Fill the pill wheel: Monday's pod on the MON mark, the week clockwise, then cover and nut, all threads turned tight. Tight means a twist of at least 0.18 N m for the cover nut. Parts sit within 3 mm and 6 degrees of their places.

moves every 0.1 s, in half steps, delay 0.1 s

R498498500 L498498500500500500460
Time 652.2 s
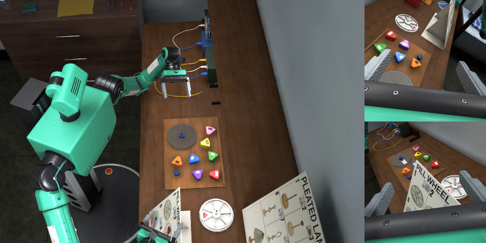C555 R476849377540535584590500457110e386894333 L484858525516539409408472472110e426913592

L503504486504500500460
L512516463508500499460
L524528434516500501470
L534538410524500502500
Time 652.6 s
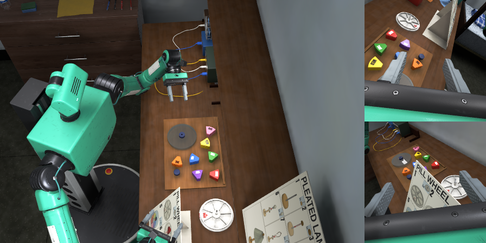C555 R476849377540536584590500457110e386894333 L486860520516543411408473471052e428912593

L537544397530500504500
L537546395532500504500e602424519
L537544399530498502500e612432492
L536542403528498502500e615458456
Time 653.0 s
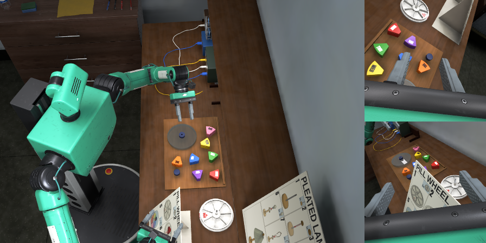C555 R476849377540536584590500457110e386893333 L494870498513562423409477466050e444899598

L536540405528500502500e615490416
L537542399530500502500e612504384
L539544393530500504500e604502371
L539544389532500504500e591498364
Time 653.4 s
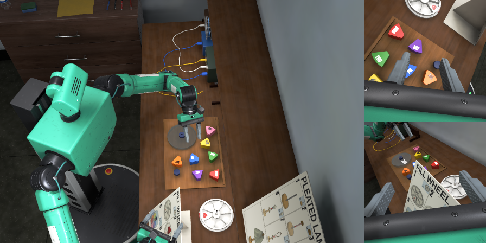C555 R476849377540536584590500457110e386894333 L503880476512578438409483461050e469894583

L537544391532500504500e577492361
L537542391532500504500e569478369
L537542393532500506500e568450385
L539542393532500506500e560444382
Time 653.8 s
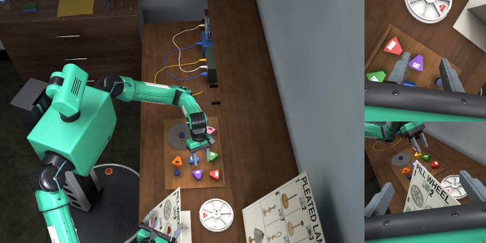C555 R476849377540536584590500457110e386893333 L511890452508591459410489458050e486892554

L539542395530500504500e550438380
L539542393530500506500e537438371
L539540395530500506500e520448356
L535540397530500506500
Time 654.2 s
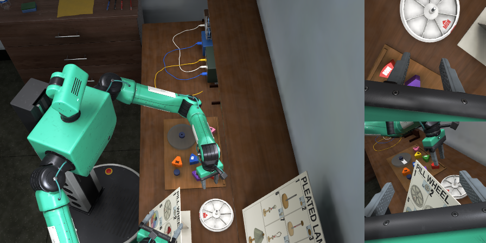C555 R476849377540536584590500457110e386894333 L521900429503598482410495457050e497879528

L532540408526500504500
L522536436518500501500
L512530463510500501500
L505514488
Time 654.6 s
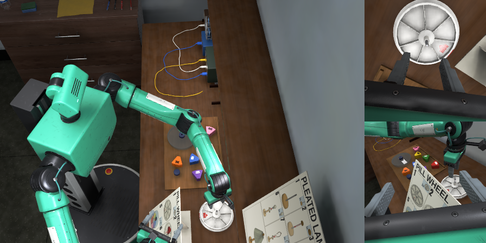C555 R476849376540535584590500457110e386894333 L527908412500600500410500456050e496871501

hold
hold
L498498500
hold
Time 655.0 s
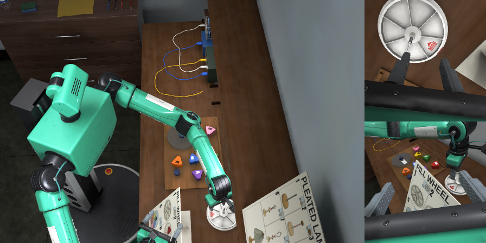C555 R476849377540535584590500457110e386894333 L527910411500600500410500456050e495870498

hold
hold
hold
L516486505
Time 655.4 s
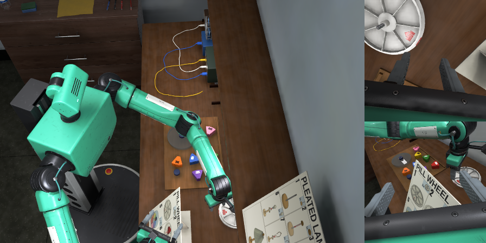C555 R476849376540535584590500457110e386894333 L527910411500600500410500456050e495871497

L541476507
L571488509
L591506512
L581512513
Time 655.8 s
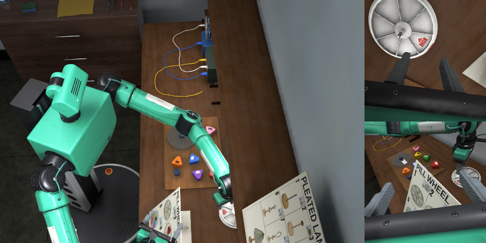C555 R476849377540535584590500457110e386894333 L539908412499600500410500456050e496866495

L557510510
L528504506
L508500503
hold
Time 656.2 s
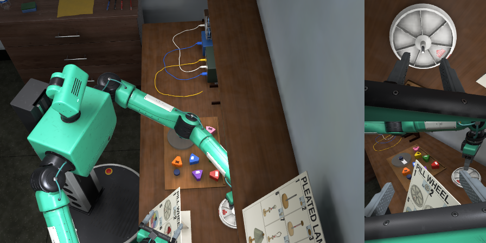C555 R476849376540535584590500457110e386894333 L549910413499600500410500456050e495861489

hold
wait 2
L496498504
L496496506
L496496506
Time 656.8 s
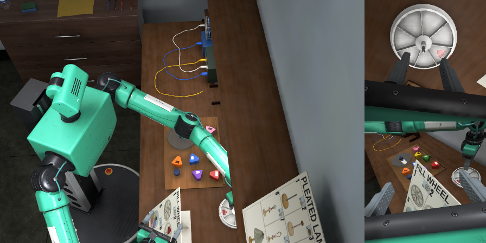C555 R476849376540535584590500457110e386894333 L549910413500600500410500456050e495861489

hold
hold
L500518502498500500495
L502540502
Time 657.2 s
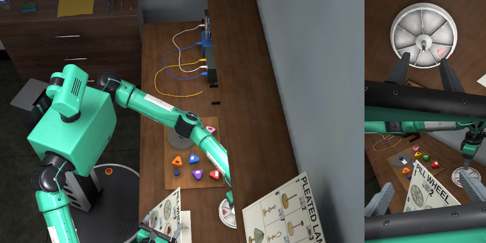C555 R476849376540535584590500457110e386894333 L549910413500600500410500456050e495861490

L502554504
L502556502
L500550502
L498540502
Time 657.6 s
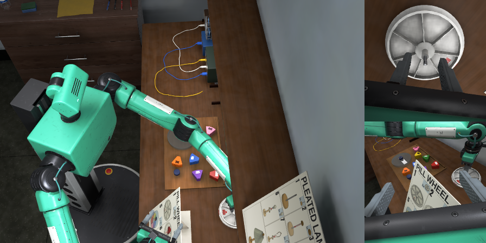C555 R476849376540535584590500457110e386894333 L551922413500600500410500456045e493865488

L498526502
L498514504
L498506504
hold
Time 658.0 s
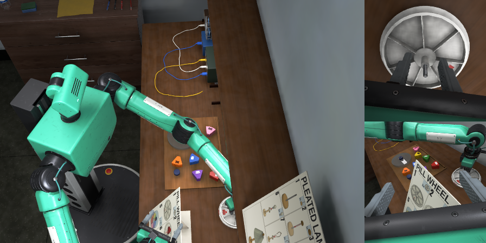C555 R476849376540535584590500457110e386894333 L551927413500600500410500456045e492867486

hold
hold
L498496504500500500460
L498496504500500500460
L498498502500500498461
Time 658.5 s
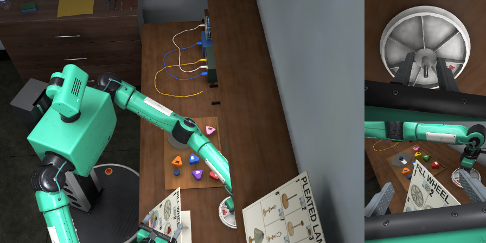C555 R476849376540535584590500457110e386894333 L551927413500600500410500456028e492867486

L496498502
hold
hold
L498484502
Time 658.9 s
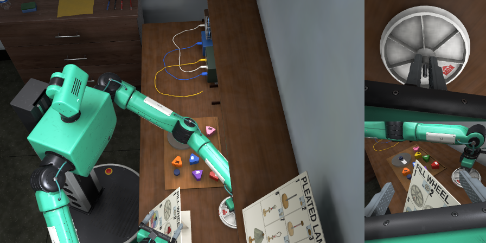C555 R476849376540535584590500457110e386894333 L551927413501600500410500456012e492867487

L498460502
L492440505498514500500
L485438509498538500500e511490515
L481452511500560500500e507496518
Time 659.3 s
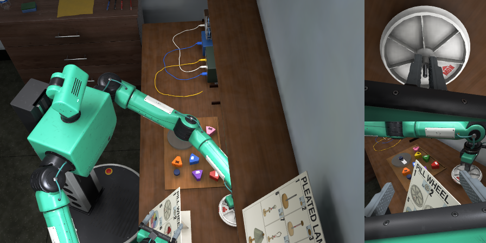C555 R476849376540535584590500457110e386894333 L550919414501600499407500463012e494865489

L477470510500570502500e507494514
L477482510500574502500
L477488510500576500500
L475492512498576500500
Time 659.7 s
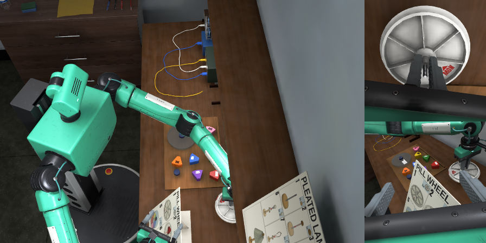C555 R476849376540535584590500457110e386893333 L545913415500600500401500516012e496865495

L475496512498576502500
L475498512500576502500
L475500510500576500500
L475500510500576500500
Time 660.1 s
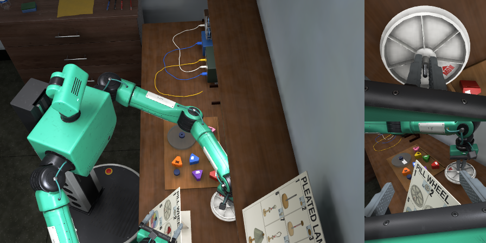C555 R476849377540535584590500457110e386893333 L540914417500600500426500568012e498865500

L477502512500576502500
L477502512498576502500e503506514
L477502512498576500500e503508514
L475504512500576500500
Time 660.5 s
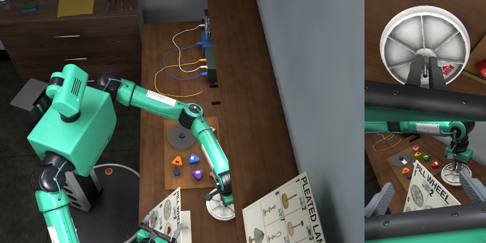C555 R476849376540535584590500457110e386894333 L535915419500600500475500597012e499865505

L475504510500576500500
L477504510500576500500
L477504510498576502500
L479506509498574502500
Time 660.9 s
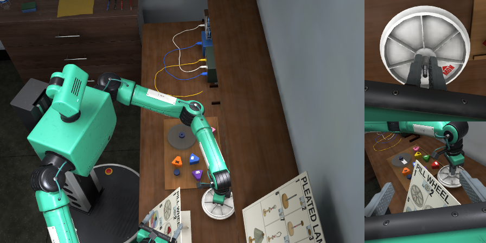C555 R476849376540535584590500457110e386894333 L530917421501600500532500595012e500866509

L479510511500574500500
L483514509500562500500
L488520505500544500500
L496518504500524500500
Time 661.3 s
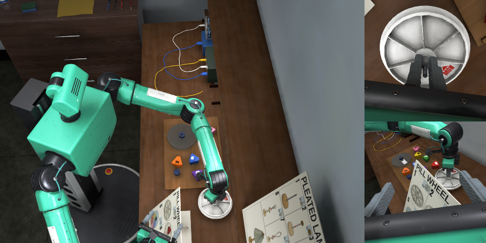C555 R476849376540535584590500457110e386894333 L526920422500600500574500567012e500866512

L498508504
hold
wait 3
L500496500
hold
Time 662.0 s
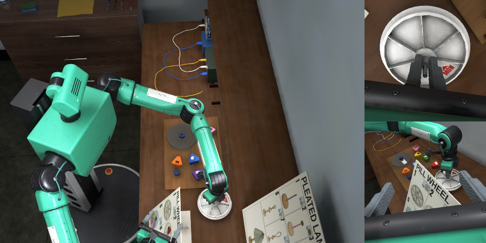C555 R476849376540535584590500457110e386894333 L526922423500600500578499562012e500866513

L500496502500502500500
hold
L498496502
hold
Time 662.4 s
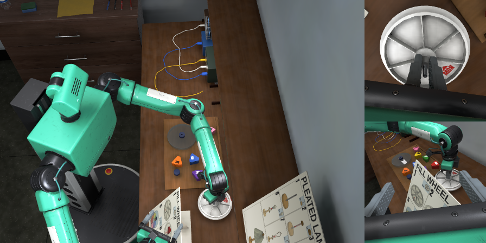C555 R476849376540535584590500457110e386894333 L526922422500600501579499562012e500866512

L498504502498500500500
L498520502
L498526502
L498520502e494518494
L498508502
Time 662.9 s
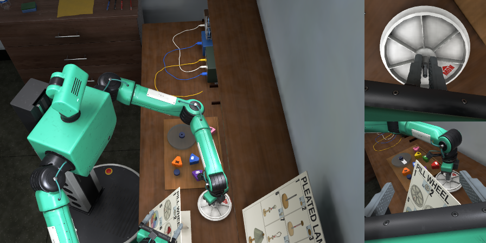C555 R476849376540535584590500457110e386894333 L526926422500600500579500562012e500868512

L498500502
hold
hold
L498500502
L498504502
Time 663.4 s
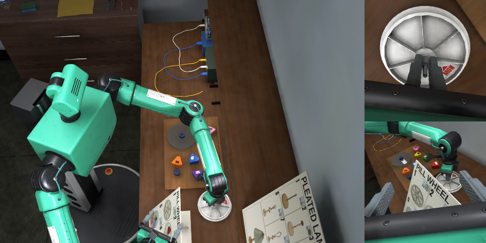C555 R476849376540535584590500457110e386894333 L526927422500600500579500562012e499870512

L498508502
L498496502500500500500
hold
hold
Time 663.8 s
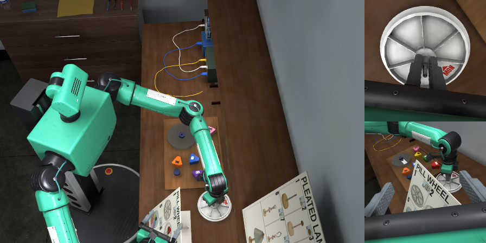C555 R476849376540535584590500457110e386894333 L526927422501600500579500562012e499870512

hold
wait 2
L500498502500500500528
hold
hold
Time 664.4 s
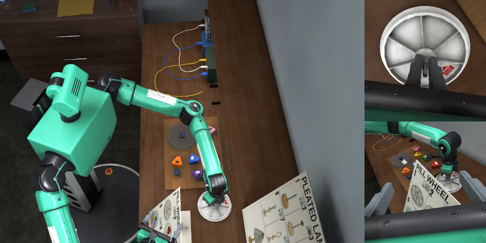C555 R476849376540535584590500457110e386894333 L526927422501600500579500562016e499870512

hold
L498494502
L498476502
L498456502
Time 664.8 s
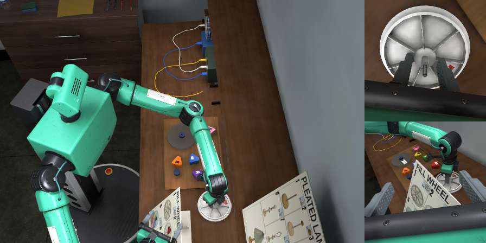C555 R476849376540535584590500457110e386894333 L526927422501600500579500562040e499870512

L500444504
L501444508500498502500
L500450526502488504500
L499462544506474506500
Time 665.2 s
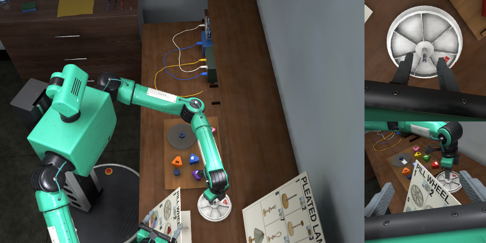C555 R476849376540535584590500457110e386894333 L526917423500600500578500562040e501864513

L497476550511452513500
L495488550513436519530
L495496546514430523500
L493496545512428523500
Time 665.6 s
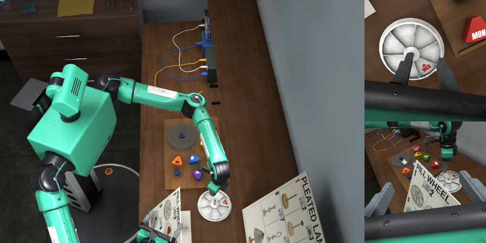C555 R476849377540535584590500457110e386894333 L525911432490599505554501584042e502863518

L493498543510428525500e500506530
L493498541504430526500e501506540
L497498538500430526500e497514550
L497498538498428526500e492526561
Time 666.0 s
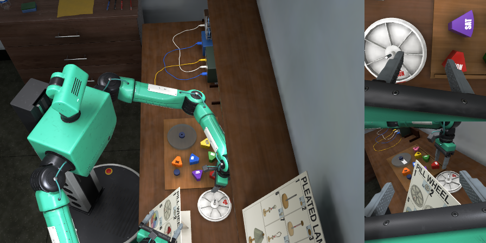C555 R476849376540535584590500457110e386894333 L524911441470595500503500600070e502865526

L496498536494428524500
L498498534490428523500
L500498532488428523500
L502498532483428521500e464544589
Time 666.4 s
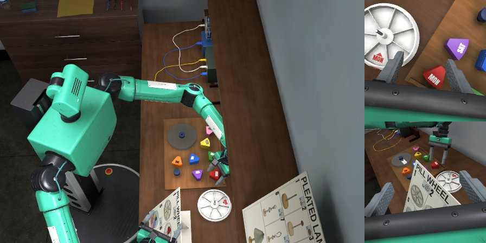C555 R476849377540535584590500457110e386894333 L524911448459588476450501587070e499871542

L504498534481430517500e456544593
L508498534479428515500
L510496533479430511500
L510496531478436507500
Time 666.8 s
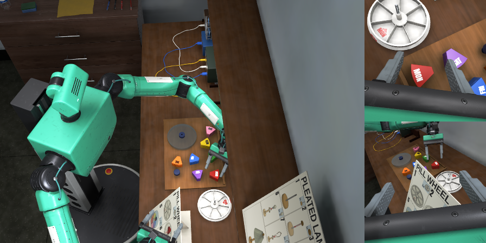C555 R476849377540535584590500457110e386894333 L525911455469577444412500548070e490879563

L508496528482450505500
L505498522488466503500
L503498512494484500500
hold
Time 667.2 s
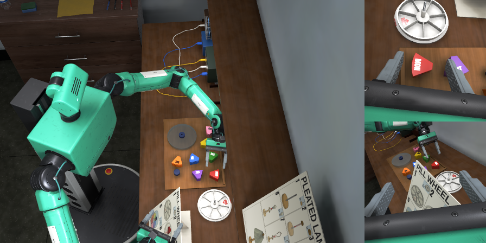C555 R476849377540535584590500457110e386894333 L528910461491567426401500512070e481881579

hold
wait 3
L496500500
L496500498
hold
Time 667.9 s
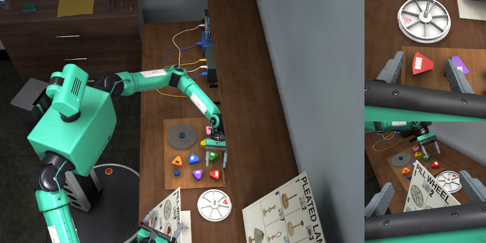C555 R476849377540535584590500457110e386894333 L528910462492566426401500510070e480881580

hold
L498502500
L498516494
L497532486
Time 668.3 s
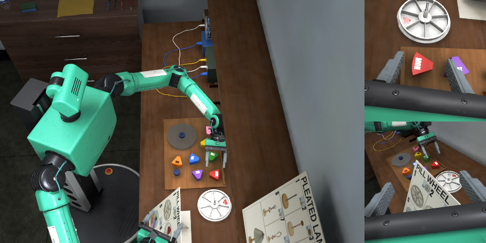C555 R476849377540535584590500457110e386894333 L527911461492566426401500510070e480881580

L495542482
L495546484
L497540490
L498534496
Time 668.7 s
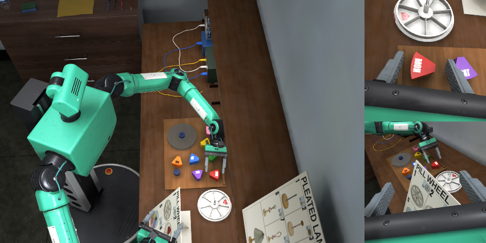C555 R476849377540536584590500457110e386894333 L527919458492566426401500511070e480885577

L498522500
L498514502
hold
L498500500
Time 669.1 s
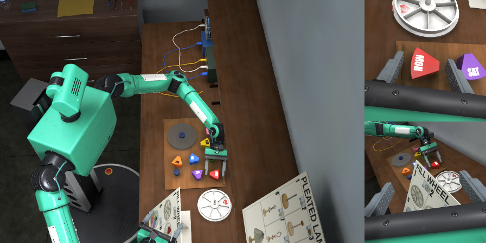C555 R476849377540536584590500457110e386894333 L527925457492566426401500510070e479888576

hold
hold
L498498500500500500467
hold
hold
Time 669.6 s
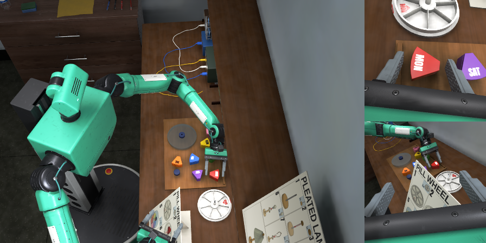C555 R476849377540536584590500457110e386894333 L527925457492566426401500510064e479888576

hold
L498494502
L498472500
L500446496500498498500
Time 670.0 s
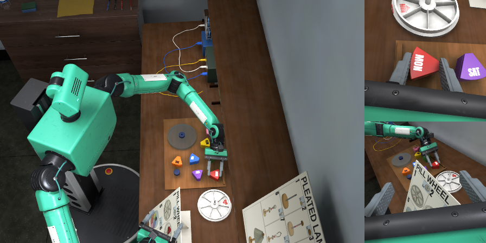C555 R476849377540535584590500457110e386894333 L527925457492566426401500510046e479888576

L508422473500490498500
L514412445500480500500
L522434412500474500500
L529464392500470500500
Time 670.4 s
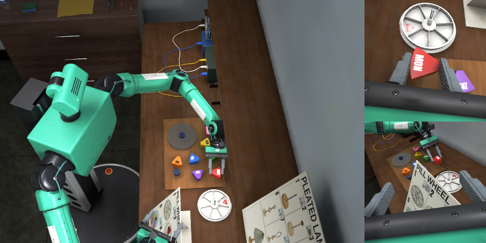C555 R476849377540536584590500457110e386894333 L529910451498566425400500503046e483883573

L530488384500468500500
L529500392500470498500
L519516425500478498500
L509526459500486498500
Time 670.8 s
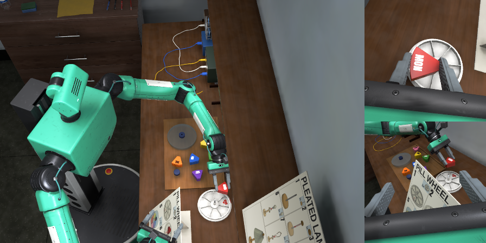C555 R476849377540536584590500457110e386894333 L535906428514567427402500481046e491884553

L503520488
L500508500
hold
hold
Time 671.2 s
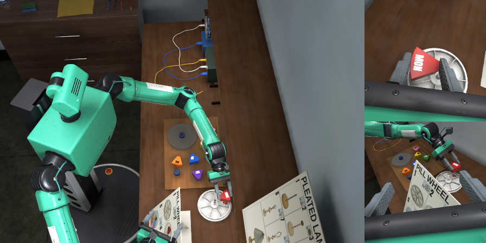C555 R476849377540535584590500457110e386894333 L536910422519566428403500475046e491887548

L500518504
L500538506498500502500
L500548504
L500546504
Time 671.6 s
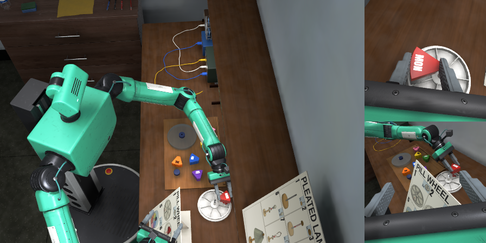C555 R476849377540535584590500457110e386894333 L537914423518566427403500475046e490888548

L498538502500502500500
L496530502
L498520502
L498512502
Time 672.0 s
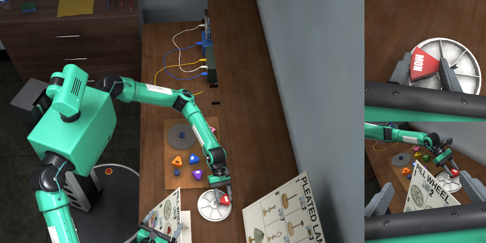C555 R476849377540535584590500457110e386894333 L537923423517566427403499476046e488892548

hold
L498500500
hold
hold
L498500502500500500510
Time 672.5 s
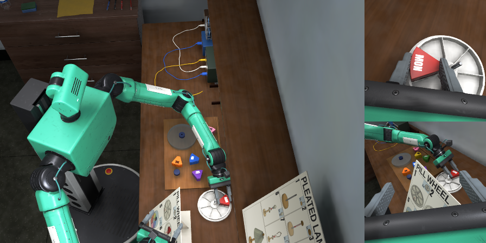C555 R476849377540535584590500457110e386894333 L537925423517566427403499476046e488892548

L498500502500500500506
hold
hold
L500486500
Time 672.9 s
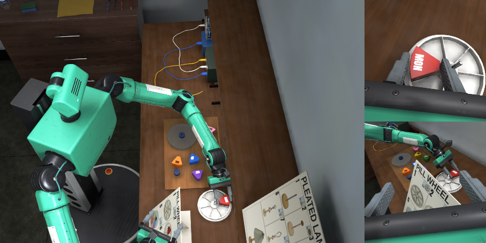C555 R476849377540535584590500457110e386894333 L537925423517566427403499476052e488893548

L500468500
L498452502
L498446502
L491448509502498500500
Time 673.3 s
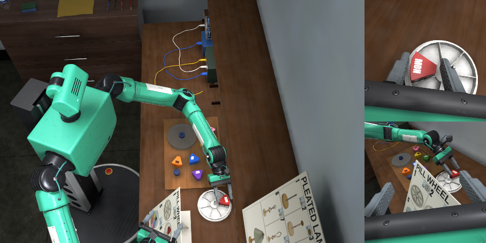C555 R476849377540535584590500457110e386894333 L537918423518566427403499476052e489890548

L476454524504494500500
L455466545510482503500
L434486569521464509500
L422500585527452512507
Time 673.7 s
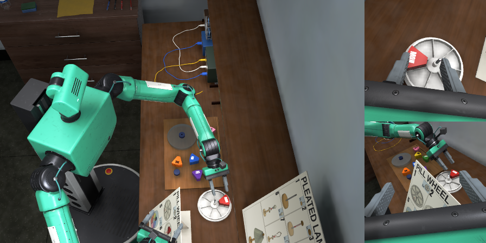C555 R476849377540535584590500457110e386894333 L530910430523571433406499466052e490887553

L416508590529446514500
L410510592529444518500
L408510592528444522500
L408510592526444524500
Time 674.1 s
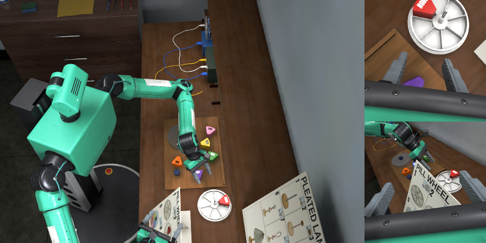C555 R476849377540535584590500457110e386894333 L512912449535585461427499432059e487887561

L406510591524444526500
L406510589520446529500e495498514
L407508584516448531500e506468528
L421506573512456525500e510456531
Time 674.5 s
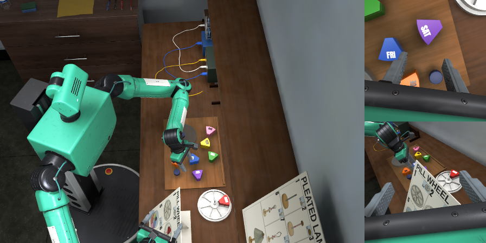C555 R476849377540535584590500457110e386894333 L494914466529594485455499410059e485888564

L441504554509470519500e508462528
L464502532505484512500e505474518
L483502513502492506500
hold
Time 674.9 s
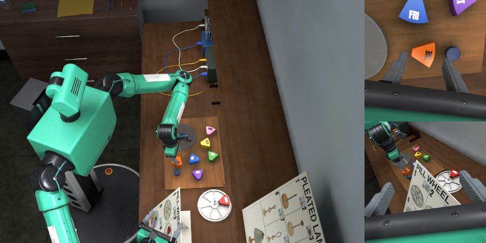C555 R476849377540535584590500457110e386894333 L481915478518598496478500402059e486880570

hold
hold
L500518502500502500505
L500540504
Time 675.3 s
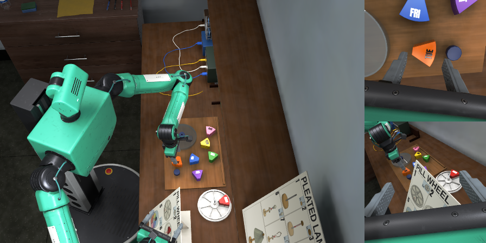C555 R476849377540535584590500457110e386894333 L481916478517598497479500402059e486880570

L500546504498502502500
L500540504
L498528502500500500500
L498518500
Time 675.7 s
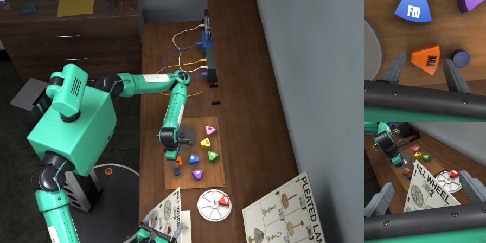C555 R476849377540535584590500457110e386894333 L482925479516599496478500403064e484883572

L498508500
hold
hold
L498498502500500500473
hold
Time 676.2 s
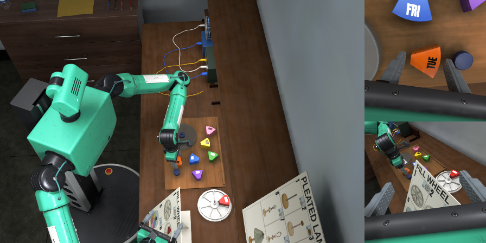C555 R476849377540535584590500457110e386894333 L482927479516599496478500402064e483884572

L500498500
hold
L498494500
L498472502
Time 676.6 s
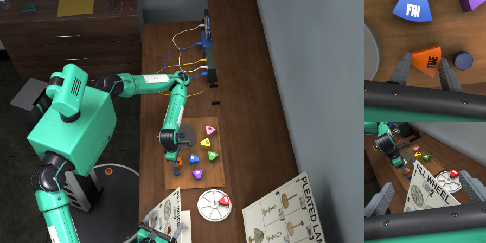C555 R476849377540535584590500457110e386894333 L482927479516599496478500402046e483884572

L500442500
L508410497e527462486
L523394490500500500500e543430481
L554410470e552412468
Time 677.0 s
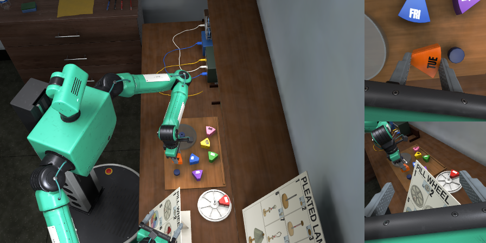C555 R476849377540535584590500457110e386894333 L482915478516599496478500402046e486880571

L583438446e547432451
L591458424500494500500e541464425
L584468410498486500500e540464407
L576478403500464498500e537464397
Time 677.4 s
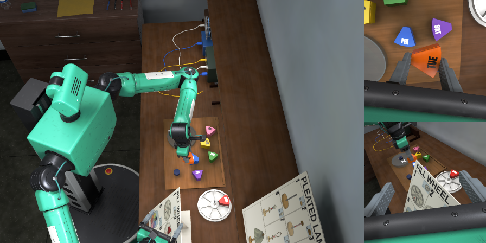C555 R476849377540536584590500457110e386894333 L498901467516599497479500402046e496866560

L573484397500444498500e532460386
L569492395500436498500e524464378
L569500393500434496500e512482375
L567510393500432496500e501494368
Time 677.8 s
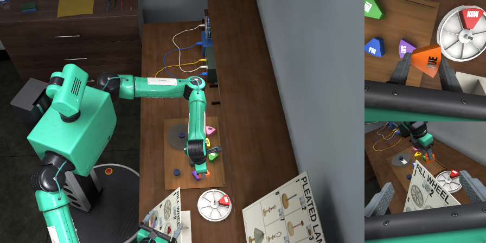C555 R476849377540535584590500457110e386894333 L514897446515599503515501401046e503857536

L563520396498430498500
L562532402498428498500
L554544414500430496500
L535552448500452496500
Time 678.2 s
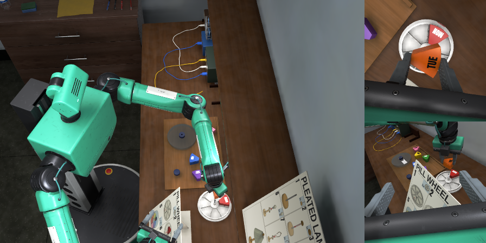C555 R476849376540535584590500457110e386894333 L529901422512599510562501422046e502856507

L517552479500476498500
L506534498500490498500
hold
hold
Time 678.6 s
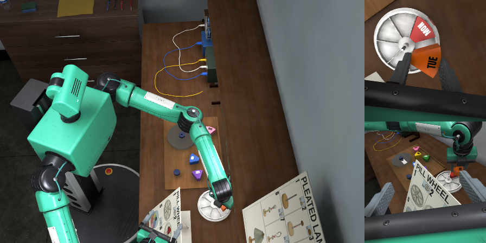C555 R476849377540535584590500457110e386894333 L534910415510599514579500439046e498859496

hold
L500522502
L500544504498500502500
L500554504
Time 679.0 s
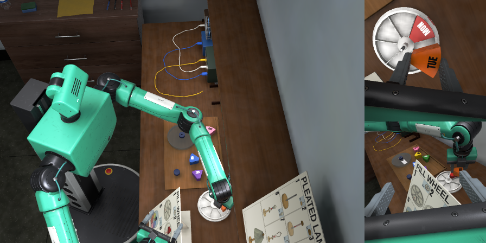C555 R476849376540535584590500457110e386894333 L534912414511599514579500439046e497860495

L500550504498498500500
L498544502
L498534502
L498522502
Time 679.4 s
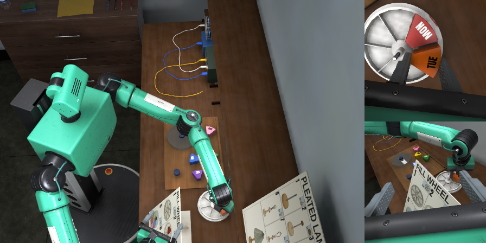C555 R476849376540535584590500457110e386894333 L535923415509599513580500440046e496866495

L498514502
L498506502
hold
hold
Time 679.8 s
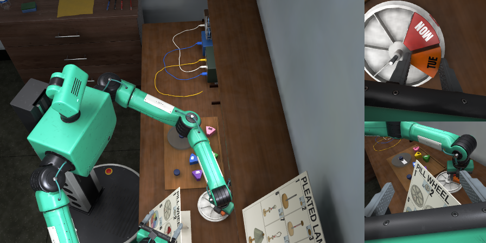C555 R476849377540535584590500457110e386894333 L534927415510599513580500439046e495867495

L500498502
hold
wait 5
L498498502
L498498502500500500510
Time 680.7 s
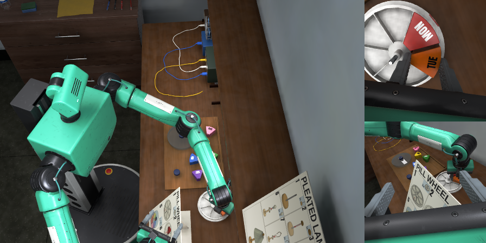C555 R476849376540535584590500457110e386894333 L535927415510599513580500439046e495867495

L498498502500500500506
hold
hold
L498492504
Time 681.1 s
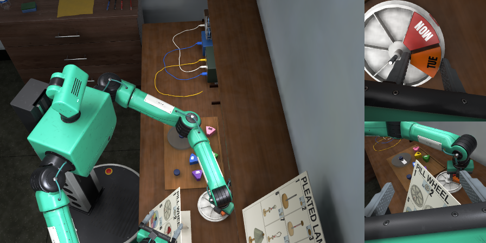C555 R476849376540535584590500457110e386894333 L535927414510599513580500439052e495867495

L500476504
L500458502
L498444502
L497438510500504500500
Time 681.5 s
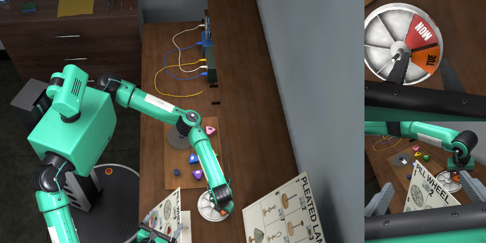C555 R476849376540535584590500457110e386894333 L535922415510599513580500440052e496865495

L493444539500516500500
L488460567498530500500
L488480589498552500500
L485496599500572502518
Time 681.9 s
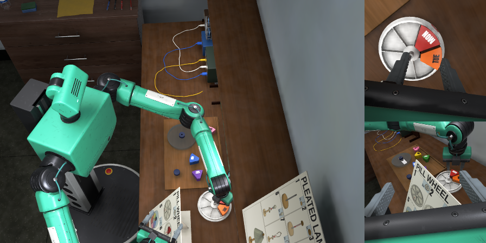C555 R476849376540535584590500457110e386894333 L533911422511599511572500431052e500861506

L481504602500578502500
L481506602500580500500
L481506602500580500500
L481508602500580502500
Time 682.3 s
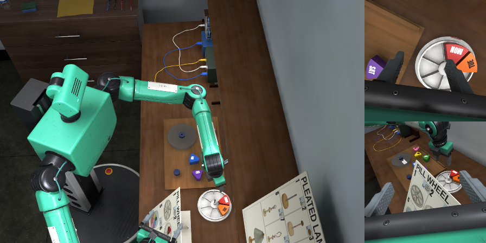C555 R476849376540535584590500457110e386894333 L530911443516599504524500403070e503861533

L479508602498580502500
L479508602498580502500
L479506602500578500500
L479506600500578500500
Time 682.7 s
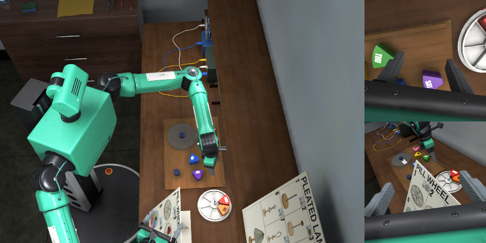C555 R476849377540535584590500457110e386894333 L526913465515599493465499407070e498859560

L477506602498580500500
L477506600498578502500
L479506600500578502500
L478506592500572500500
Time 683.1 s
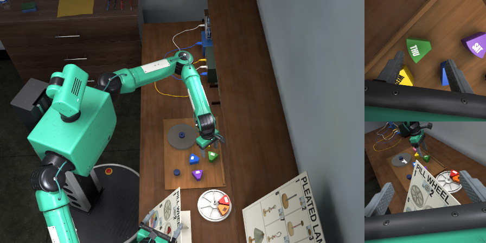C555 R476849377540535584590500457110e386894333 L521914486509598485418499442070e487856583

L481504573498554500500
L488500553500536500500
L494500528500518500500
L497500508
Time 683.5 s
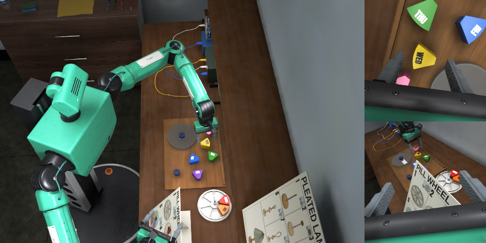C555 R476849377540536584590500457110e386894333 L518916503503598483402500480070e477853597

hold
hold
L496518498502500500500
L496538494e509508489
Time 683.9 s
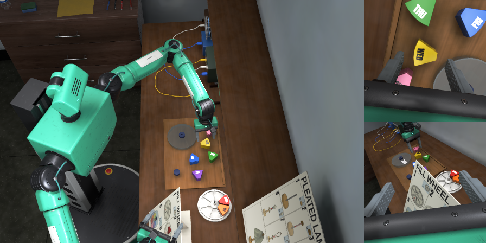C555 R476849377540536584590500457110e386894333 L518916504503598482402500483070e476853597

L498544496
L500536498
L498526500
L496514500
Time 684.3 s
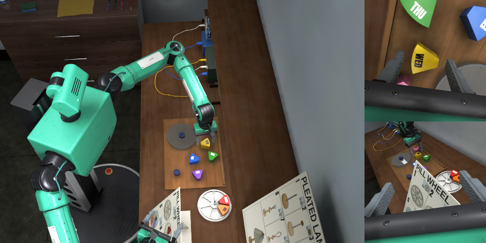C555 R476849377540536584590500457110e386894333 L517925503502599483402500483070e477855596

L496506500
hold
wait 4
L500496498
hold
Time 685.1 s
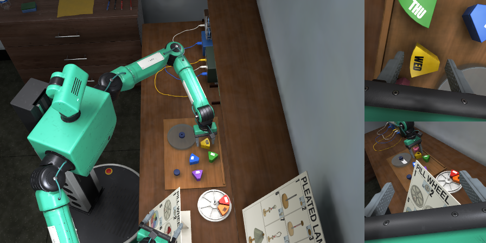C555 R476849377540536584590500457110e386894333 L517927503503599483402500483070e477856596

L498498500
hold
hold
L498498500500500500467
hold
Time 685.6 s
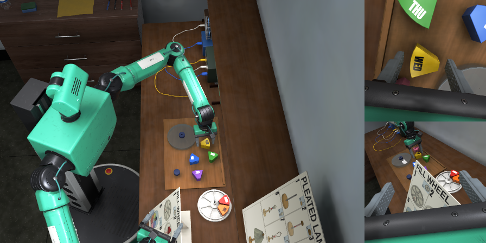C555 R476849377540536584590500457110e386894333 L517927503503599483402500483069e477856596

hold
hold
L498484500
L500458500
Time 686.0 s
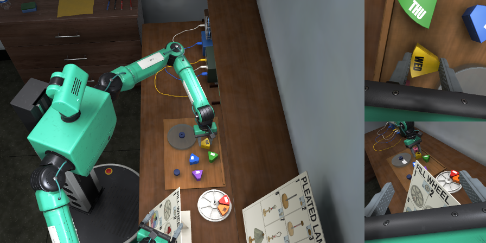C555 R476849377540536584590500457110e386894333 L517926503502599483402499483046e477856596

L501430484500512500500
L501410458500532500500
L503418424500548500500
L507450395500558502500e570494409
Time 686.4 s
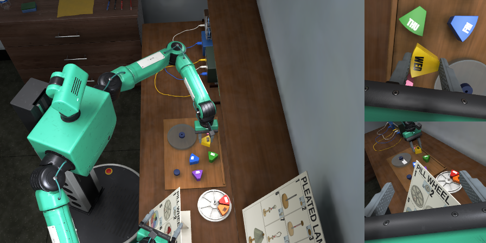C555 R476849377540536584590500457110e386894333 L517913499501599483400500494046e480853593

L508478377500564502500e575504387
L509490371500566500500e568510377
L507496373498566498500
L508498375498564500500
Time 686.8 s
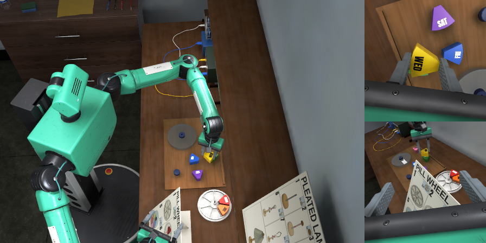C555 R476849377540536584590500457110e386894333 L520906474492599485408499539046e495853571

L508498375498564500500
L510498375498566498500
L510498375498566498500
L510496375500566500500
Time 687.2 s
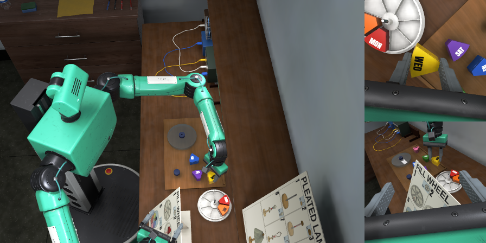C555 R476849377540536584590500457110e386894333 L522906443485598491443499582046e503854542

L510498379498564500500
L512502381498562498500
L510514405498550498500
L504526442498532498500
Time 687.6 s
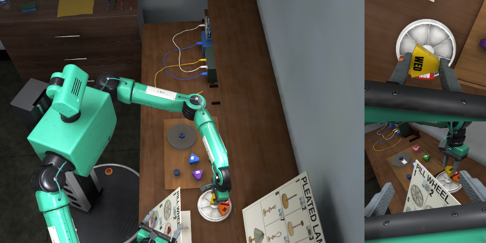C555 R476849376540535584590500457110e386894333 L524907416482598499487499599046e502853509

L503526478498516498500
L504512498
L500502502
hold
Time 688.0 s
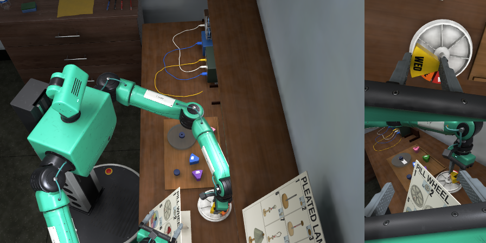C555 R476849377540535584590500457110e386894333 L525911411483598500498500600046e499854498

hold
hold
hold
L500498506
hold
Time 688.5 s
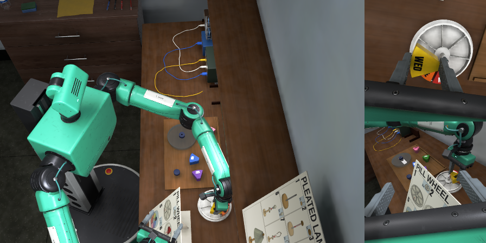C555 R476849376540535584590500457110e386894333 L525911411483599500498499600046e499854497

hold
hold
L498520502
L498542502
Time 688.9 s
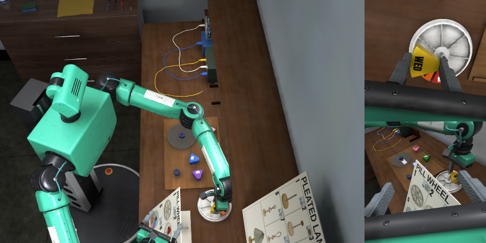C555 R476849376540535584590500457110e386894333 L525911411483599500498499600046e499854498

L498550504500500498500
L500546504
L500540504
L498532502
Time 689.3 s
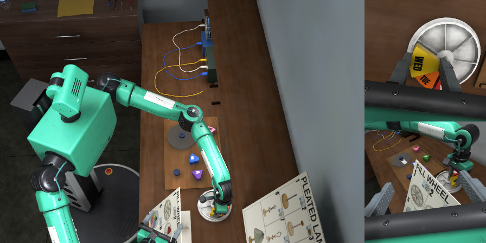C555 R476849376540535584590500457110e386894333 L525921411483599500498499600046e498859497

L498520502
L498512504
L500504502
hold
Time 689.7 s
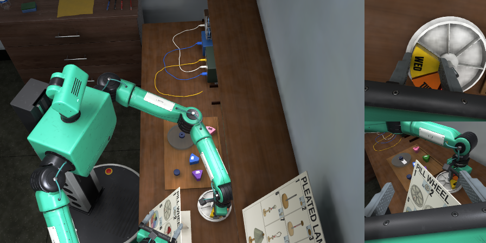C555 R476849376540535584590500457110e386894333 L525926411484599500498500600046e498861497

hold
hold
L500498502
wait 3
L498498502
hold
hold
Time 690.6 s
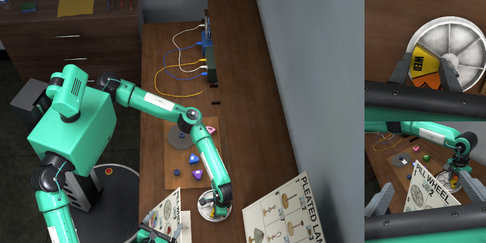C555 R476849376540535584590500457110e386894333 L525926411484599500498500600046e497861496

hold
L498498502500500500510
L498498502500500500506
hold
hold
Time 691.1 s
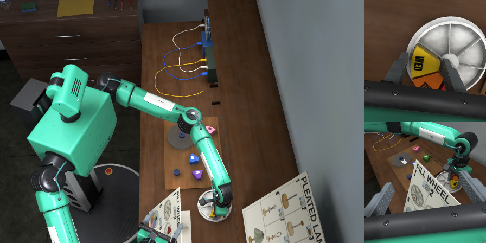C555 R476849376540535584590500457110e386894333 L525926411484599500498499600052e497861496

L498494504
L498476504498500500500
L500458502
L500446502
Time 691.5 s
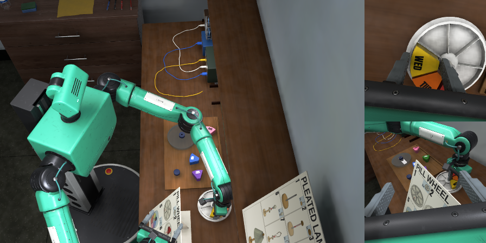C555 R476849376540535584590500457110e386894333 L525924411484599500498500600052e498861497

L499442508500498500500
L498444528500488500500
L497458548500474500500
L500476562500452500500
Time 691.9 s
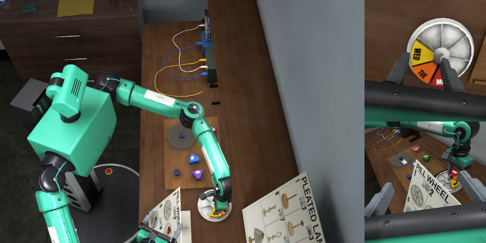C555 R476849376540535584590500457110e386894333 L525913413484599499494500600052e500855501

L498492564500434502518
L496500564500426502500
L498502564500426500500
L498504564502426500500
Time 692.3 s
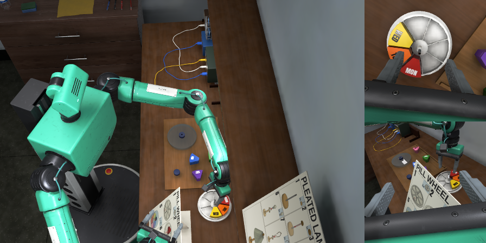C555 R476849377540535584590500457110e386894333 L525910426486599492452500587070e503856520

L498506564502426502500
L498506564500424502500
L500504566500424500500
L500504566500426500500
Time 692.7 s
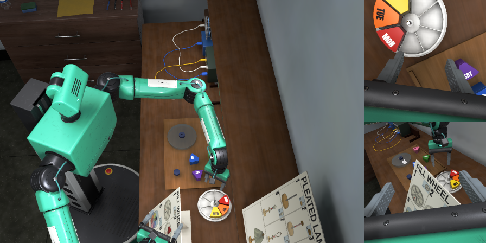C555 R476849376540535584590500457110e386894333 L525912440492599485412500548070e503857538

L500506566500426500500
L500506564500426500500
L500504564502426500500
L498504566502424500500
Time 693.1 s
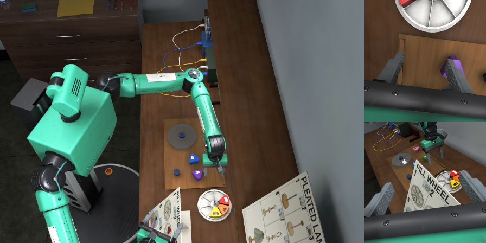C555 R476849377540535584590500457110e386894333 L525913454501598482400500494070e500858554

L499504568500424500500
L501504568500426500500
L500504566502426500500
L498506566502428500500
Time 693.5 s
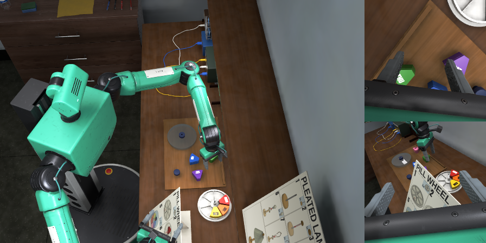C555 R476849377540535584590500457110e386894333 L526914468510598485419499441070e496859567

L498504562500434500500
L498502552500448500500
L497502538502464500500
L497502520502482500500
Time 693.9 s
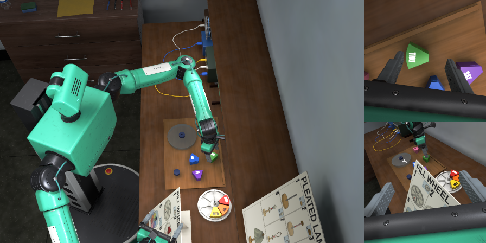C555 R476849377540535584590500457110e386894333 L526915481515598491456499410070e491859576

L498500506
hold
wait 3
L498498498
hold
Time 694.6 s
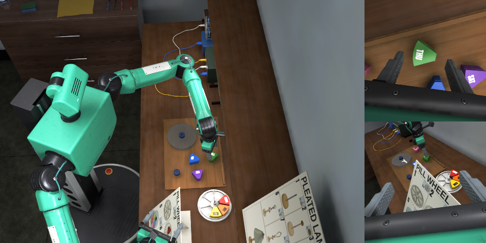C555 R476849377540535584590500457110e386894333 L526916484516599494463500407070e490859577

hold
L498500500
L498518502
L500538502e500510496
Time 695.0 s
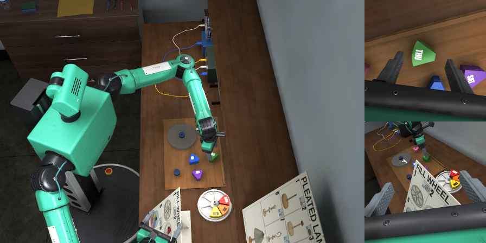C555 R476849377540535584590500457110e386894333 L526916484516599493463500407070e490859577

L500544502
L498540502
L498528502
L498516500
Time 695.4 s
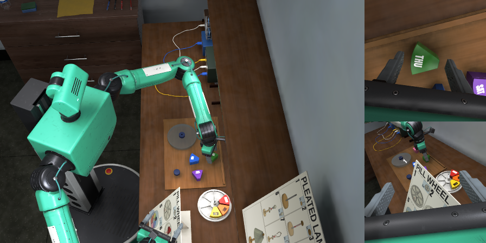C555 R476849377540536584590500457110e386894333 L526926484515599494463500407070e490862576

hold
L498502500
hold
hold
L498496500500500498467
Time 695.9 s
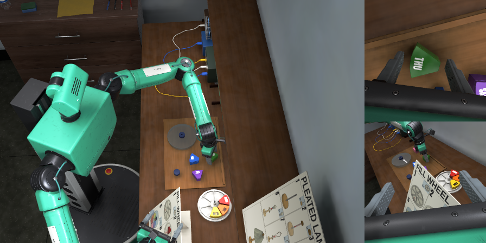C555 R476849377540535584590500457110e386894333 L526927484516599493463500407070e490863576

hold
hold
hold
L500496502
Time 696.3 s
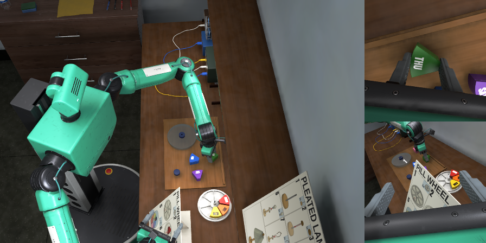C555 R476849377540535584590500457110e386894333 L526927484516598493463500407046e490863576

L498474502
L498446500500502500500
L498420500500512500500
L498410500500526500500
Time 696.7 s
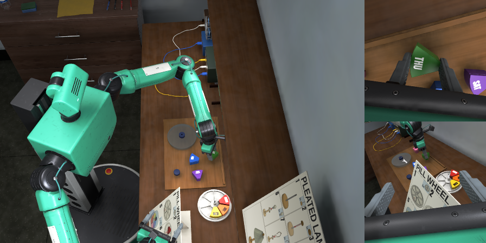C555 R476849377540535584590500457110e386894333 L526920484516598493461500408046e490861577

L496432496500548502500
L497464492500566502500
L497482488500574500500e504488498
L497486484498576500500e507488489
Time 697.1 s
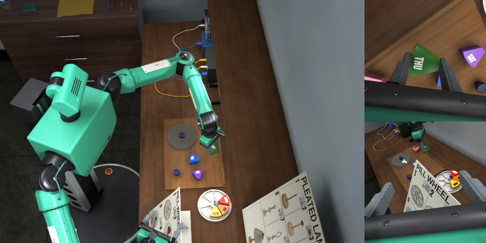C555 R476849377540535584590500457110e386894333 L525907483512599488429500430046e490855578

L496486474498578500500
L494484464500578500500
L493484454500576500500
L495484448500576500500
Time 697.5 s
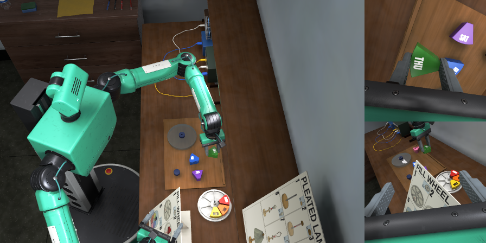C555 R476849377540536584590500457110e386894333 L524905476504599483402500481046e492854575

L494484442500576500500
L494482436500578500500
L492484434500576500500
L491484430498576500500
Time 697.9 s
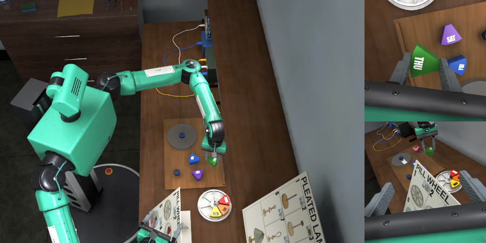C555 R476849377540536584590500457110e386894333 L524901463494599485407500538046e498853563

L491486428498576500500
L493490428500576500500
L491492428500578500500
L491492428500578500500
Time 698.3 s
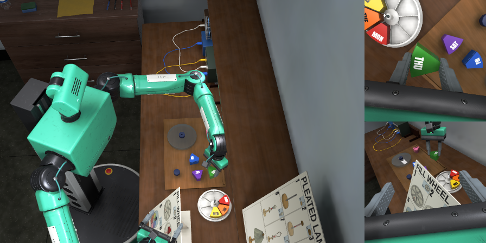C555 R476849377540536584590500457110e386894333 L522899449487599490437500578046e503853544

L489496429498576500500
L489500431498576500500
L490504437498576498500
L488508439500578498500
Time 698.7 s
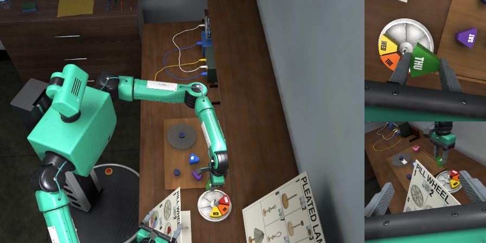C555 R476849377540535584590500457110e386894333 L520899432483599500498500600046e504851524

L488514445500576500500
L487518451498576500500
L487524459498574500500
L488530467500570500500
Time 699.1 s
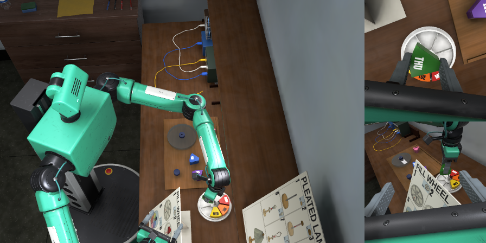C555 R476849376540535584590500457110e386894333 L518903420486599509553500585046e502851507

L491538479500550498500
L493540490498526498500
L498526500498510500500
hold
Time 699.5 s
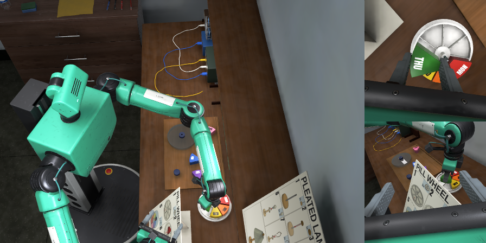C555 R476849376540535584590500457110e386894333 L516911415490599513576499565046e500853499

L498498502
hold
L498502502
L500520502
L500538504
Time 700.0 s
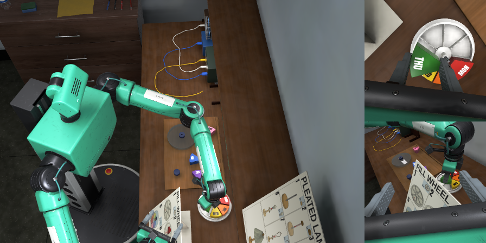C555 R476849376540535584590500457110e386894333 L516912415490599513577499564046e500854499

L500548504500500502500
L500548502
L500542502
L500532502
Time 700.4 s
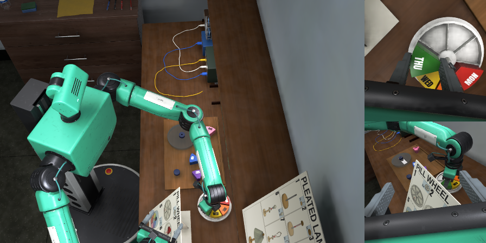C555 R476849376540535584590500457110e386894333 L517923415488598514577500564046e498858498

L498520504
L498514504
hold
L498500502
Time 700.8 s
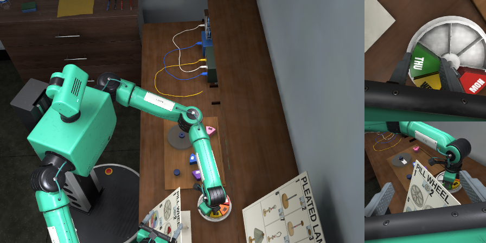C555 R476849377540535584590500457110e386894333 L517927415489598513577500564046e498861497

hold
hold
L498500502500500500510
L498500502500500500506
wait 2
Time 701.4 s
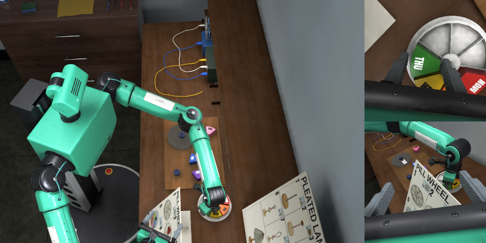C555 R476849376540535584590500457110e386894333 L517927415489599513577500564052e498861497

L500486502
L500464502
L498446502
L498436502
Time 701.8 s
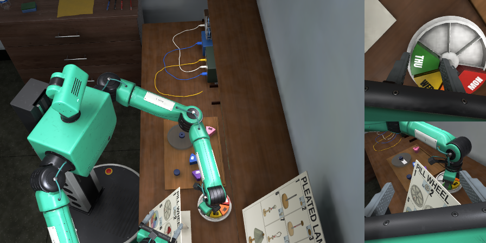C555 R476849376540535584590500457110e386894333 L517924415489598513577500564052e498860498

L495440518502492502500
L489450545506480504500
L485468569509462507500
L481486579509440513500
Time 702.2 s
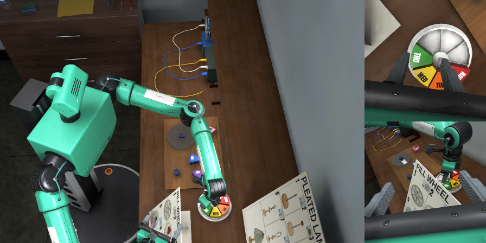C555 R476849376540535584590500457110e386894333 L516912419487598514572499570052e501854503

L477498582511428517518
L477502582509424521500
L477504578507424522500
L479506578503424522500
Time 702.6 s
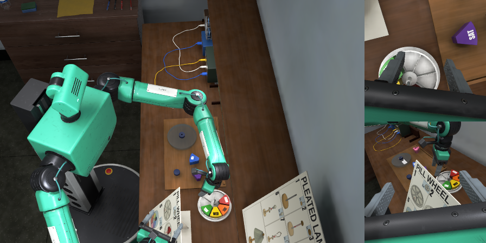C555 R476849376540535584590500457110e386894333 L512911436469595510530500595070e503858521

L479506576499424522500
L481504575497424522500e478522626
L483504573495424520500e469516630
L485502571491424519500e457516633
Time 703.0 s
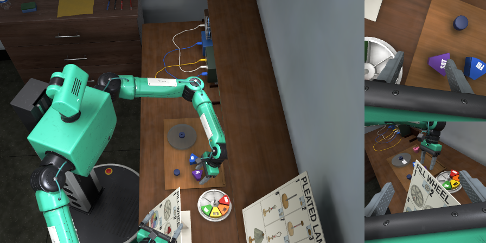C555 R476849377540535584590500457110e386894333 L507912452455588487474500596070e500863547

L487502571487426519500e443512636
L489504571485424517500
L491504571485426513500
L493502569483428511500
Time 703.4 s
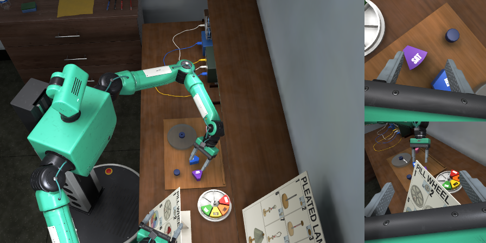C555 R476849377540535584590500457110e386894333 L505913467460580455425500566070e488865578

L494502563485438509500
L496500552488454505500
L496500532492472503500
L499500514496488500500
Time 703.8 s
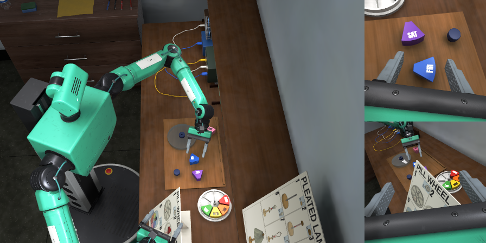C555 R476849377540535584590500457110e386894333 L504913481481571432404500527070e472861600

hold
hold
hold
L493518492
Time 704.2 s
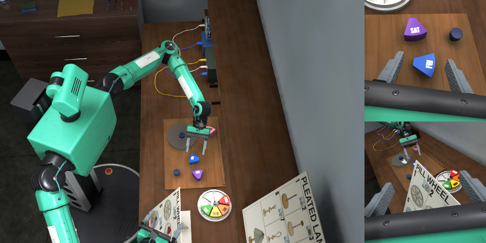C555 R476849377540536584590500457110e386894333 L504914482485570430402500521070e469860602

L491538487500502500500
L491546487
L494540494
L496530498
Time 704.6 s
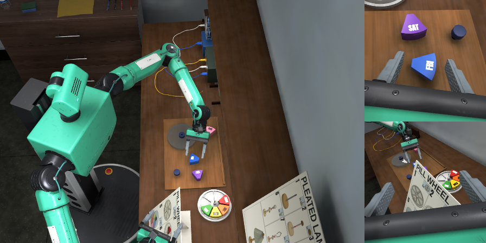C555 R476849377540536584590500457110e386894333 L503920480484570430402500522070e470863600

L498518500
L498508500
hold
hold
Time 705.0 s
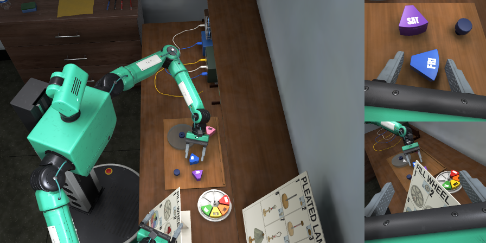C555 R476849377540536584590500457110e386894333 L502925480484570430402500522070e470865600

hold
L498498500500500500467
hold
hold
hold
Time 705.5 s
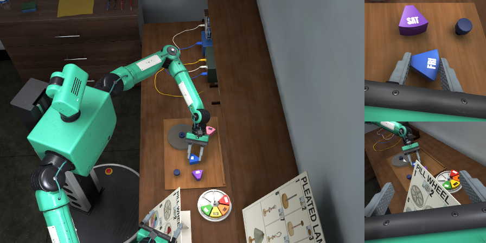C555 R476849377540536584590500457110e386894333 L502925480484570430402500522046e470865600

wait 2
L498484500
L500462500
L501436488
L506416468e525478484
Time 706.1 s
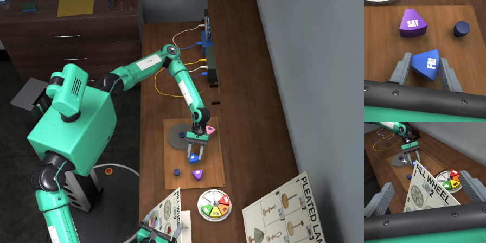C555 R476849377540536584590500457110e386894333 L502922480484570430402500522046e470864600

L510420439e543490461
L518444411
L523472390500498500500
L524488384
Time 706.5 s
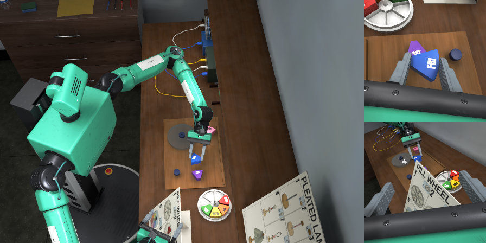C555 R476849377540536584590500457110e386894333 L505907468484570430403500522046e479862592

L522494384
L522496384
L523500388
L521504390500498498500
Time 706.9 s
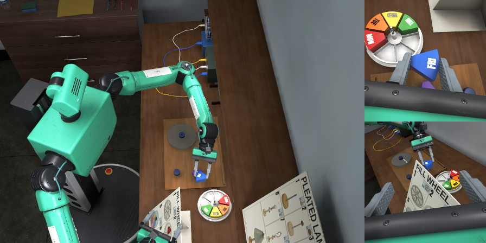C555 R476849377540536584590500457110e386894333 L510905442484570430402499522046e492868570

L516512413e526508414
L511524449
L505524482
L500514496
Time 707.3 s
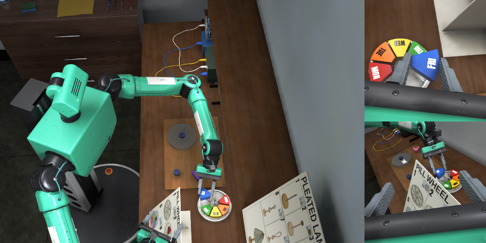C555 R476849376540535584590500457110e386894333 L514908424485570431402500521046e497870552

hold
hold
hold
L498520504
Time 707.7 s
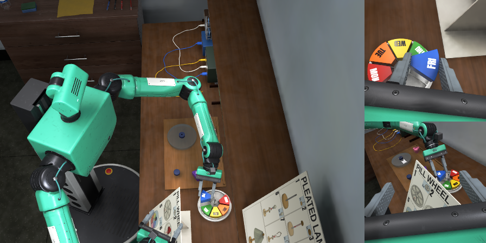C555 R476849377540535584590500457110e386894333 L514910423485570430402500521046e497871551

L498540504498498500500
L498548502
L498546502
L498540502
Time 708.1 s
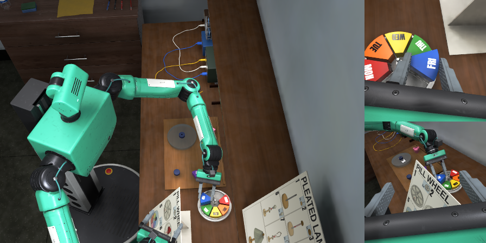C555 R476849377540535584590500457110e386894333 L514918423485570430402500520046e496875551

L498530502
L498520502
L498512502
L498506500
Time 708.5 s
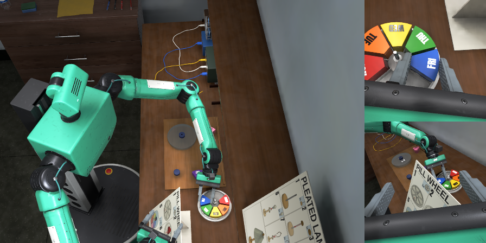C555 R476849377540535584590500457110e386894333 L514925423486569430402500520046e495878551

hold
hold
L498500500500500500510
L498500500500500500506
hold
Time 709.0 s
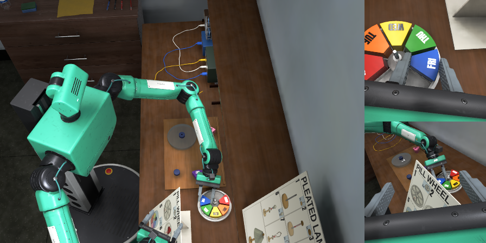C555 R476849377540535584590500457110e386894333 L514925423485570430402500520055e495878551

hold
L498486502
L498468502
L500452502
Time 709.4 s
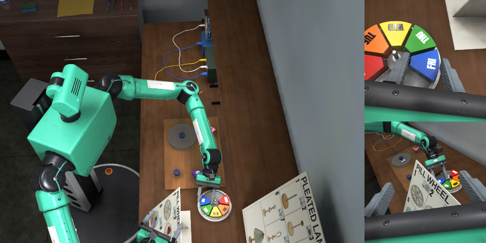C555 R476849377540535584590500457110e386894333 L514924423485570430402500520052e495878551

L500444500
L495446512502504500500
L490458537506514500500
L486474555514532495500
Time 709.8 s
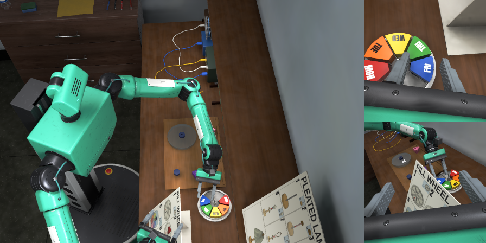C555 R476849377540535584590500457110e386894333 L514914424485570430402500521052e496873552

L480492561523552490500
L480502561529564486518
L482508561531570482500
L486508563529570478500
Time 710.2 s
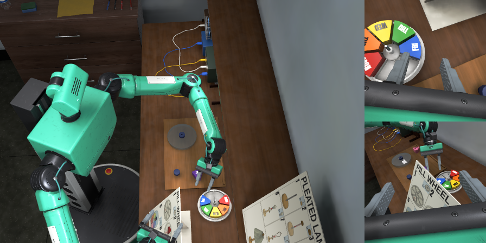C555 R476849377540535584590500457110e386894333 L511912437470581450415501553058e498867553

L486510565524570474500e515462479
L490508563520570471500
L494508561516568469500
L496508552512558473500
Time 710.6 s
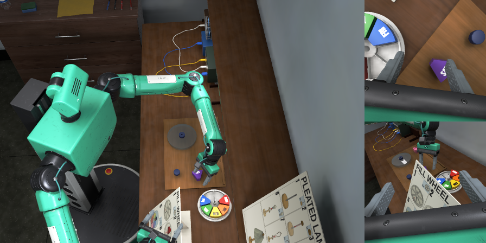C555 R476849377540535584590500457110e386894333 L508914450470594483453501588070e501860550

L497506540509542479500
L498502524505526488500
L497500510
hold
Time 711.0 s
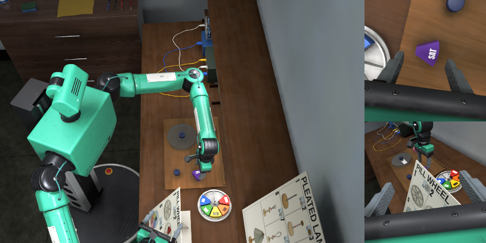C555 R476849377540535584590500457110e386894333 L508915458482598497484500599070e501856552

hold
L494520502
L492540505500500498500
L494546504
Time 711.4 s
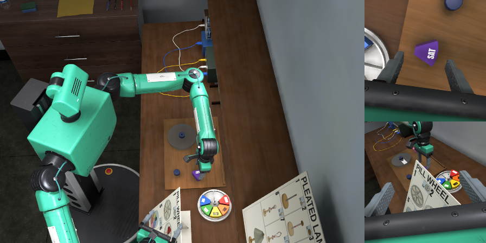C555 R476849377540535584590500457110e386894333 L508917459482598498485500599070e501857552

L498538502
L496528500
L498518502
hold
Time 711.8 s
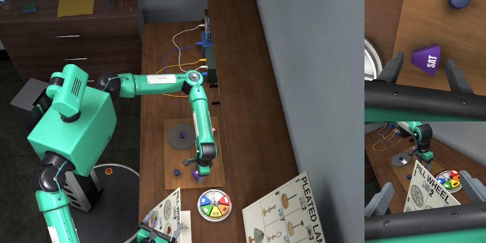C555 R476849377540535584590500457110e386894333 L507926459483599498485500599070e500861552

hold
L498498500
hold
L498498500500500500467
hold
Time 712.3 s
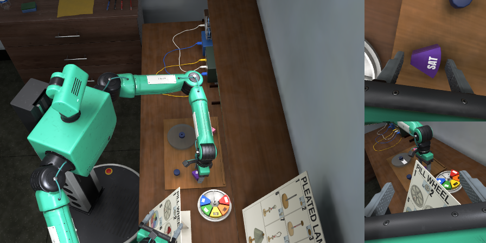C555 R476849377540535584590500457110e386894333 L507927459483599498485500599070e500862552

hold
hold
L498496502
L498476502
L502450498500498500500
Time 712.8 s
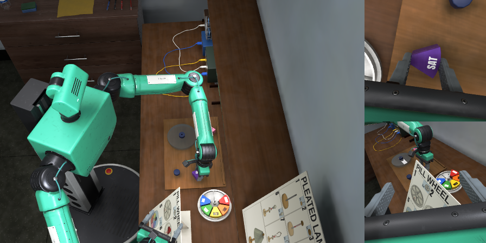C555 R476849377540535584590500457110e386894333 L507927459483599498485500599046e500861552

L509424485500492500500
L516410467500484500500
L530426438500476500500
L542456415500472500500
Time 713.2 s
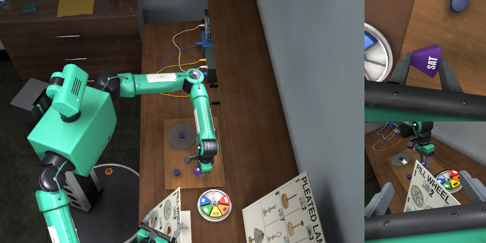C555 R476849377540535584590500457110e386894333 L509912455483599496479500598046e502856549

L548482405500472500500
L544500411500474498500
L530516438498480498500
L514526469498490498500
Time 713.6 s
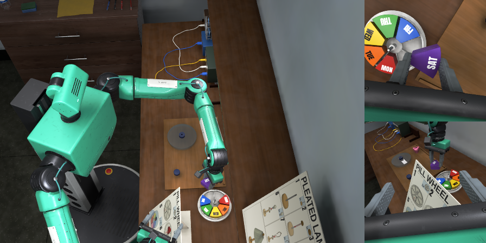C555 R476849376540535584590500457110e386894333 L519907436484598494459499591046e504854530

L506520494498496498500
hold
L498500502
hold
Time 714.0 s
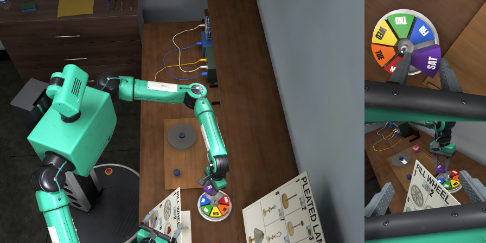C555 R476849377540535584590500457110e386894333 L521911432485598492455500589046e504855526

L498502502
L498520502
L498540504502500500500
L498550504
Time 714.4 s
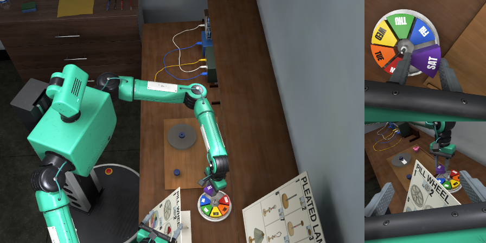C555 R476849376540535584590500457110e386894333 L521913432485598492455500589046e504856526

L500550502
L500542502
L498532502
L498522502
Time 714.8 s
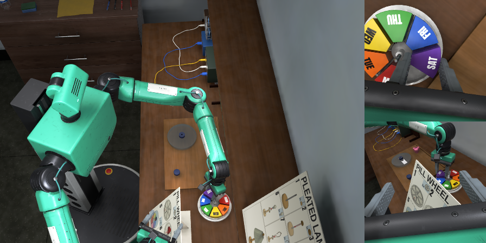C555 R476849376540535584590500457110e386894333 L521923432485599493455499589046e503861525

L498514502
hold
L500500502
hold
hold
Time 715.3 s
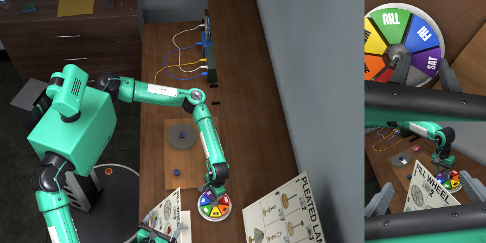C555 R476849377540535584590500457110e386894333 L521927432485599493455500589046e502863525

L498500502500500500510
L498500502500500500506
L500500502
hold
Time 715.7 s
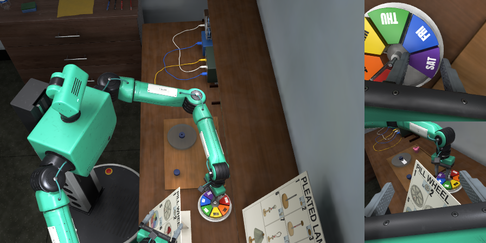C555 R476849377540535584590500457110e386894333 L521927432484599493455499589052e502863525

L498486502
L498462502
L500444502
L498436502e506468502
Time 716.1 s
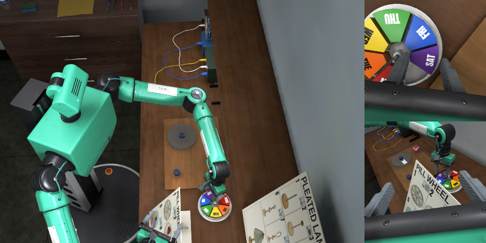C555 R476849377540535584590500457110e386894333 L521922432485599493455499589052e503862525

L497440518498492502500e505470522
L497450550496478504500
L495468578495460508500
L494486593491440511500
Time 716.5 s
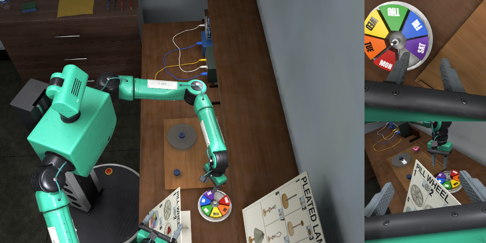C555 R476849376540535584590500457110e386894333 L521911439484598489445500583052e504856532

L494500597487426513518
L497504598485422511500
L499504598485422509500
L501504598482424507500
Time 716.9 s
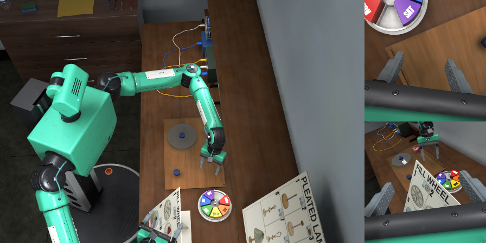C555 R476849377540535584590500457110e386894333 L520911460487595470409501542070e498858561

L503504598482424503500
L503504600482422501500
L503502598482422497500
L505504602482422495500
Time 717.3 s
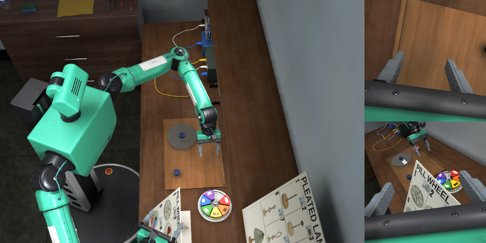C555 R476849377540535584590500457110e386894333 L521912481507589455401500485070e483857588

L505504604483422493500
L505502606485422489500
L505502606487424487500
L505502604487426487500
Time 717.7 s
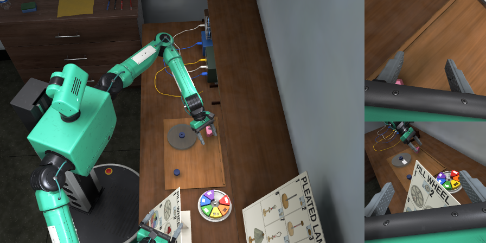C555 R476849377540535584590500457110e386894333 L522913503539582457426501433070e464852608

L504502594491436487500
L503500574495452488500
L501500546498472494500
L499500522498488498500
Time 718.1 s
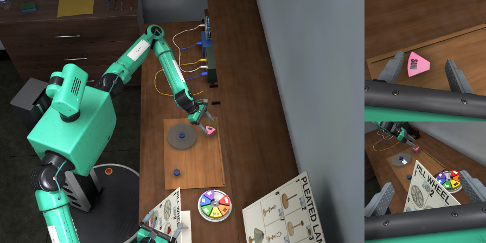C555 R476849377540536584590500457110e386894333 L523913522560575473459500409070e452846617

hold
hold
hold
L504518496502500500500
L507538491
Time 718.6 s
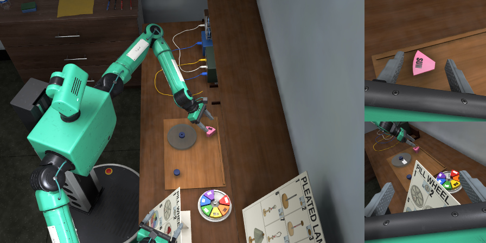C555 R476849377540536584590500457110e386894333 L523914523561575474462499408070e450845617

L507544491
L504538496
L500526500
L498516500
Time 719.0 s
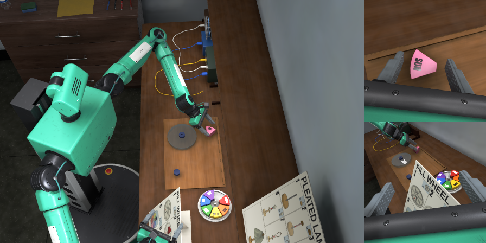C555 R476849377540536584590500457110e386894333 L525922522561575475462500408070e454849615

hold
hold
L498498500
hold
L498498500502502500467
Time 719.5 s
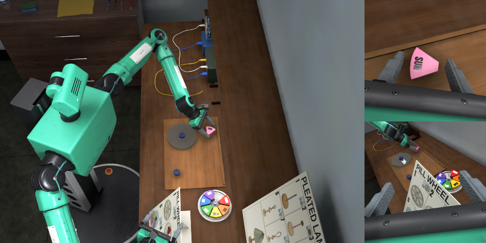C555 R476849377540536584590500457110e386894333 L525925522561575475462500408070e455850615

hold
hold
hold
L498494500
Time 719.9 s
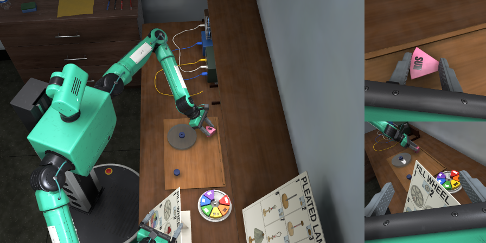C555 R476849377540536584590500457110e386894333 L525925522561575475461501408046e455850615

L498472500
L498444494
L498420472
L502412446e533502482
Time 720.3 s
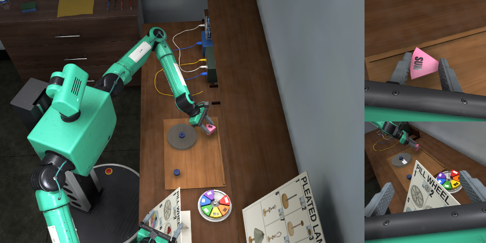C555 R476849377540536584590500457110e386894333 L525919521561575475461501408046e454848615

L506434411e567526455
L508464387e591548430
L508486375e600556411
L508494375498502498500e592554402
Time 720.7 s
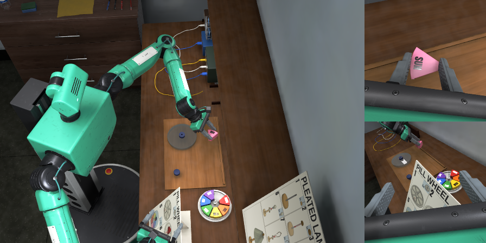C555 R476849377540536584590500457110e386894333 L526905504561575475461501408046e466853606

L506496375e585548392
L506498375e578544384
L506498375500502500500e570538379
L506498373e562530376
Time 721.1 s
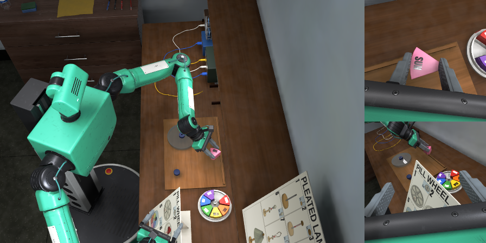C555 R476849377540536584590500457110e386894333 L528905473561575474460501408046e485864584

L506498375
L508498375
L506500379500502500500
L505506389
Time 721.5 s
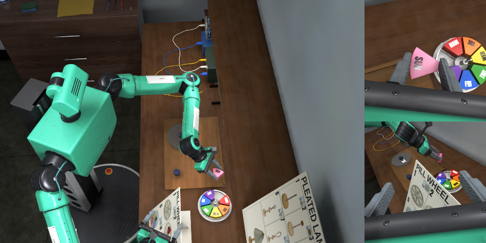C555 R476849377540536584590500457110e386894333 L530905446560575474459501409046e496869557

L503518424
L501526460
L501520488
hold
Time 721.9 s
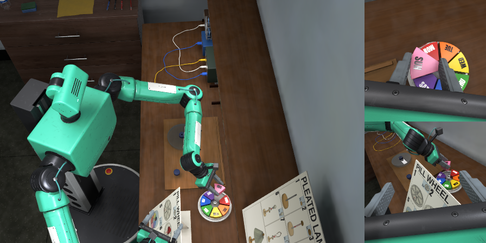C555 R476849376540535584590500457110e386894333 L531909431560575473459501409046e499873539

hold
hold
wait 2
L498498504
hold
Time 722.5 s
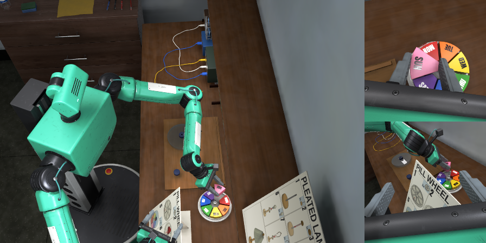C555 R476849377540535584590500457110e386894333 L531910431560575473458501409046e499874539

L500498504
hold
hold
hold
L500518500e498504500
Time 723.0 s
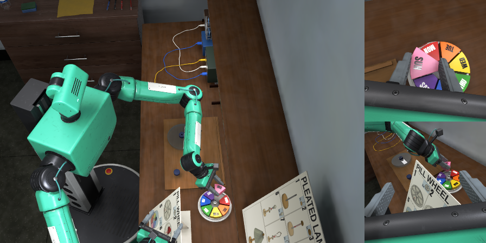C555 R476849377540535584590500457110e386894333 L531910431560575473458501409046e499874539

L502540500e496512498
L502548500498502498500
L502544500
L500536502
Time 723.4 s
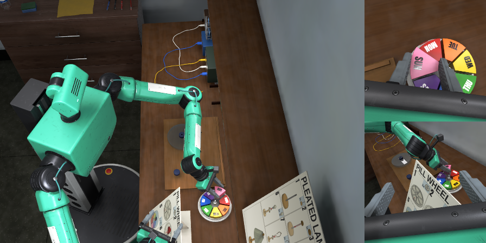C555 R476849377540535584590500457110e386894333 L532917431560575473458501409046e498876539

L498530502
L498520502
L498512500
L498506500
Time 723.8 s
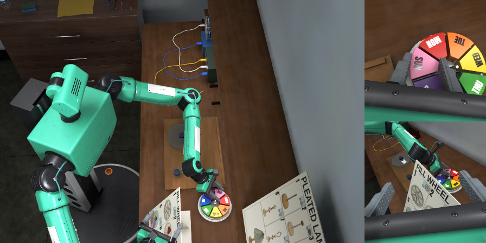C555 R476849377540535584590500457110e386894333 L532924431560575472458500409046e496879540

hold
hold
L498500502500500500510
L498500502500500500506
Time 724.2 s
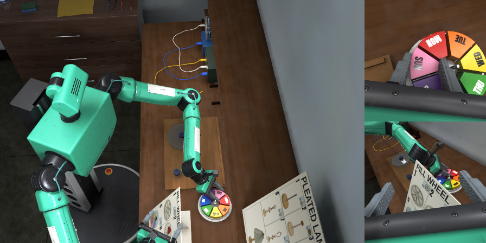C555 R476849377540535584590500457110e386894333 L532924431561575472458501409046e496880539

hold
hold
L500486502
L500468502
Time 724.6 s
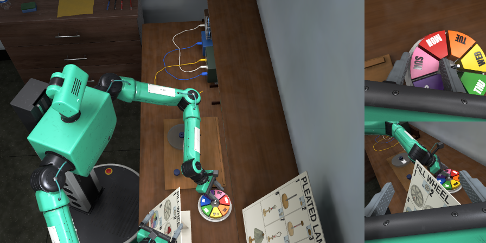C555 R476849377540535584590500457110e386894333 L532924431560575472458501409052e496880539

L498452500
L498446500
L493446515500500502500
L482454537500500506500e506472532
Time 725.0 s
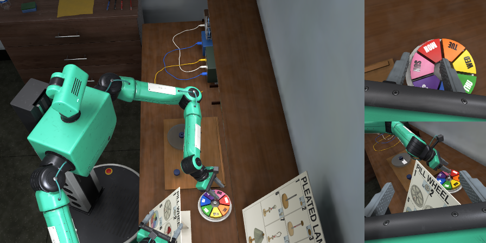C555 R476849377540535584590500457110e386894333 L532914431560575472458501409052e498876539

L466468564505504512500
L450486594509508519500
L441500610512510523506
L438506616514510527500
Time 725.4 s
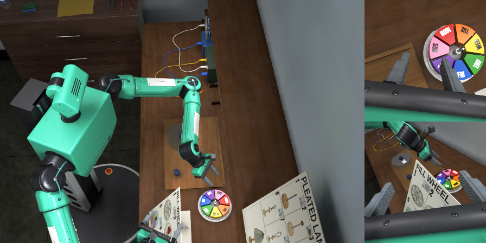C555 R476849377540535584590500457110e386894333 L524909447551582474454500411052e497871551

L438510614514510527500
L438510614516508527500e468468592
L438508616516508527500
L438506616516510527500
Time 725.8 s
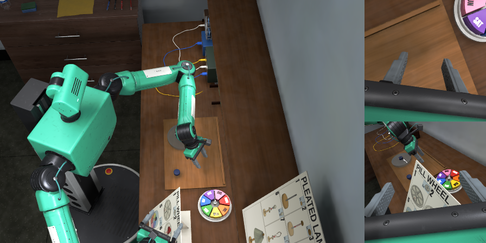C555 R476849377540535584590500457110e386894333 L511911471533592480448500414058e491866573

L436508617516510527500
L436508617518510527500
L438506616518510527500
L439506612518510525500
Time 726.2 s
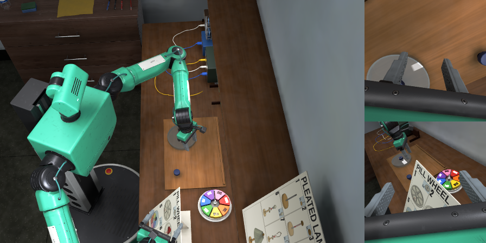C555 R476849377540535584590500457110e386894333 L497913496514599490442500419058e480859592

L446506596515508521500
L461504571511506515500
L477502544507502510500
L489500519
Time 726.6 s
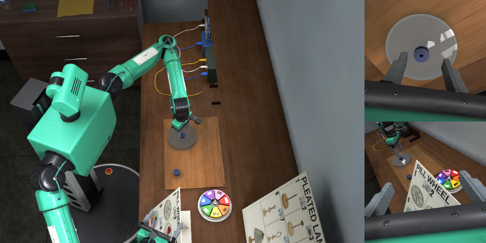C555 R476849377540535584590500457110e386894333 L488914515501600499438500422058e468853605

hold
hold
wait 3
L498498498
hold
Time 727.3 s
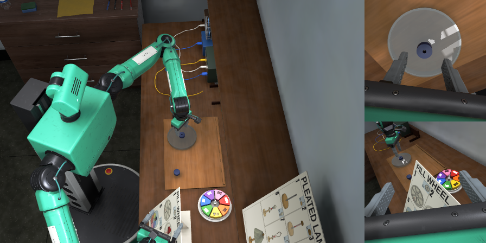C555 R476849377540536584590500457110e386894333 L487914516499600500438499422058e466852606

hold
hold
L498520502
L498540504
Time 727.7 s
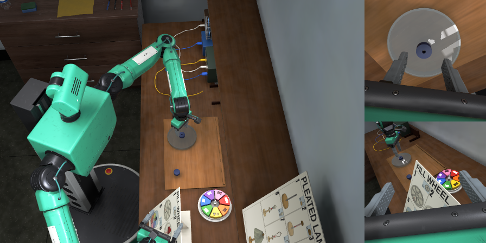C555 R476849377540536584590500457110e386894333 L487915515500600500438499422058e467852606

L498546504502502498500
L498540502
L498530502
L498518500
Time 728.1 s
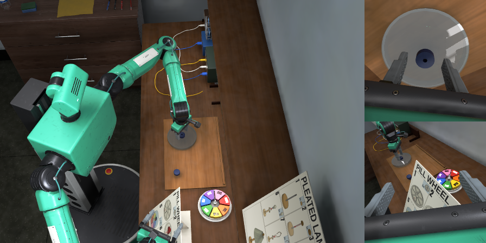C555 R476849377540536584590500457110e386894333 L487924516500600501437500422058e467855606

L498506500
hold
hold
L498498500500500500464
hold
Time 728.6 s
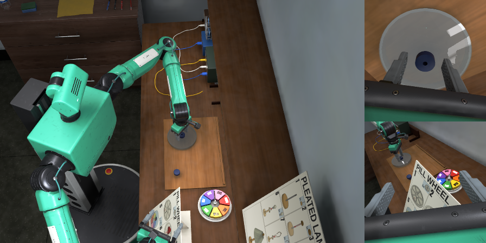C555 R476849377540536584590500457110e386894333 L487926516500600501437501422058e467856606

hold
hold
hold
hold
L498484500
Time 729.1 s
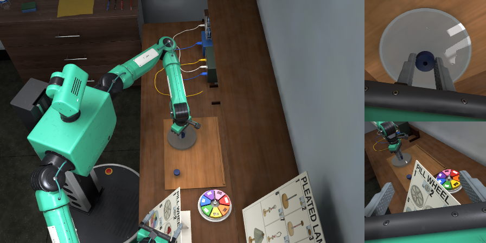C555 R476849377540536584590500457110e386894333 L487926516500600501437500422030e467856606

L498460500
L503434488500502500500e512480497
L512412467500506500500
L524418438500510500500
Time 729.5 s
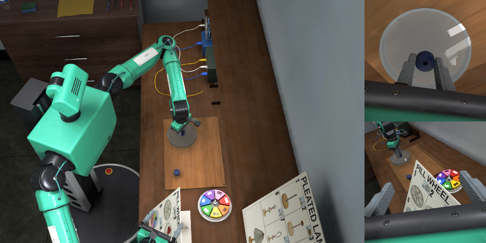C555 R476849377540536584590500457110e386894333 L487918515500600500437500423030e467853606

L536450409500516500500
L545480391500520500500
L546492383500520500500
L544498385498520500500
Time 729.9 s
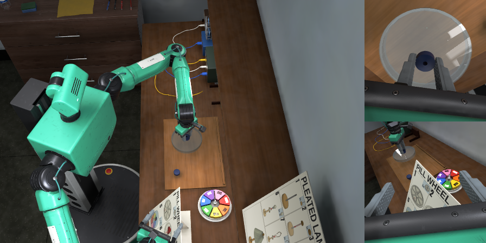C555 R476849377540536584590500457110e386894333 L495907498500600501429500430030e482857589

L544500387498520498500e560512386
L544500385498518498500
L546498385498518498500
L546500385498520498500
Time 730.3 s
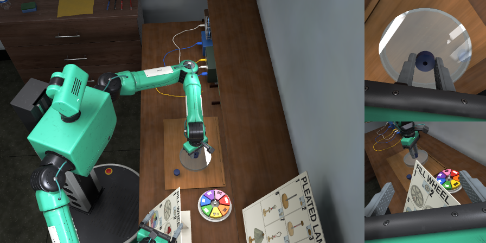C555 R476849377540536584590500457110e386894333 L505907472500600501419500441030e496860564

L546500387500520498500
L546502387500520500500
L546500387498520498500
L545504389498520498500
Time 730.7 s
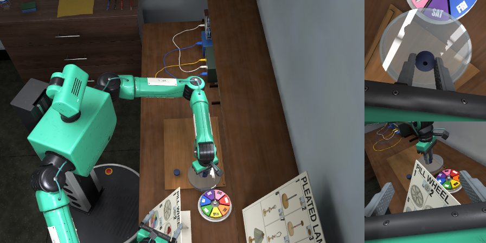C555 R476849377540536584590500457110e386894333 L515907447499600501411500454030e503860538

L545508391498518498500
L536516413498514498500
L523528450498508498500
L511528483498504498500
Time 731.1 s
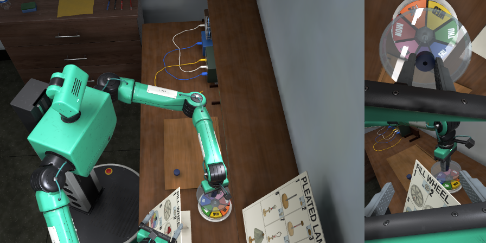C555 R476849376540535584590500457110e386894333 L524909424500600501406500466030e502859514

L504516500
hold
hold
hold
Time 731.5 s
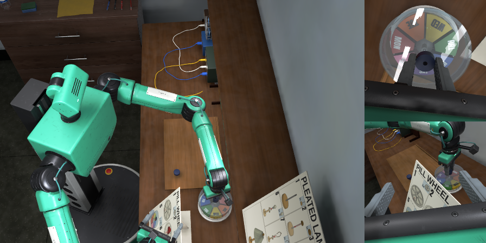C555 R476849377540535584590500457110e386894333 L526913421500600500405500468030e502860512

hold
hold
L500496504
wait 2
L498498504
hold
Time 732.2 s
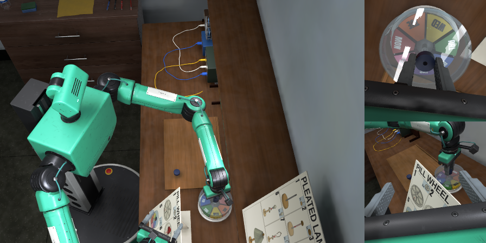C555 R476849376540535584590500457110e386894333 L526913421500600500405500468030e502860512

hold
L500502504
L502506504
L500508504500500498500
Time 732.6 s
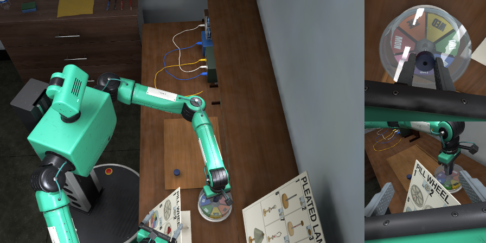C555 R476849376540535584590500457110e386894333 L526913422500600500405500468030e502860512

L498508502
L498508502
L498508502
L498508502
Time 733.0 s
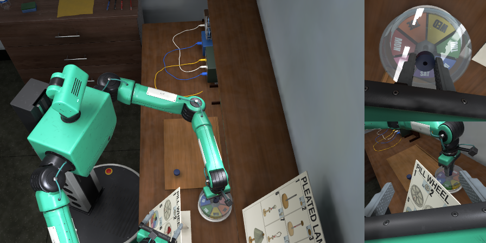C555 R476849376540535584590500457110e386894333 L526916422501600500405501468030e501861512

L498510502
L498510502
L498510504
L500510504
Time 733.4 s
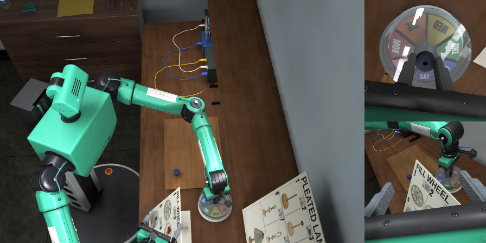C555 R476849376540535584590500457110e386894333 L526918422501600500405501468030e501863512

L500510502
L498508502
L498508502
L498508502
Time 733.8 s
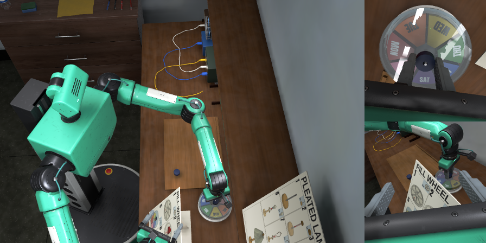C555 R476849376540535584590500457110e386894333 L526921422501600500405501468030e501864512

L498508502
L498508502
hold
L500498502
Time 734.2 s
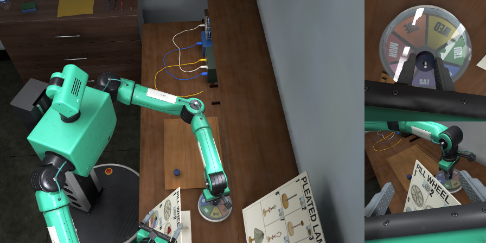C555 R476849377540535584590500457110e386894333 L526922422501600500405501468030e501865512

hold
hold
L498498502
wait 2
L498498502500500500518
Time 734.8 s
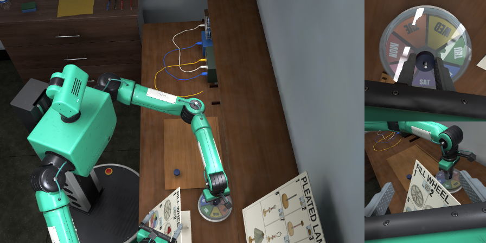C555 R476849376540535584590500457110e386894333 L526922422501600500405501468030e501865512

hold
hold
hold
hold
L498478502
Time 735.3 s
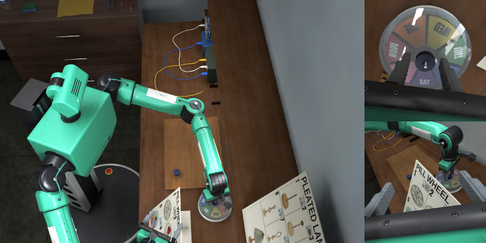C555 R476849376540535584590500457110e386894333 L526922422501600500405501468048e501865512

L498452504
L495424522500494500500
L487410549500484500500
L469418574500472500500
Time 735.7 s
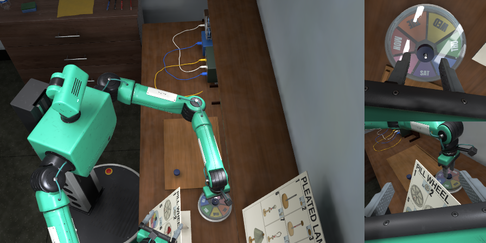C555 R476849376540535584590500457110e386894333 L526913423501600500406501466048e502860514

L448440592500460502510
L426470597500454502500
L410498590500454502500
L399520579502458502500
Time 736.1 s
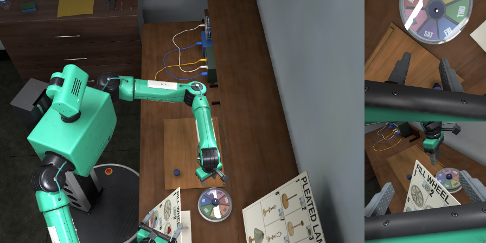C555 R476849377540535584590500457110e386894333 L515900441501600500418501442048e503857533

L395536571502460502500
L394546563500464502500
L396550557500468502500
L417548544500476502500
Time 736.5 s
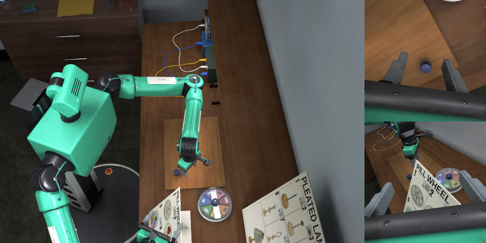C555 R476849377540535584590500457110e386894333 L494907456501600500439500421058e500864549

L448546528502488502500
L475530514502496502500
L490512507
hold
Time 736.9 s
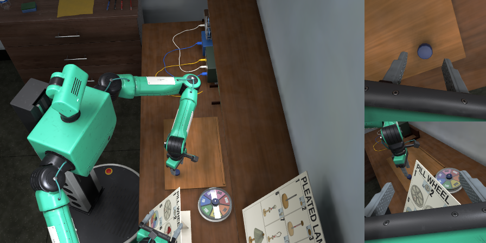C555 R476849377540535584590500457110e386894333 L482916463500600500448500415058e497870554

hold
L498512502500510500500
L496524502500520500500
L496530502498526500500
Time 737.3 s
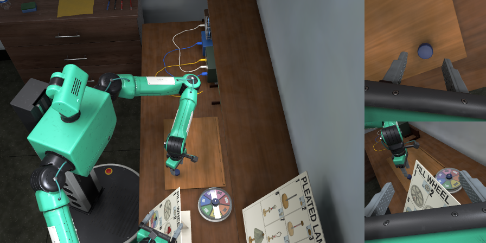C555 R476849377540535584590500457110e386894333 L481917463500600500446500416058e497870554

L496528502498528500500
L498530502500522500500
L498532502500512500500
L498526502
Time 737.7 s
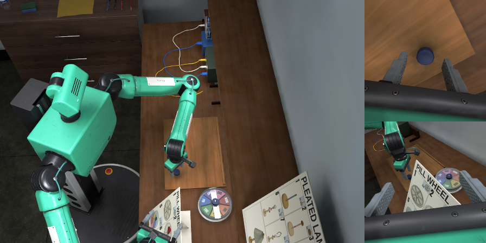C555 R476849377540535584590500457110e386894333 L481924463500600500431500428058e496873555

L498516502
L498506500
L498502500
hold
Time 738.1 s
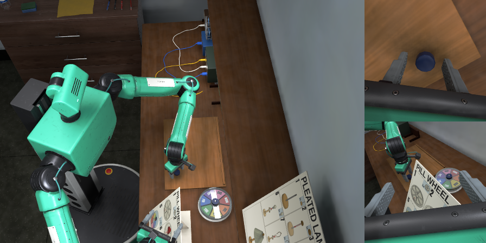C555 R476849377540535584590500457110e386894333 L481928463499600500430500429058e495874555

hold
L500498502500500498463
hold
L498498502
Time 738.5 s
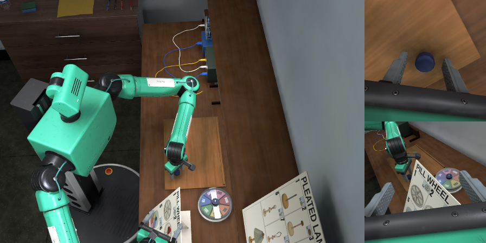C555 R476849377540535584590500457110e386894333 L481929463500600500430500429050e495875555

hold
L498494500
L500474500
L500446500
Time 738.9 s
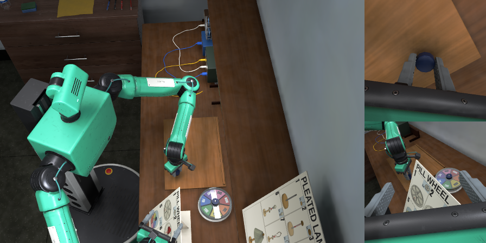C555 R476849377540535584590500457110e386894333 L481928463500600500430500429030e495874555

L500414500500496500500
L502394500500488502500
L514398493500464502500
L525416486500438500500e517458481
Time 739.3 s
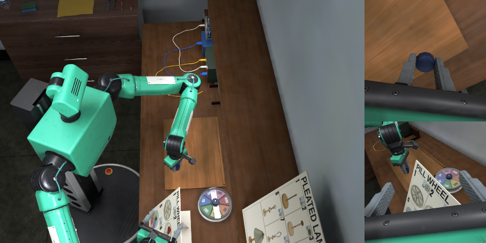C555 R476849377540535584590500457110e386894333 L481912463500600500433500426030e498868554

L537436477500426500500e518444477
L544452469500424500500e516452471
L549468461500426500500e514470463
L553480454500426498500e511488455
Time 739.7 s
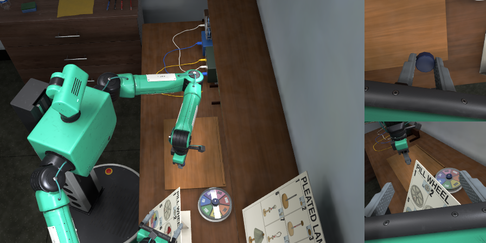C555 R476849377540535584590500457110e386894333 L489897458499600500478499402030e501857549

L557492450500426498500
L560502444500424498500
L562512440500424498500
L564520438500424498500
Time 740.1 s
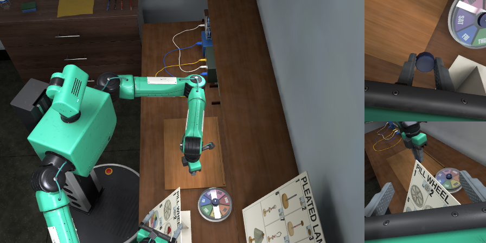C555 R476849377540535584590500457110e386894333 L501895447500600500534500406030e503856539

L566528435500424498500
L568534433500426498500
L566538431500428498500
L560540436500434498500
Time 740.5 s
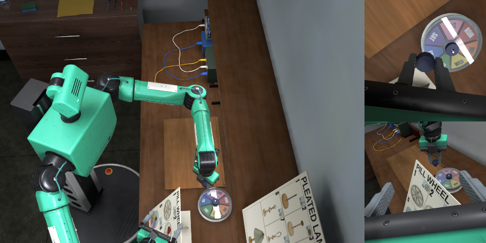C555 R476849377540536584590500457110e386894333 L516900432500600500579500439030e503858524

L541542457500456498500
L523540478498480498500
L510526493
L502508502
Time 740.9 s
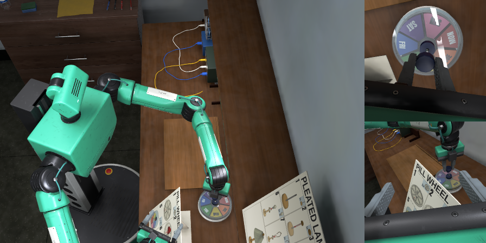C555 R476849376540535584590500457110e386894333 L526909421500600500595500469030e501861512

L498500504500500498500
hold
L498498502
hold
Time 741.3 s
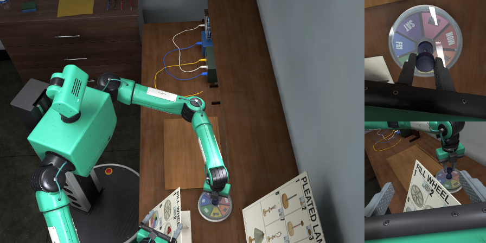C555 R476849376540535584590500457110e386894333 L526911421501600499595499470030e501862512

L500500502500500502500
L500504502502500502500
L498508502
L498510502
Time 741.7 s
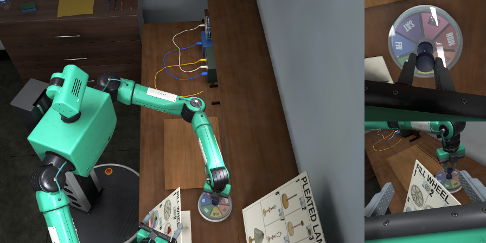C555 R476849376540535584590500457110e386894333 L526911421500600500595500470030e501862511

L498510504
L498510504
L498510502
L498508502
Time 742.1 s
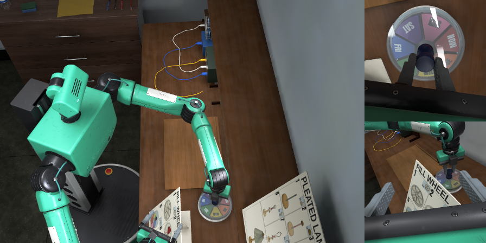C555 R476849377540535584590500457110e386894333 L526914422500600500595500470030e501863511

L498508502
L500506502
L498498502
L500498502
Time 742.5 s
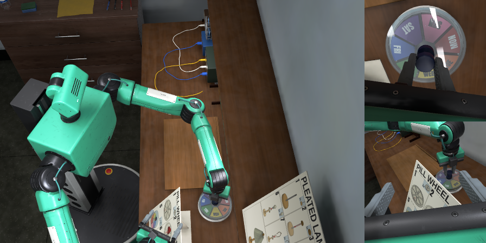C555 R475849377540535584590500457110e386894333 L526915422500600500595500470030e501864511

hold
hold
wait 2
L500498502500508502500
L500500502498544502500
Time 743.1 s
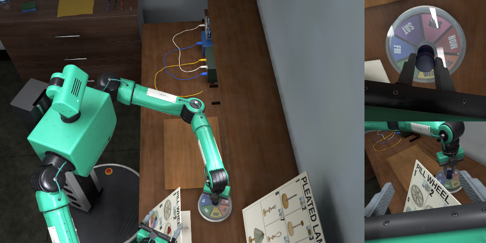C555 R476849377540535584590500457110e386894333 L526915422500600500595500470030e501864511

L500502502498582502500
L500502502498602502500
L500504502500606502500
L500504502500606500500
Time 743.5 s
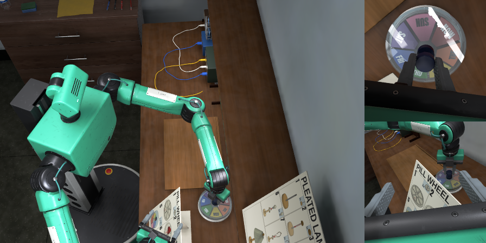C555 R476849377540535584590500457110e386894333 L526915421500600500568500427030e501863512

L500504502498604500500
L500504502498606502500
L500504502498606502500
L500504502498606500500
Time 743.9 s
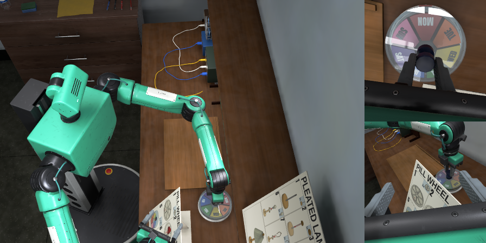C555 R476849377540535584590500457110e386894333 L526915421500600500496500400030e502860512

L500504500498604500500
L500504500496604500500
L500504500496606502500
L500504502496606502500
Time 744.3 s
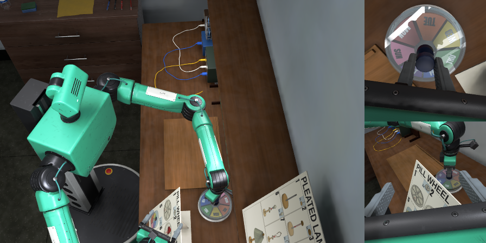C555 R476849377540535584590500457110e386894333 L526915422500600501427501432030e502858511

L500504502496606502500
L500504502496606504500
L500504502498606504500
L498504502498606502500
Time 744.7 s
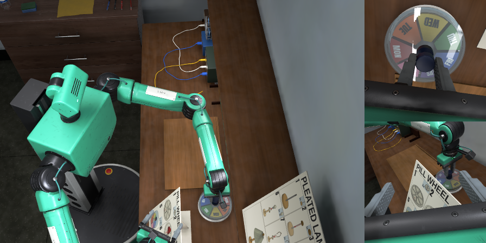C555 R476849377540535584590500457110e386894333 L526915421501600500400501505030e502856512

L498504502498606502500
L500504502498606502500
L500504502500606502500
L500504502500606502500
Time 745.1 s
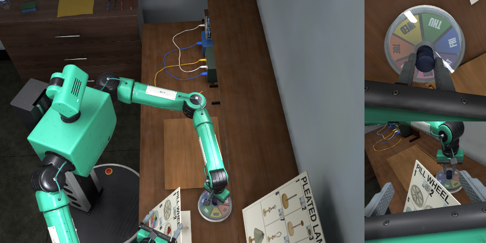C555 R476849377540535584590500457110e386894333 L526916422500600500433500574030e503855512

L500504502500606502500
L500504502500604502500
L500504502498606502500
L500504502498606502500
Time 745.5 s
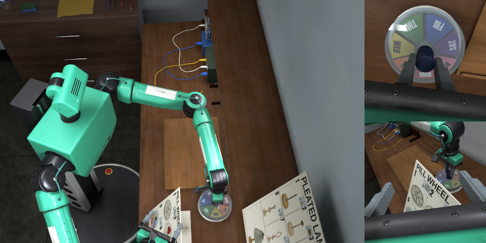C555 R476849377540535584590500457110e386894333 L526916422500600500505500600030e503853512

L500504502498606500500
L500504502498606500500
L500504502498598502500
L500504502498562502500
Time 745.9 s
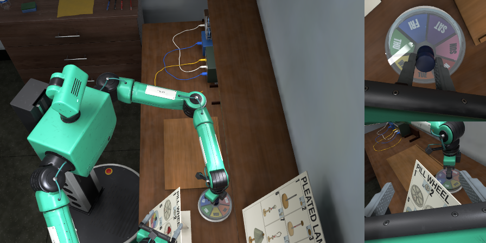C555 R476849376540535584590500457110e386894333 L526916422500600501575499567030e503852511

hold
hold
hold
L500502502498500502510
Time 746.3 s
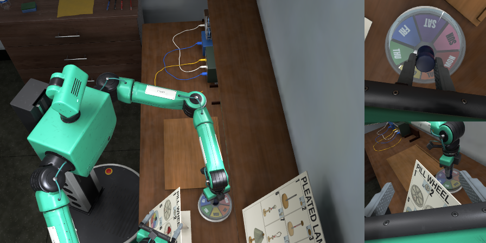C555 R476849377540535584590500457110e386894333 L526916422500600501590499544030e503852511

L500500502498494502508
L498498502498454500500
L498494502500412500500
L498496502500396500500
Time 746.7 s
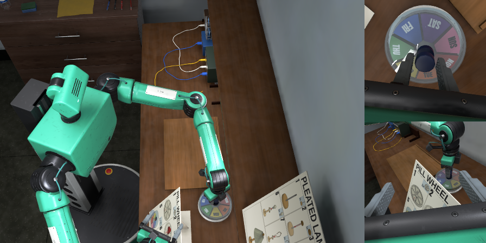C555 R476849376540535584590500457110e386894333 L526916421500600500577500564038e503852512

L498498502500392500500
L498498502502390498500
L498498502502390498500
L498498502500390500500
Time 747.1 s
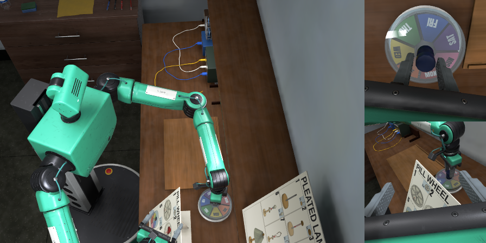C555 R476849376540535584590500457110e386894333 L526916421500600501507499600038e503853512

L500498504500390500500
L500498504502392498500
L498498502502390498500
L498498500500390500500
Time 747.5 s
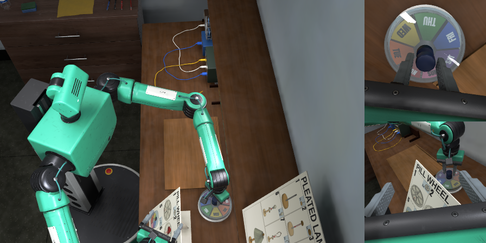C555 R476849377540535584590500457110e386894333 L526916422500600501431500573038e503854512

L498498502500392500500
L498500504502392498500
L498498502502390498500
L500498502500390500500
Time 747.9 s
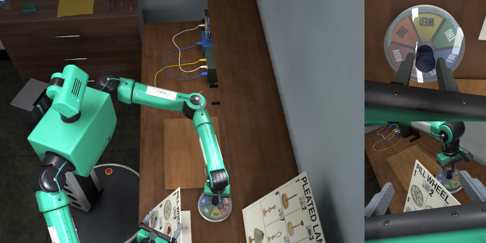C555 R476849377540535584590500457110e386894333 L526916422500600500400500499038e503856512

L500498502500390500500
L500498504502390498500
L498498502502390498500
L498498502502390500500
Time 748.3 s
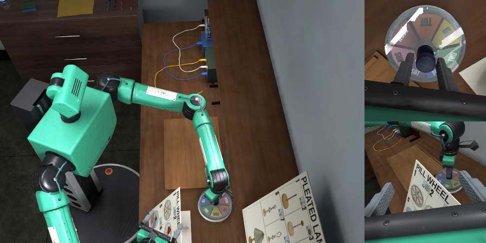C555 R476849377540535584590500457110e386894333 L526915422500600500426500433038e502857512

L498498502502392500500
L498498502502392498500
L498498502502390498500
L498498502500392500500
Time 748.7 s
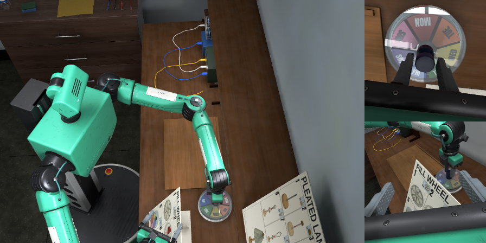C555 R476849376540535584590500457110e386894333 L526915421500600500509500400038e502859512

L500500502500392500500e496520494
L500500504502390498500
L498498502502390498500
L498496502502392500500
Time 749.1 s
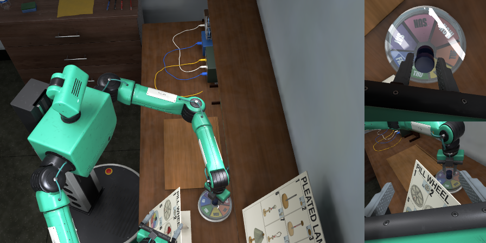C555 R476849376540535584590500457110e386894333 L526916422500600500579500439038e501862512

L498498502502400500500
L498500502500436500500
L498498502500484500483
L498498504500542500500
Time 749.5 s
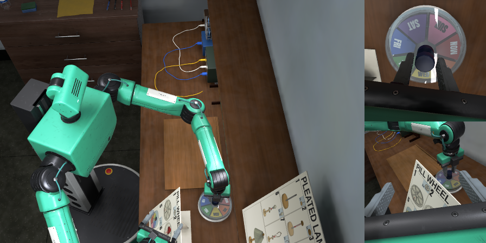C555 R476849376540535584590500457110e386894333 L526916421499600500600501492036e501864511

L498498502498588500500
L498500502498608500500
L500500502498610500500
L500502502498610502500
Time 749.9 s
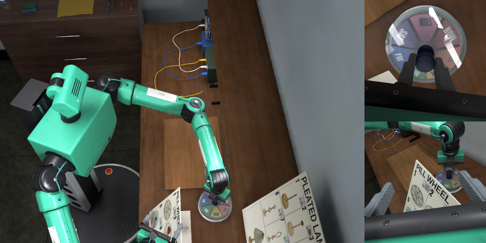C555 R476849377540535584590500457110e386894333 L526916421500600501575500434030e501863512

L500504502498610502500
L500504502498610500500
L500504502498608500500
L500504502496610502500
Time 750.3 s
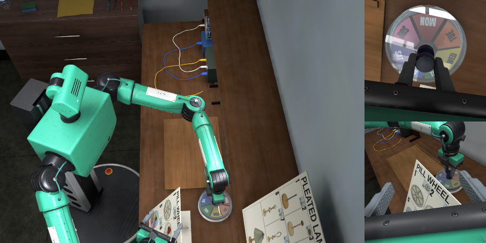C555 R476849377540535584590500457110e386894333 L526916421500600501503501400030e502860511

L500504502496610502500
L500504502496610502500
L500504502496610502500
L500504502496610502500
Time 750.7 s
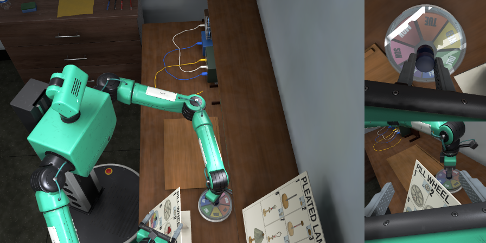C555 R476849377540535584590500457110e386894333 L526916422500600501428501430030e502858511

L500504502496610504500
L498504502496610504500
L498504502496610504500
L498504502498608504500
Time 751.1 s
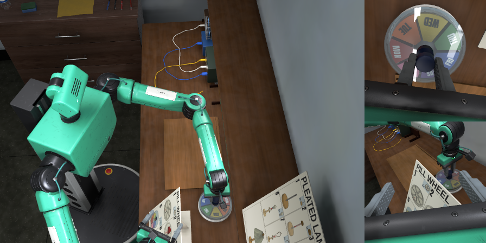C555 R476849377540535584590500457110e386894333 L526916422501600501400501506030e503856512

L498504502498608504500
L498504502498610504500
L498504502500610504500
L498504502500610504500
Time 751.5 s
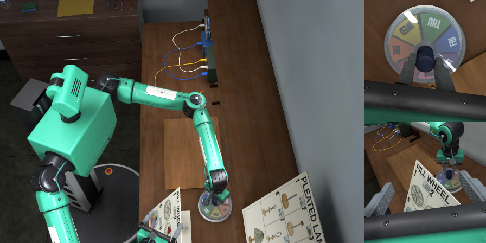C555 R476849377540535584590500457110e386894333 L526916422501600500436501577030e503855512

L498504502500610502500
L498504502500610502500
L498504502500610502500
L498504502500610502500
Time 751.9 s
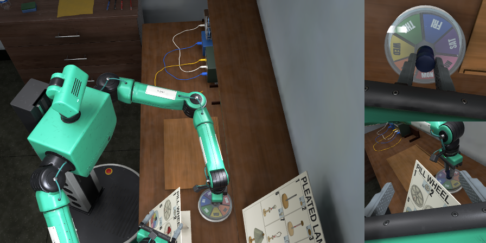C555 R476849377540535584590500457110e386894333 L526916421500600500514500599030e503853512

L498504502500610502500
L498504502498610502500
L498504502498602502500
L498504502498564502500
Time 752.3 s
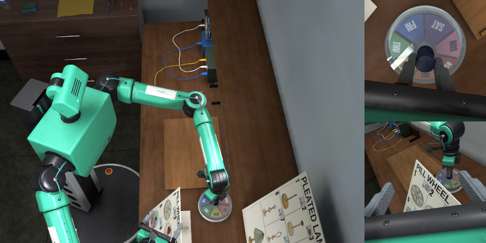C555 R476849376540535584590500457110e386894333 L526916421500600501582499558030e503852512

L498504502498522502500
hold
hold
L498502502498500502510
L498500502498492502508
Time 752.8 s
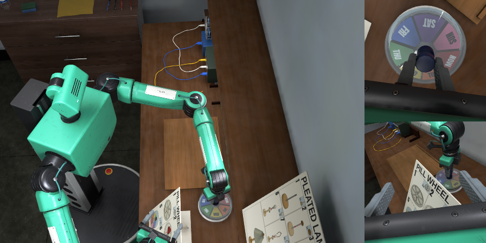C555 R476849376540535584590500457110e386894333 L526916421500600501591499541030e503852511

L498498502500454502500
L500496502500412500500
L498496502500394498500
L498498502500390500500
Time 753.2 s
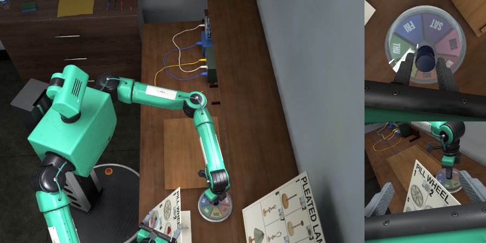C555 R476849376540535584590500457110e386894333 L526916421500600500573500569038e503852511

L498498502500390500500
L498498502502390500500
L498498502502392500500
L500498502502392498500
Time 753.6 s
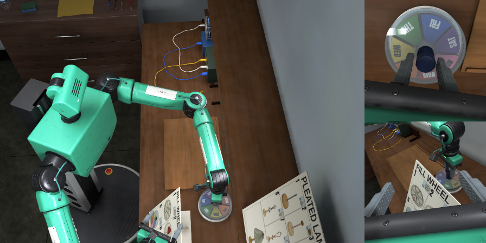C555 R476849376540535584590500457110e386894333 L526916421499600500499500600038e503853512

L500498504502392498500
L498498504500390498500
L498498502500390498500
L498498502500390500500
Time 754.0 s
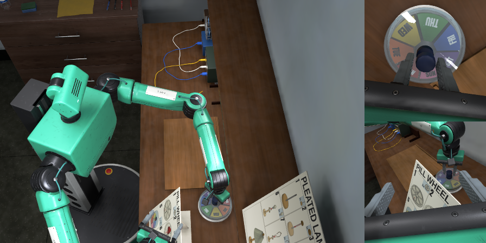C555 R476849376540535584590500457110e386894333 L526916421500600500426500567038e503854512

L498498502500390500500
L500498502502390498500
L500498502502392498500
L498498502502390500500
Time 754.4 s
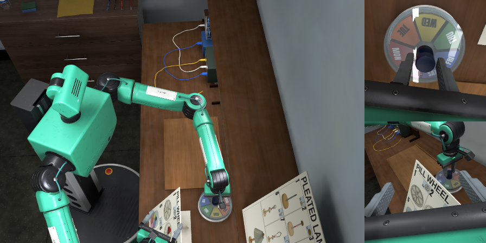C555 R476849376540535584590500457110e386894333 L526916421500600500400500491038e503856512

L498498504500390500500
L498498502502390498500
L498500502502390498500
L498498502502392498500
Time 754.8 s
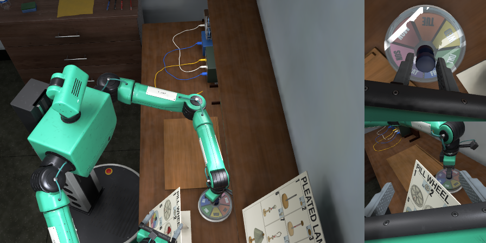C555 R476849377540535584590500457110e386894333 L526916421500600500439500421038e502857512

L498498504500392500500
L498498502500390500500
L500500502502390500500
L500498502502392498500
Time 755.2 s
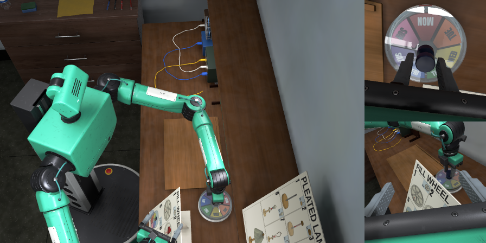C555 R476849376540535584590500457110e386894333 L526916421499600500516500401038e502859512

L498498502502392498500
L498498502502390500500
L498498502502390500500e493520492
L498498502502398498500
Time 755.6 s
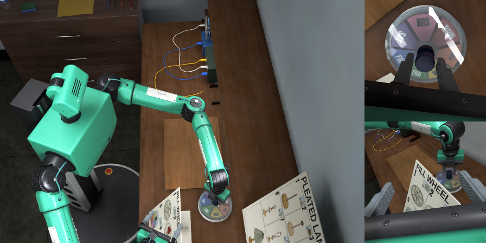C555 R476849376540535584590500457110e386894333 L526916421500600500583501445038e501862511

L498500502500436500500
L498500502500486500483
L498498502498542500500
L498496502498586500500
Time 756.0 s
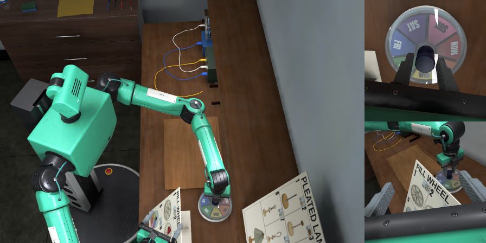C555 R476849376540535584590500457110e386894333 L526916421499600500599501488038e501864511

L498498502498606500500
L500500502498610500500
L500500502498610502500
L500502502498610502500
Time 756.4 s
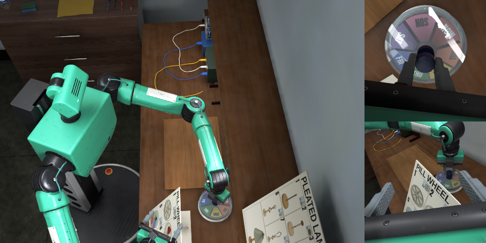C555 R476849377540535584590500457110e386894333 L526916421500600500567500426030e501862512

L500502502498608502500
L500502502498610500500
L500502502498610500500
L500502502496610500500
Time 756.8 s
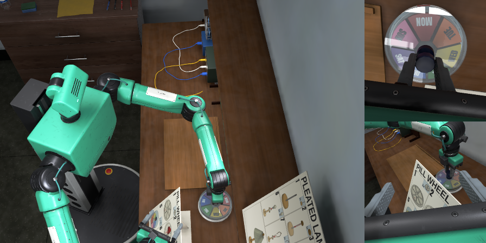C555 R476849377540535584590500457110e386894333 L526916421500600501491501400030e502859511

L500502502496608502500
L500502502496608502500
L498502502496610502500
L498502502496610502500
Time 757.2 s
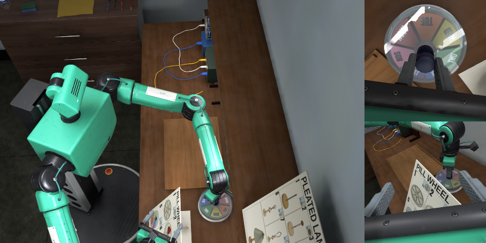C555 R476849376540535584590500457110e386894333 L526916421500600501421501439030e502857511

L498502502496610504500
L498502502498608504500
L498502502498608504500
L498502502498610504500
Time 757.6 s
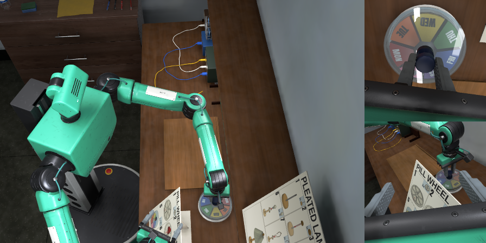C555 R476849377540535584590500457110e386894333 L526916421501600501401501517030e503856512

L498502502498610504500
L498502502500610504500
L498502502500610504500
L498502502500610504500
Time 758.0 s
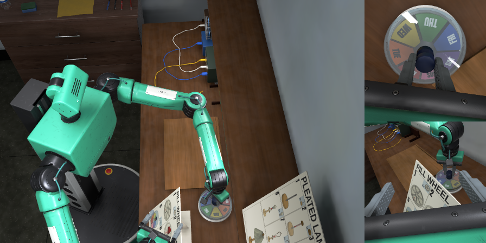C555 R476849377540535584590500457110e386894333 L526916421501600499445501583030e503854512

L498502502500610502500
L498502502500608500500
L498502502500608500500
L498502502500610500500
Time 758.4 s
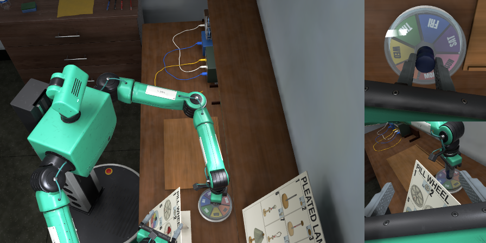C555 R476849377540535584590500457110e386894333 L526916421500600500524500597030e503853512

L498502502500610502500
L498502502498602502500
L498502502498562500500
L498502502498522500500
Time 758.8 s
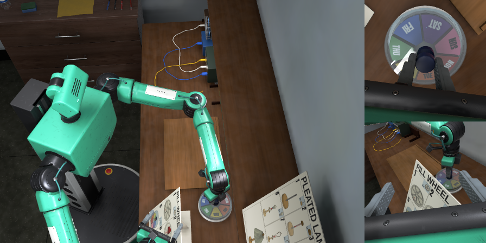C555 R476849376540535584590500457110e386894333 L526916421500600501586500550030e503852511

hold
hold
L498500502500500502510
L498498502500492502508
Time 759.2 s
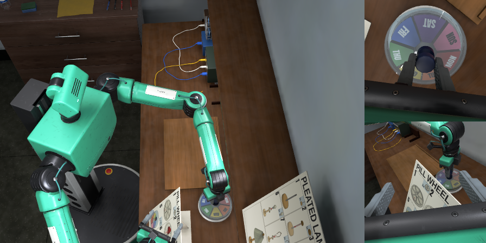C555 R476849377540535584590500457110e386894333 L526917421500600500591500541030e503852511

L498498502500454500500
L498496502500412500500
L498496504500394500500
L500498504500390498500
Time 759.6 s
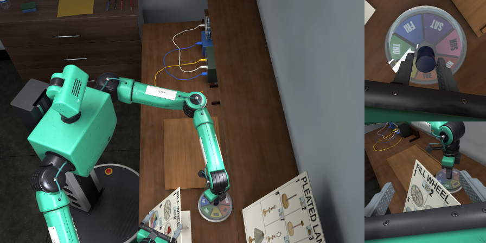C555 R476849376540535584590500457110e386894333 L526916421500600501572500569038e503852511

L500498502500390498500
L498498502500390500500
L498498502502390500500
L500498502502392500500
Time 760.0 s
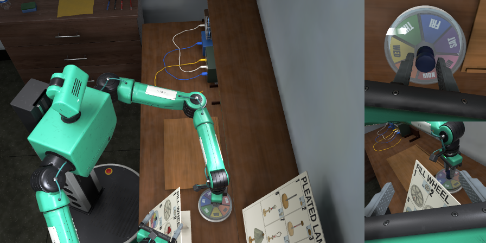C555 R476849376540535584590500457110e386894333 L526916421500600500498500600038e503853512

L498498502502392498500
L498498504502390498500
L498498502500390498500
L498498502500392500500
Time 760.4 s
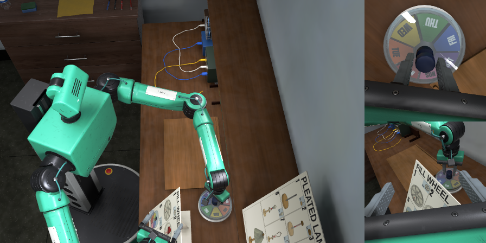C555 R476849376540535584590500457110e386894333 L526916421500600501426499567038e503854512

L498498502500392500500
L500498502502390498500
L500498502502390498500
L498498502500390498500
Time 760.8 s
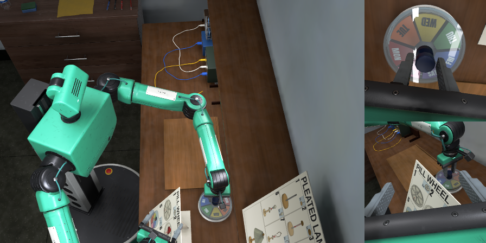C555 R476849376540535584590500457110e386894333 L526916421500600500400500491038e503856512

L498498504500390500500
L498498504502390500500
L498500502502392500500
L498498500502392498500
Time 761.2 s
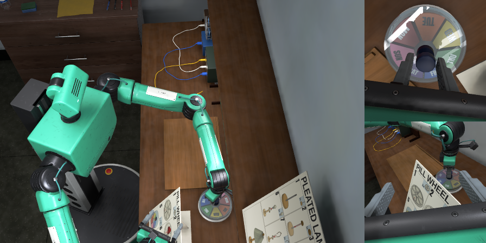C555 R476849377540535584590500457110e386894333 L526916422499600500439500421038e502857512

L500498502502390498500
L498498502502392500500
L498498504500390500500
L498498502502390498500
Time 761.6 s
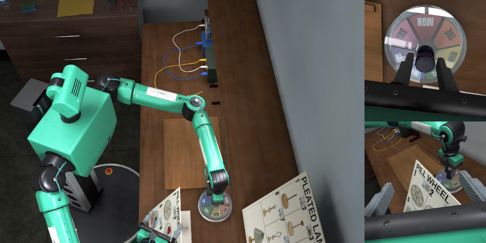C555 R476849376540535584590500457110e386894333 L526916421499600500516501401038e502859512

L498500502502392498500
L498500502502392500500
L500498502500390500500
L500496502502398498500
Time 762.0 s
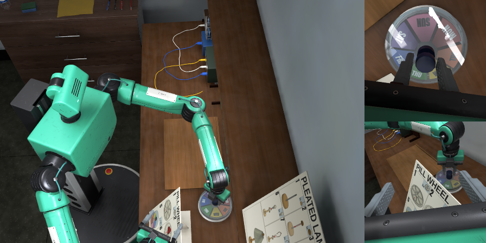C555 R476849376540535584590500457110e386894333 L526916421500600500583501444038e501862512

L498498504502436500500
L498498502500484500483
L498498502498542500500
L498498502498588500500
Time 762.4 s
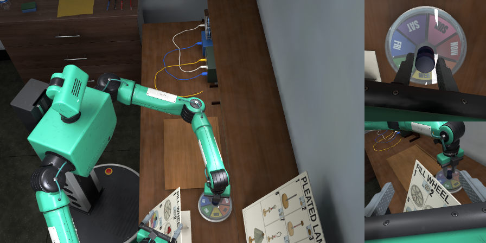C555 R476849376540535584590500457110e386894333 L526916421500600501599501489031e501863511

L498500502498608500500
L498502502498610500500
L498502502498608502500
L498504502498608502500
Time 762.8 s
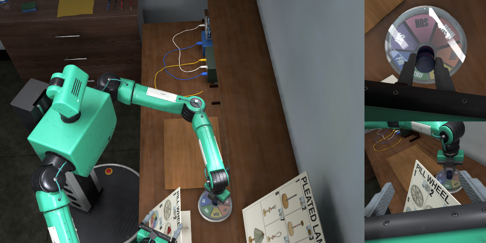C555 R476849377540535584590500457110e386894333 L526916421500600501567500426030e502861512

L498504502498610502500
L498504502498610500500
L498504502498610502500
L498504502496610502500
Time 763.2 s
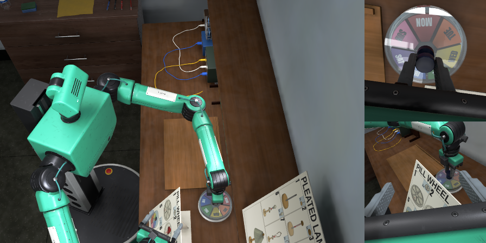C555 R476849376540535584590500457110e386894333 L526916421500600501491501400030e502858511

L498504502496610502500
L498504502496610502500
L498504502496610502500
L498504504496608504500
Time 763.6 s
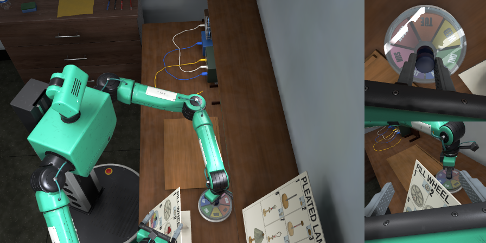C555 R476849376540535584590500457110e386894333 L526916421501600501421501439030e502857511

L498504504498608504500
L498504504498610504500
L498504504498610504500
L498504504498610504500
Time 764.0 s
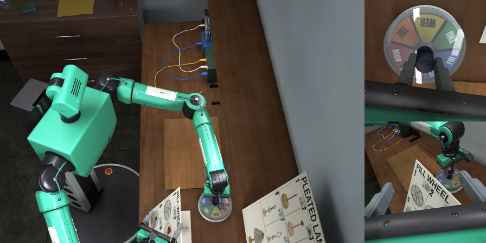C555 R476849376540535584590500457110e386894333 L526916421501600500401501516030e503855511

L498504504498608504500
L500504504500608502500
L500504504500610502500
L500504504500610502500
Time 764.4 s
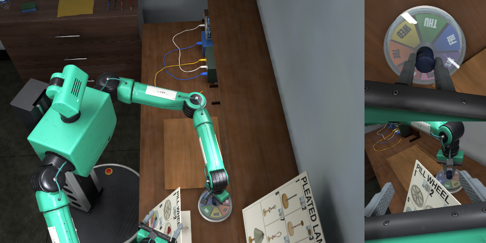C555 R476849377540535584590500457110e386894333 L526917421500600500445500583030e503854512

L500504502500610502500
L500504502500608502500
L500504502498608500500
L500504502498608500500
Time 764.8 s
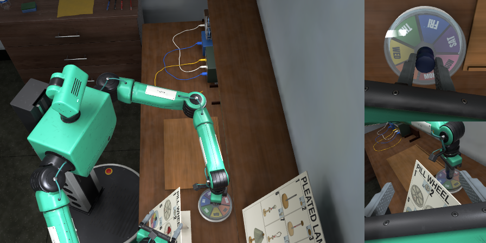C555 R476849377540535584590500457110e386894333 L526917421499600500524500597030e503853511

L500504502498610500500
L500504502498602502500
L500504502498564502500
hold
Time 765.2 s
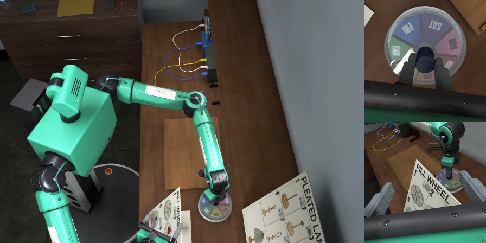C555 R476849377540535584590500457110e386894333 L526917422500600501586499551030e503852511

hold
hold
L500502502498500502510
L500500502498492502508
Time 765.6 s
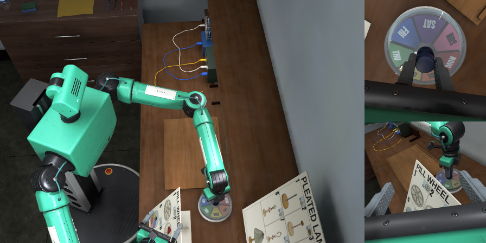C555 R476849377540535584590500457110e386894333 L526917422500600501591499541030e503852511

L498498502498456500500
L496494502500420500500
L498496502500402500500
L500498502500400500500
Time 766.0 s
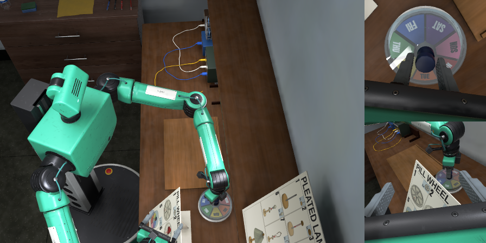C555 R476849376540535584590500457110e386894333 L526916421499600500567500574038e503852511

L500498502500400498500
L498498502502398498500
L498498502502398500500
L498498502500400500500
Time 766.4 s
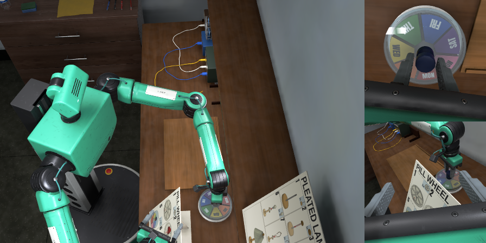C555 R476849376540535584590500457110e386894333 L526917421500600501498499600038e503853511

L498498502500398498500
L498498504500400498500
L500498504500400500500
L500498502502400500500
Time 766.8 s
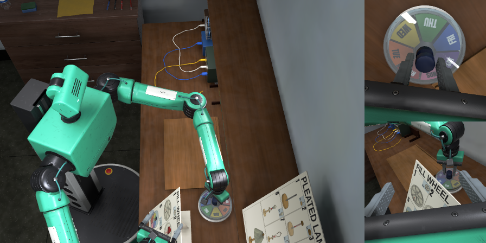C555 R476849376540535584590500457110e386894333 L526916421500600500430500571038e503854512

L498498502502398500500
L498498502500398498500
L498500502500398498500
L498500502502398500500
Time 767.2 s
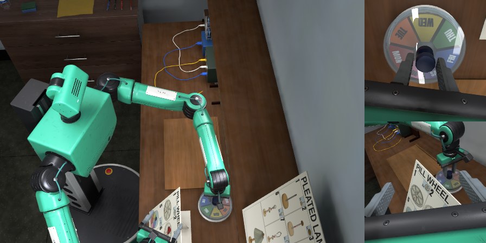C555 R476849376540535584590500457110e386894333 L526916421500600500400500502038e503855512

L498498502502400500500
L500498502502400498500
L498498502500400498500
L498498502500398500500
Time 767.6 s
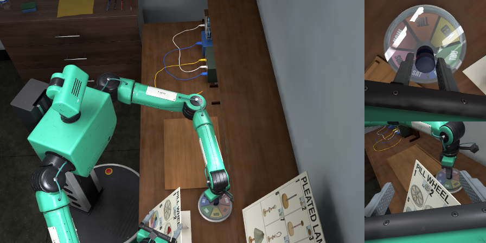C555 R476849376540535584590500457110e386894333 L526917421500600500426500433038e502857512

L498498504502398500500
L498498504502406500500
L498498502500442498500
L500498502500486498483
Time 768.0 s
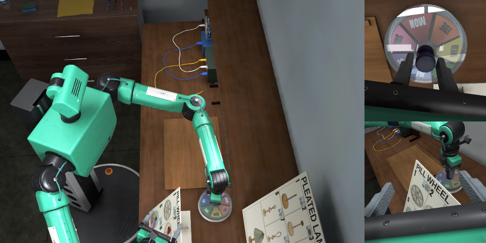C555 R476849376540535584590500457110e386894333 L526917421499600500487500401038e502858512

L500498502500542500500
L498498502498586502500
L498500502498604502500
L498502502498608500500
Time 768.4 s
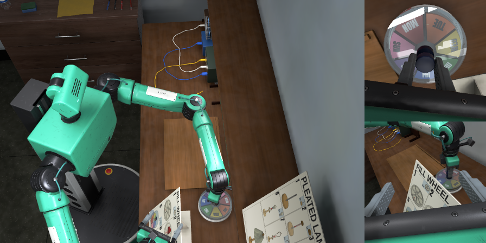C555 R476849376540535584590500457110e386894333 L526917422500600500450500413030e502858512

L498502502498608502500
L498504502498608502500
L498506502496608502500
L498508502496608504500
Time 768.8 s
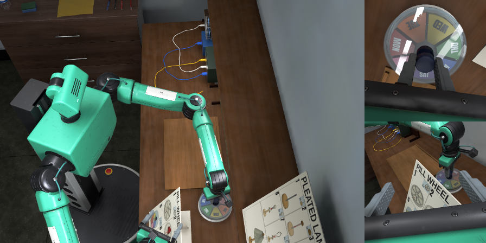C555 R476849377540535584590500457110e386894333 L526917421501600501403501477030e502856511

L498508502498608504500
L498510502500606504500
L498510502500608504500
L498510502500606504500
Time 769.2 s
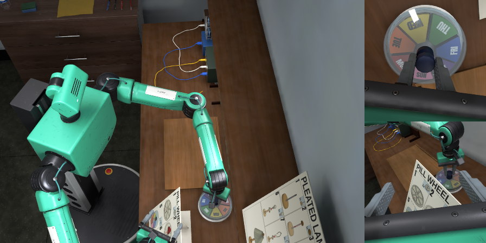C555 R476849377540535584590500457110e386894333 L526917421501600500416501554030e503854512

L498510502500596504500
L498510502500582504500
L498510502500564504500
L498510502502546502500
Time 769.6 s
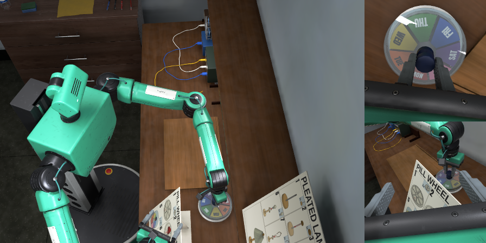C555 R476849377540535584590500457110e386894333 L526917421500600499468501595030e503854512

L498510502502526500500
hold
hold
L500498502500500500500
hold
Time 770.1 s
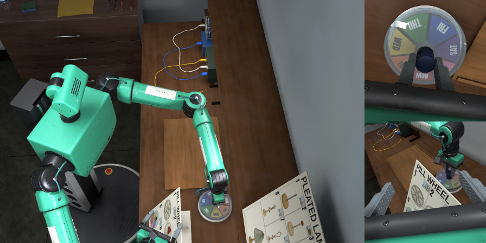C555 R476849377540535584590500457110e386894333 L526917421500600500482500598030e503853512

hold
hold
L498498502500500500500
hold
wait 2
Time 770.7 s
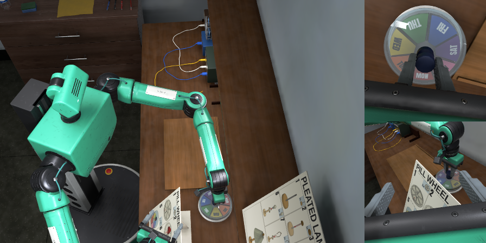C555 R476849376540535584590500457110e386894333 L526917421500600500483500599030e503853512

L498498502500500500514
hold
hold
L498484502
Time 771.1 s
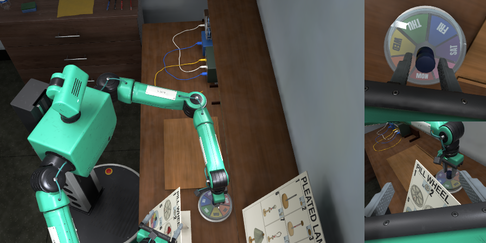C555 R476849376540535584590500457110e386894333 L526917421500600500483500599044e503853512

L500462502500502500540
L493432509500502500540
L477404522500500502540
L474404526500500500526
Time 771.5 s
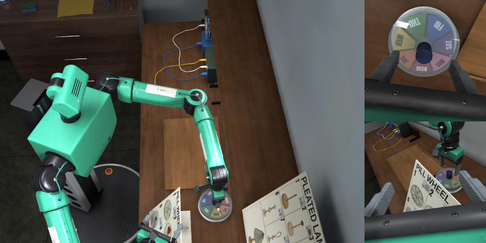C555 R476849376540535584590500457110e386894333 L525906422500600500484500599094e504849513

L476428524
L483458515
L493482509
hold
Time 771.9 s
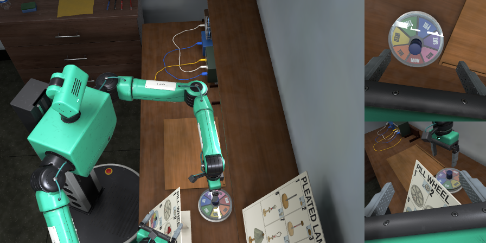C555 R476849377540535584590500457110e386894333 L521893426500600500484500599110e505842518

hold
hold
hold
hold
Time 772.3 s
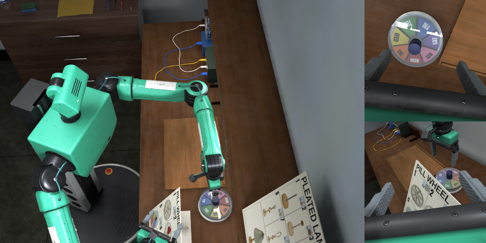C555 R476849377540535584590500457110e386894333 L521893426500600500484500599110e505842519

hold
hold
hold
hold
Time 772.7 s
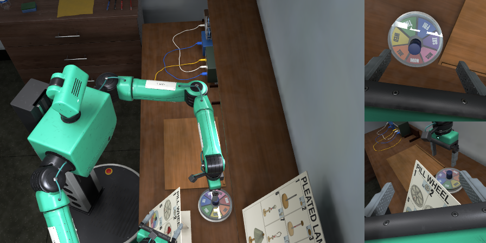C555 R476849376540535584590500457110e386894333 L521893426500600500484500599110e505842519

done
